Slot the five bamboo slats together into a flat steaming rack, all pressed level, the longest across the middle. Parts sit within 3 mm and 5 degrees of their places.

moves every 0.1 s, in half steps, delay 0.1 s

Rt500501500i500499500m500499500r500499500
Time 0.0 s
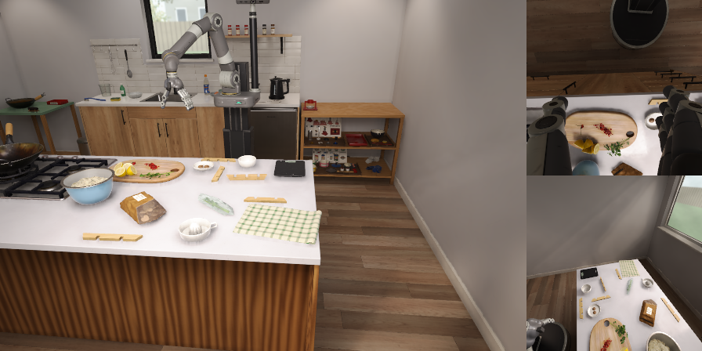C525 R362615757500600500598500481152t500408676i530590678m500590678r470590678e420497820

R515508491500506500500t500509500i500491500m500491500r500491500
R536522478500514500500t500512500i500488500m500488500r500488500
R560538461502524501500t500510499i500489499m500489499r500489499
R577550449500536503500t500508499i500490499m500490499r500490499
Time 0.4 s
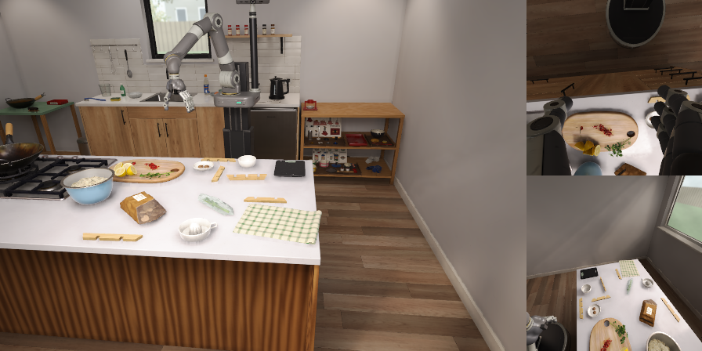C525 R370620752500600500596500470135t500419676i530578678m500578678r470578678e421498817

R588556442500544503500t500507500i500489500m500489500r500489500
R592558443500550503500t500507500i500488500m500488500r500488500
R593558441500556503500t500507500i500488500m500488500r500488500
R593558439500560500500t500508500i500488500m500488500r500488500
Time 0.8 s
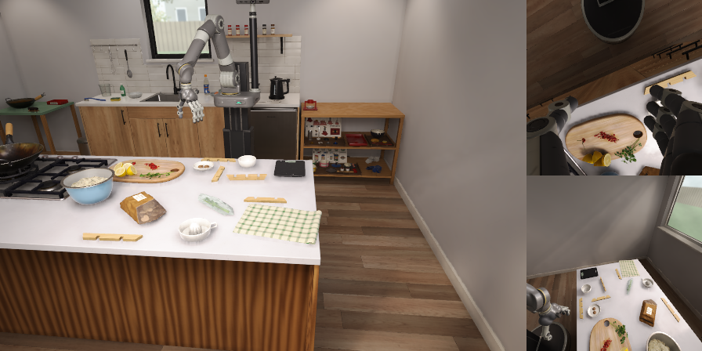C525 R389633739498600502578503437113t500427676i530563678m500563678r470563678e426501806

R593558439500562500500t500508499i500488500m500488500r500488500
R592558440502562501500t500509499i500488500m500488500r500488500
R593558441502560501500t500510500i500488500m500488500r500488500
R592558440500558500500t500510500i500488500m500488500r500488500
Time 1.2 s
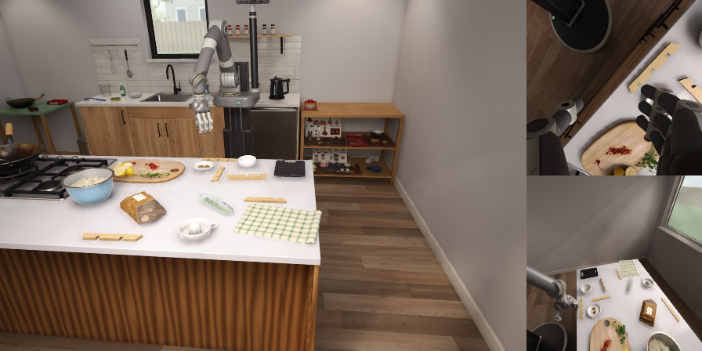C525 R407644728498600505546505411092t500435676i530551678m500551678r470551678e432507795

R589560440500556500500t500511500i500488500m500488500r500488500e557550435
R588564442500552500500t500511500i500488500m500488500r500488500
R580570449500546500500t500510500i500488500m500488500r500488500
R563574460500538500500t500512500i500495500m500495500r500495500
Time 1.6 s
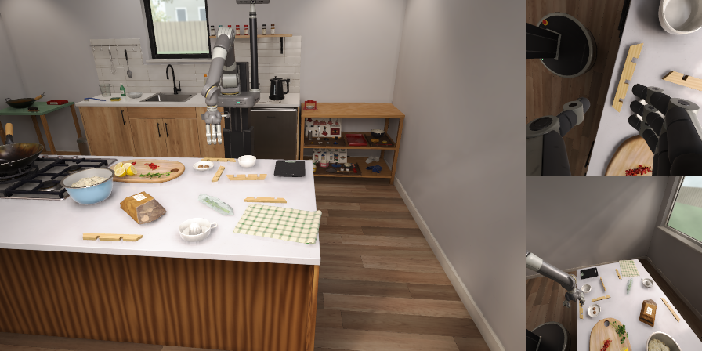C525 R427658715500600507506507400065t500447676i530536678m500536678r470536678e444518780

R537570476500526500500t500512500i500495500m500495500r500495500
R514560488498512499500t500512500
R503538497497504497500t500512500m500498500r500498500
R497514500t500504499i500497499m500497499r500497499
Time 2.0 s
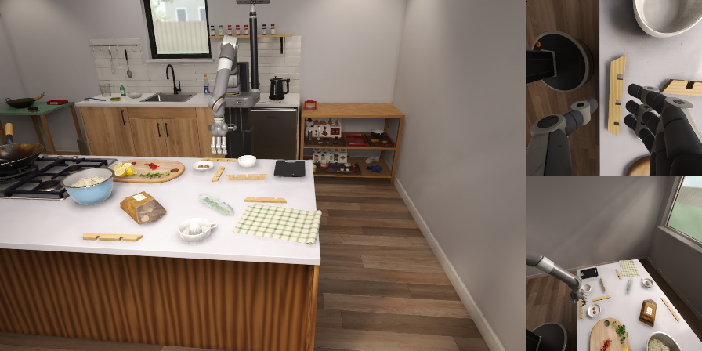C525 R434673710500600507489507401046t500461676i530530678m500530678r470530678e450530770

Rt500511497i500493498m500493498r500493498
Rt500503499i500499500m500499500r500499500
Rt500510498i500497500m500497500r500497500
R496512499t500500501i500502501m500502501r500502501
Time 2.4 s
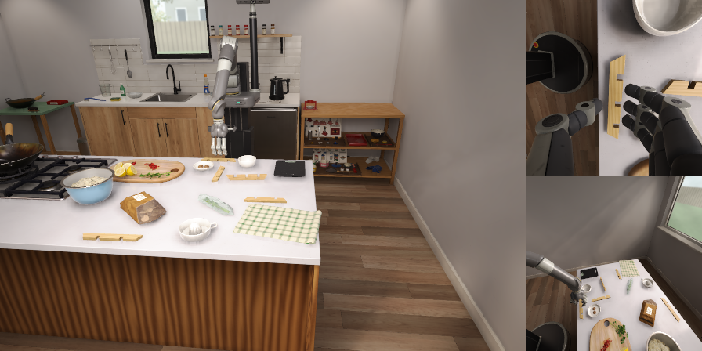C525 R434673710501600506489506401033t500469674i530526677m500526677r470526677e449531770

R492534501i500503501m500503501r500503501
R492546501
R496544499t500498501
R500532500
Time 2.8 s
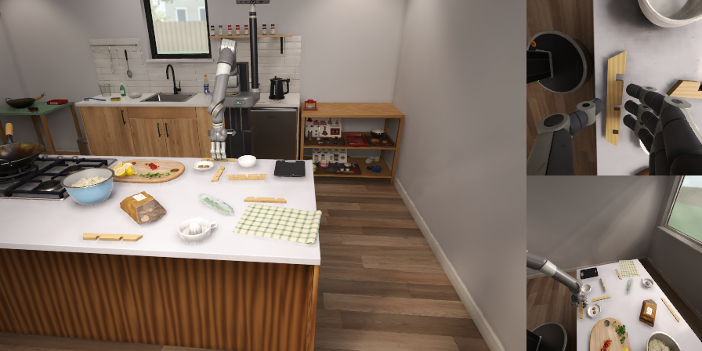C525 R433682710501600507489507401036t500469675i530529678m500529678r470529678e448536766

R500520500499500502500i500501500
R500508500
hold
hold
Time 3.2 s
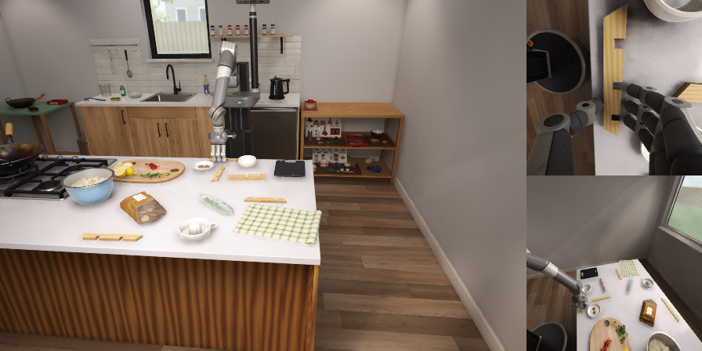C525 R433684710500600506489506401037t500468676i530528678m500528678r470528678e448537765

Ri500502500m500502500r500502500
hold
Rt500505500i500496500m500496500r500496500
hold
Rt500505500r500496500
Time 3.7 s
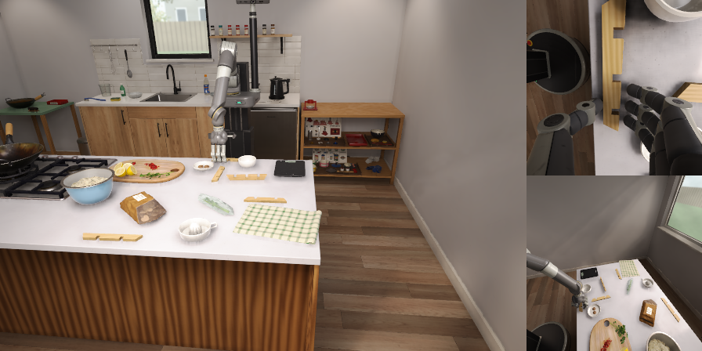C525 R433684710500600506489506401036t500469676i530528678m500528678r470528678e448537765

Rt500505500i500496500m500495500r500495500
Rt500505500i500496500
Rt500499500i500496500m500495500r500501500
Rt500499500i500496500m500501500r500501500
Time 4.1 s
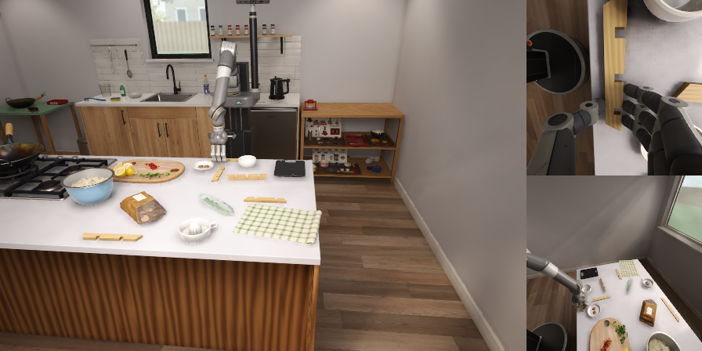C525 R433684710500600506489506401026t500474676i530523678m500524678r470524678e448537765

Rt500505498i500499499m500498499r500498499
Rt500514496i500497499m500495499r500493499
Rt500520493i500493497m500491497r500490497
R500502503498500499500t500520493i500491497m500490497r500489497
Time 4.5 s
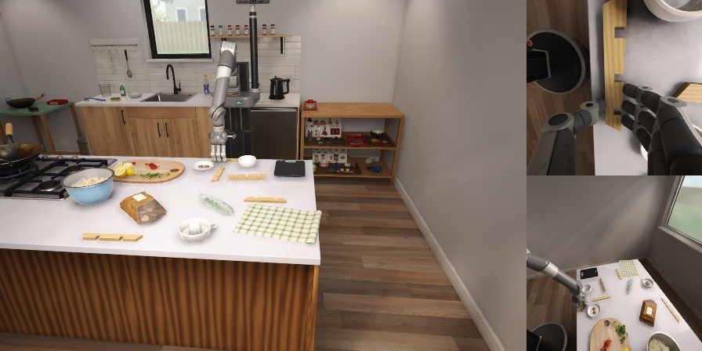C525 R433684710500600506489506401024t500476676i530522678m500523678r470524678e448537765

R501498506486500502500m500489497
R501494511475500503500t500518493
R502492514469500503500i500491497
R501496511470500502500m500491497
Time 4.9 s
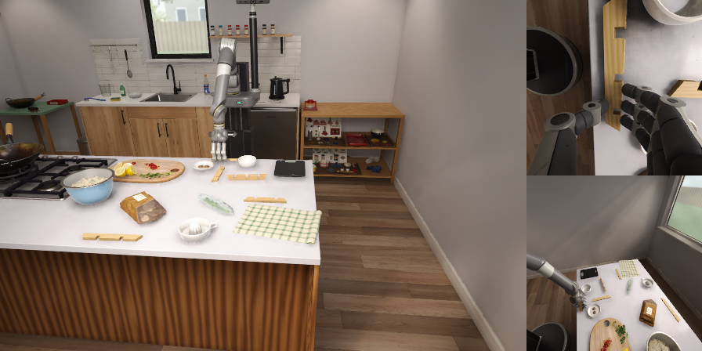C525 R433682711499599490489490401012t500483673i530518676m500519677r470520677e446530769

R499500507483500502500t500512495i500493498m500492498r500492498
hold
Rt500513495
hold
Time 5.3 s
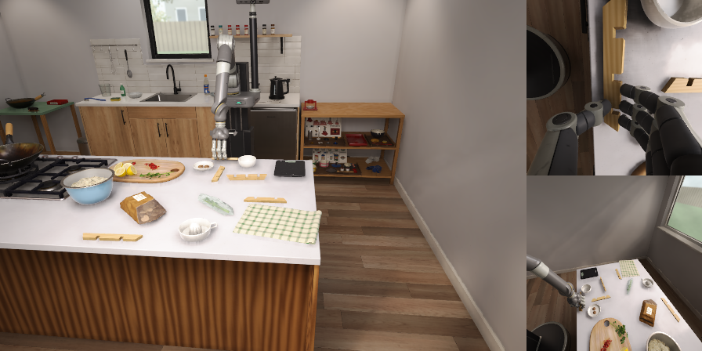C525 R433682712498598483489482402012t500483673i530517676m500518677r470519677e445528771

hold
R500498503
R500490503
R501466508t500515494i500494499
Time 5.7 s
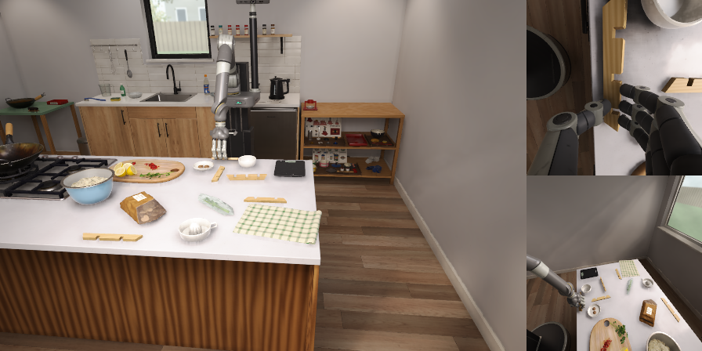C525 R433681712498598483489483402011t500483674i530517676m500517677r470518677e445527772

R500440516
R502418514
R502412510500500500500
R499424504t500516493i500493498m500492498
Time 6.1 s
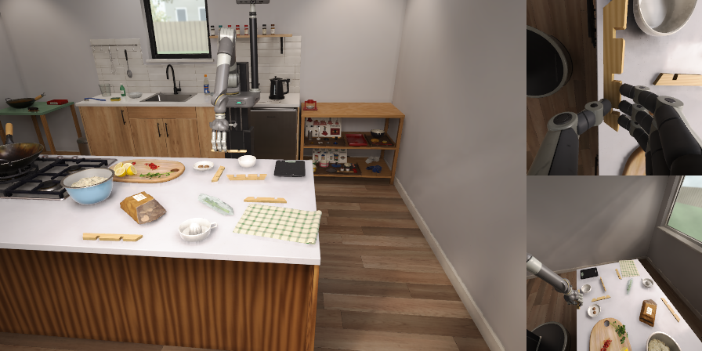C525 R433665715498598482489482402011t500483674i530517677m500518677r470518677e447516783

R499444502
R500472500
R501492498
hold
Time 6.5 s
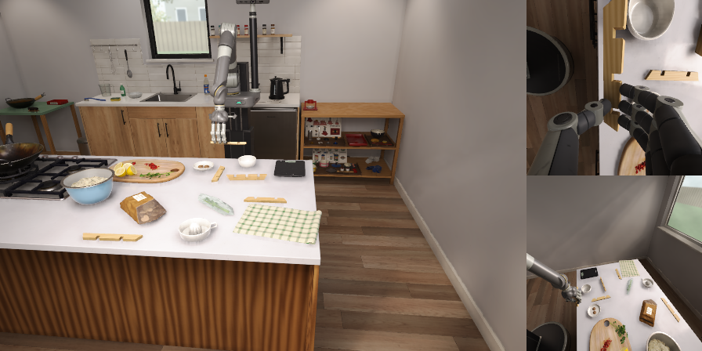C525 R433658715498598482489482402011t500483674i530517677m500517677r470518677e448512787

hold
B501500500
B508500500
B521500500
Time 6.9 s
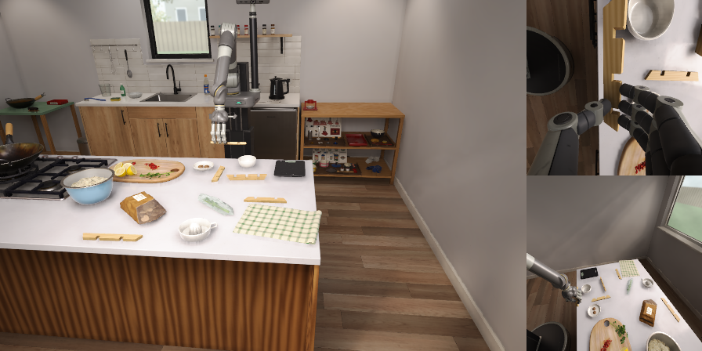C525 R433657714498598482489482402011t500483674i530517677m500517677r470518677e448512786

B534500500
B545500500
B554500500
B559500500
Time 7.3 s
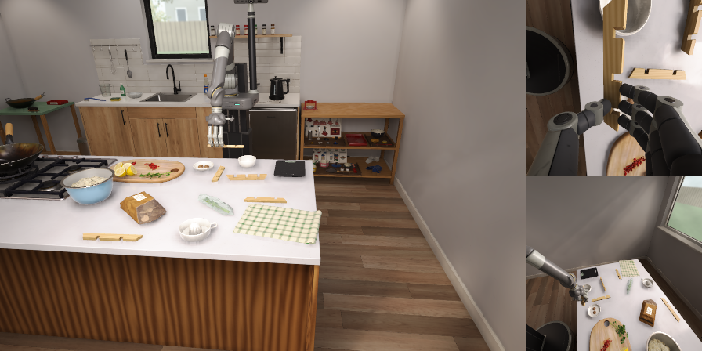C525 R430658699498598482489482402011t500483674i530517677m500517677r470518677e445512774

B561500500
B560500500
Rt500517492i500493498m500493498r500494499 B556500500
B548500500
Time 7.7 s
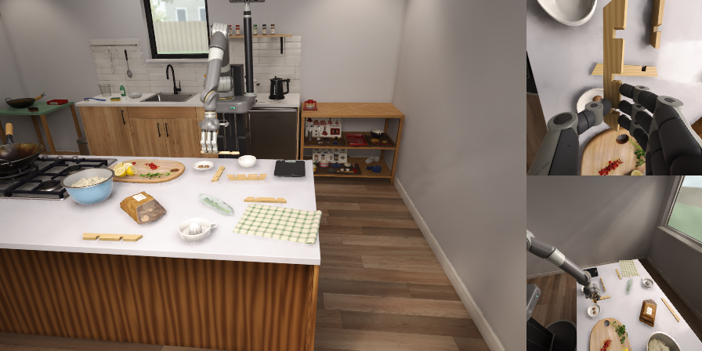C525 R425658672498598483489482402011t500483674i530517677m500517677r470518677e440512748

B537500500
B524500500
B511500499
hold
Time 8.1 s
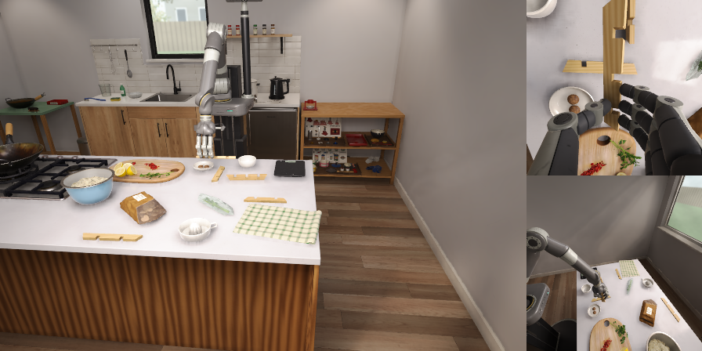C525 R422658658498598483489483402011t500483674i530517677m500518677r470518678e437512731

hold
hold
hold
hold
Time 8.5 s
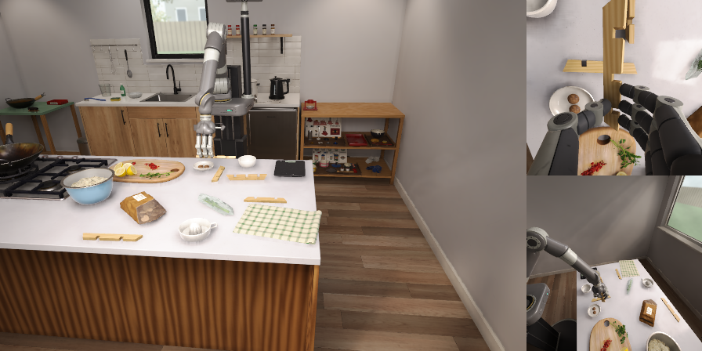C525 R422658658498598482489482402011t500483674i530517677m500518677r470518678e437512731

hold
R478504480497506500500
R453512457497514500500
R434518439494522501500
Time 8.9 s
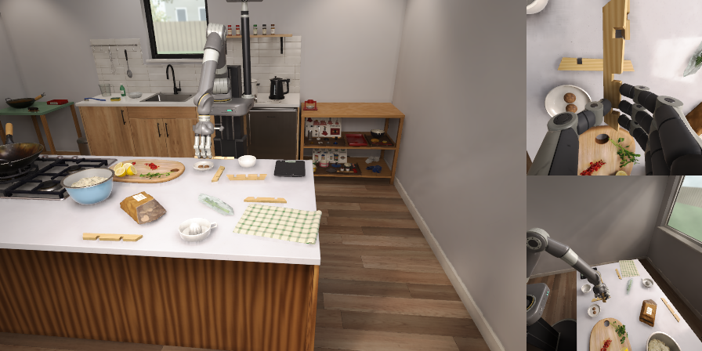C525 R417659654497598481484481403011t500483674i530517677m500518677r470518678e435515727

R424520429492530501500
R419520425490534502500
R418522424490536502500
R418528424490534502500
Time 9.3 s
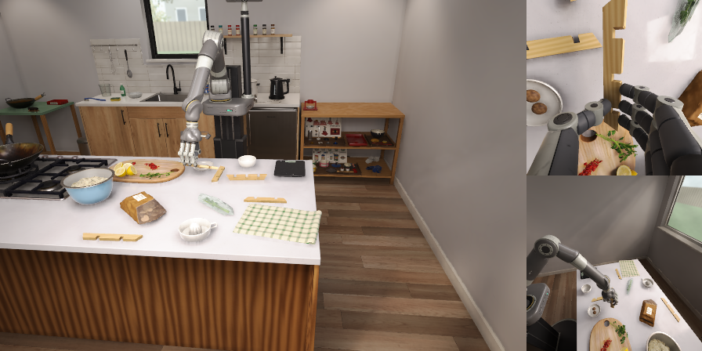C525 R400664638490597478461476411011t500483674i530517677m500518677r470518678e433526717

R425536430491530505500
R446548449493522505500
R473556470492514504500
R491548492481508511500e520528485
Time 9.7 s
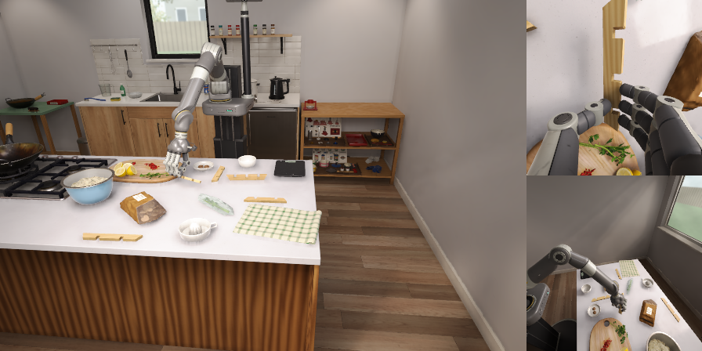C525 R388674626484596475447471420011t500483674i530517677m500518677r470518678e431539707

R504536508472502519500t500518492r500493498e530502501
R510528516466500524500
R512522514464500525500
R507518513466500524500e524512496
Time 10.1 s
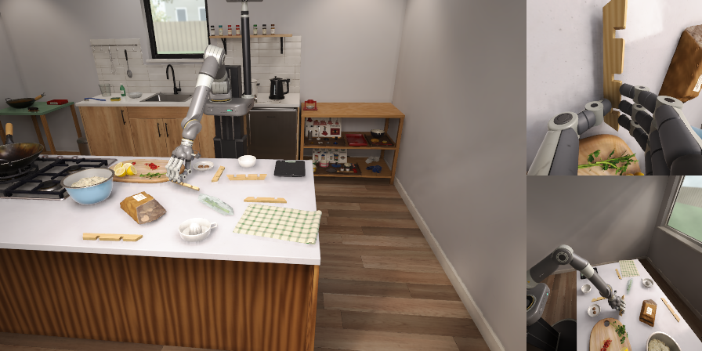C525 R388681627469584455453446431011t500483675i530517677m500518678r470518678e436540706

R508512509477500515500
R508506506491498505500
R503504503
hold
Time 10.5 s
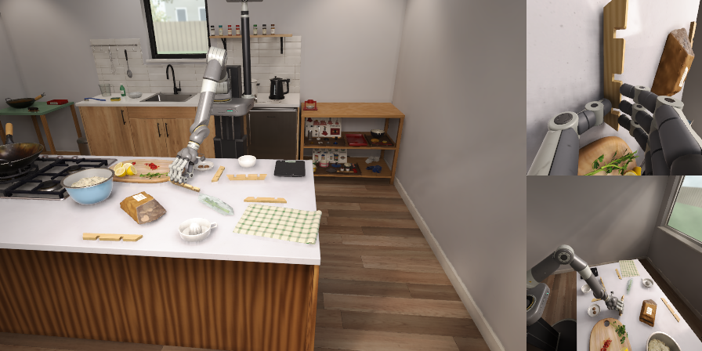C525 R389682628464576446457436437011t500483675i530517677m500518678r470518678e438542706

hold
R500502500503500500500t500511495i500495499m500495499r500496499
R500500500504500498500t500502499i500499500m500499500r500499500
R502500504509500495500t500499500i500501500m500501500r500501500
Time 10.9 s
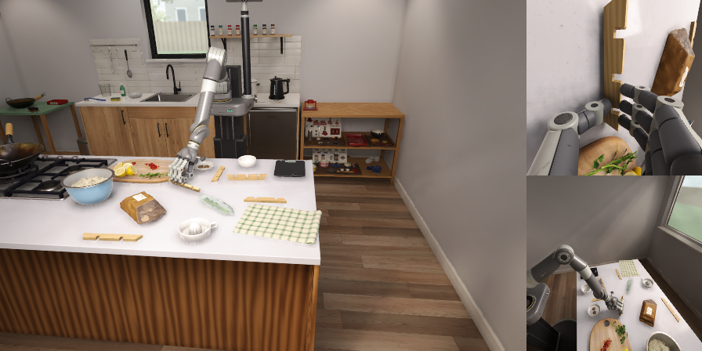C525 R389682628465577447457436436012t500483675i530518678m500518678r470519678e438542706

R504500508516500490500t500497500i500502500m500502500r500502500
R507500511521500486500
R508498512527500483500
R509496515531500481500i500500499m500500499r500500499
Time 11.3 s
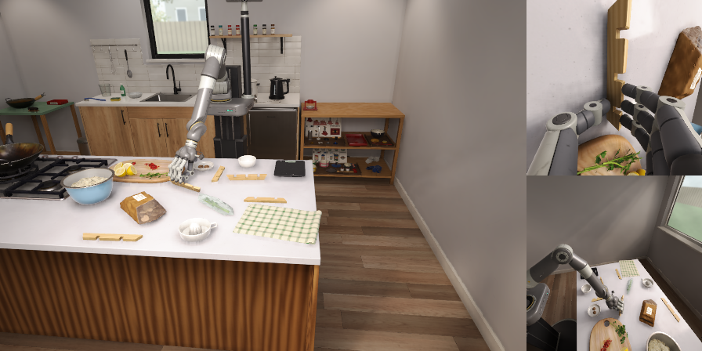C525 R390681630471585457452448430017t500481675i530521678m500522678r470522678e436540707

R508494512532500479500
R505488507529500480500
R498482499525500482500
R490484487524500483500i500499500
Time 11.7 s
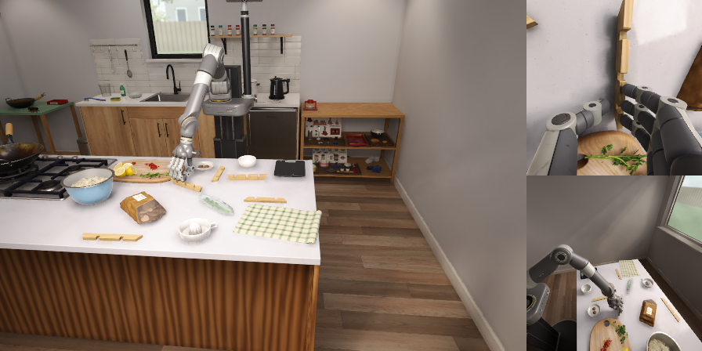C525 R392679632484596476446471421018t500480675i530521677m500521677r470522677e434539707

R485496477524500483500t500498500r500499500
R485518480521500486500t500497501i500500501m500500501
R492532488515500491500t500497501i500501501r500500501
R498524496507500495500
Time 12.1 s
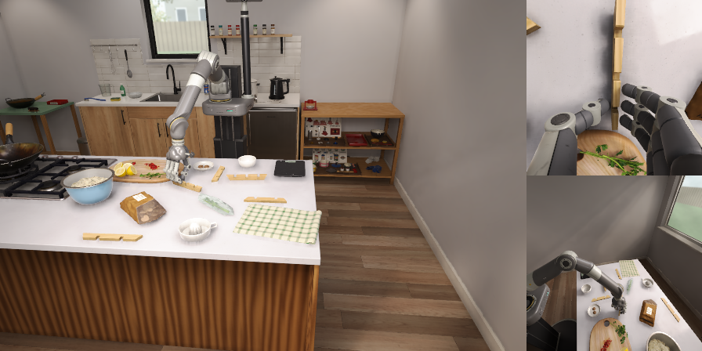C525 R389680629494600492444490418020t500479675i530521678m500522678r470521677e427546703

Rt500498501
hold
hold
R501468498t500498500i500501500m500501500r500501500
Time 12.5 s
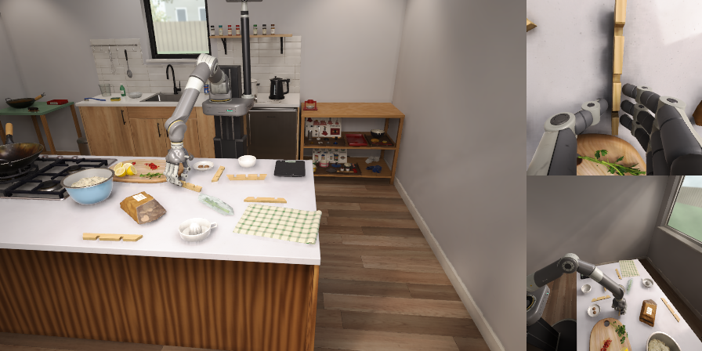C525 R389682629495600494444492418021t500477676i530521678m500522678r470522678e425550701

R506436499500498500500
R531414507500494500500t500499500
R561414510500490500500
R592436513500484500500
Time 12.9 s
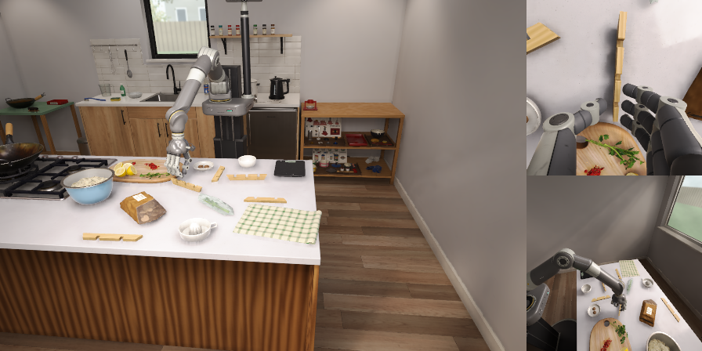C525 R396666629496600492448491415024t500475676i530522678m500522678r470523678e430538708

R616466519503480500500
R626488519503476500500
R627498517502474501500
R627500520500474500500
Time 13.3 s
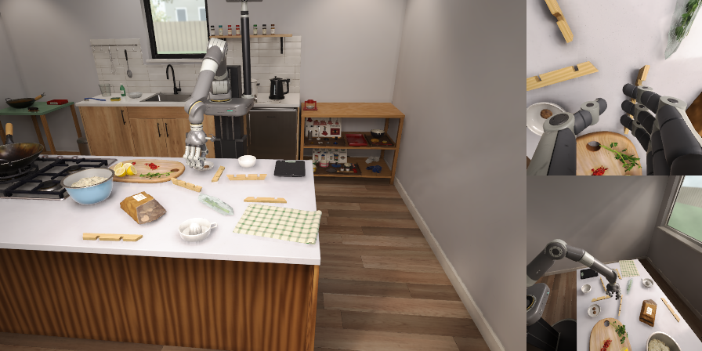C525 R422661633497600493463492407024t500475676i530522678m500522678r470523678e442531714

R627500520501474498500
R627500520501474498500
R626500519500474500500
R626502519500474500500e559502519
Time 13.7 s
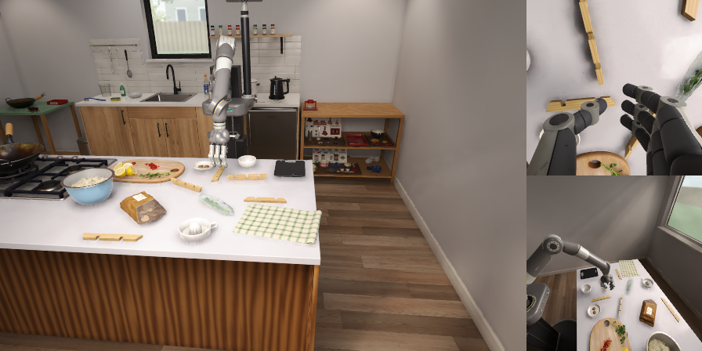C525 R450661638498600492482492402024t500475676i530522678m500522678r470523678e453528719

R626506519500476500500e559508516
R614516517500480500500
R597528514501486498500
R559540509501492498500
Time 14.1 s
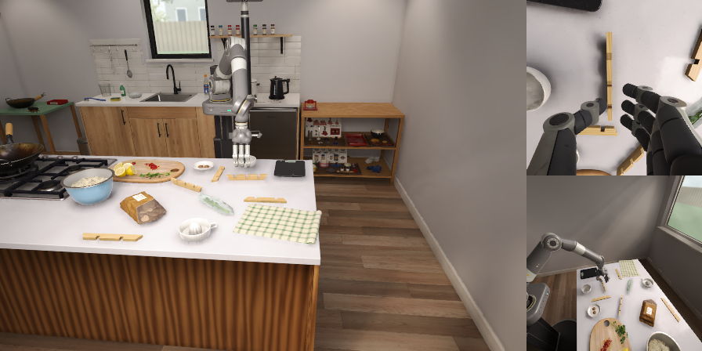C525 R476665641500600492498492400024t500475676i530522678m500522678r470523678e465532721

R525544504500496500500
R507528501
R500508500
hold
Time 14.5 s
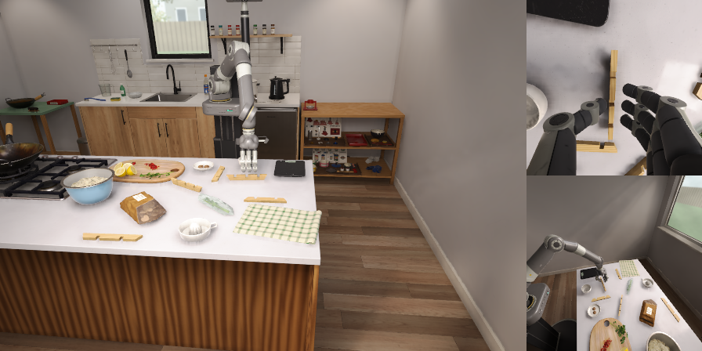C525 R479671642499600493499493400024t500475676i530522678m500522678r470523678e467535719

hold
R498524499
R498548499
R499554502
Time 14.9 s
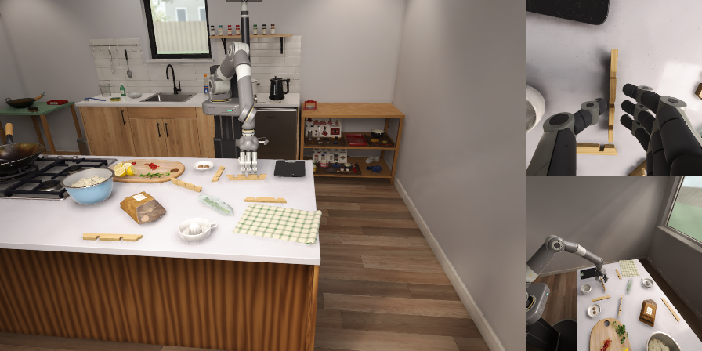C525 R479676642500600493499493400024t500475676i530522678m500522678r470523678e467539717

R499544502
R499524502
hold
hold
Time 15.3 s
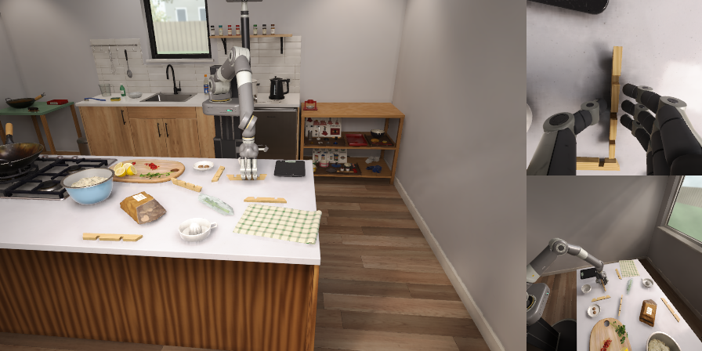C525 R479682642500600493499493400024t500475676i530522678m500522678r470523678e468542715

hold
Rt500504500i500496500m500495500r500495500
R500500497t500505500i500495500m500494500r500494500
Rt500505500i500495500m500494500r500494500
Rt500505500i500495500m500494500r500494500
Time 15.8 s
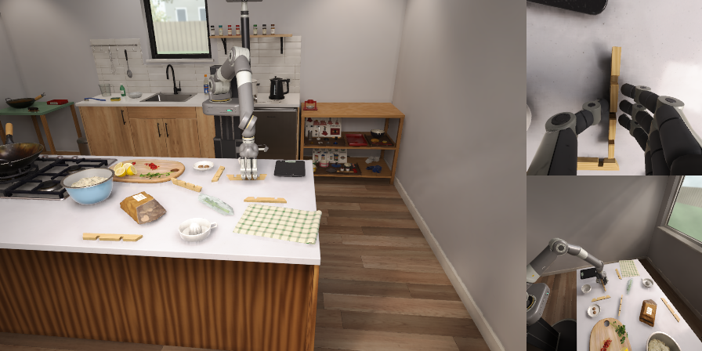C525 R479682642500600492499492400016t500479676i530519678m500518678r470518678e467542715

Rt500505500i500495500m500494500r500494500
Rt500505500i500495500m500494500r500494500
Rt500500499i500495500m500499500r500499500
R500494500t500506498i500498499m500496498r500496498
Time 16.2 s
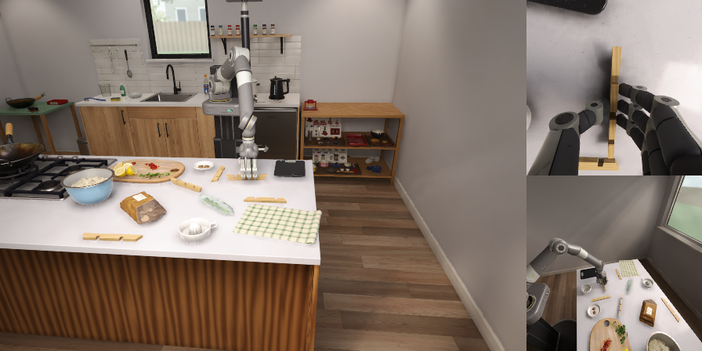C525 R479682642500600492499492400009t500481677i530514679m500513679r470513679e467542715

R500470500t500516493i500493497m500491496r500491496
R496440499t500526488i500489495m500486494r500486494
R473418489500504500500t500528486i500487494m500485494r500485494
R445414476500508500500i500486494m500485493
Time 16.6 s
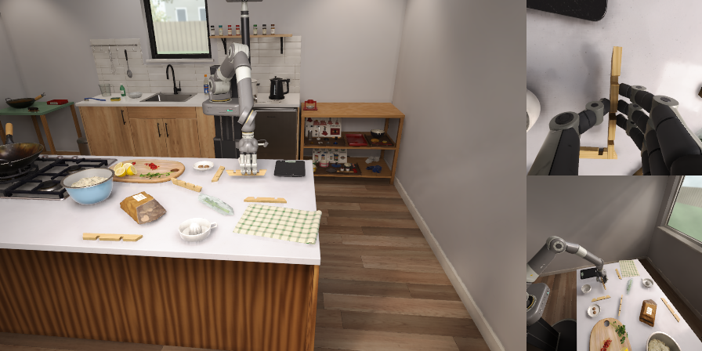C525 R477671641500600492498492400006t500483676i530513678m500512678r470512678e465535718

R414436460500512500500
R395466449501516498500
R386488444503520500500
R386496444502522501500
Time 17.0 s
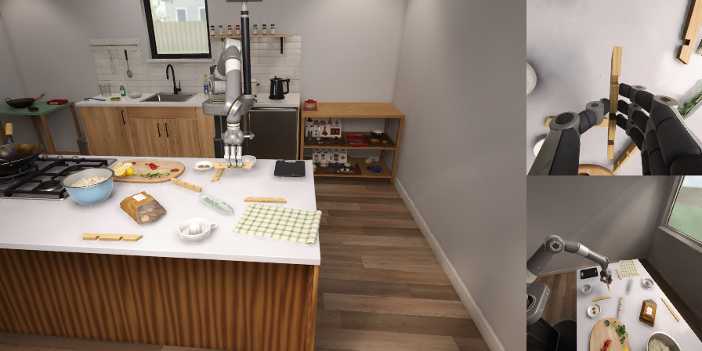C525 R458661632499600492488492401006t500483676i530513678m500512678r470512678e457532717

R386500447500522500500
R385500446498522499500
R385500446499522502500
R385500446499524502500e455546467
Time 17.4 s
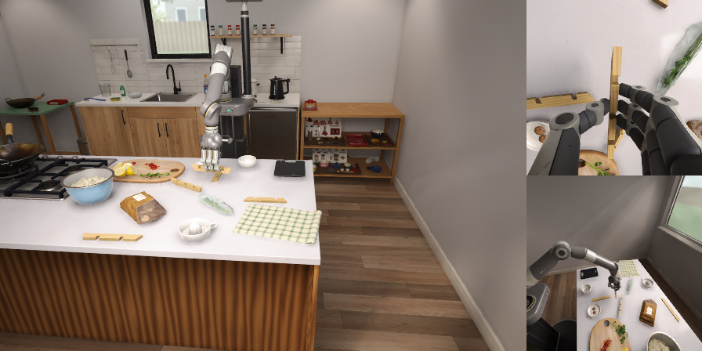C525 R433661620498600493472493404006t500483676i530513678m500512678r470512678e446539709

R387500445500524500500e449554467
R387502445498522499500e441560465
R385506446497520500500
R389516447499518502500
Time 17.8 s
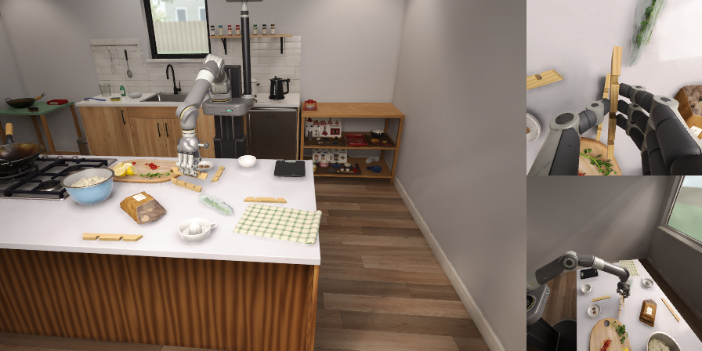C525 R408662608497600494456493411006t500483676i530513678m500512678r470512678e434551701

R408536455499516502500
R429556466497512500500
R461560482497508500500
R489552494
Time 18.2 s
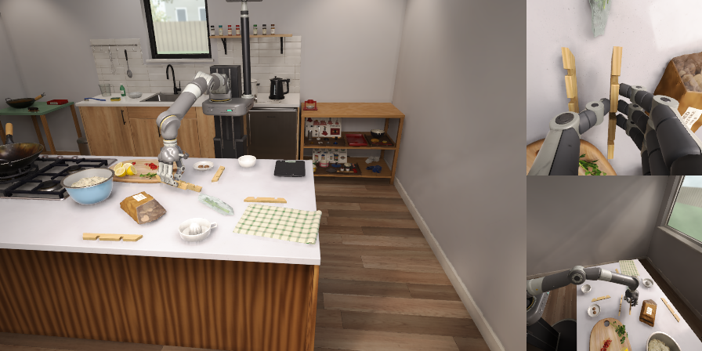C525 R389671599496600494446493416006t500483676i530513678m500512678r470512678e419572695

R503530497
hold
hold
hold
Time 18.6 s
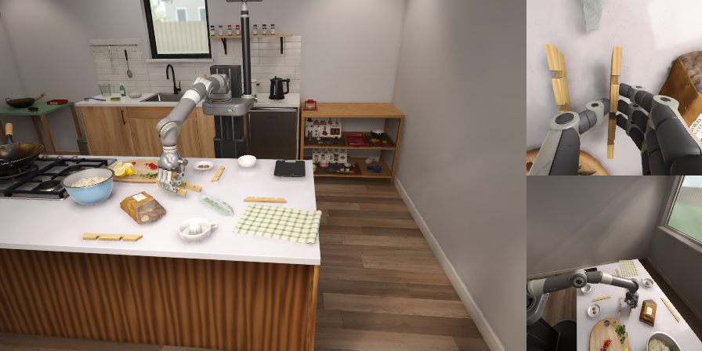C525 R389676599496600494445492417006t500483676i530513678m500512678r470512678e417579694

R502510501
R502520501
R500524500500498500500
R498520499
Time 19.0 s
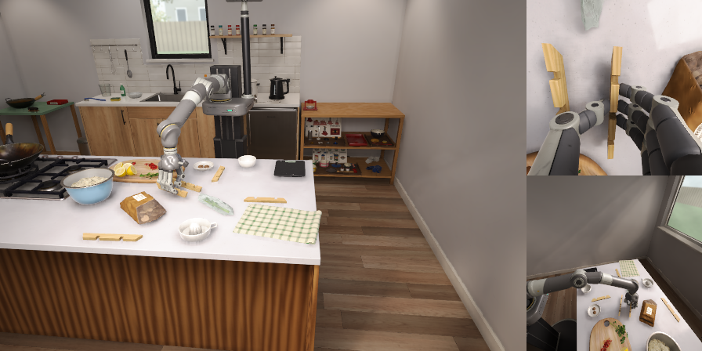C525 R389679599496600493446492416006t500483676i530513678m500512678r470512678e417580694

R499518502
R500512500
hold
hold
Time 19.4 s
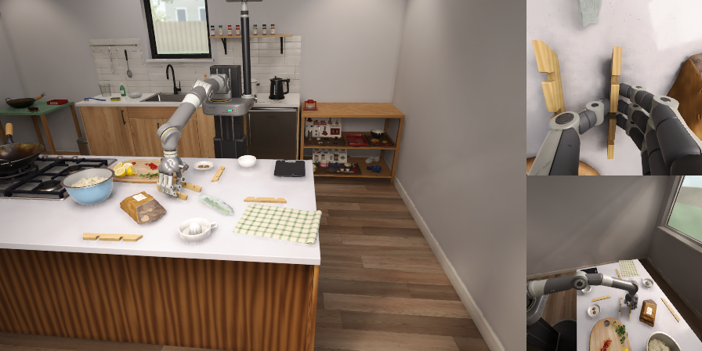C525 R389682599496600493446492416006t500483676i530513678m500512678r470512678e417583694

Rt500520491i500489496m500489496r500489496
Rt500507498i500496499m500496499r500496499
Rt500499500i500501500m500501500r500501500
Rt500498500i500502500m500502500r500502500
Rt500497499i500503499m500503499r500503499
Rt500496500i500504500m500504500r500504500
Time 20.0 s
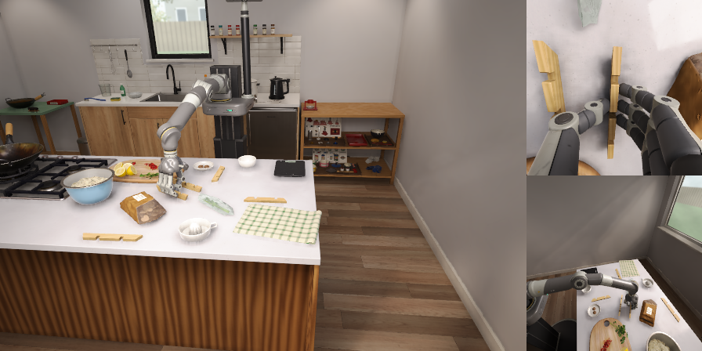C525 R389682599496600493446492416010t500481676i530515678m500514679r470514678e417583694

Rt500493500i500507500m500508500r500508500
R500498500t500496500i500506500
hold
Ri500502500
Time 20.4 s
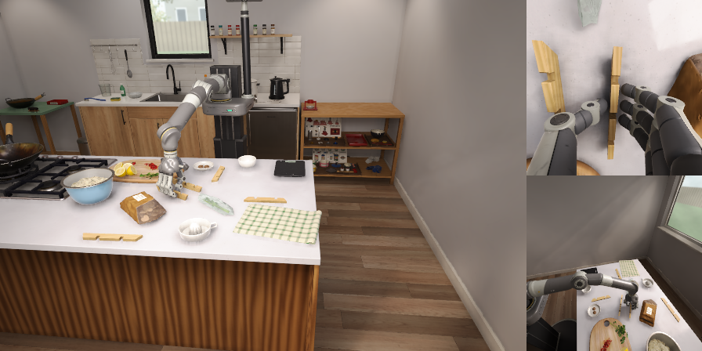C525 R389683599496600493446492416022t500476676i530520678m500521678r470521678e417583694

hold
hold
R500470500t500493500i500507500m500507500r500507500
R505438504500502500500
R517416521500510500500i500506500
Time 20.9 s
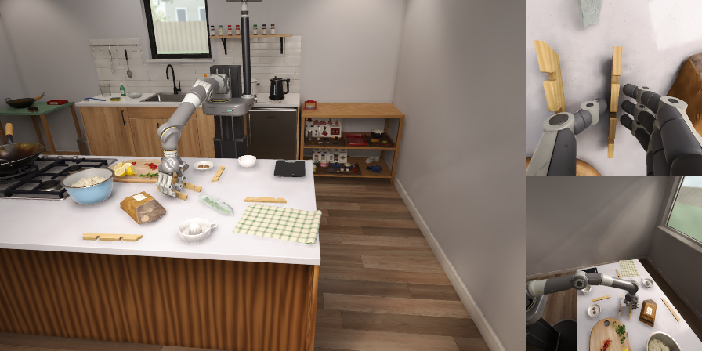C525 R389680599496600493446492416026t500474676i530524678m500524678r470524678e417581694

R531418541503520500500
R546436558504530498500
R559462573505540497500
R566482584507546495500
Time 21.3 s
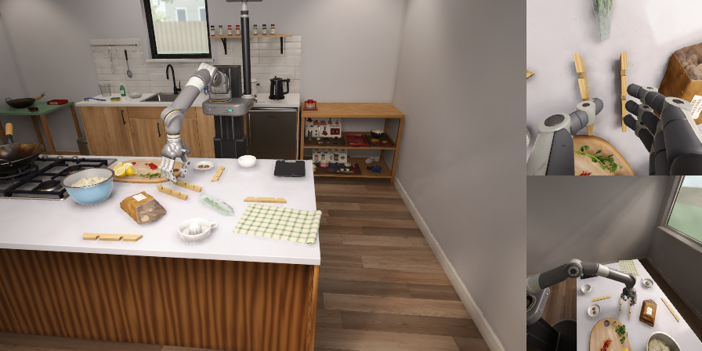C525 R397663609496600495432494427037t500469676i530530678m500529678r470529678e430553700

R574492593507554495500e572428538
R576498600505560494500e574436542
R579500599506560492500
R578502601506558492500
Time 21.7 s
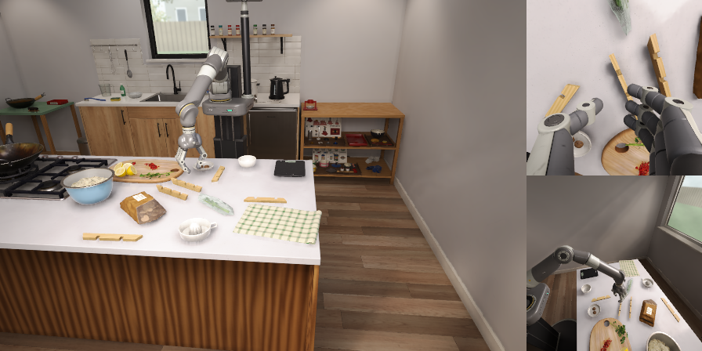C525 R413661629500600499408499461037t500469676i530530678m500529678r470529678e445538709

R578506601503558493500
R574516596502552494500
R565530583502542494500
R546544558501530496500
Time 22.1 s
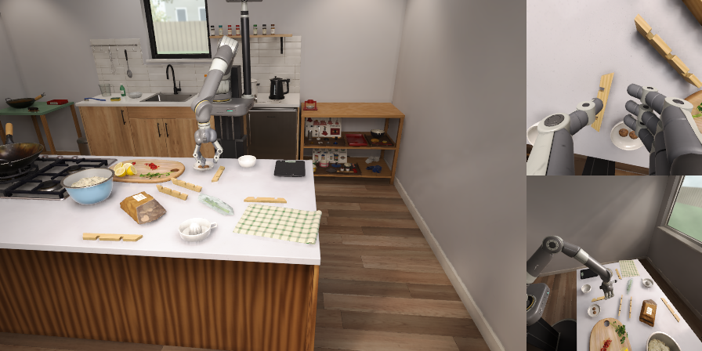C525 R430664651505600499400505501037t500469676i530530678m500529678r470529678e456528720

R523552529503516497500
R507544511501506498500
R499522502
R500504500
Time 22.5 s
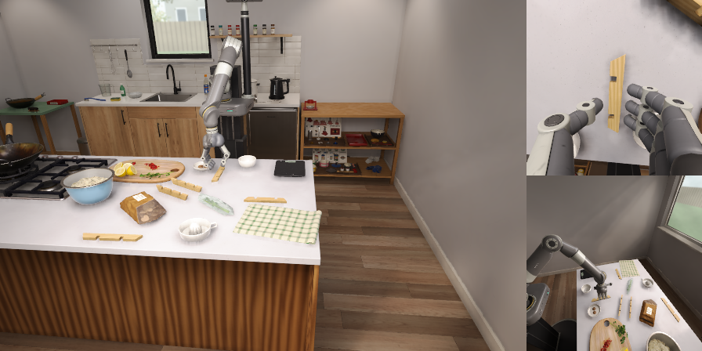C525 R435673656506600499401506512037t500469676i530530678m500529678r470529678e457531718

hold
hold
R498522499
R497542500
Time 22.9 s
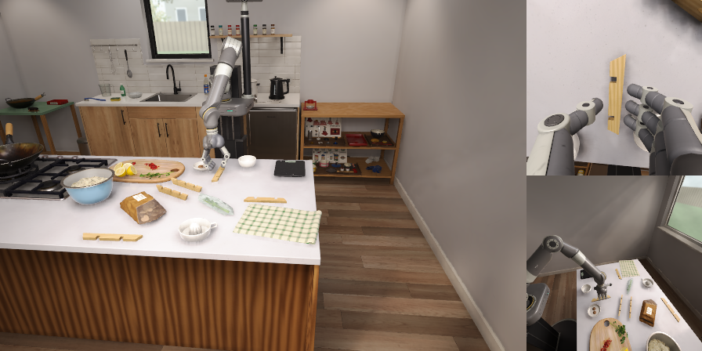C525 R435674656506600499401506512037t500469676i530530678m500529678r470529678e457532717

R497546500
R498538499
R502526501
R500514500500500500500
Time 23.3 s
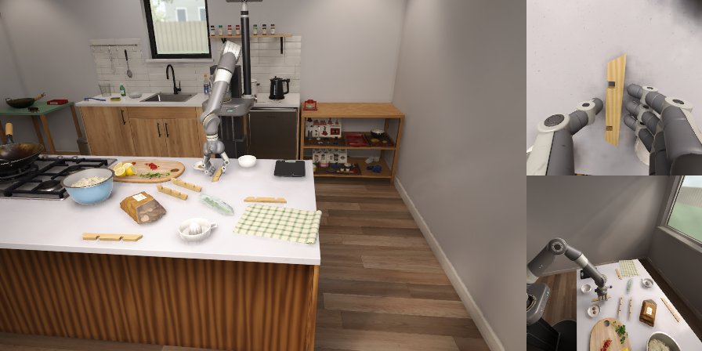C525 R434683656506600499401506512037t500469676i530530678m500529678r470529678e456537713

R500506500
R500504500
Rr500501500
hold
Rt500504500i500496500m500496500r500496500
Rt500505500m500495500
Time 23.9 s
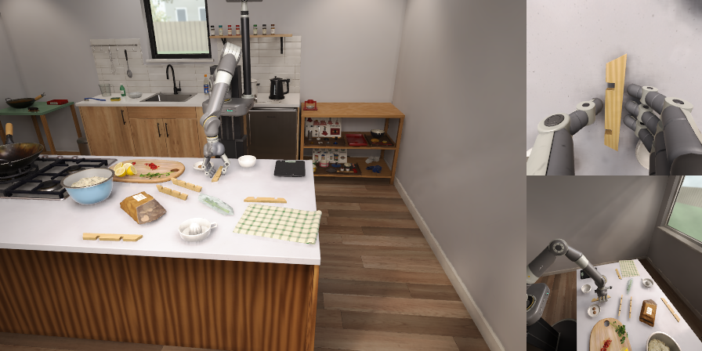C525 R434684656506600499401506512037t500469676i530529678m500529678r470529678e457538713

Rt500505500i500496500r500495500
Rt500505500i500496500m500495500r500495500
Rt500505500i500496500m500495500r500495500
Rt500501500i500496500r500495500
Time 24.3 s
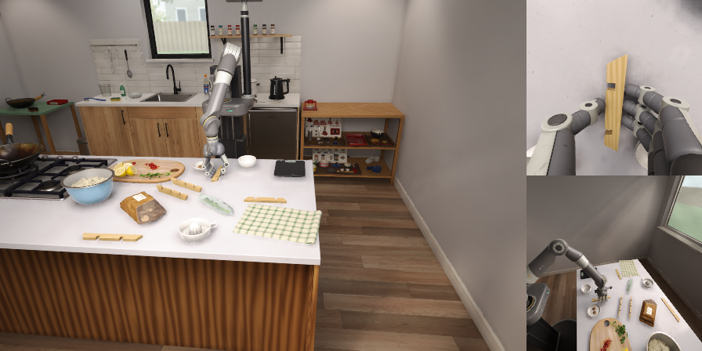C525 R434684656506600499401506512026t500474676i530524678m500524678r470523678e457538713

Rt500504499i500499500m500499500r500499500
Rt500511496i500496498m500496498r500496498
Rt500519493i500493497m500492497r500492497
Rt500520492i500491497m500490497r500490497
R502502501502500501500i500491497
R504498501503500512500t500518493i500490497
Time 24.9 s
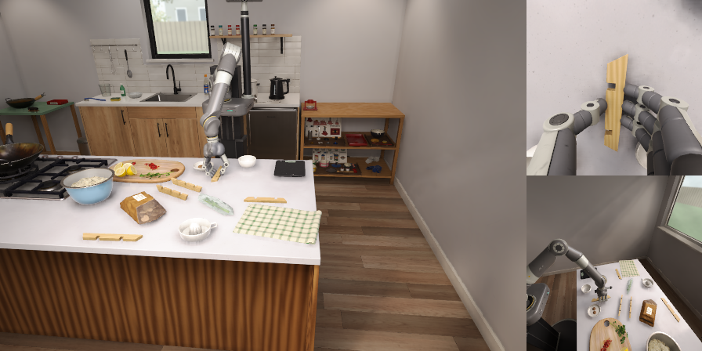C525 R434684656506600499401506512023t500476675i530523677m500523678r470523678e456538713

R508494499503500525500m500490497r500490497
R513494500502500532500t500515495
R514498498504500534500t500511496m500493498r500493498
R513496500504500534500
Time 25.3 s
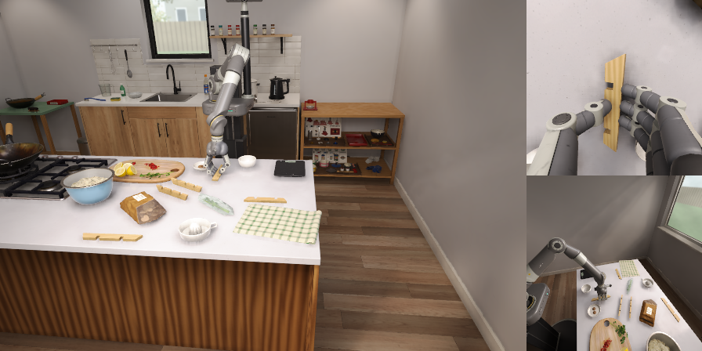C525 R435683656491600501401491512012t500484673i530519676m500519677r470519677e469541717

R513496500504500537500t500513495i500494499r500493498
R517498498506500543500
R518500497506500551500
R520504498506500553500
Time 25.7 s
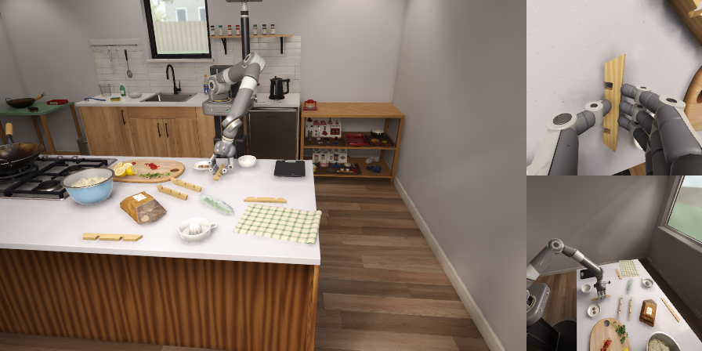C525 R438682656460592505409460511012t500483674i530519677m500518677r470518677e495561727

R518504497504500549500t500515493i500493498m500493498r500493498
R511502499503498531500
R503502500
hold
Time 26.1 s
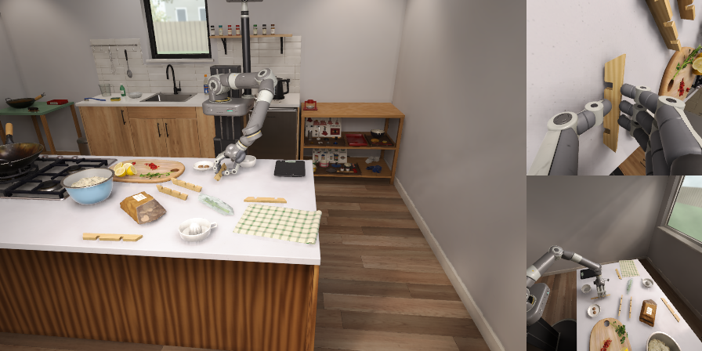C525 R441682656437577507423436509011t500483674i530518677m500518677r470518677e504575732

hold
hold
hold
R500498500t500508497i500497499m500497499r500496499
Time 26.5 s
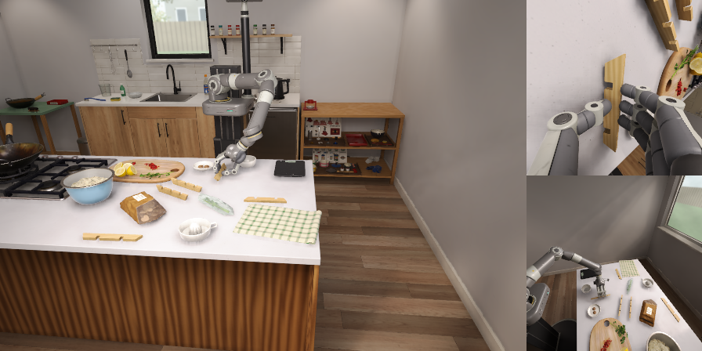C525 R440682656436577507424436509011t500483674i530518677m500518677r470518677e504576732

R500496500499500494500t500499500i500499500m500499500r500499500
R503498500499500489500t500499500i500501500m500501500r500501500
R507498501498500483500
R510498500498502478500i500501500m500501500r500501500
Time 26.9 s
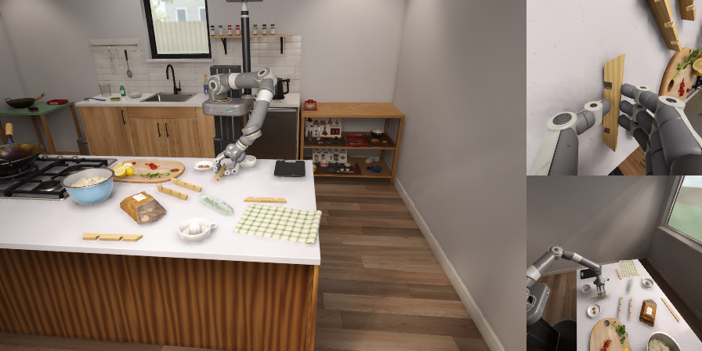C525 R441682655439579507421439509013t500482674i530519677m500518677r470518677e503573731

R512496497497502469500e471444485
R514496498496500466500e461432482
R513494500496500463500e449424480
R506486499496500466500e444424481
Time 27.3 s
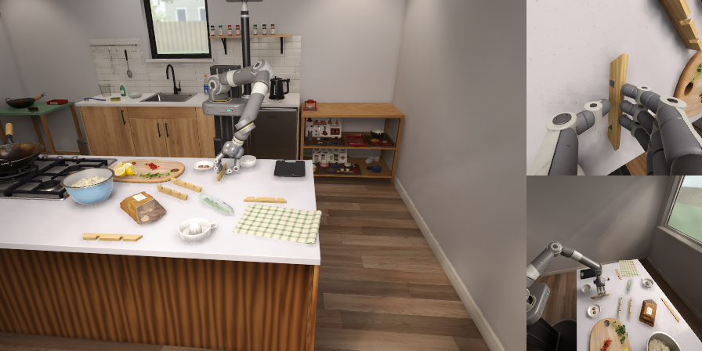C525 R445680655460591505409460511015t500482674i530520677m500520677r470520677e494557727

R496480502497500469500e440428482
R486484512497500472500t500498500i500499500m500499500e434430483
R474496523497500472500t500496501i500500501m500500501r500500501e429438479
R477516520496500476500t500496501i500501501m500501501r500501501e435460476
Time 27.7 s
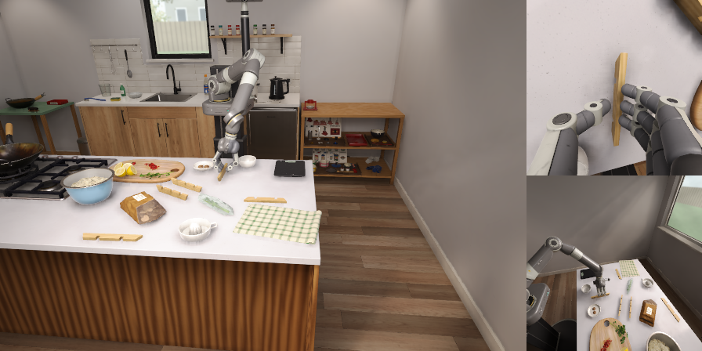C525 R444678656479598503403479512014t500482674i530520677m500520677r470520677e484545725

R487532513498500483500t500496502
R497524507500500490500t500497501i500501500m500501500r500501500
hold
hold
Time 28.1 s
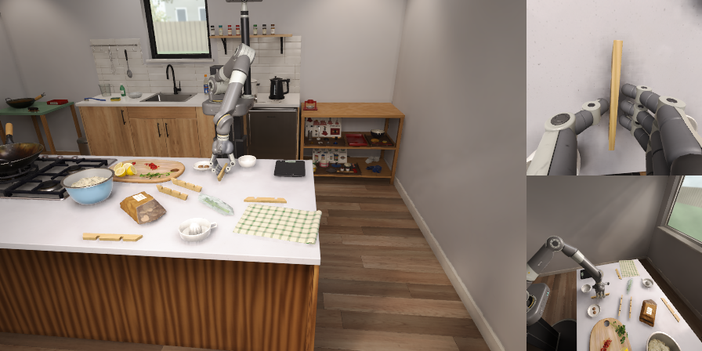C525 R441682659492600501401492512020t500477676i530521678m500521678r470521678e473540720

hold
R497502500t500504500i500497500m500497500r500497500
R494502501i500496500m500496500r500496500
Rt500505500i500496500r500496500
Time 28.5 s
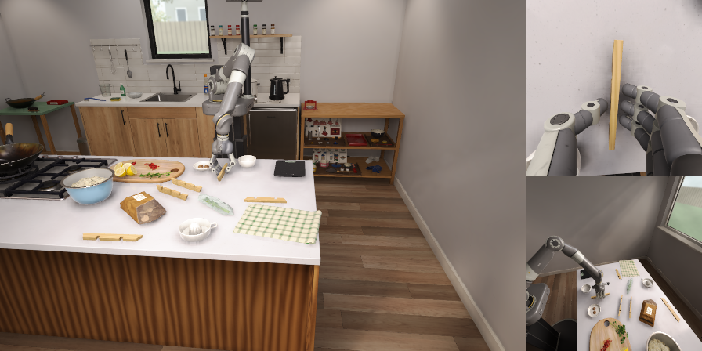C525 R441682659492600501401492512018t500478676i530520678m500520678r470520678e473540720

Rt500505500i500496500m500496500r500496500
Rt500505500i500496500m500496500r500496500
Rt500505500i500496500m500496500r500496500
Rt500501500i500501500m500501500r500501500
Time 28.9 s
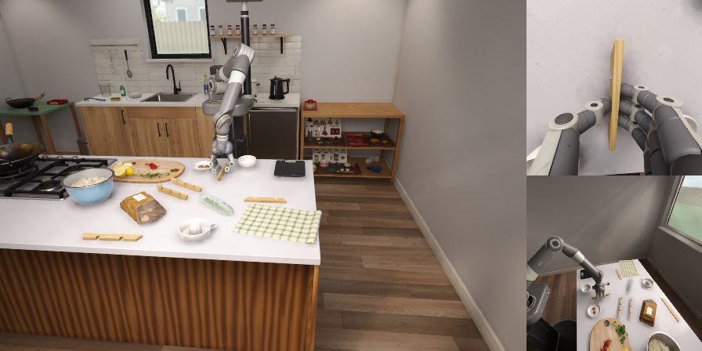C525 R441682659492600501401492512010t500483676i530516678m500516678r470515678e473540720

R500494500t500510495i500496498m500496498r500496498
R498470499t500520490i500490496m500491496r500491496
R494442498t500526486i500486494m500486494r500486494
R477420487500504500500
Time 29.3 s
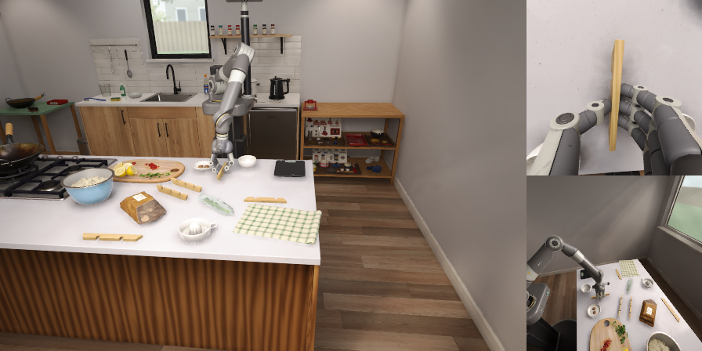C525 R440678659492600501401492512007t500485675i530515677m500515677r470515677e473536722

R454416471500510500500t500524488
R426438451500516500500m500487495
R405464436500520500500
R396486432501522498500
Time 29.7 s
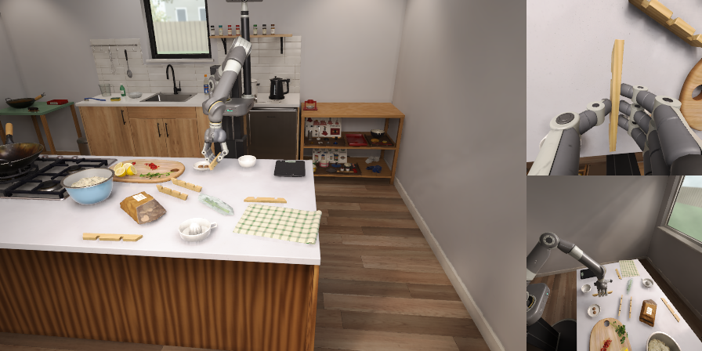C525 R431663653492600501402492519006t500485675i530514677m500515677r470515677e468532722

R396496432500524500500
R395500433500526500500
R396500435500524500500
R395502433499524502500
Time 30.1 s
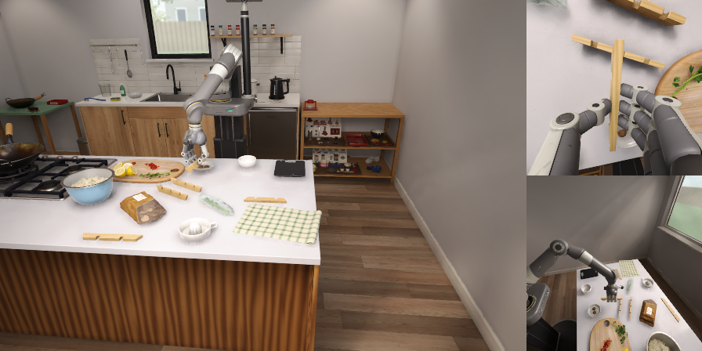C525 R405661637493600504408492539006t500485675i530514677m500515677r470515677e451545707

R397506433497522500500
R405516439497518500500
R420528449497514500500
R453540470497510500500
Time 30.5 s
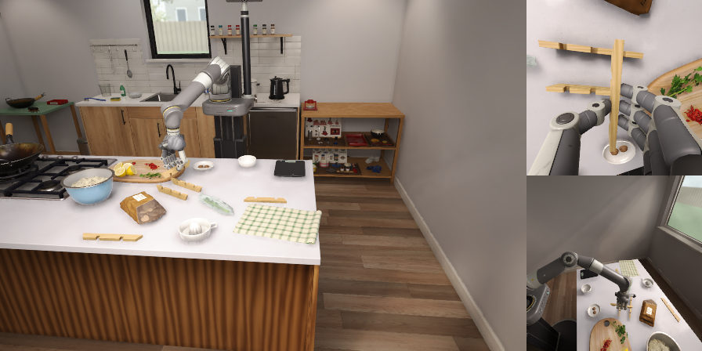C525 R383664623493600505415492552006t500485675i530514677m500515677r470515677e434561697

R483542486
R498526496
R501508498
hold
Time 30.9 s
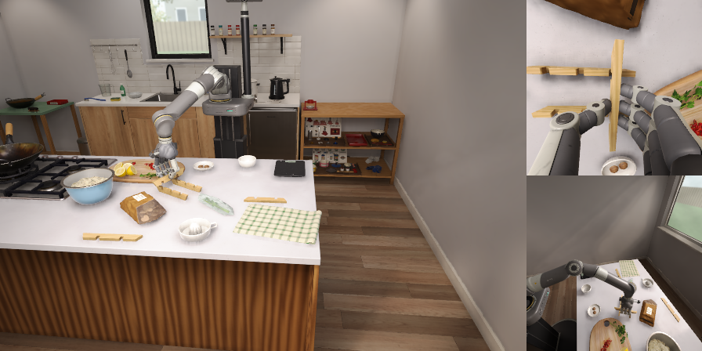C525 R379671620494600505417492555006t500485675i530514677m500515677r470515677e431566696

hold
R504502498505500507500
R508506496510500513500
R507514498507500511500
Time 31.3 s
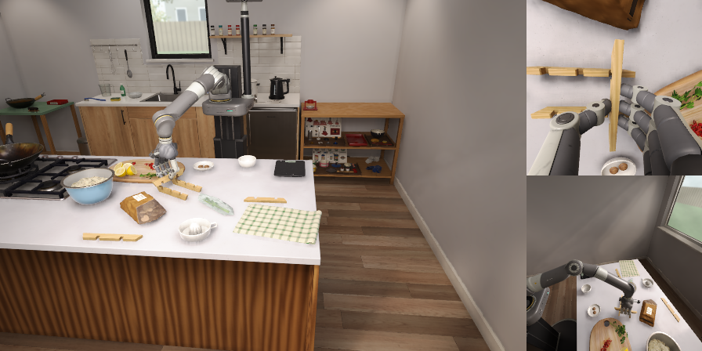C525 R379671620490599507417488555006t500485675i530514677m500515677r470515677e432569695

R501520498
R497520503
R499516502
R501516498
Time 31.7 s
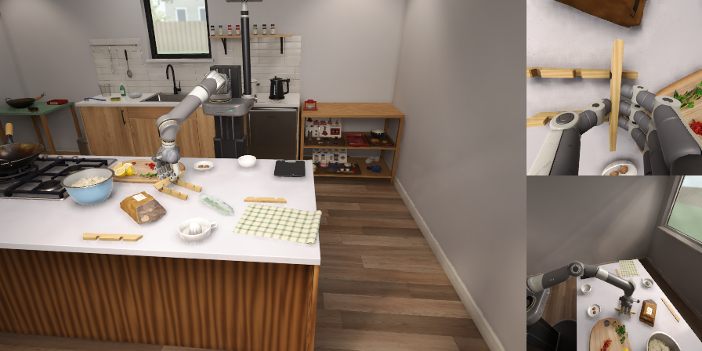C525 R380675620487599509418485554006t500485675i530514677m500515677r470515677e433572695

R501518498
R499518502
R499516502
R500514500
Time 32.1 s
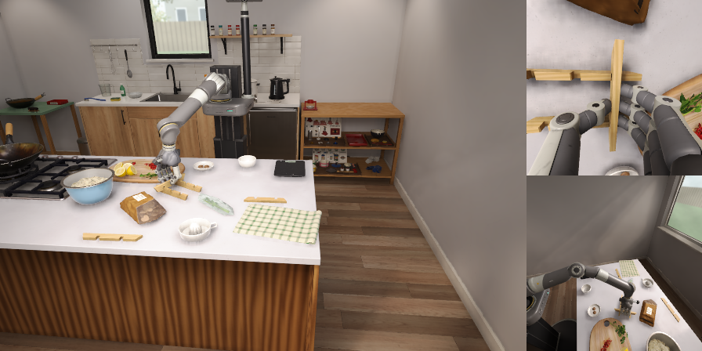C525 R380679620487599509417485554006t500485675i530514677m500515677r470515677e432575694

R500514500
R500514500
R500512500
R500510500
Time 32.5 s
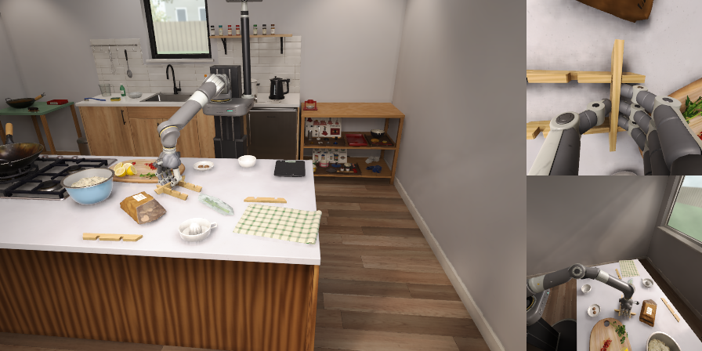C525 R380682619487599509417485554006t500485675i530514677m500515677r470515677e432576694

R500508500
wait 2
R500504500t500512495i500493498m500493498r500493498
R500500500t500499500i500499500m500499500r500499500
R500498500t500499500i500501500m500501500r500501500
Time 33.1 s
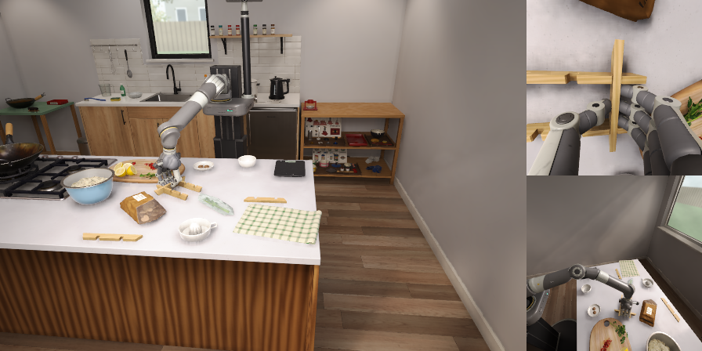C525 R380683619487599508417485554007t500485675i530515677m500515677r470515677e432577694

Rt500498500i500503500m500503500r500503500
R500496500t500497500i500504500m500504500r500504500
R500488500t500494500i500506500m500506500r500506500
R500466500t500494500i500504500m500504500r500504500
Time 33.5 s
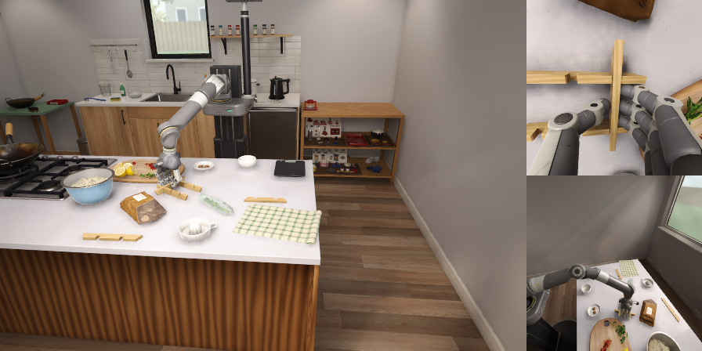C525 R380682619487599508417485554014t500481675i530518678m500518677r470518677e432576694

R502440504i500503500
R505416519r500501500e527436514
R510404539m500501500e541418523
R520412565m500501501e552404534
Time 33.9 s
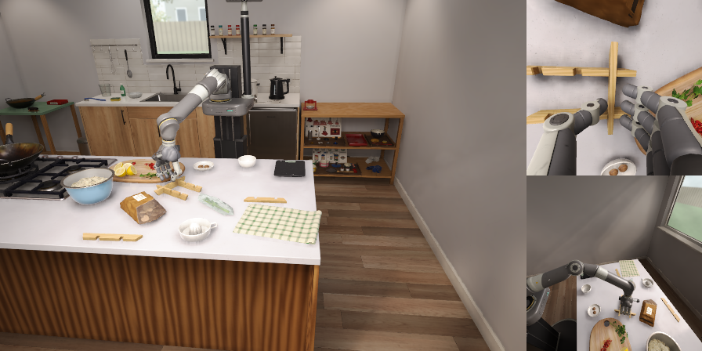C525 R380668622487599508417485554022t500476675i530522678m500521677r470522678e438562698

R524428586e559400545
R528444602t500499500e558404552
R529454611e555410559
R531460615
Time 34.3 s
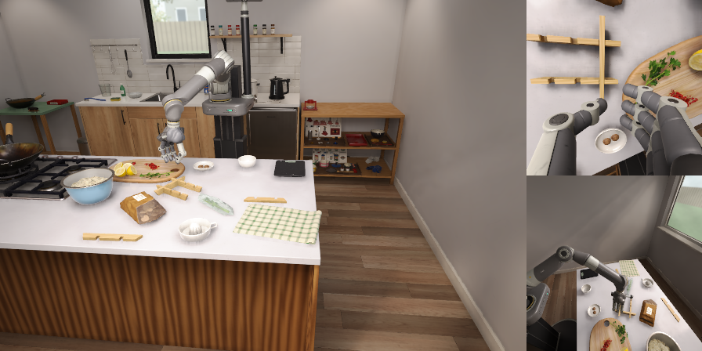C525 R385654638487599507417485554023t500476675i530522678m500523678r470522678e447545706

R531462615
R529466608
R526468595
R520476575r500501501
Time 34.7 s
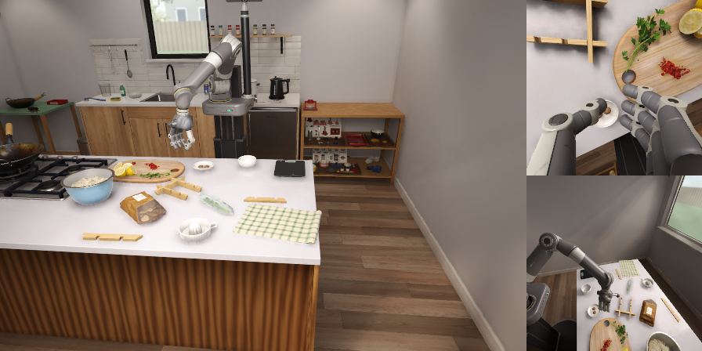C525 R392645663487599507417485554024t500475675i530522678m500523678r470522678e457527721

R515484555
R508492532
hold
R500500500
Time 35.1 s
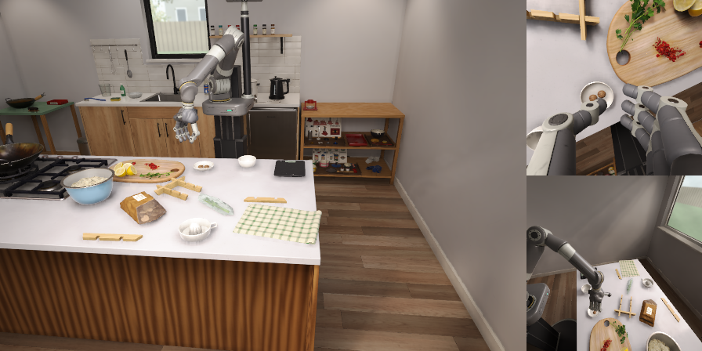C525 R395641675487599508417485554024t500475675i530522678m500523678r470523678e459519731

hold
hold
B500500503
B500500508
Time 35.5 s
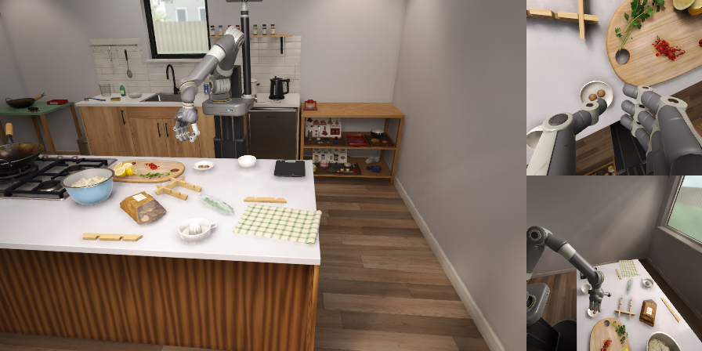C525 R395641675487599508417485554024t500475675i530522678m500523678r470523678e460519731

B500500514
B500500520
B500500526
R503500500 B500500532
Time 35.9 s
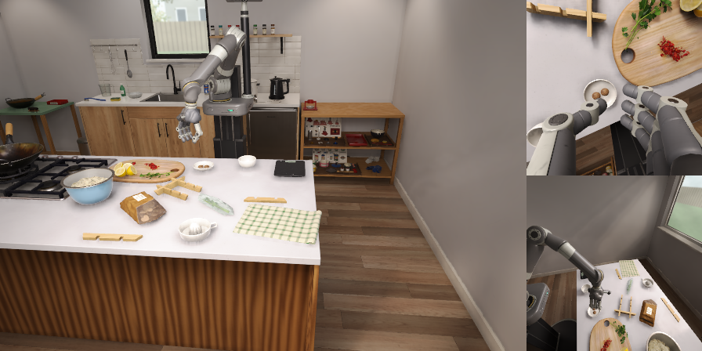C525 R400641674487599508415485551024t500475675i530522678m500523678r470523678e462519732

B500500537
B500500542
B500500548
B500500553
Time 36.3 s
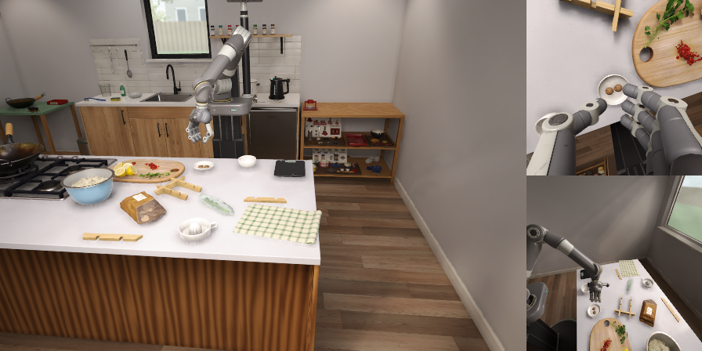C525 R418642671486599506410485540024t500475675i530522678m500523678r470523678e473519737

B500500557
B500500561
B500500566
B500500569
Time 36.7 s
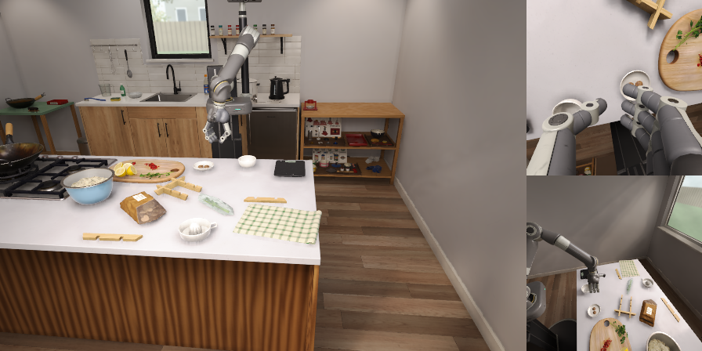C525 R442642671485599504404485523024t500475675i530522678m500523678r470523678e485519747

B500500572
R502498501 B500500575
B500500578
R500500500 B500500580
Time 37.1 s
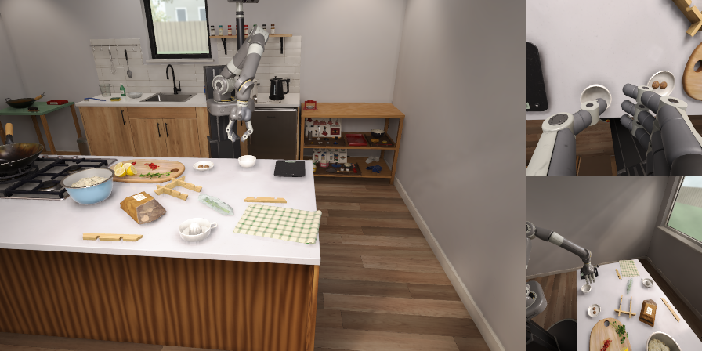C525 R468641676485599501401485504024t500475675i530522678m500523678r470523678e494519757

B500500582
R500500500 B500500583
B500500584
B500500585
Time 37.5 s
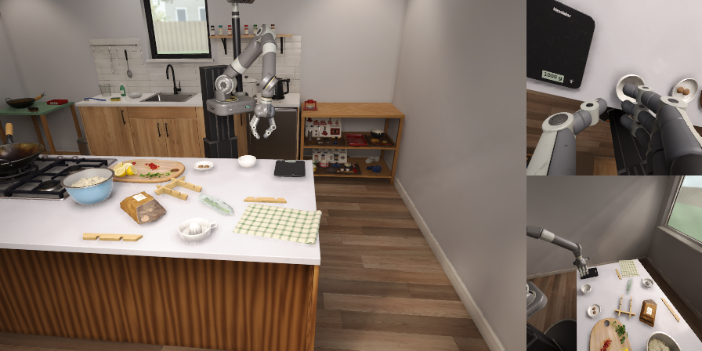C525 R499641689485599497403485479024t500475675i530522678m500523678r470523678e504519774

B500500584
B500500584
B500500583
B500500582
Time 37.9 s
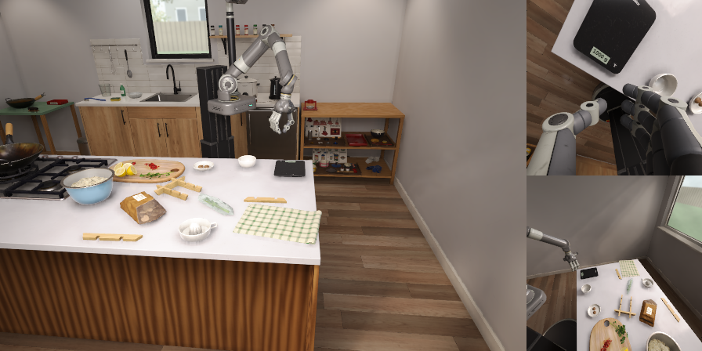C525 R530641714486599493414484452024t500475675i530522678m500523678r470523678e510519799

B500500580
B500500578
B500500575
B500500572
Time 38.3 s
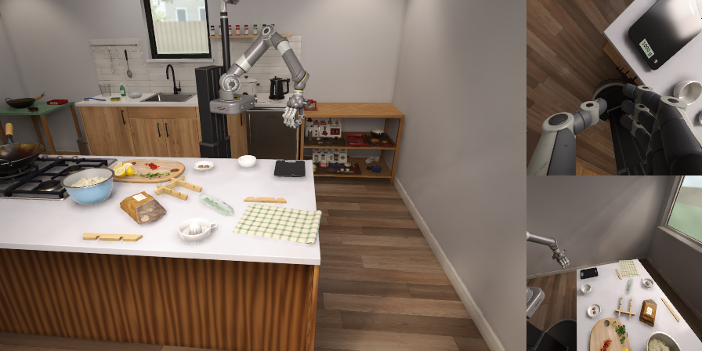C525 R547641737488599490426484435024t500475675i530522678m500523678r470523678e510519814

B500500569
B500500566
B500500561
B500500557
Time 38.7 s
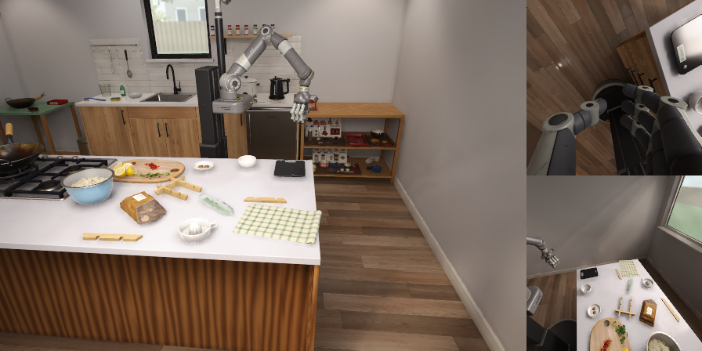C525 R560641767491599487443484419024t500475675i530522678m500523678r470523678e505519834

R500500497 B500500552
B500500547
B500500542
B500500537
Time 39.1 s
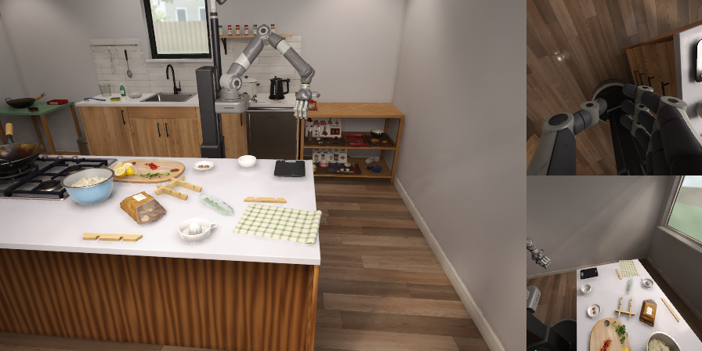C525 R564641787493599486456484411024t500475675i530522678m500523678r470523678e500519845

B500500532
B500500526
B500500519
R500500497 B500500513
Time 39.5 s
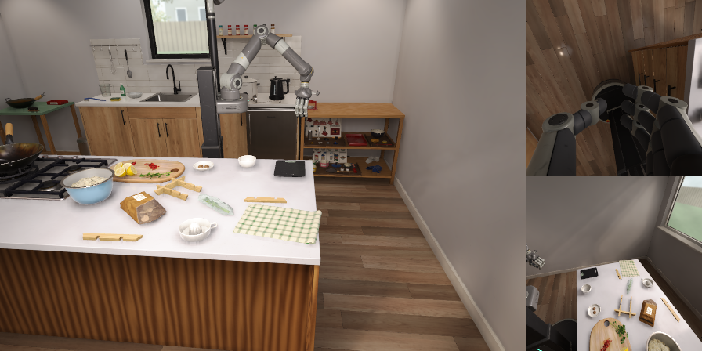C525 R565641799495599485465484408024t500475675i530522678m500523678r470523678e497519850

B500500508
B501500503
B505500500
B512500499
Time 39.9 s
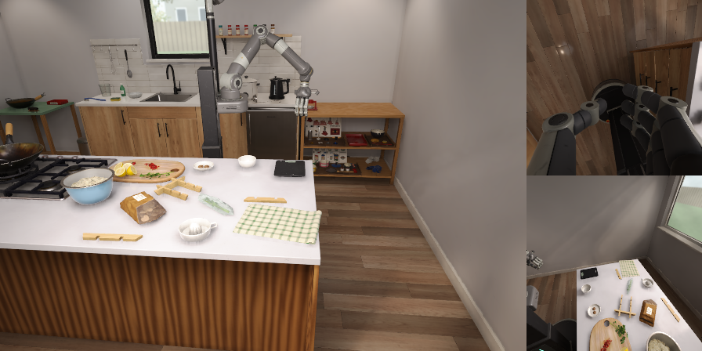C525 R565641802495599485467485407024t500475675i530522678m500523678r470523678e497519851

B520500500
B528500500
B535500500
B541500500
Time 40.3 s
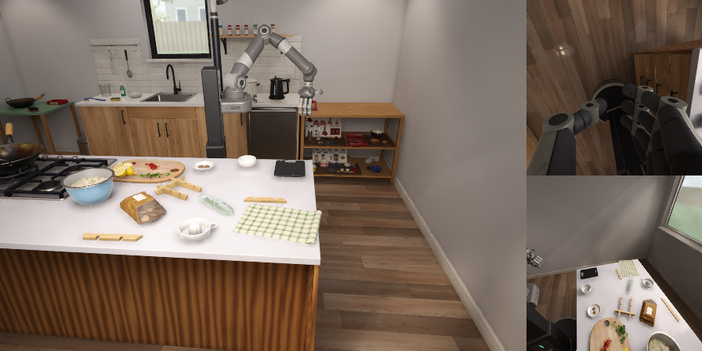C525 R573641802495599485467485407024t500475675i530522678m500523678r470523678e504519851

B546500500
B551500500
B557500500
B561500500
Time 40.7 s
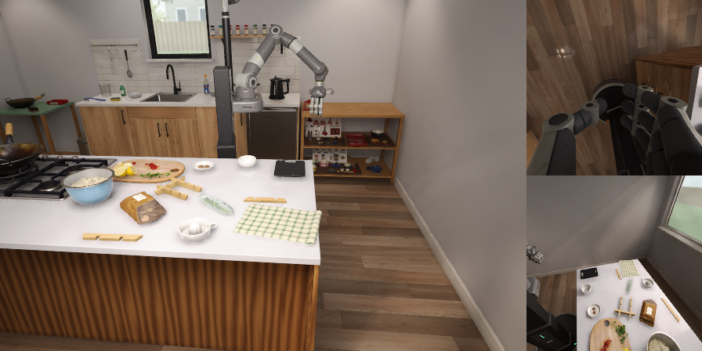C525 R596641803495599485467485407024t500475675i530522678m500523678r470523678e531519853

B564500500
B567500500
B569500501
B571500501
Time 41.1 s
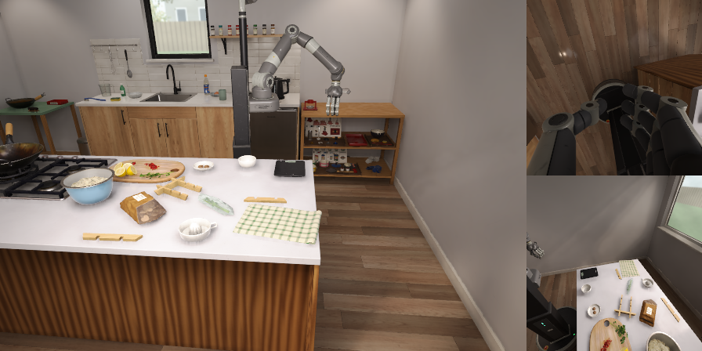C525 R621641804495599485467485407024t500475675i530522678m500523678r470523678e552519853

B572500500
B571500500
B569500500
B567500501
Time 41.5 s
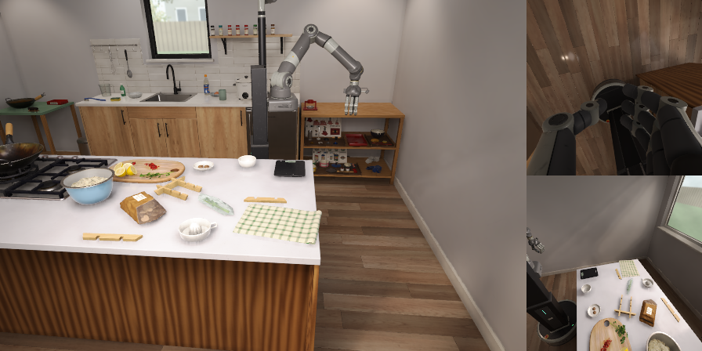C525 R653642806495599485467485407024t500475675i530522678m500523678r470523678e584519855

B565500501
B562500500
B558500500
B554500500
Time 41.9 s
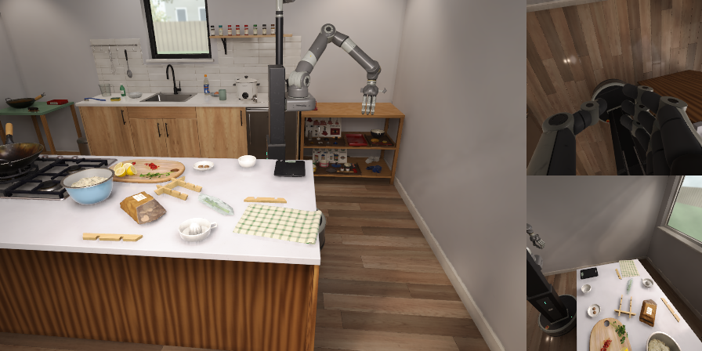C525 R685642807495599485467485407024t500475675i530522678m500523678r470523678e619519857

B548500500
B542500500
B536500500
B529500500
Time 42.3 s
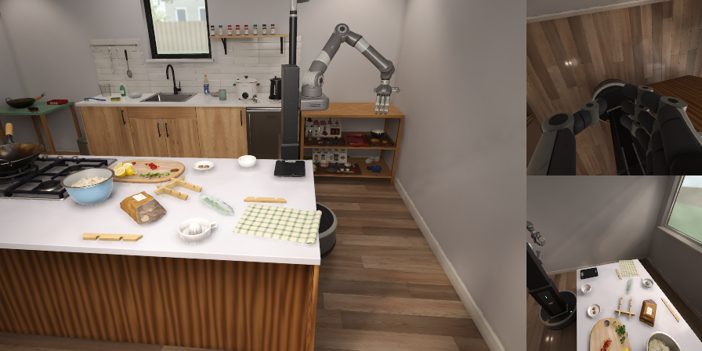C525 R704642808495599485467485407024t500475675i530522678m500523678r470523678e634519857

B522500500
B515500501
B507500500
B503500498
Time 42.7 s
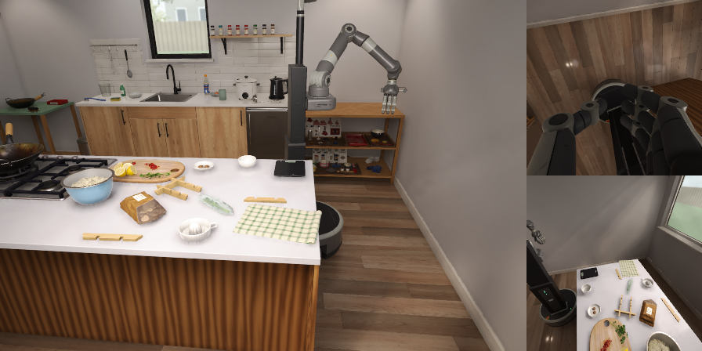C525 R714642809495599485467485407024t500475675i530522678m500523678r470523678e645519858

B504500494
B508500489
B512500482
B516500476
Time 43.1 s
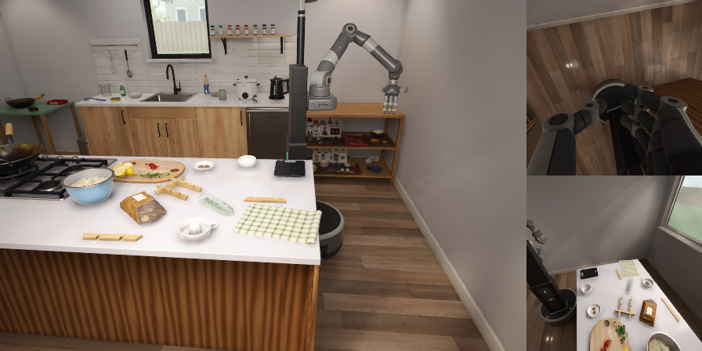C525 R716641807495599485466485407024t500475675i530522678m500523678r470523678e647519857

R500500497 B521500470
B525499465
B528499459
B532499455
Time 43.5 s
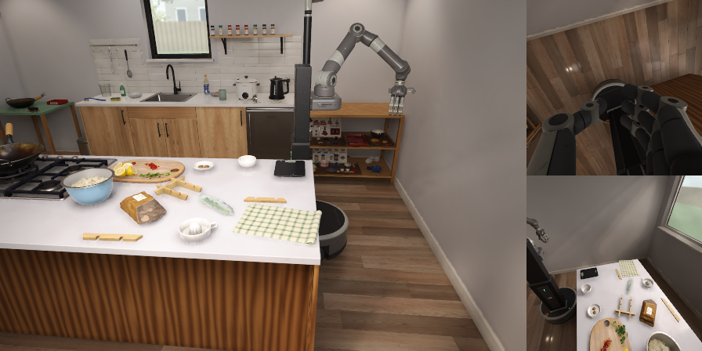C525 R725641792493599486456485412024t500475675i530522678m500523678r470523678e664519848

B535498451
R501500498 B538498445
B542498442
R500500497 B545498439
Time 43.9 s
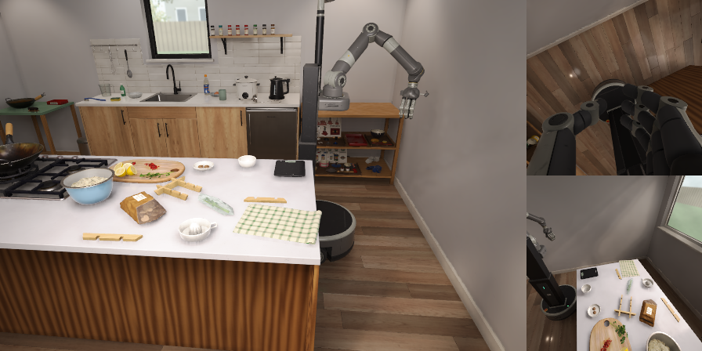C525 R734641772491599487444484418024t500475675i530522678m500523678r470523678e680519838

B547497433
B549497429
B552496427
B554496425
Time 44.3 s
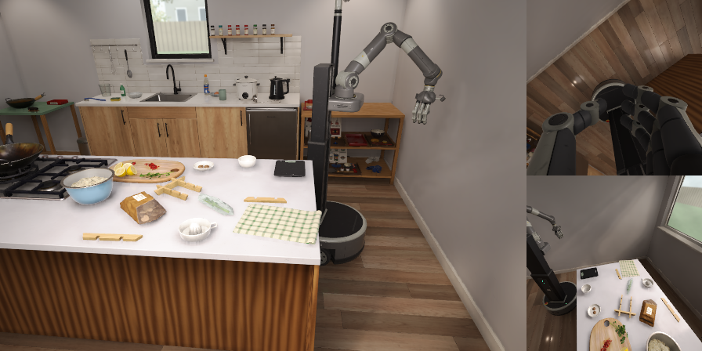C525 R745641736489599489427485433024t500475675i530522678m500523678r470523678e710519809

B556496423
B557496422
B558495419
B559495417
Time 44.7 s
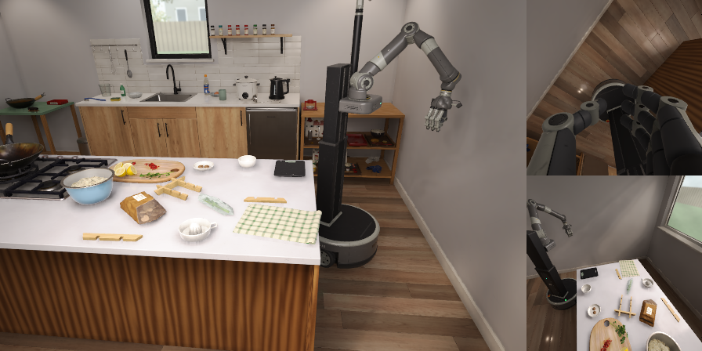C525 R747641702487599492415484450024t500475675i530522678m500523678r470523678e726519784

B559495417
R498500499 B559495418
B560495417
B560495418
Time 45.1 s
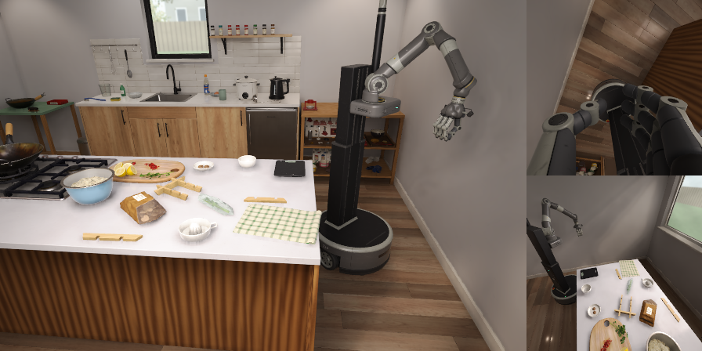C525 R737641656485599496404485477024t500475675i530522678m500523678r470523678e742519735

B559495418
B557495420
B556495422
B555495425
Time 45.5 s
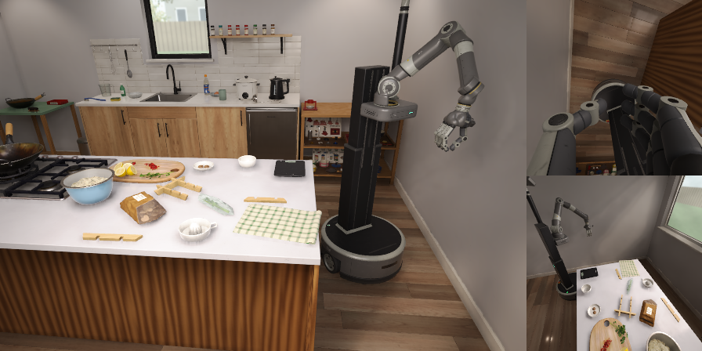C525 R721642623485599500401485499024t500475675i530522678m500523678r470523678e743519704

B553496427
B551496430
B549496432
B547496436
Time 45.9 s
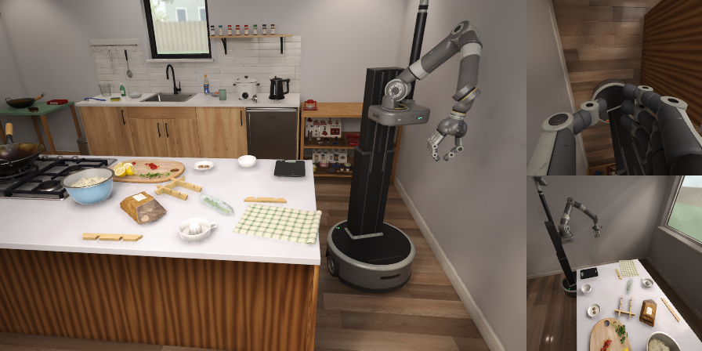C525 R697641593485599504404485522024t500475675i530522678m500523678r470523678e738519668

B544496440
B541497445
B537497451
R502500501 B534498455
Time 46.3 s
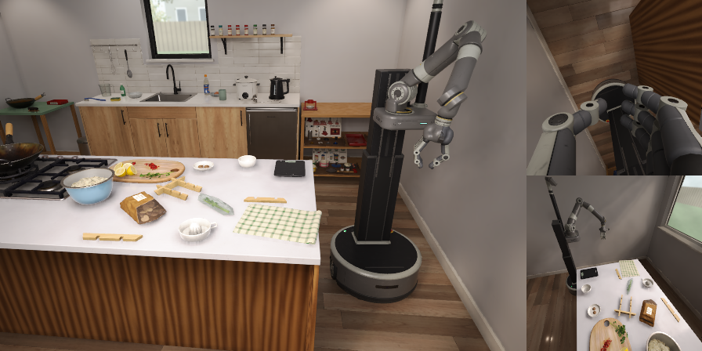C525 R669641572486599507411485542024t500475675i530522678m500523678r470523678e723519633

B531498461
B527498466
B524498471
R502498501 B520499478
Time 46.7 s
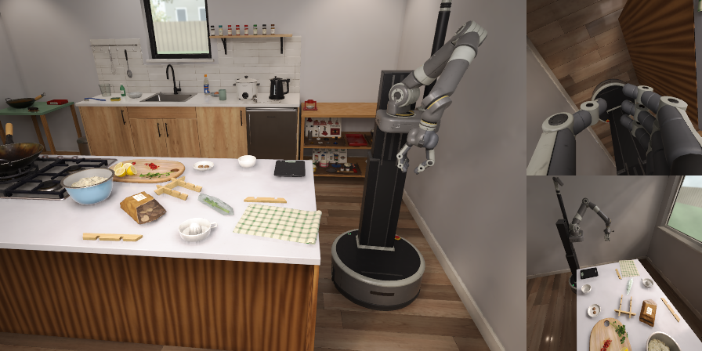C525 R649642562487599509417485554024t500475675i530522678m500523678r470523678e712519616

B516499484
B511499488
B507499491
B503499495
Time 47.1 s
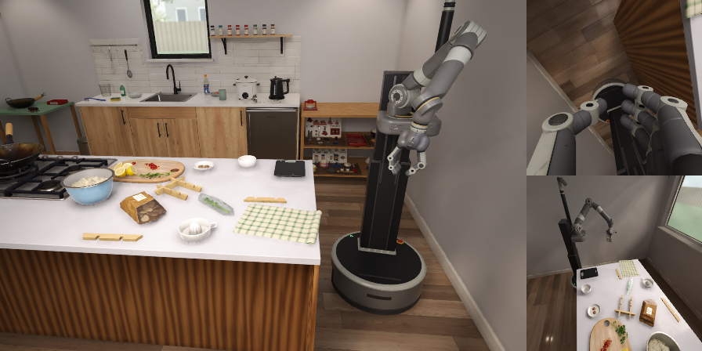C525 R642642557488599509420485558024t500475675i530522678m500523678r470523678e708519610

B506499497
B518499498
B533499501
B545500508
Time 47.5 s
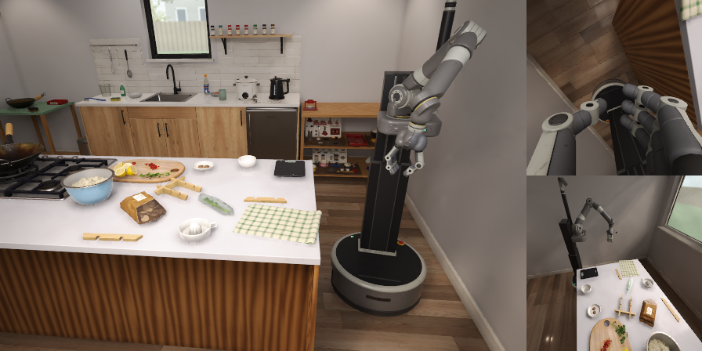C525 R638641556487599509421485560024t500475675i530522678m500523678r470523678e706519606

B552500510
B554501510
B551501510
R500500500 B542501508
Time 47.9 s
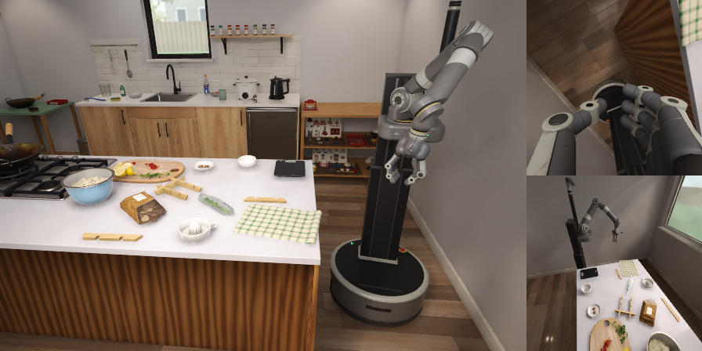C525 R632641534488599509421485560024t500475675i530522678m500523678r470523678e700519585

B529501507
B513501507
R502496507
hold
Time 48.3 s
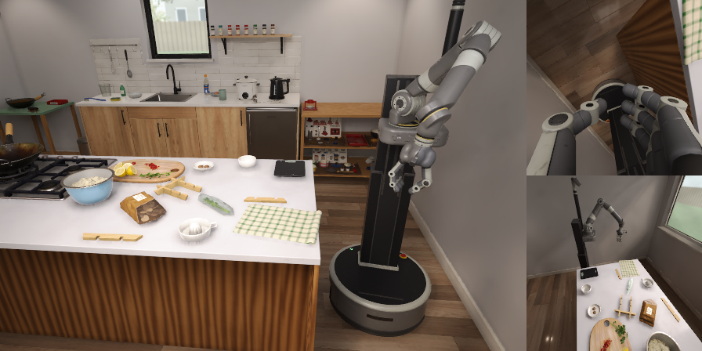C525 R631642520488599510420484558024t500475675i530522678m500523678r470523678e698519572

hold
hold
hold
hold
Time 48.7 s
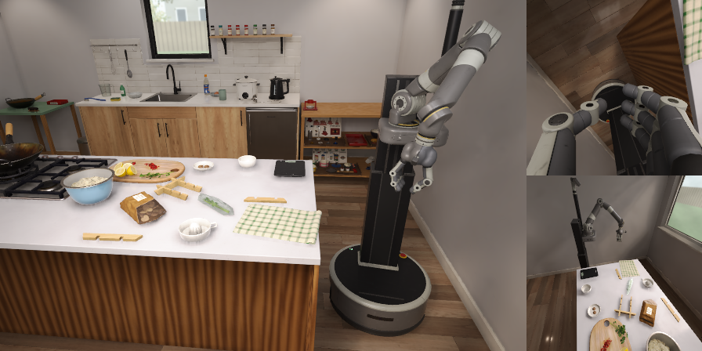C525 R631642520488599509420485558024t500475675i530522678m500523678r470523678e698519573

hold
hold
hold
R473504514500492500500t500497501i500503501m500503500r500503500 B500500500
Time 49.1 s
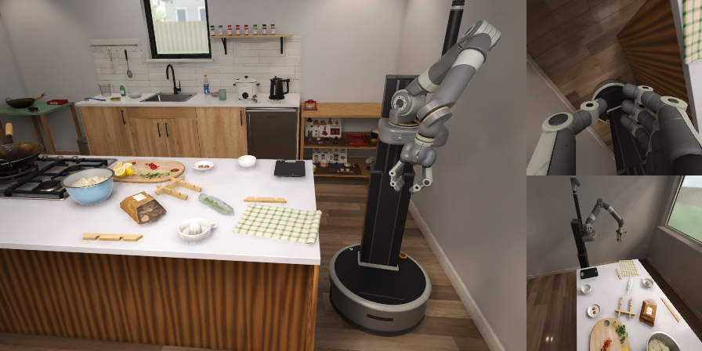C525 R631641521488599509420485559024t500475675i530522678m500523678r470523678e698519573

R442508531498482499500t500493501i500507501m500507500r500507500
R412514542498472496500i500507500
R397516548498464496500
R393516553498458496500t500498500
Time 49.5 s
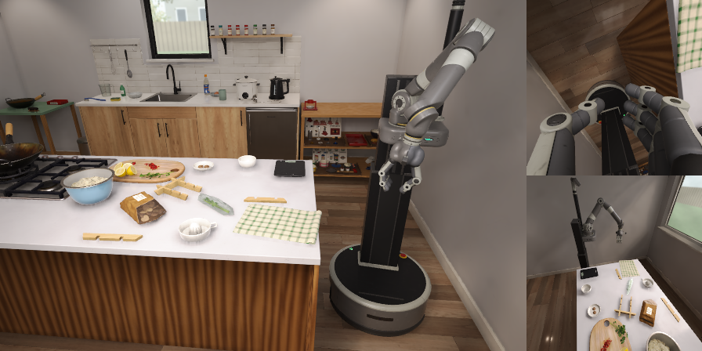C525 R620643526488599507413486548034t500471676i530527678m500528678r470528678e689516572

R396514553498454496500
R400514551498452496500
R404514549498454496500
R407514546498452496500
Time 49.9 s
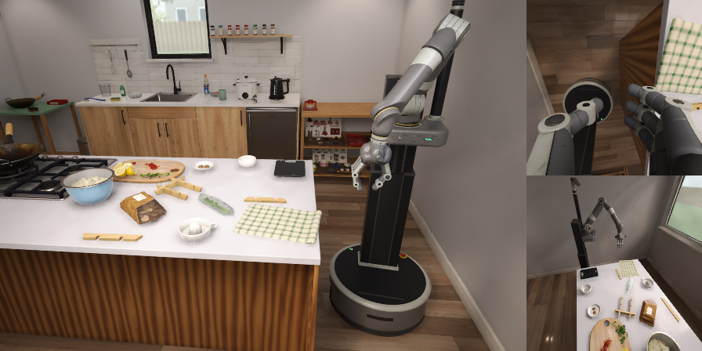C525 R597647537490599502402490516037t500469676i530529678m500529678r470530679e668513574

R407512546499450494500
R404512546501450496500
R400516548501448496500
R397516548501444496500
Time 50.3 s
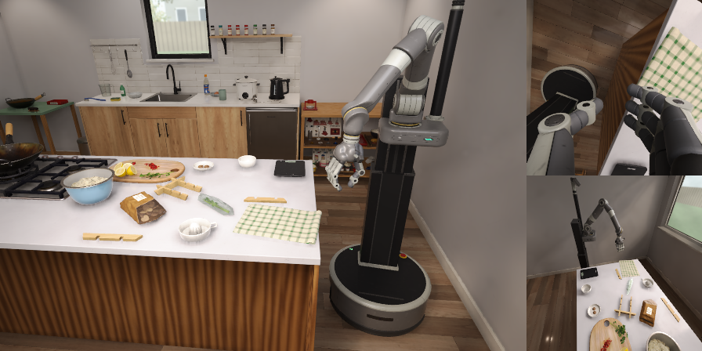C525 R576650547494600499402494479037t500469676i530529678m500529678r470530679e647513577

R393516553502442494500
R389516555502440494500
R387518555504440495500e408544521
R387518555504440498500e413550522
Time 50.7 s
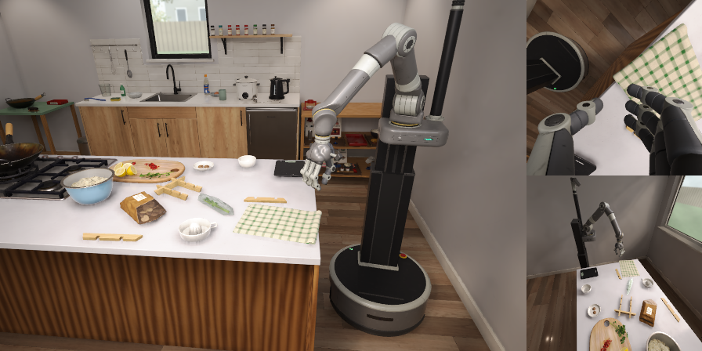C525 R553654559499600499421499439037t500469676i530529678m500529678r470530679e625520582

R388518554504442498500e415552529
R387516555504446498500e418556532
R387520555504450498500
R392526552503452500500
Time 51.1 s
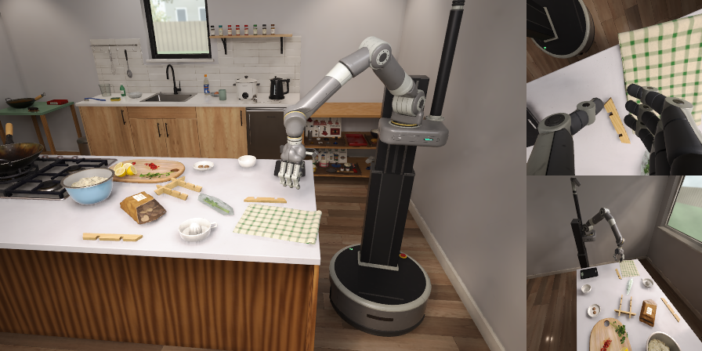C525 R528658571502600503455503411037t500469676i530530678m500529678r470530679e605532588

R404538546503458500500
R423550538503466503500
R452556521502478501500
R482552506500490503500
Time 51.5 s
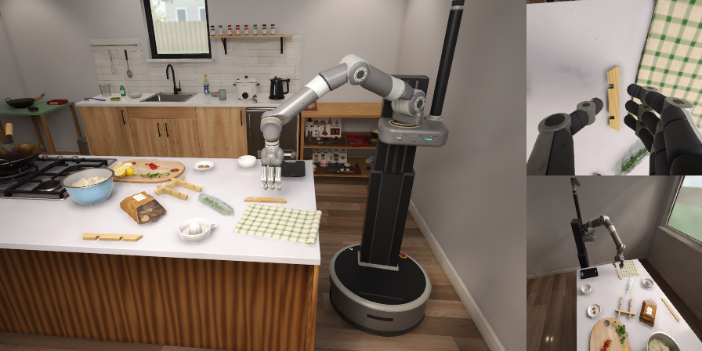C525 R505668582502600506487507401037t500469676i530529678m500529678r470530679e588552596

R497534500
hold
R501500498
R501500498500500500500
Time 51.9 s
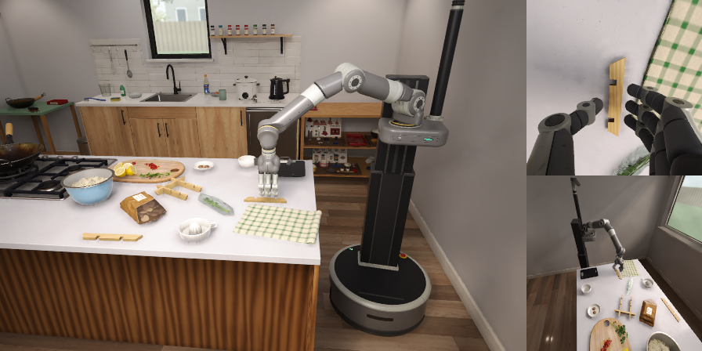C525 R504673583501600506490506401037t500469676i530530678m500529678r470530679e587554596

hold
hold
R500516500
R498538499
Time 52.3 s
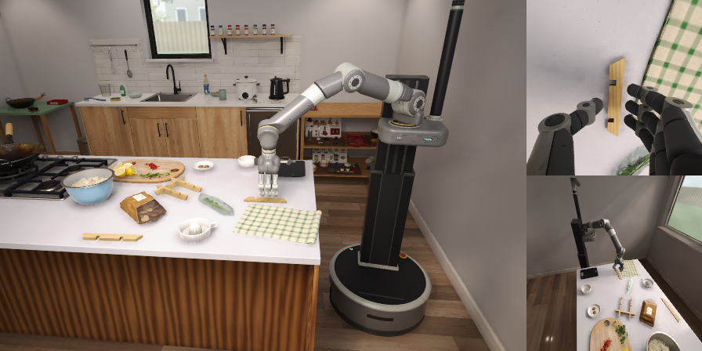C525 R504674582501600506490506401037t500469676i530530678m500529678r470530679e587555595

R500548497
R498542499
R502528501
R502516501
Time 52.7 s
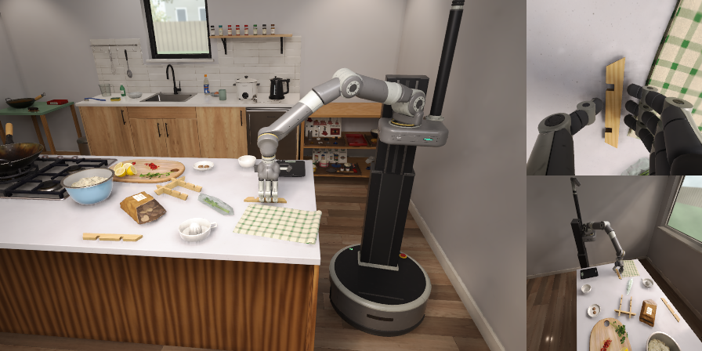C525 R504683582501600507489507401037t500469676i530530678m500529678r470530679e585561595

hold
hold
Rt500503500i500498500m500497500r500497500
Rt500506500i500496500m500495500r500495500
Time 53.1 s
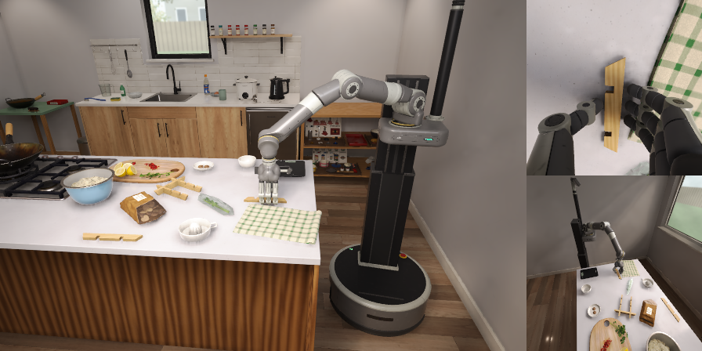C525 R504684582500600506490506401037t500469676i530529678m500529678r470529678e585561595

Ri500496500r500495500
R500504503t500506500i500496500m500495500r500495500
Rt500506499i500496500m500495500r500495500
Rt500501499i500496500m500499500r500495500
Rt500503499i500499500m500499500r500499500
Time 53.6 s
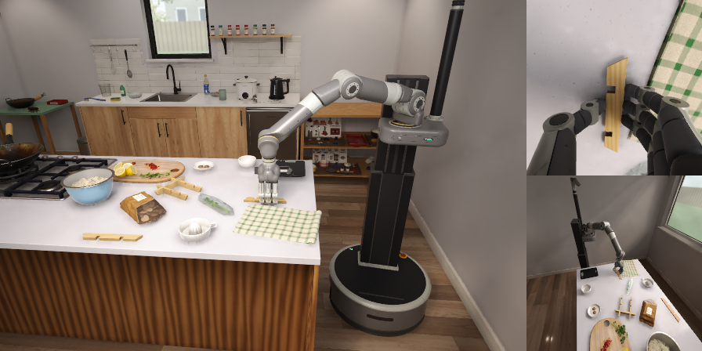C525 R504684582500600506490506401026t500474676i530524678m500524678r470524678e585561595

Rt500511496i500496498m500495498r500496498
Rt500518493i500493497m500492497r500492497
Rt500520492i500491497m500490497r500490497
Rt500519493
R502500504490500500500r500490497
R502496510476500501500t500517494m500490497
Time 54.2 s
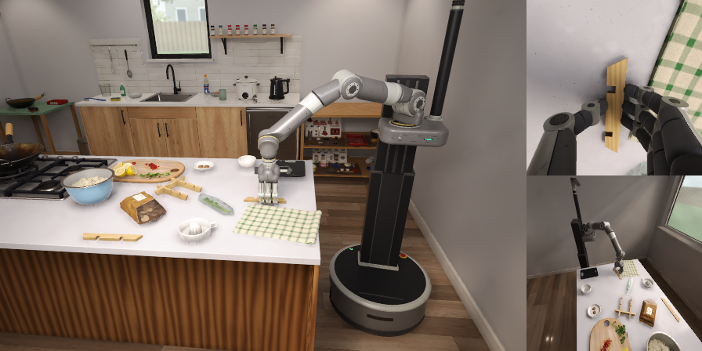C525 R504684582500600506490506401022t500478675i530524677m500523678r470523678e585561595

R503498512468500502500t500513495i500493498m500492498r500492498
R502498514468500502500t500511496i500493498m500493498r500493498
R503496512468500502500m500492498r500492498
R503496512466500504500t500512495
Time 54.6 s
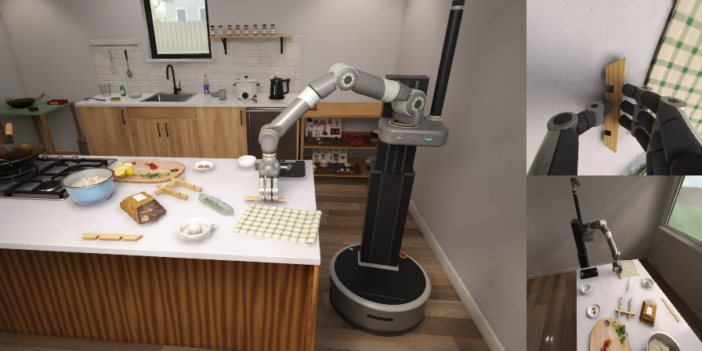C525 R504682584498599483490483402012t500484673i530520677m500520677r470520677e582553612

R503498515459500503500t500513495e486492597
R503500518451500504500e483508617
R504504521448500504500e485526637
R502506520449500506500t500515494i500494499m500493498r500493498
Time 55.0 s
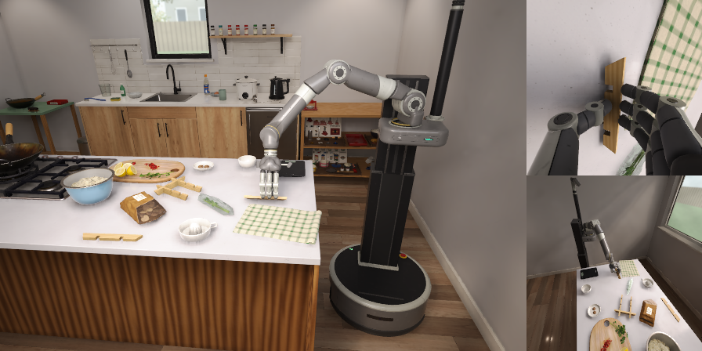C525 R505682586496591458491458410012t500484674i530519676m500519677r470519677e579553628

R502504514463500504500
R501502506483500502500
Rt500515493i500492498m500492498r500492498
hold
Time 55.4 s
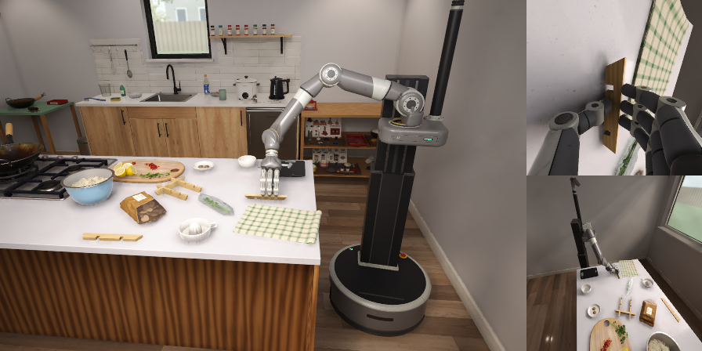C525 R505682588493577436492436423011t500484674i530519677m500519677r470519677e578559648

Rt500514494i500493498r500493498
R500500500t500506497i500497499m500497499r500497499
R500498500503500500500t500499500i500501500m500501500r500501500
R500498503508500499500t500498500i500502500m500502500r500502500
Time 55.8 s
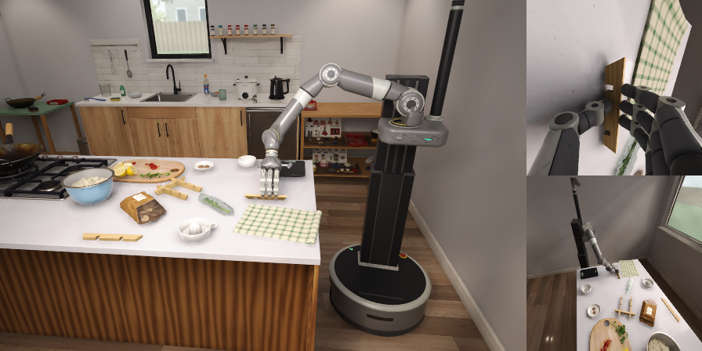C525 R505682588494577436492436424012t500484674i530519677m500519677r470519677e578559649

R501500506514500498500
R501498511522500498500
R503498512529500495500
R503496512534500496500
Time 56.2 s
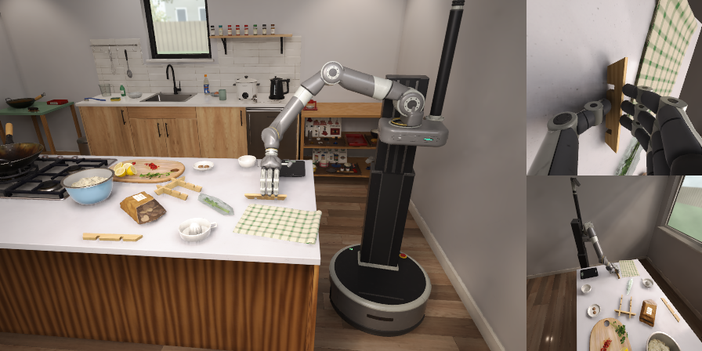C525 R505681590494583444492444417016t500482674i530522677m500522678r470522677e578555642

R503494512537500496500
R502490510537500496500
R500482500534500496500
R489484488531500497500
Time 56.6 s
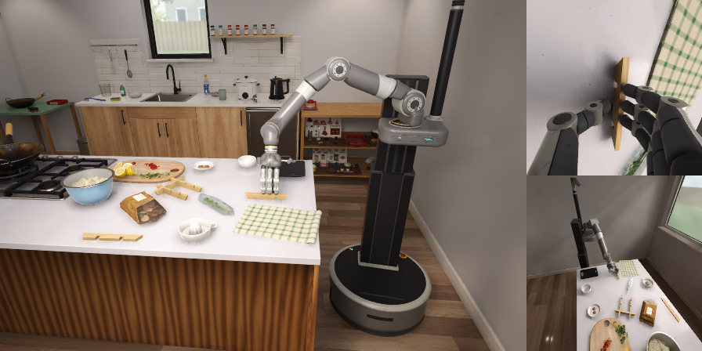C525 R505679593497595469490469405016t500482674i530522677m500521677r470521677e582548622

R475490477528500497500t500497500i500499500m500499500r500499500
R473512476525500497500t500495501
R479532481521500499500i500500501m500500501r500500501
R489528491513500500500r500501501
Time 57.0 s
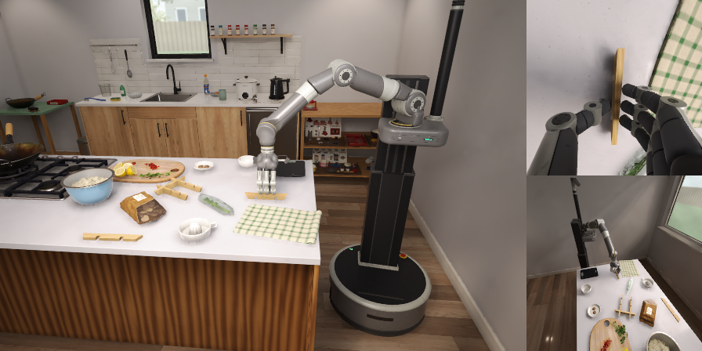C525 R501678590499599487490487401017t500480675i530521677m500521677r470521677e582553610

Rt500498501
R500500503
hold
Rt500501500i500498500m500498500r500498500
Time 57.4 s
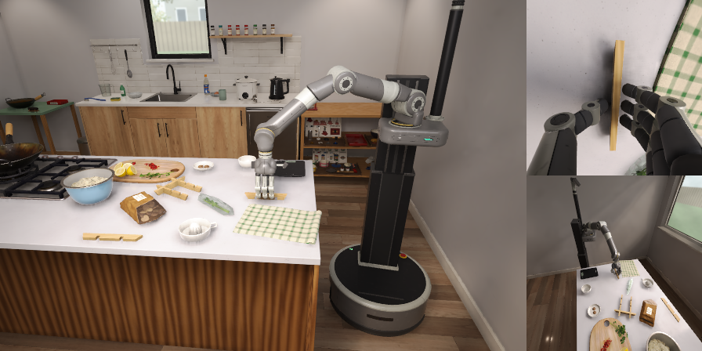C525 R500682589499600492490492401021t500477676i530521678m500521678r470521678e581558606

R500500497t500505500i500495500m500495500r500495500
R501500493i500495500m500495500r500495500
R501500493t500505500i500495500m500495500r500495500
Rt500505500i500495500m500495500r500495500
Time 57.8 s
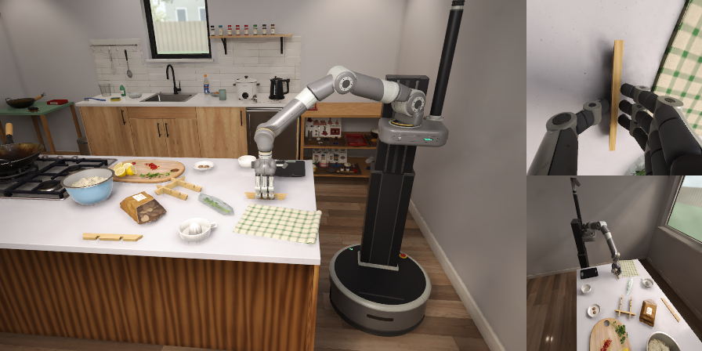C525 R500682588499600492490492401013t500481676i530517678m500517678r470517678e582558606

Rt500505500i500495500m500495500r500495500
Rt500499500i500499500m500499500r500494500
Rt500508496i500496498m500496498r500496498
Rt500518491i500491496m500491496r500492496
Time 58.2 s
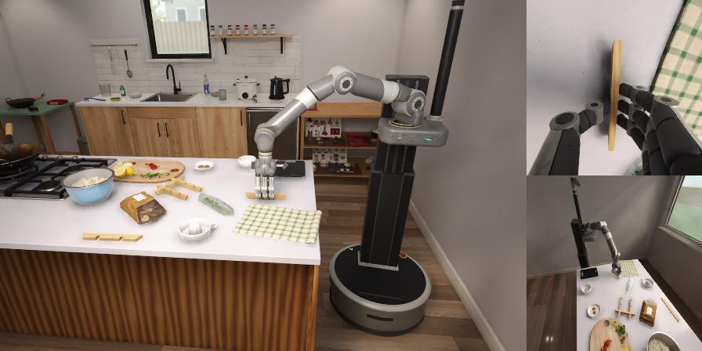C525 R500682588499600492490492401009t500482677i530514679m500514679r470514679e582558606

R500478500t500528486i500486494m500487494r500489494
R500446500m500487494r500488494
R500412500
R502390501
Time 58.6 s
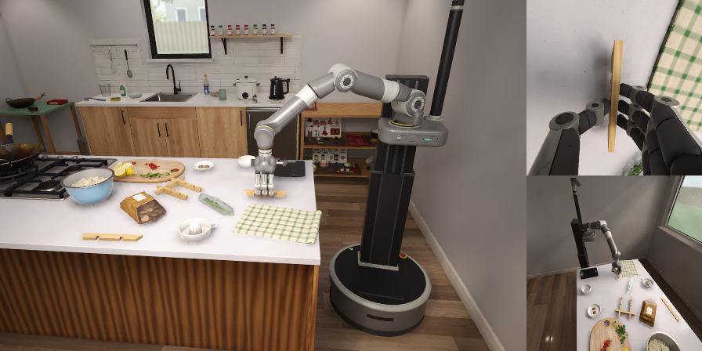C525 R500674588499600492490492401006t500484675i530513678m500513678r470513677e584551606

R500382500
R500388500
R500408500
R500430500
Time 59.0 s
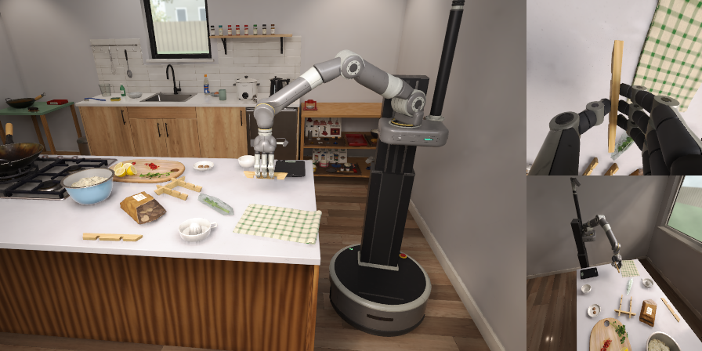C525 R500653588499600492490492401006t500484675i530513678m500513678r470513677e589541607

R501460498
R500484500
hold
hold
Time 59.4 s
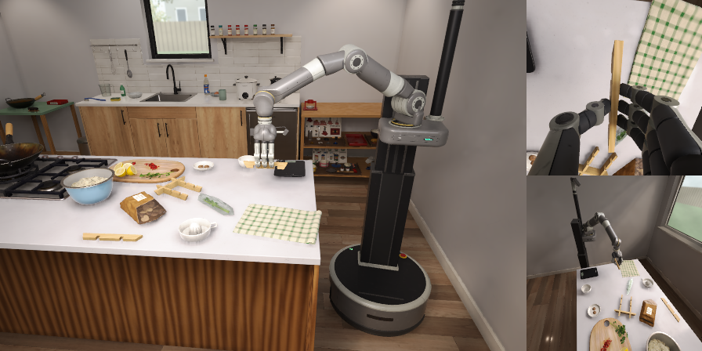C525 R500643588499600492490492401006t500484675i530513678m500513678r470513677e591537608

hold
B500500507
B500500523
R501500496 B500500540
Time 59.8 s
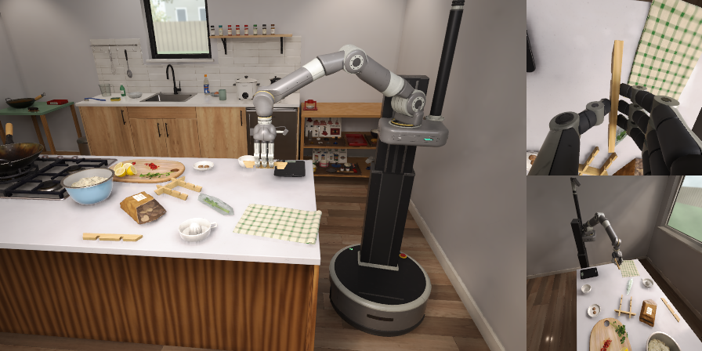C525 R500643586499600492491492401006t500484675i530513678m500513678r470513677e592537606

R503500493 B500500549
B500500546
B500500534
B500500515
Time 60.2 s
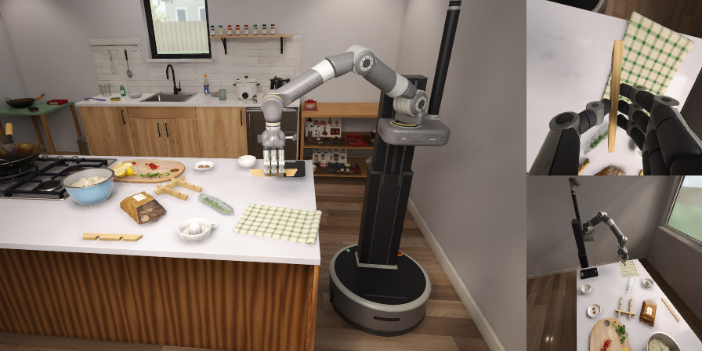C525 R511643562500600492505492400006t500484675i530513678m500513678r470513677e599537595

R498498506 B503500502
B508500498
B514500499
B520500500
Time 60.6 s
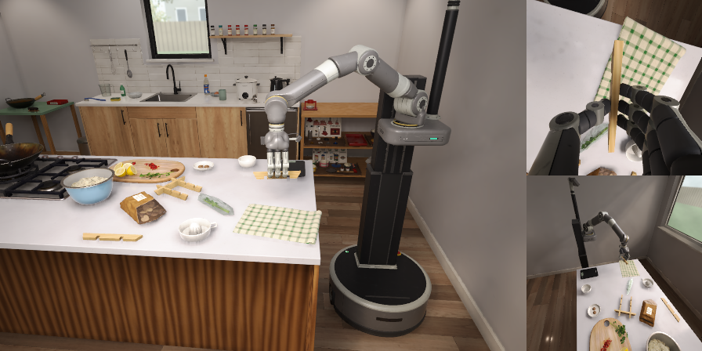C525 R512642559500600492506492401006t500484675i530513678m500513678r470513677e599537592

B525500500
B530500500
B536500500
B541500500
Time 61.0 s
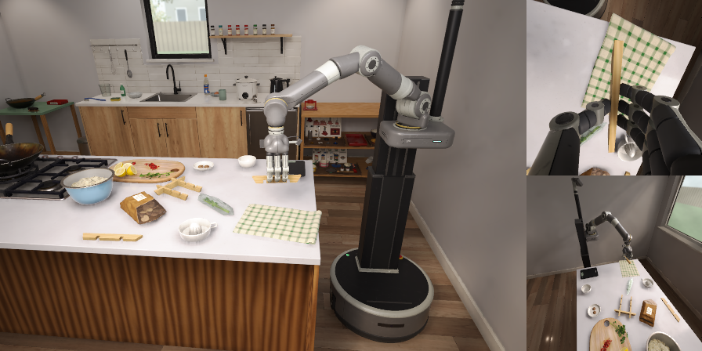C525 R511642547501600492506492401006t500484675i530513678m500513678r470513677e598537579

B545500500
B550500500
R500500500 B554500500
B557500500
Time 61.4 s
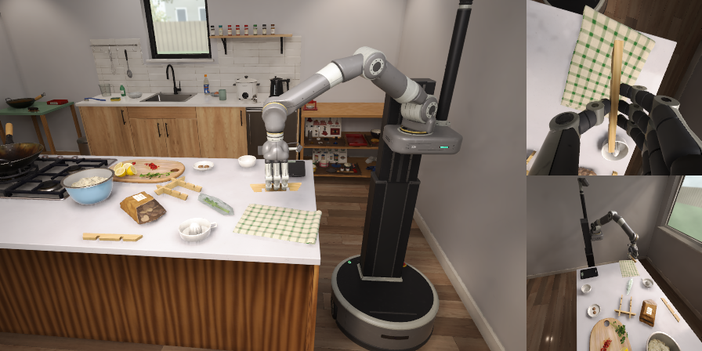C525 R509642529501600492506492401006t500484675i530513678m500513678r470513677e596537563

B561500500
B564500500
Ri500486493r500488495 B567500500
B569500500
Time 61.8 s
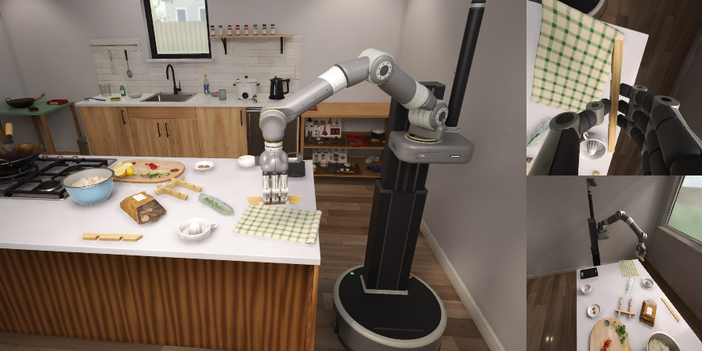C525 R507643498501600492506492401006t500484675i530513678m500513678r470513677e593537529

B571500500
B572500500
B573500500
B572500500
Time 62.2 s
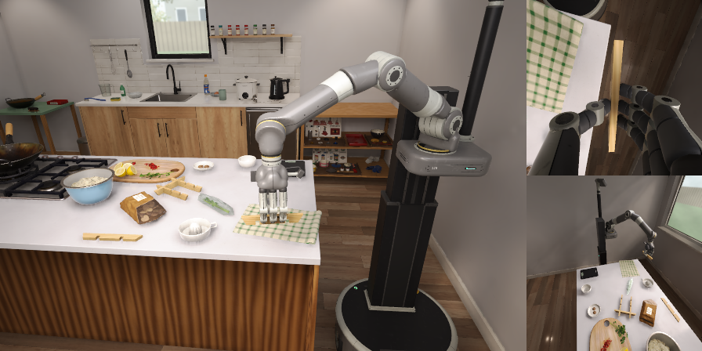C525 R504643467501600492506492400006t500484675i530513677m500513678r470513677e591537498

B573500500
B572500500
B571500501
B570500501
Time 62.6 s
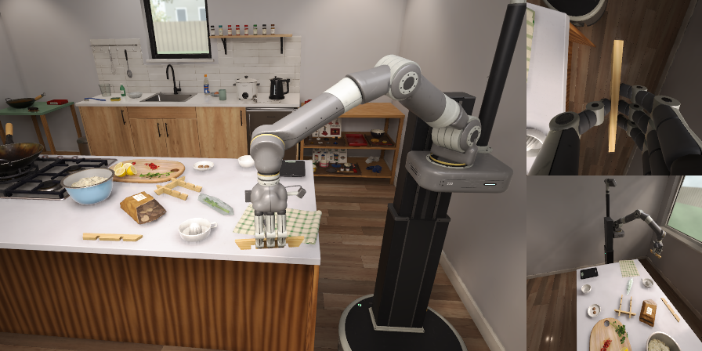C525 R502643439501600492506492400006t500484675i530513677m500513678r470513677e589537474

B569500500
B566500500
B563500500
B560500500
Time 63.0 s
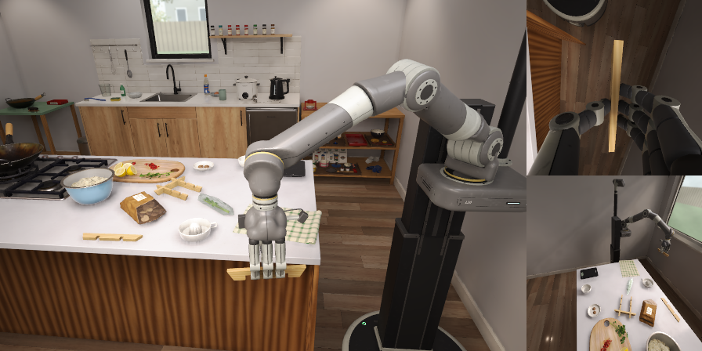C525 R499643405501600492506492400006t500484675i530513677m500513678r470513677e586537436

B556500500
B552500500
B548500500
B544500500
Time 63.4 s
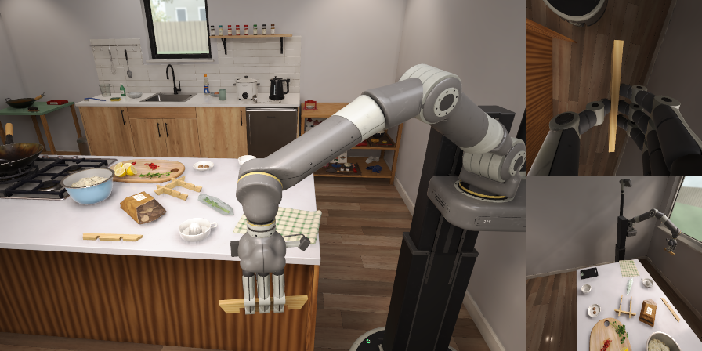C525 R497643381501600492506492400006t500484675i530513677m500513678r470513677e584537413

B539500500
B534500500
B529500500
B523500500
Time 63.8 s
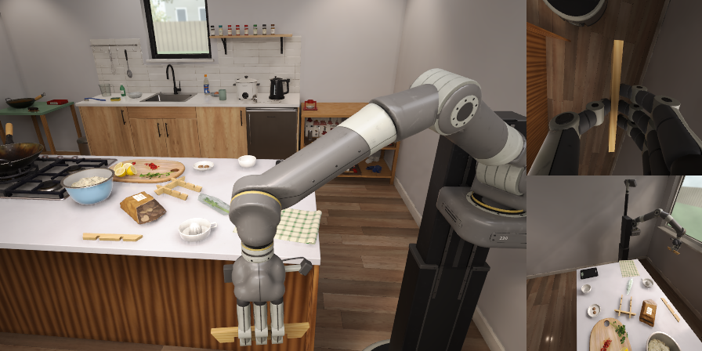C525 R496643366501600492506492400006t500484675i530513677m500513678r470513677e583537401

B518500500
B512500500
Ri500487495 B506500500
B503500498
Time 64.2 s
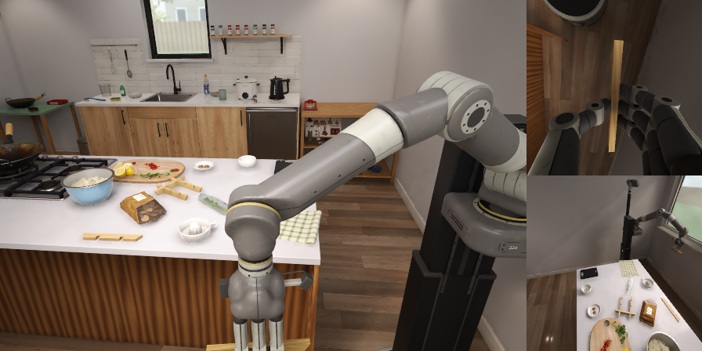C525 R496643357501600492506492400006t500484675i530513677m500513678r470513677e582537392

B504500494
B508500488
B513500481
B518500474
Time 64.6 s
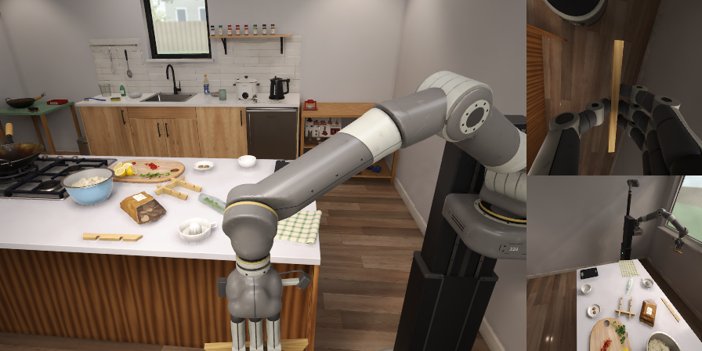C525 R493643359500600492504492400006t500484675i530513677m500513678r470513677e580537391

R499500502 B523500467
B527499461
R499500502500502500500 B531499455
B535499451
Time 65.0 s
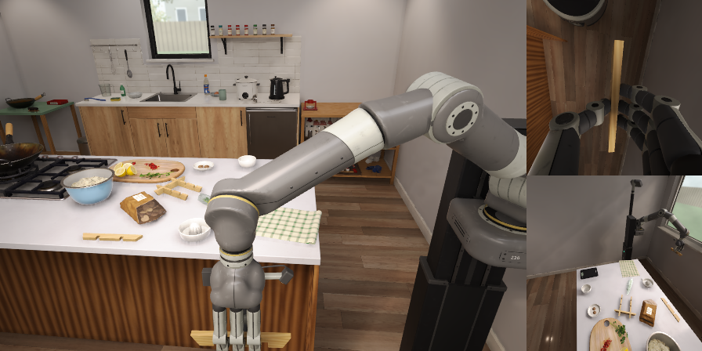C525 R483643367499600492493492401006t500484675i530513677m500513678r470513677e573537389

B538498447
B542498440
B545497437
B548497433
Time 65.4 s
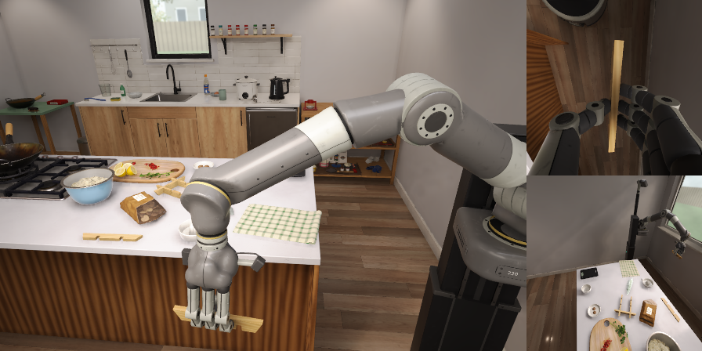C525 R471643378498600492478492403006t500484675i530513677m500513678r470513677e564537387

R499500502 B551497430
B553496427
B555496422
B556496421
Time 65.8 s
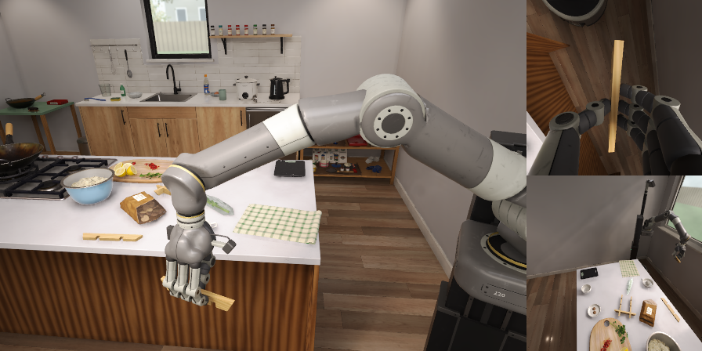C525 R455643401496600493454492411006t500484675i530513677m500513678r470513677e546537387

B558496420
B559495418
R500500500 B559495417
B559495418
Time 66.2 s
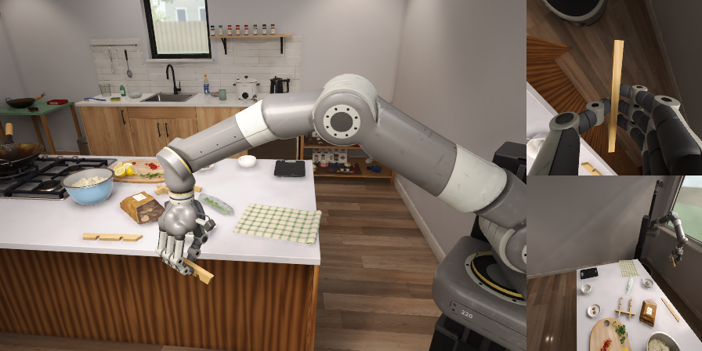C525 R445643428495600494434492426006t500484675i530513677m500513678r470513677e529537392

B559495419
B559495419
B558495420
B556495422
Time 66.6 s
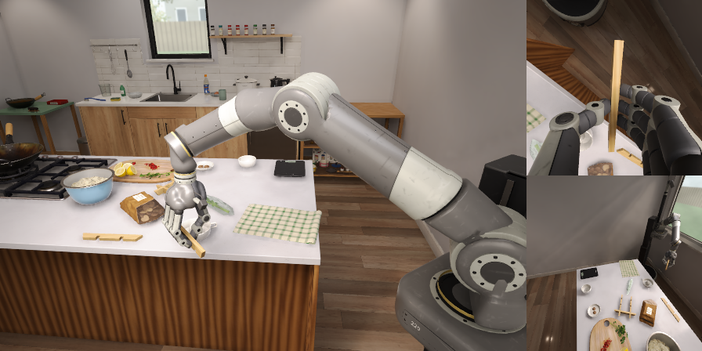C525 R442643456493600496417492445006t500484675i530513677m500513678r470513677e514537400

B554495425
B552496428
B550496432
B548496434
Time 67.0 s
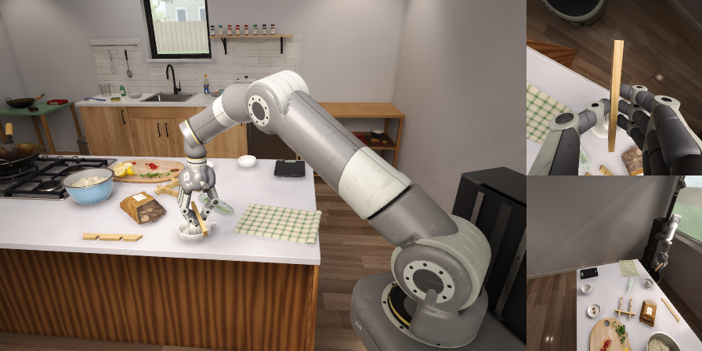C525 R446643483493600497406492466006t500484675i530513677m500513678r470513677e503537411

B545496438
B542497444
B538497450
B534498454
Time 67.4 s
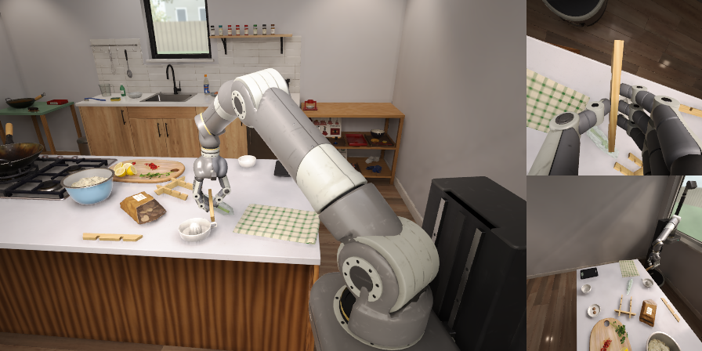C525 R453643503492600499402492484006t500484675i530513677m500513678r470513677e496537422

R500500500 B530498460
B526498466
B522498473
R500498497 B518499480
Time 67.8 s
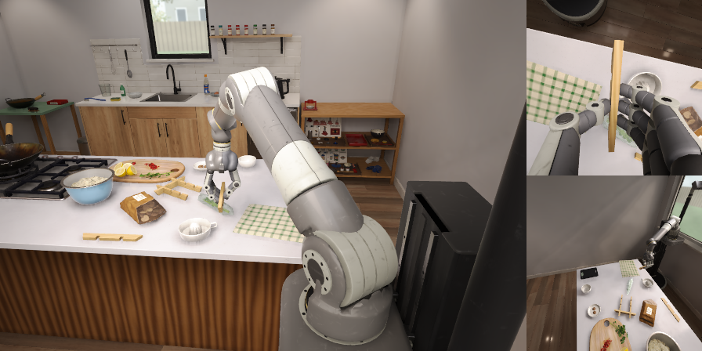C525 R461643515492600500400492496006t500484675i530513677m500513678r470513677e494538428

B513499486
R497498497 B508499490
B504499494
B505499497
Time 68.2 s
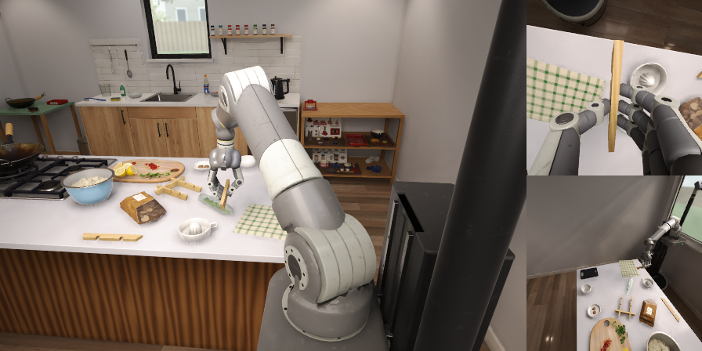C525 R462643520492600500400492501006t500484675i530513677m500513678r470513677e491537431

B514499498
B526499500
B538499505
B548500509
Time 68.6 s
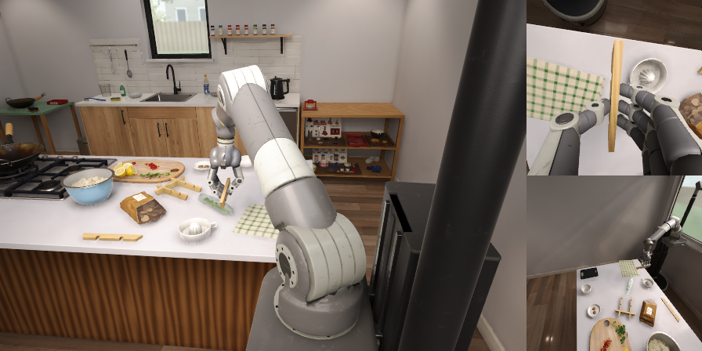C525 R458643523492600500400492504006t500484675i530513677m500513678r470513677e482537434

B556501510
B560501509
B562501506
B562501506
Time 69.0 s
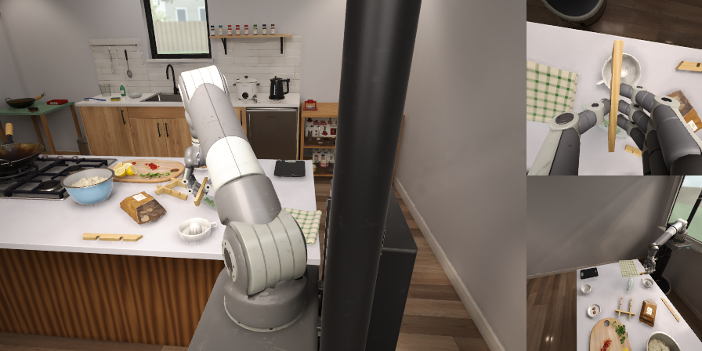C525 R432643526492600500400492503006t500484675i530513677m500513678r470513677e456537438

B559502505
B553502504
B545502502
B534502501
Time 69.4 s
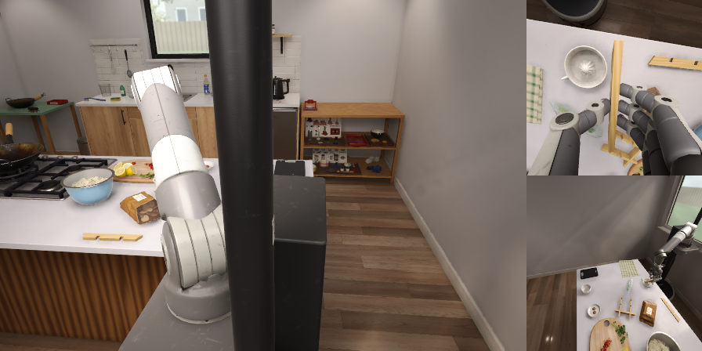C525 R406643530492600500400492502006t500484675i530513677m500513678r470513677e432537441

B523502500
B511501499
hold
hold
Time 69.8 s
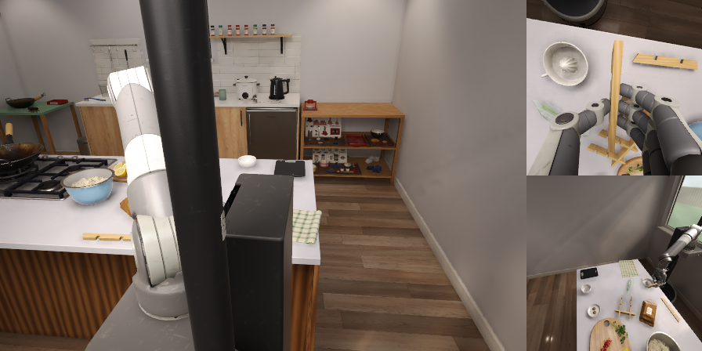C525 R397643531492600500400492502006t500484675i530513677m500513678r470513677e425537442

hold
hold
hold
hold
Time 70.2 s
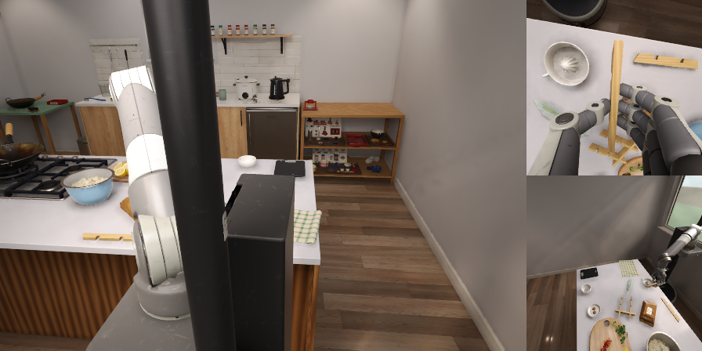C525 R398643531492600500400492502006t500484675i530513677m500513678r470513677e426537442

B500500500
B503500496
B508500488
B515500476
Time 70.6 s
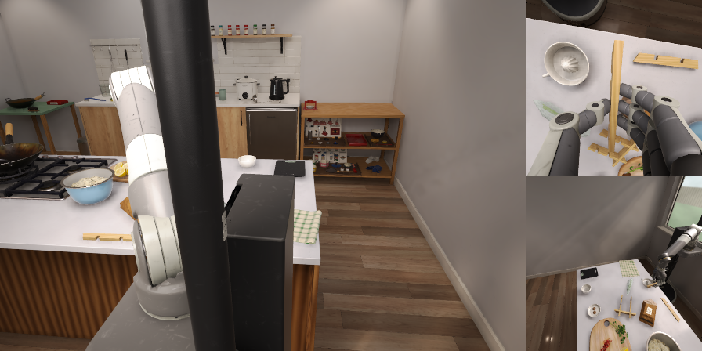C525 R398643531492600500400492502006t500484675i530513677m500513678r470513677e426537442

B522499464
R502500501 B529499454
B534498447
B538498440
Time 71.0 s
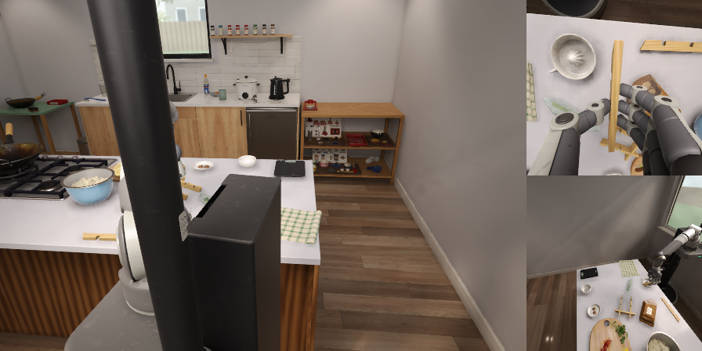C525 R408643541492600501401492514006t500484675i530513677m500513678r470513677e425537451

R502500501 B543497433
B546497428
B549496425
R500500500 B551496423
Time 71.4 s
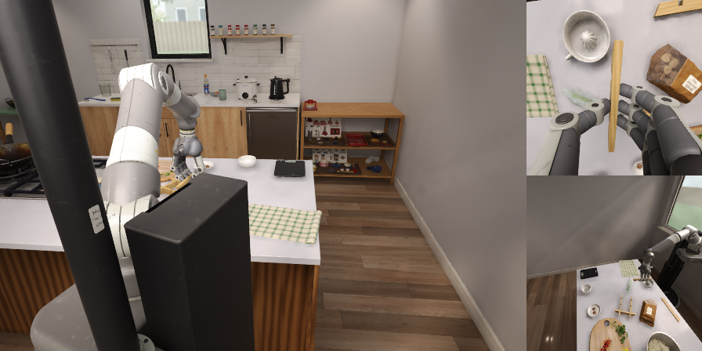C525 R428643556493600503406492534006t500484675i530513677m500513678r470513677e425537465

B551496423
B550496423
B549496425
B547496429
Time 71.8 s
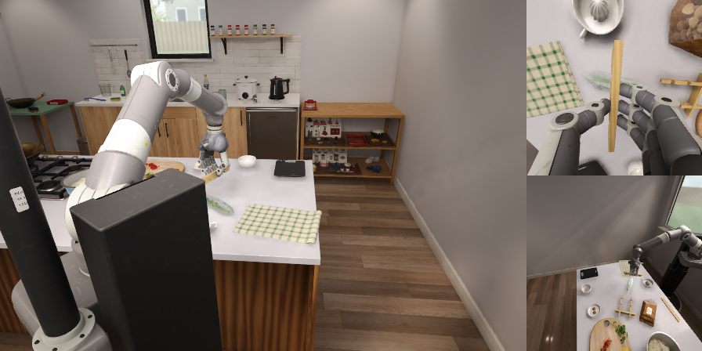C525 R454643568494600504417492556006t500484675i530513677m500513678r470513677e430537479

B543497434
R500500500 B539497441
B535498448
B529498457
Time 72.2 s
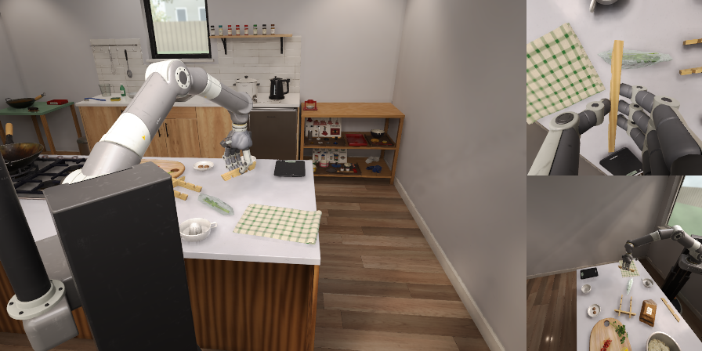C525 R474643572494600505429492570006t500484675i530513677m500513678r470513677e434537488

R497500500 B523498466
R498498499 B516499475
B510499486
R496498499
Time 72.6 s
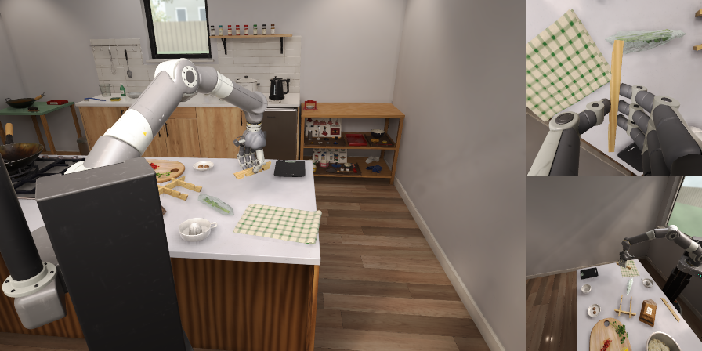C525 R487643574495600506437492577006t500484675i530513677m500513678r470513677e438537494

hold
hold
hold
hold
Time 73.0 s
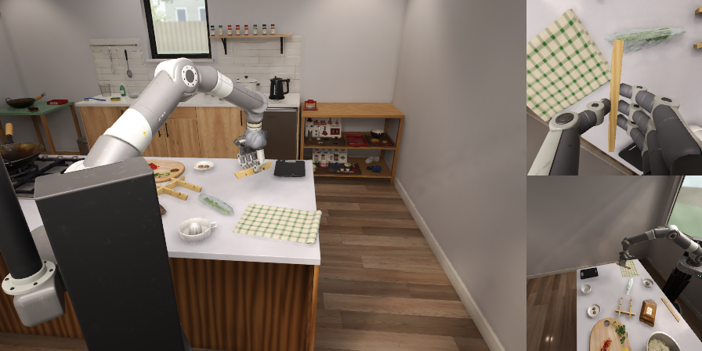C525 R488643574495600506438492578006t500484675i530513677m500513678r470513677e437537495

hold
hold
R471506510500498500500
R440514521500496500500
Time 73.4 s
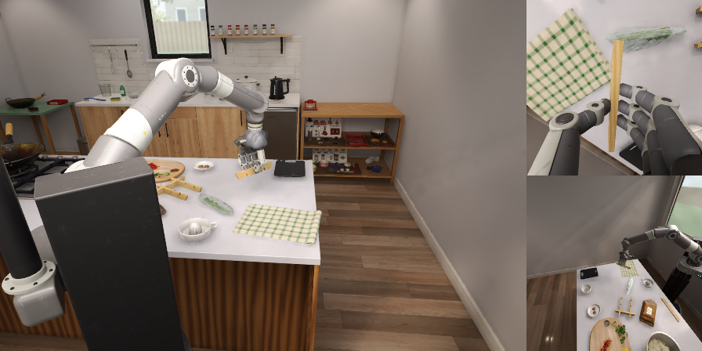C525 R488643574495600506438492578006t500484675i530513677m500513678r470513677e437537495

R408520531500492500500
R392522536500490500500
R383524540500488500500
R382526541500486500500
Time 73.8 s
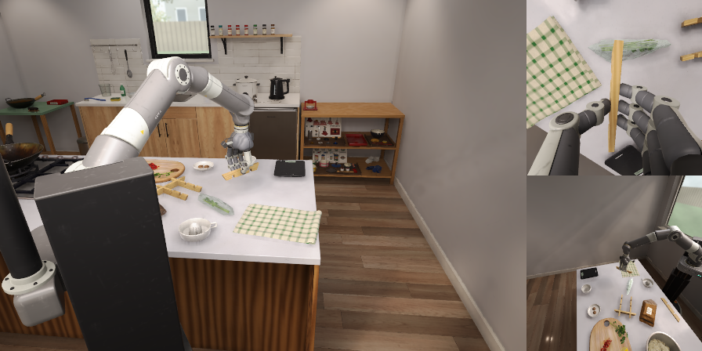C525 R467647581495600506433492574006t500484675i530513677m500513678r470513677e427537499

R381526543500486500500
R382526541500486500500
R379526542500484500500
R379526542500484500500
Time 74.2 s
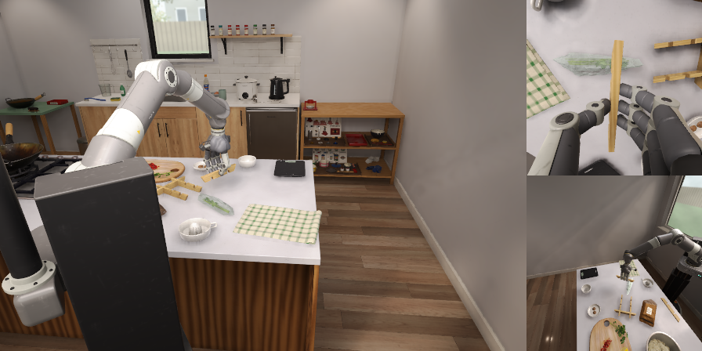C525 R444653589494600505426492567006t500484675i530513677m500513678r470513677e418539502

R382528541500486500500
R386532539502488501500
R396540537502490501500
R414546531501492498500
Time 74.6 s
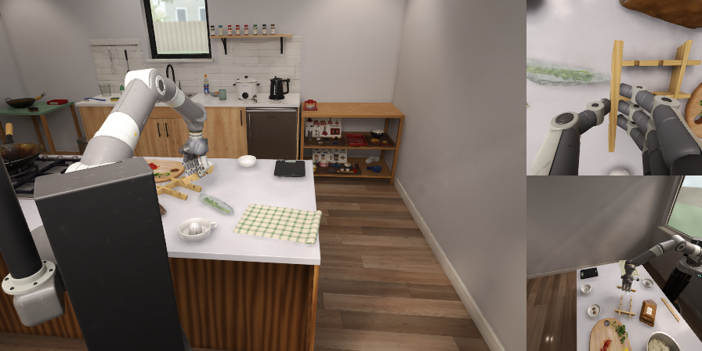C525 R415660599493600504419492558006t500484675i530513677m500513678r470513677e405549509

R447550519
R478548508502498501500
R499528502
R503508500
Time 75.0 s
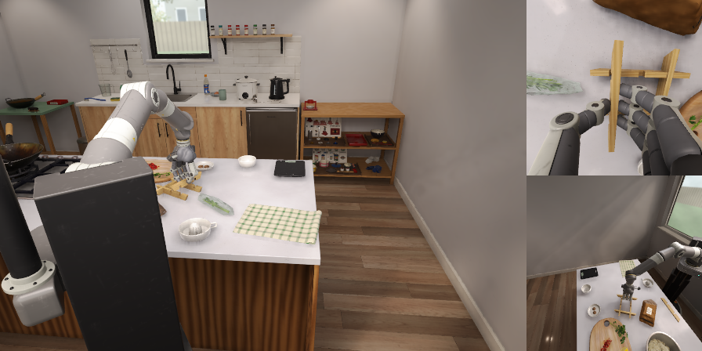C525 R405671603494600504417493555006t500484675i530513677m500513678r470513677e402557513

hold
hold
R501510498502498504500
R504522495505498507500
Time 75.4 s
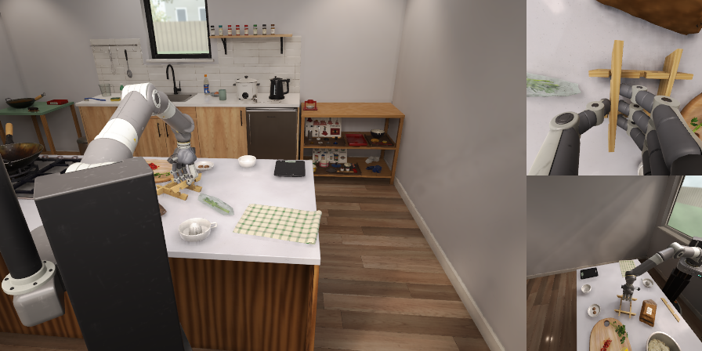C525 R405671603494600504417492555006t500484675i530513677m500513678r470513677e402557512

R504522495
R501516498
R499516502
R500520500
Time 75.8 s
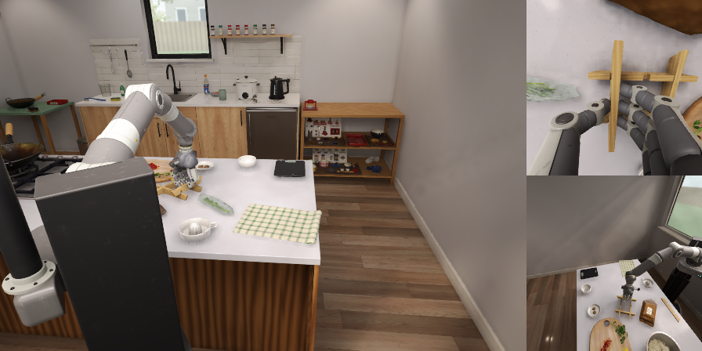C525 R405676602491599506417489554006t500484675i530513677m500513678r470513677e404558513

R500518500
R500514500
R500512500
R501514498
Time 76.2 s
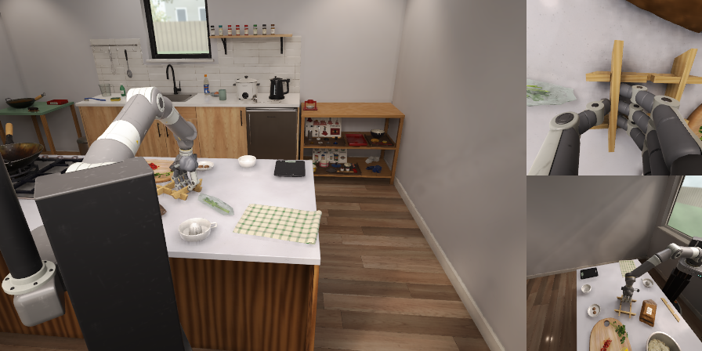C525 R405679603491599506417489554006t500484675i530513677m500513678r470513677e404560514

R501516498
R500514500
R498510499
R500506500
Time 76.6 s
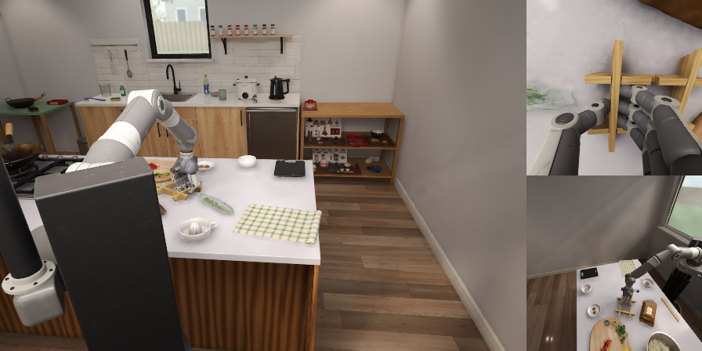C525 R405683602491599506417489554006t500484675i530513677m500513677r470513677e404562514

R500506500
hold
hold
R498502499t500513495i500493498m500493498r500494498
R498498499t500500501i500499500m500499500r500499500
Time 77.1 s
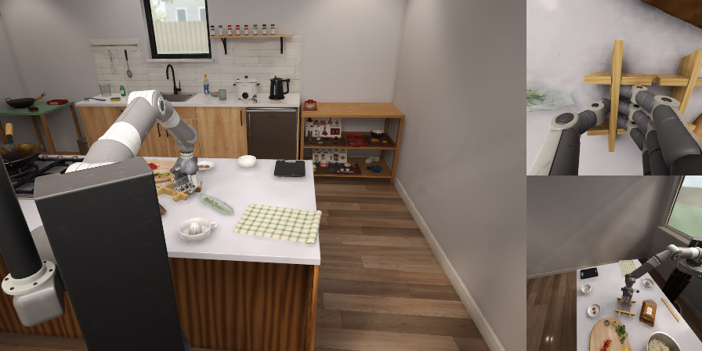C525 R405683602491599506417489554006t500484675i530514677m500513678r470513678e404562514

Rt500499500i500501500m500501500r500501500
Rt500498500i500503500m500503500r500503500
Rt500497499i500504499m500504499r500504499
Rt500494500i500507500m500507500r500507500
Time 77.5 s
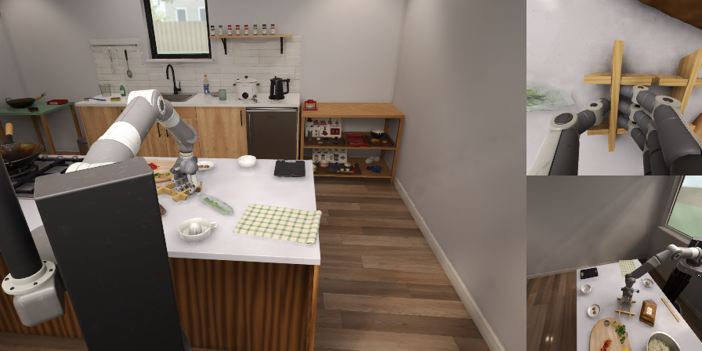C525 R405683602491599506417489554011t500481676i530516678m500516678r470516678e404562514

Rt500494500
R502498501t500496500
R502494501t500496500i500504500m500504500r500504500
R502470501t500492500i500508500m500508500r500508500
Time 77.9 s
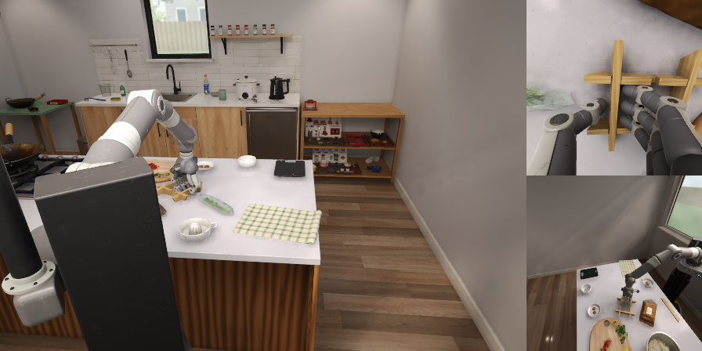C525 R405682602491599506417489554023t500476676i530522678m500522678r470522678e404562514

R500440500i500507500
R495410493500506500500
R488396483498512499500e475424470
R473400460497518497500
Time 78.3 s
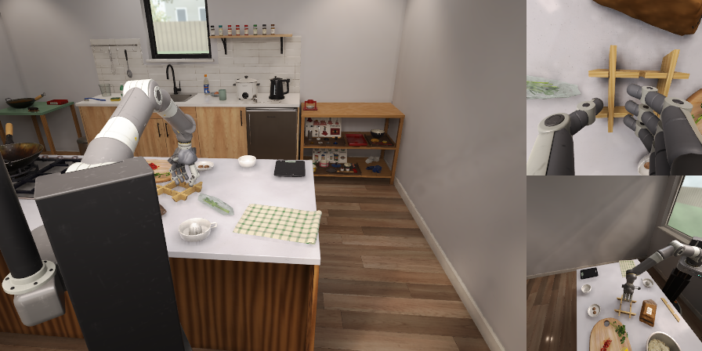C525 R404664601491599507419489558037t500469676i530529678m500529678r470529678e402549509

R453416437497524497500
R441444417495526496500
R433472405494528495500
R426492400493532497500
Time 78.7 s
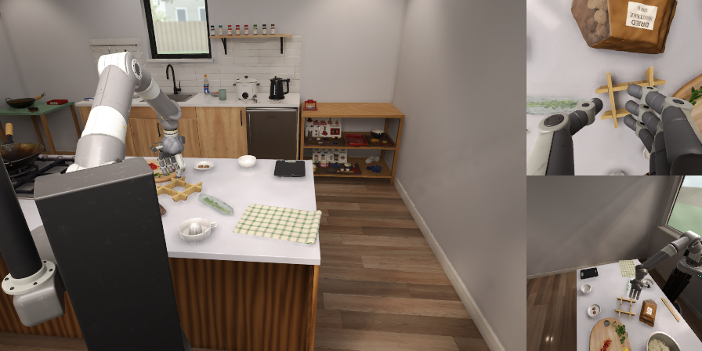C525 R392651584495600507432492572038t500468676i530530678m500529678r470529678e391529497

R428498398493534497500
R429500397494534495500
R428500398494534498500
R426500400494534498500
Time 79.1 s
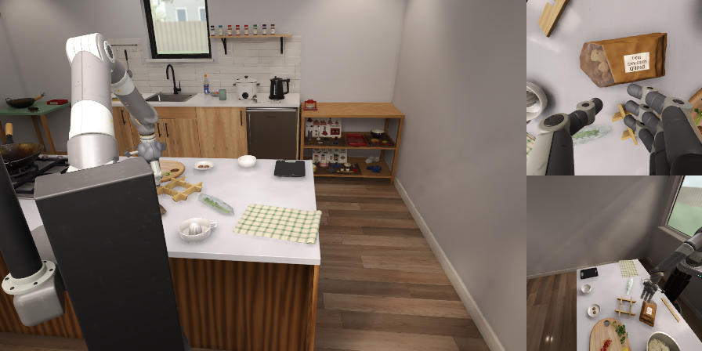C525 R376651562498600504453496588038t500468676i530530678m500529678r470529678e379518484

R428500401493534497500
R428500398493534497500
R428502398493534499500
R431502401493532499500
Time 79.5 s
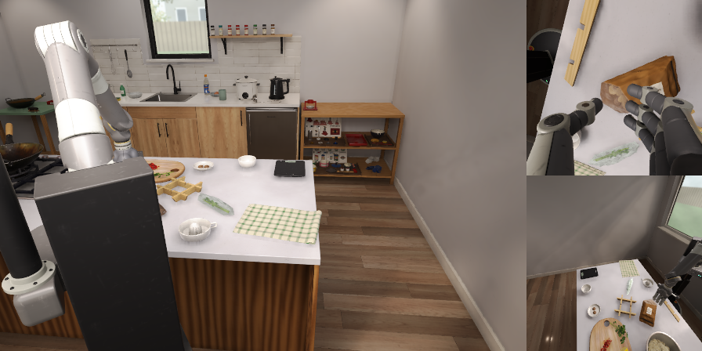C525 R363651542500600500474500597038t500468676i530530678m500529678r470529678e372513474

R431508404493530499500e460486447
R433526405493528499500
R438546414493526499500
R459568442494522501500
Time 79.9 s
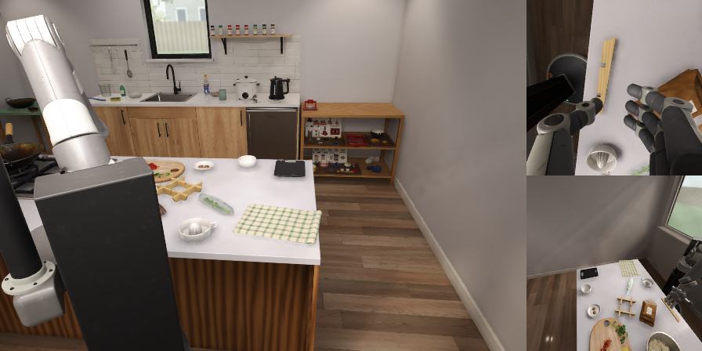C525 R346657519500600495499505600038t500468676i530530678m500529678r470529678e361511462

R480582471497516500500
R492574488497510500500
R497554497499504502500
R500528500
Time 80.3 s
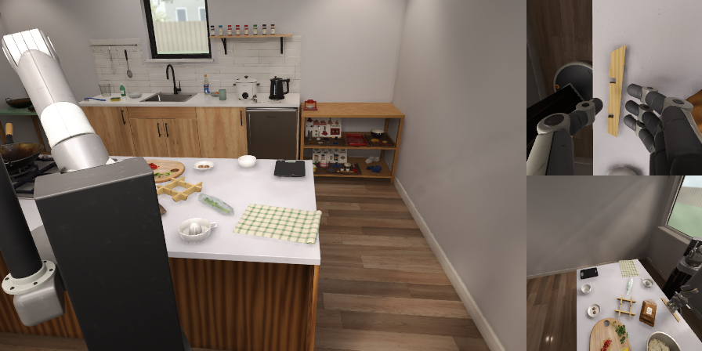C525 R343671515500600493508507599038t500468676i530530678m500529678r470529678e355517468

hold
hold
R502498501
hold
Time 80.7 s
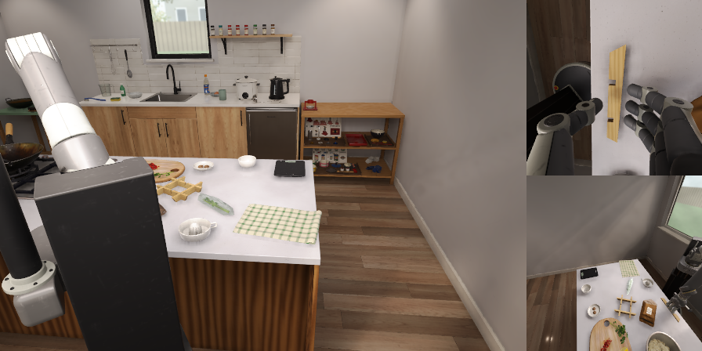C525 R343673515500600494508506599038t500468676i530530678m500529678r470529678e354519470

R502500501500502500500
R500512500
R498532499500500500500
R500544500
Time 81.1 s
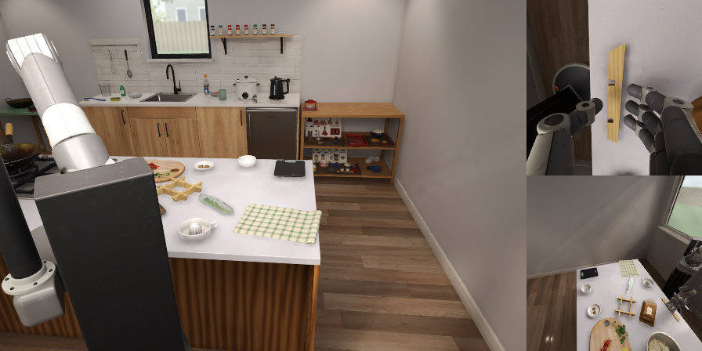C525 R343677515500600494509506599038t500468676i530530678m500529678r470529678e353521472

R500544500
R500532500
R500520497
R500510500
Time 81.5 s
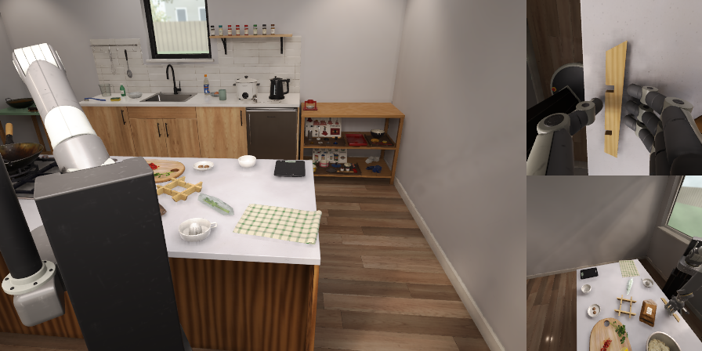C525 R343684515500600494508506599038t500468676i530529678m500529678r470529678e352526477

hold
hold
Rt500505500i500496500m500496500r500496500
hold
Rt500505500m500496500r500496500
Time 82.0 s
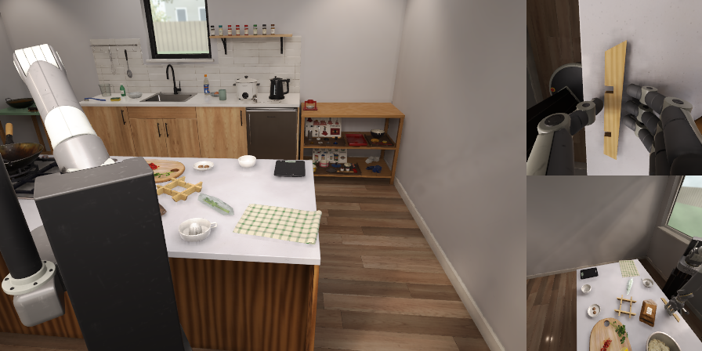C525 R343684515499600494508506599034t500470676i530528678m500528678r470527678e352526477

Rt500505500i500496500m500496500r500496500
Rt500505500i500496500m500496500r500496500
Rt500502500m500496500r500496500
Ri500501500m500501500r500501500
Rt500508497i500497499m500498499r500497499
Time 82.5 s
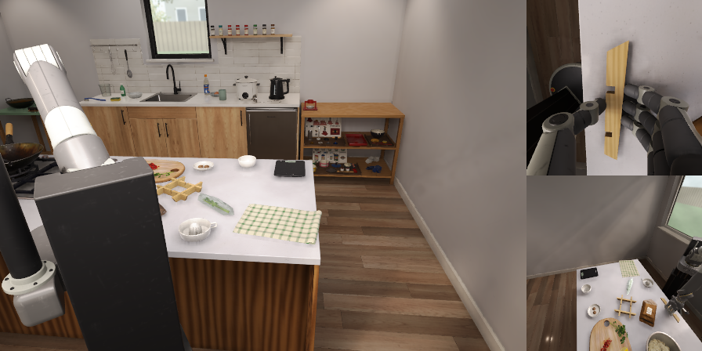C525 R343684515499600494508506599027t500474676i530524678m500524678r470524678e352526477

Rt500515494i500494498m500494498r500494498
Rt500519492i500490497m500490497r500490497
R501500496506498499500t500517493
R499496492520498498500t500516494
R500494487530500498500i500490497
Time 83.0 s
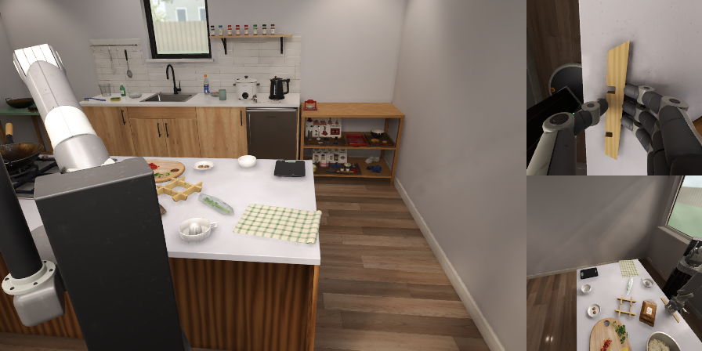C525 R343684515500600496508504600022t500478674i530524677m500523677r470523677e352526476

R500496487532502498500i500493498m500493498r500493498
R500498487534500496500t500510497i500493499m500493499r500493499
R500496487534500496500t500511496r500493498
R500498484537500496500t500512496i500493498m500493498r500493498
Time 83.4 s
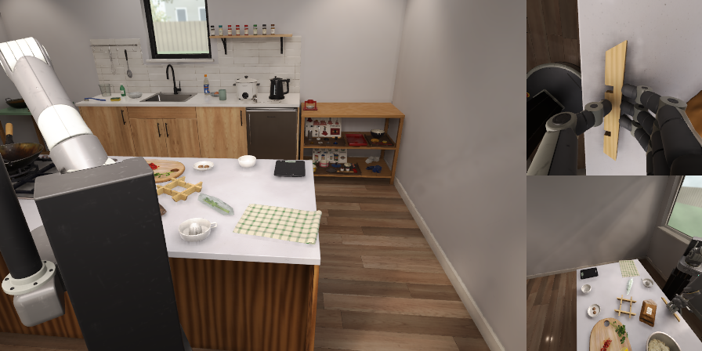C525 R343682513502598522508478597012t500484673i530520677m500520677r470519677e346521465

R498500480545500495500t500513495i500493498m500493498r500493498
R498504478552500496500
R499506479552500496500e400564417
R500506484541500497500e416562425
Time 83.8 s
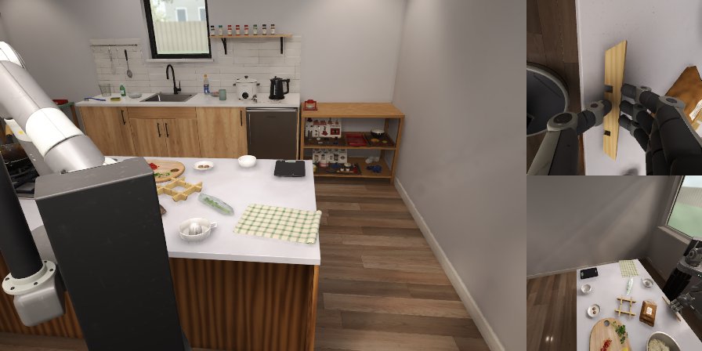C525 R343682510504587549507451587012t500484674i530519677m500519677r470519677e336525455

R501504493522500498500t500514494i500493498m500493498r500493498e457536461
hold
hold
hold
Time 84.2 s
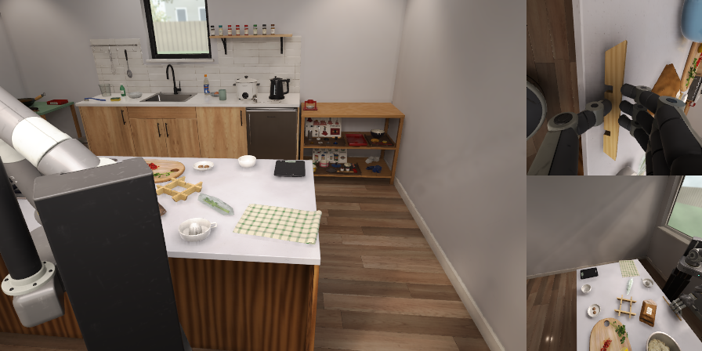C525 R343682508505576564506435576012t500484674i530519677m500519677r470519677e325533446

R500500500497500500500t500508497i500496499m500496499r500496499
R500498500494500501500t500499500i500499500m500499500r500499500
R500498497489500501500t500499500i500501500m500501500r500501500
R501500493483500502500t500499500i500501500m500501500r500501500
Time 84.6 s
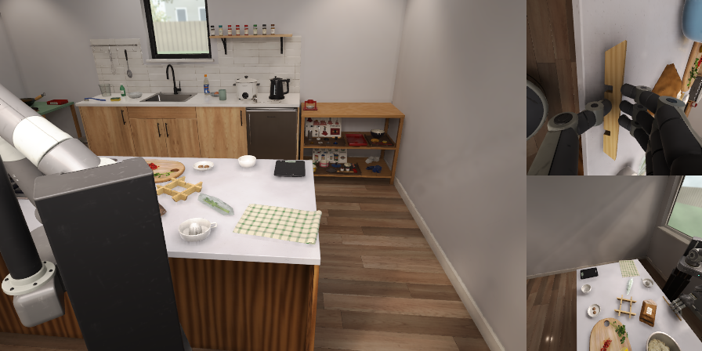C525 R343682508505578563506437577012t500484674i530519677m500519677r470519677e326532446

R500500487476500501500
R498496486470500502500
R498496486465500502500
R500494487462500503500
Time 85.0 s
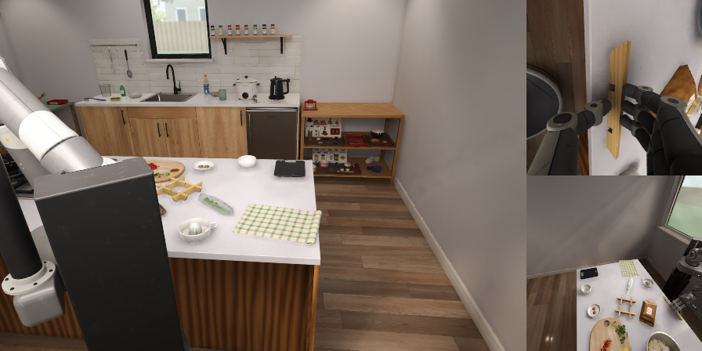C525 R342681505504588547507453588015t500483674i530522677m500522677r470521677e337522452

R501486493465500502500
R502482501468500502500
R514486514469500503500t500498500m500499500r500499500
R529496528472500503500t500496501
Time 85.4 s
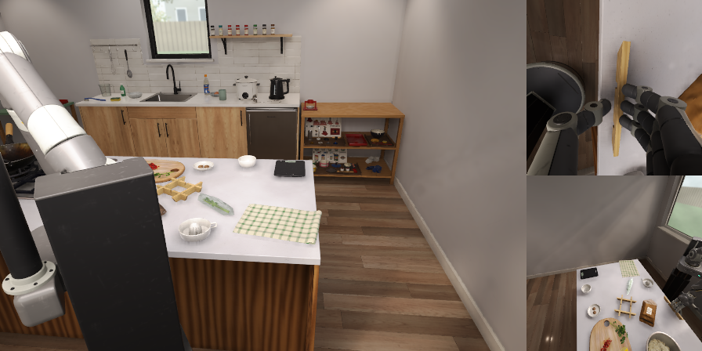C525 R342678504502597524508476597014t500483674i530521677m500520677r470520677e348517458

R528516525476500501500t500495502i500500501m500501501r500501501
R517532514480500502500i500501501
R507524503t500497501
hold
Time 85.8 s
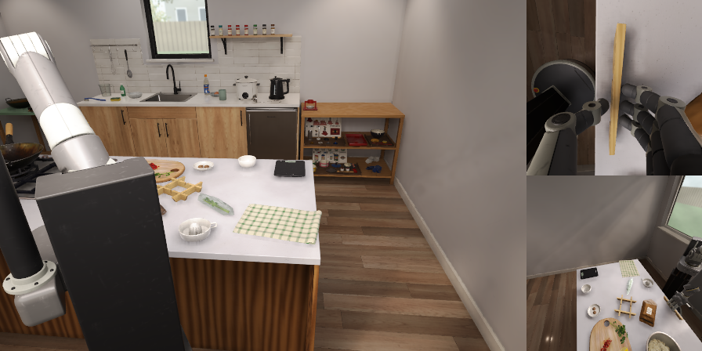C525 R347681508501600509508491599019t500479675i530521678m500521678r470521678e352519469

R503498500t500498500
hold
R500500503t500504500i500496500m500496500r500496500
R501500506i500495500m500495500r500495500
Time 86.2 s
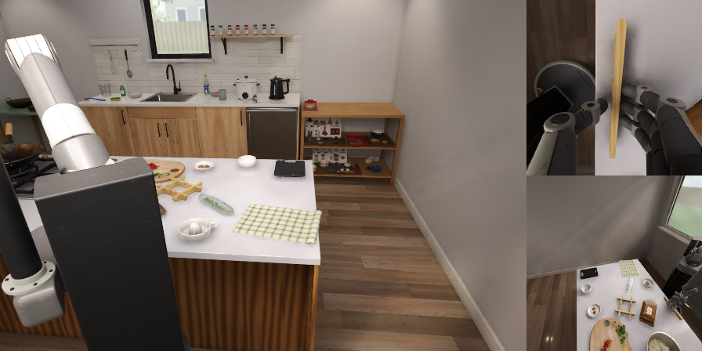C525 R348682508501600508508492599021t500477676i530521678m500521678r470521678e353520470

R504500508t500505500i500495500m500495500r500495500
Rt500505500i500495500m500495500r500495500
Rt500505500i500495500m500495500r500495500
Rt500499500i500495500m500495500r500495500
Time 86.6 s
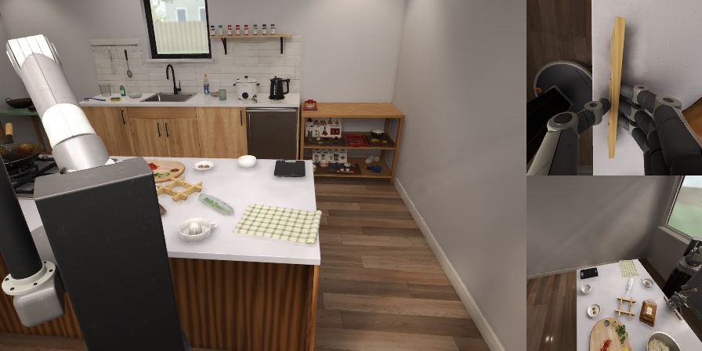C525 R348682509501600508508492599010t500482676i530515678m500515678r470515678e354520471

Rt500505498i500498499m500498499r500498499
Rt500516493i500494497m500494497r500494497
R500496500t500526488i500490495m500490495r500490495
R500470500t500527486i500487494m500487494r500487494
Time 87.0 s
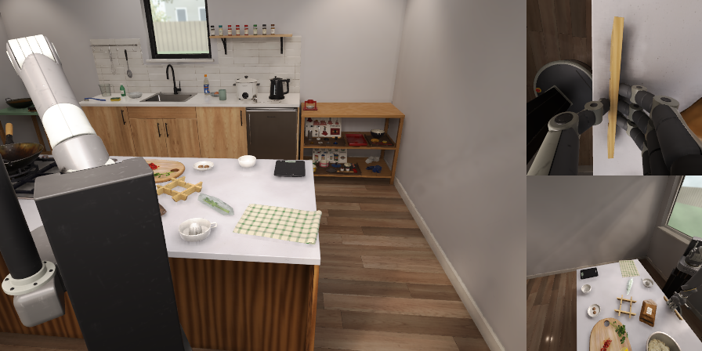C525 R348682509501600508508492599007t500483676i530513678m500513678r470513678e354520471

R500440500
R503410505500496500500i500486495
R509394520498488499500m500487495
R521400548498482499500
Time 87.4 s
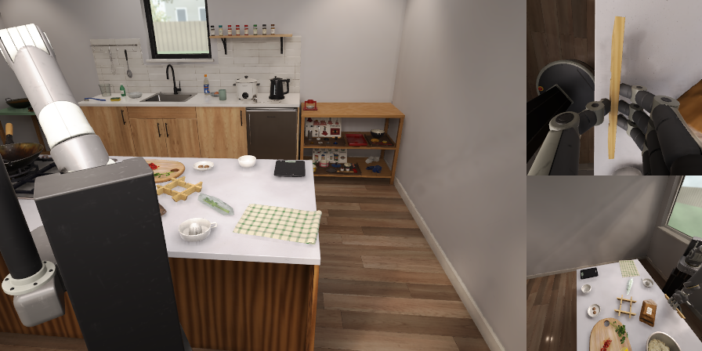C525 R348670509500600508507492599006t500484675i530513678m500513677r470513677e357512461

R532420575498478499500
R544450599498474499500
R546476612500470500500
R548492613500468500500
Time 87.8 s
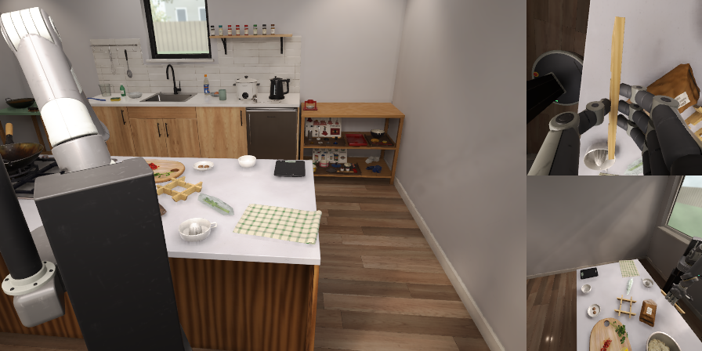C525 R356652527499600507487492599006t500484675i530513678m500513678r470513677e368507462

R549498614500468500500
R549500614502468501500
R549500614502466501500
R551498615503466500500
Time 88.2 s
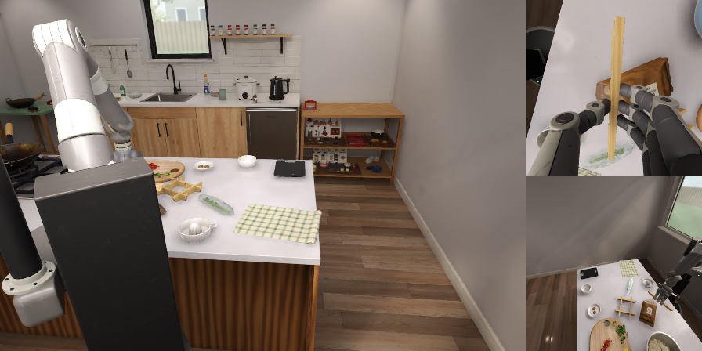C525 R367652553497600506463493593006t500484675i530513678m500513678r470513677e375515479

R549500614503466500500
R549500614502466501500
R549500614502468501500
R549500614502470501500
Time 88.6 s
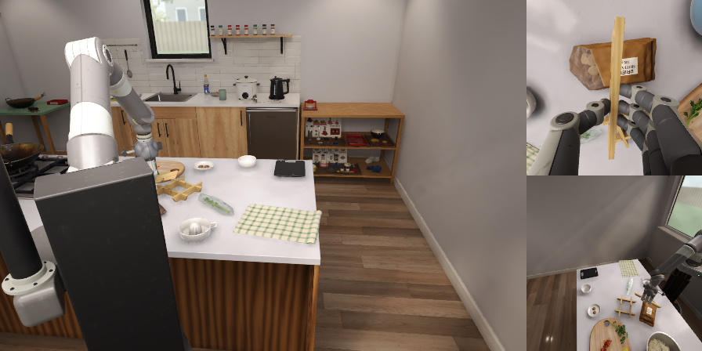C525 R378651578495600505440493580006t500484675i530513678m500513678r470513677e383528495

R548504610503470500500
R542514601503474500500
R535524590503478500500
R528540574503480500500
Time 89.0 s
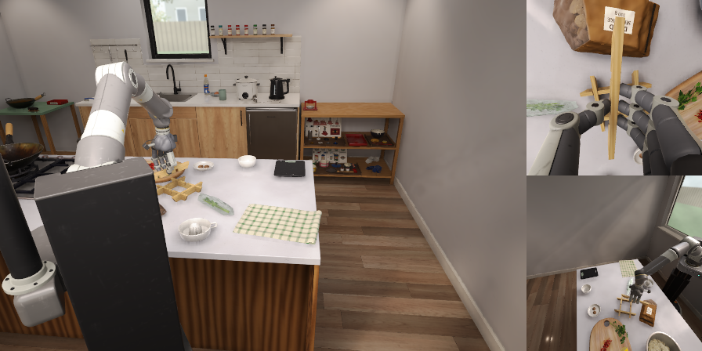C525 R388654601494600504425493566006t500484675i530513678m500513678r470513677e391549509

R521564553503482500500
R512574533502486501500
R503564515
R499544504503498500500
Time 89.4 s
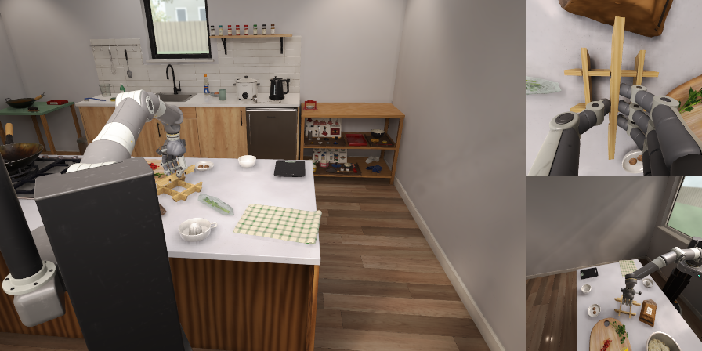C525 R392666611494600503418493556006t500484675i530513678m500513678r470513677e395565515

hold
hold
R500498500
hold
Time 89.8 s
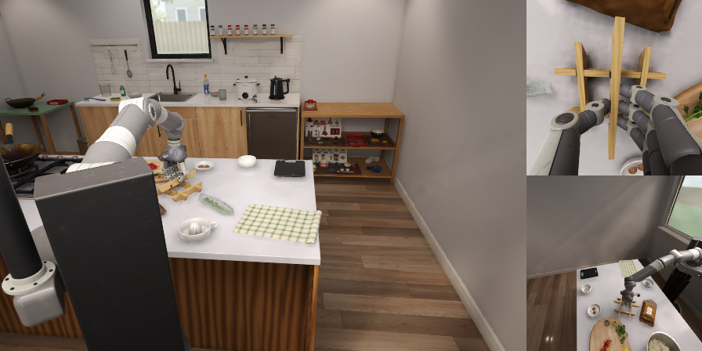C525 R392671611494600504417493555006t500484675i530513678m500513678r470513677e395568516

R502504501502500504500
R503514500505498509500
R506520499507498511500
R503518500
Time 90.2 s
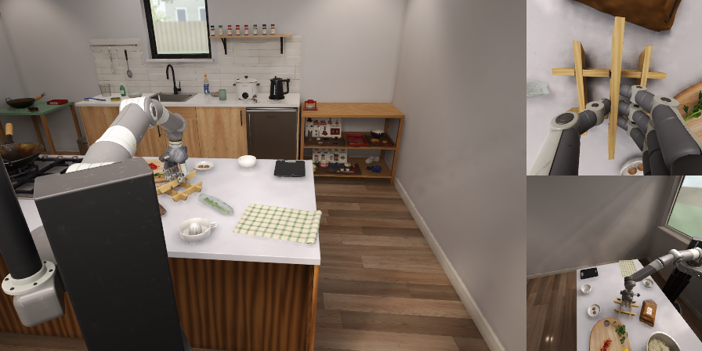C525 R392674611489599506417488554006t500484675i530513678m500513678r470513677e398567515

R500518500
R497520500
R500518500t500525487i500485493r500487495
R500514500
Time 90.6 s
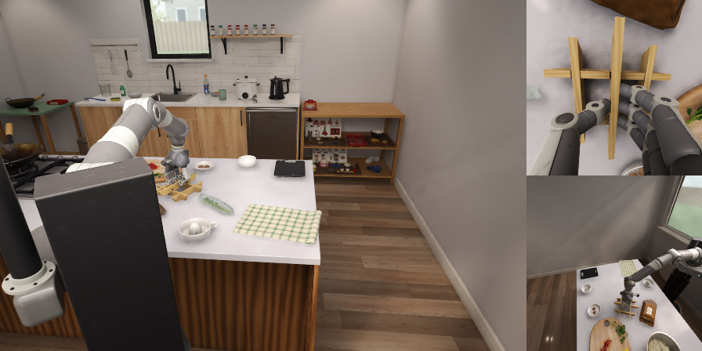C525 R393678611488599507417486554006t500484675i530513678m500513678r470513677e399570516

R498514499
R498516499
R500514500
R502512501
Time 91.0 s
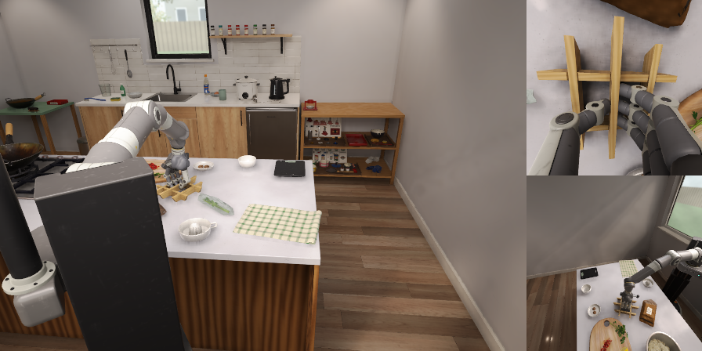C525 R392681611488599507417486554006t500484675i530513678m500513678r470513678e399571516

R503512500
R503510500
R501508498
hold
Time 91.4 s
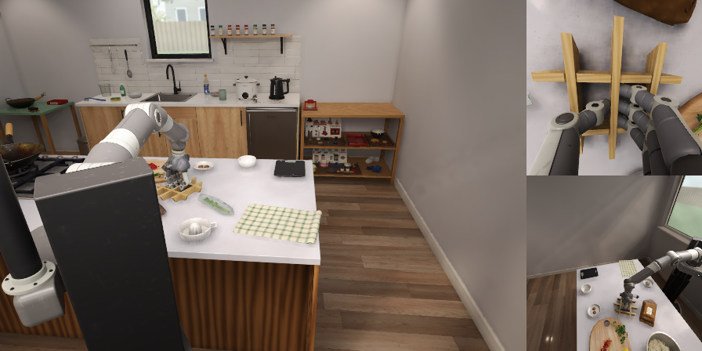C525 R393683611488599508417486554006t500484675i530513677m500513678r470513678e399573517

hold
R501504498t500514494i500492497m500492497r500493497
R501500498t500501500i500499500m500499500r500499500
Rt500499500i500501500m500501500r500501500
R501498498t500498500i500502500m500502500r500502500
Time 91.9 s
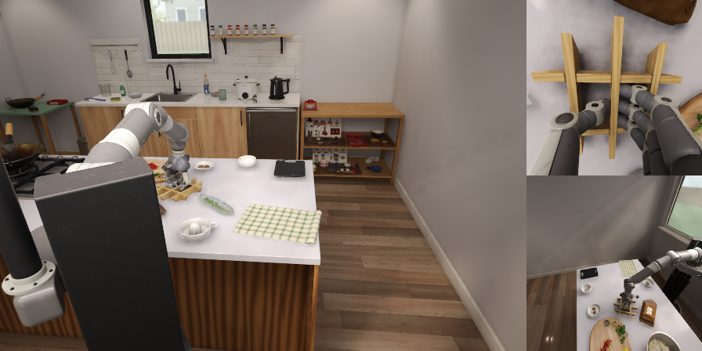C525 R393683611488599508417486554008t500483676i530514678m500514678r470514678e399572517

R500496500t500497500i500503500m500503500r500503500
R500490500t500494500i500507500m500507500r500507500
R499470502t500494500
R498448499t500496500
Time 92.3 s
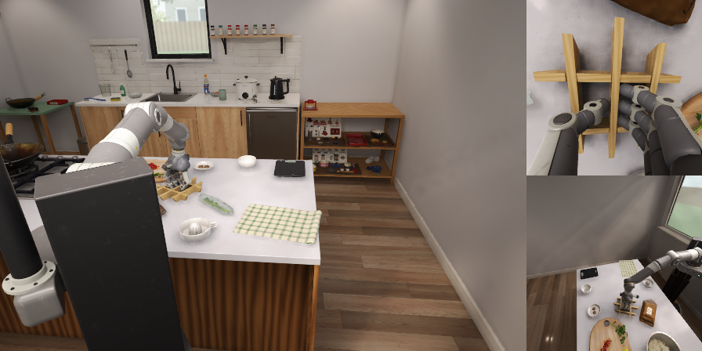C525 R393681611488599507417486554018t500478676i530519678m500519678r470519678e399570516

R499424494
R501408486
R501400473e490410471
R501402460
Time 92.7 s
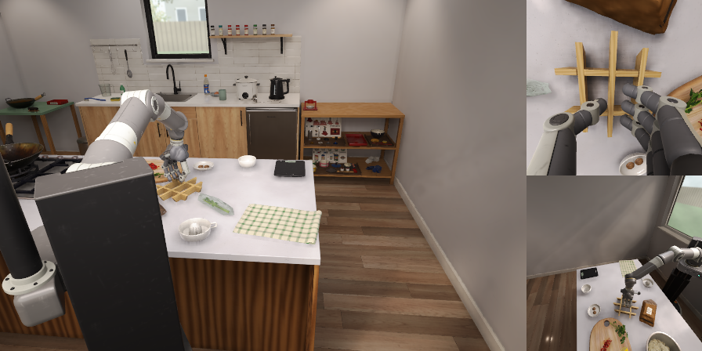C525 R393664609488599508417486554023t500476676i530522678m500522678r470522678e398554512

R500414452
R504432450
R504448457
R502464468
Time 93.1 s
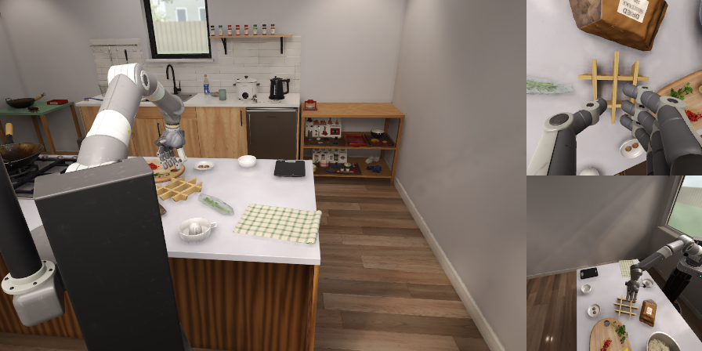C525 R393648600488599508417485554023t500476676i530522678m500522678r470522678e397539504

R500482484
hold
R500502500
hold
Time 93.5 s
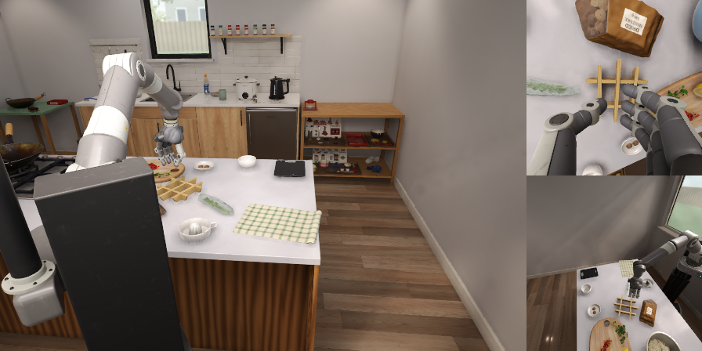C525 R394642596488599508417486554023t500476676i530522678m500522678r470522678e397533501

hold
hold
hold
hold
R501498498
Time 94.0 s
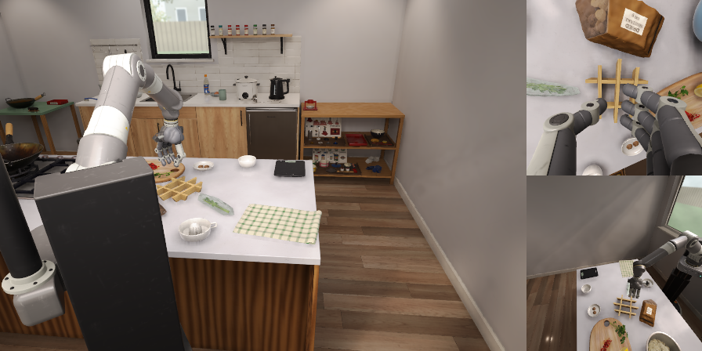C525 R394643596488599507417486554023t500476676i530522678m500522678r470522678e397534501

hold
hold
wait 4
R499500502
hold
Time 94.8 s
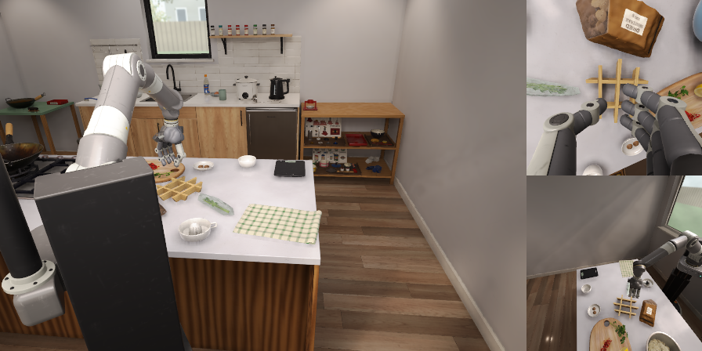C525 R394642596488599507417486554023t500476676i530522678m500522678r470522678e397533501

done
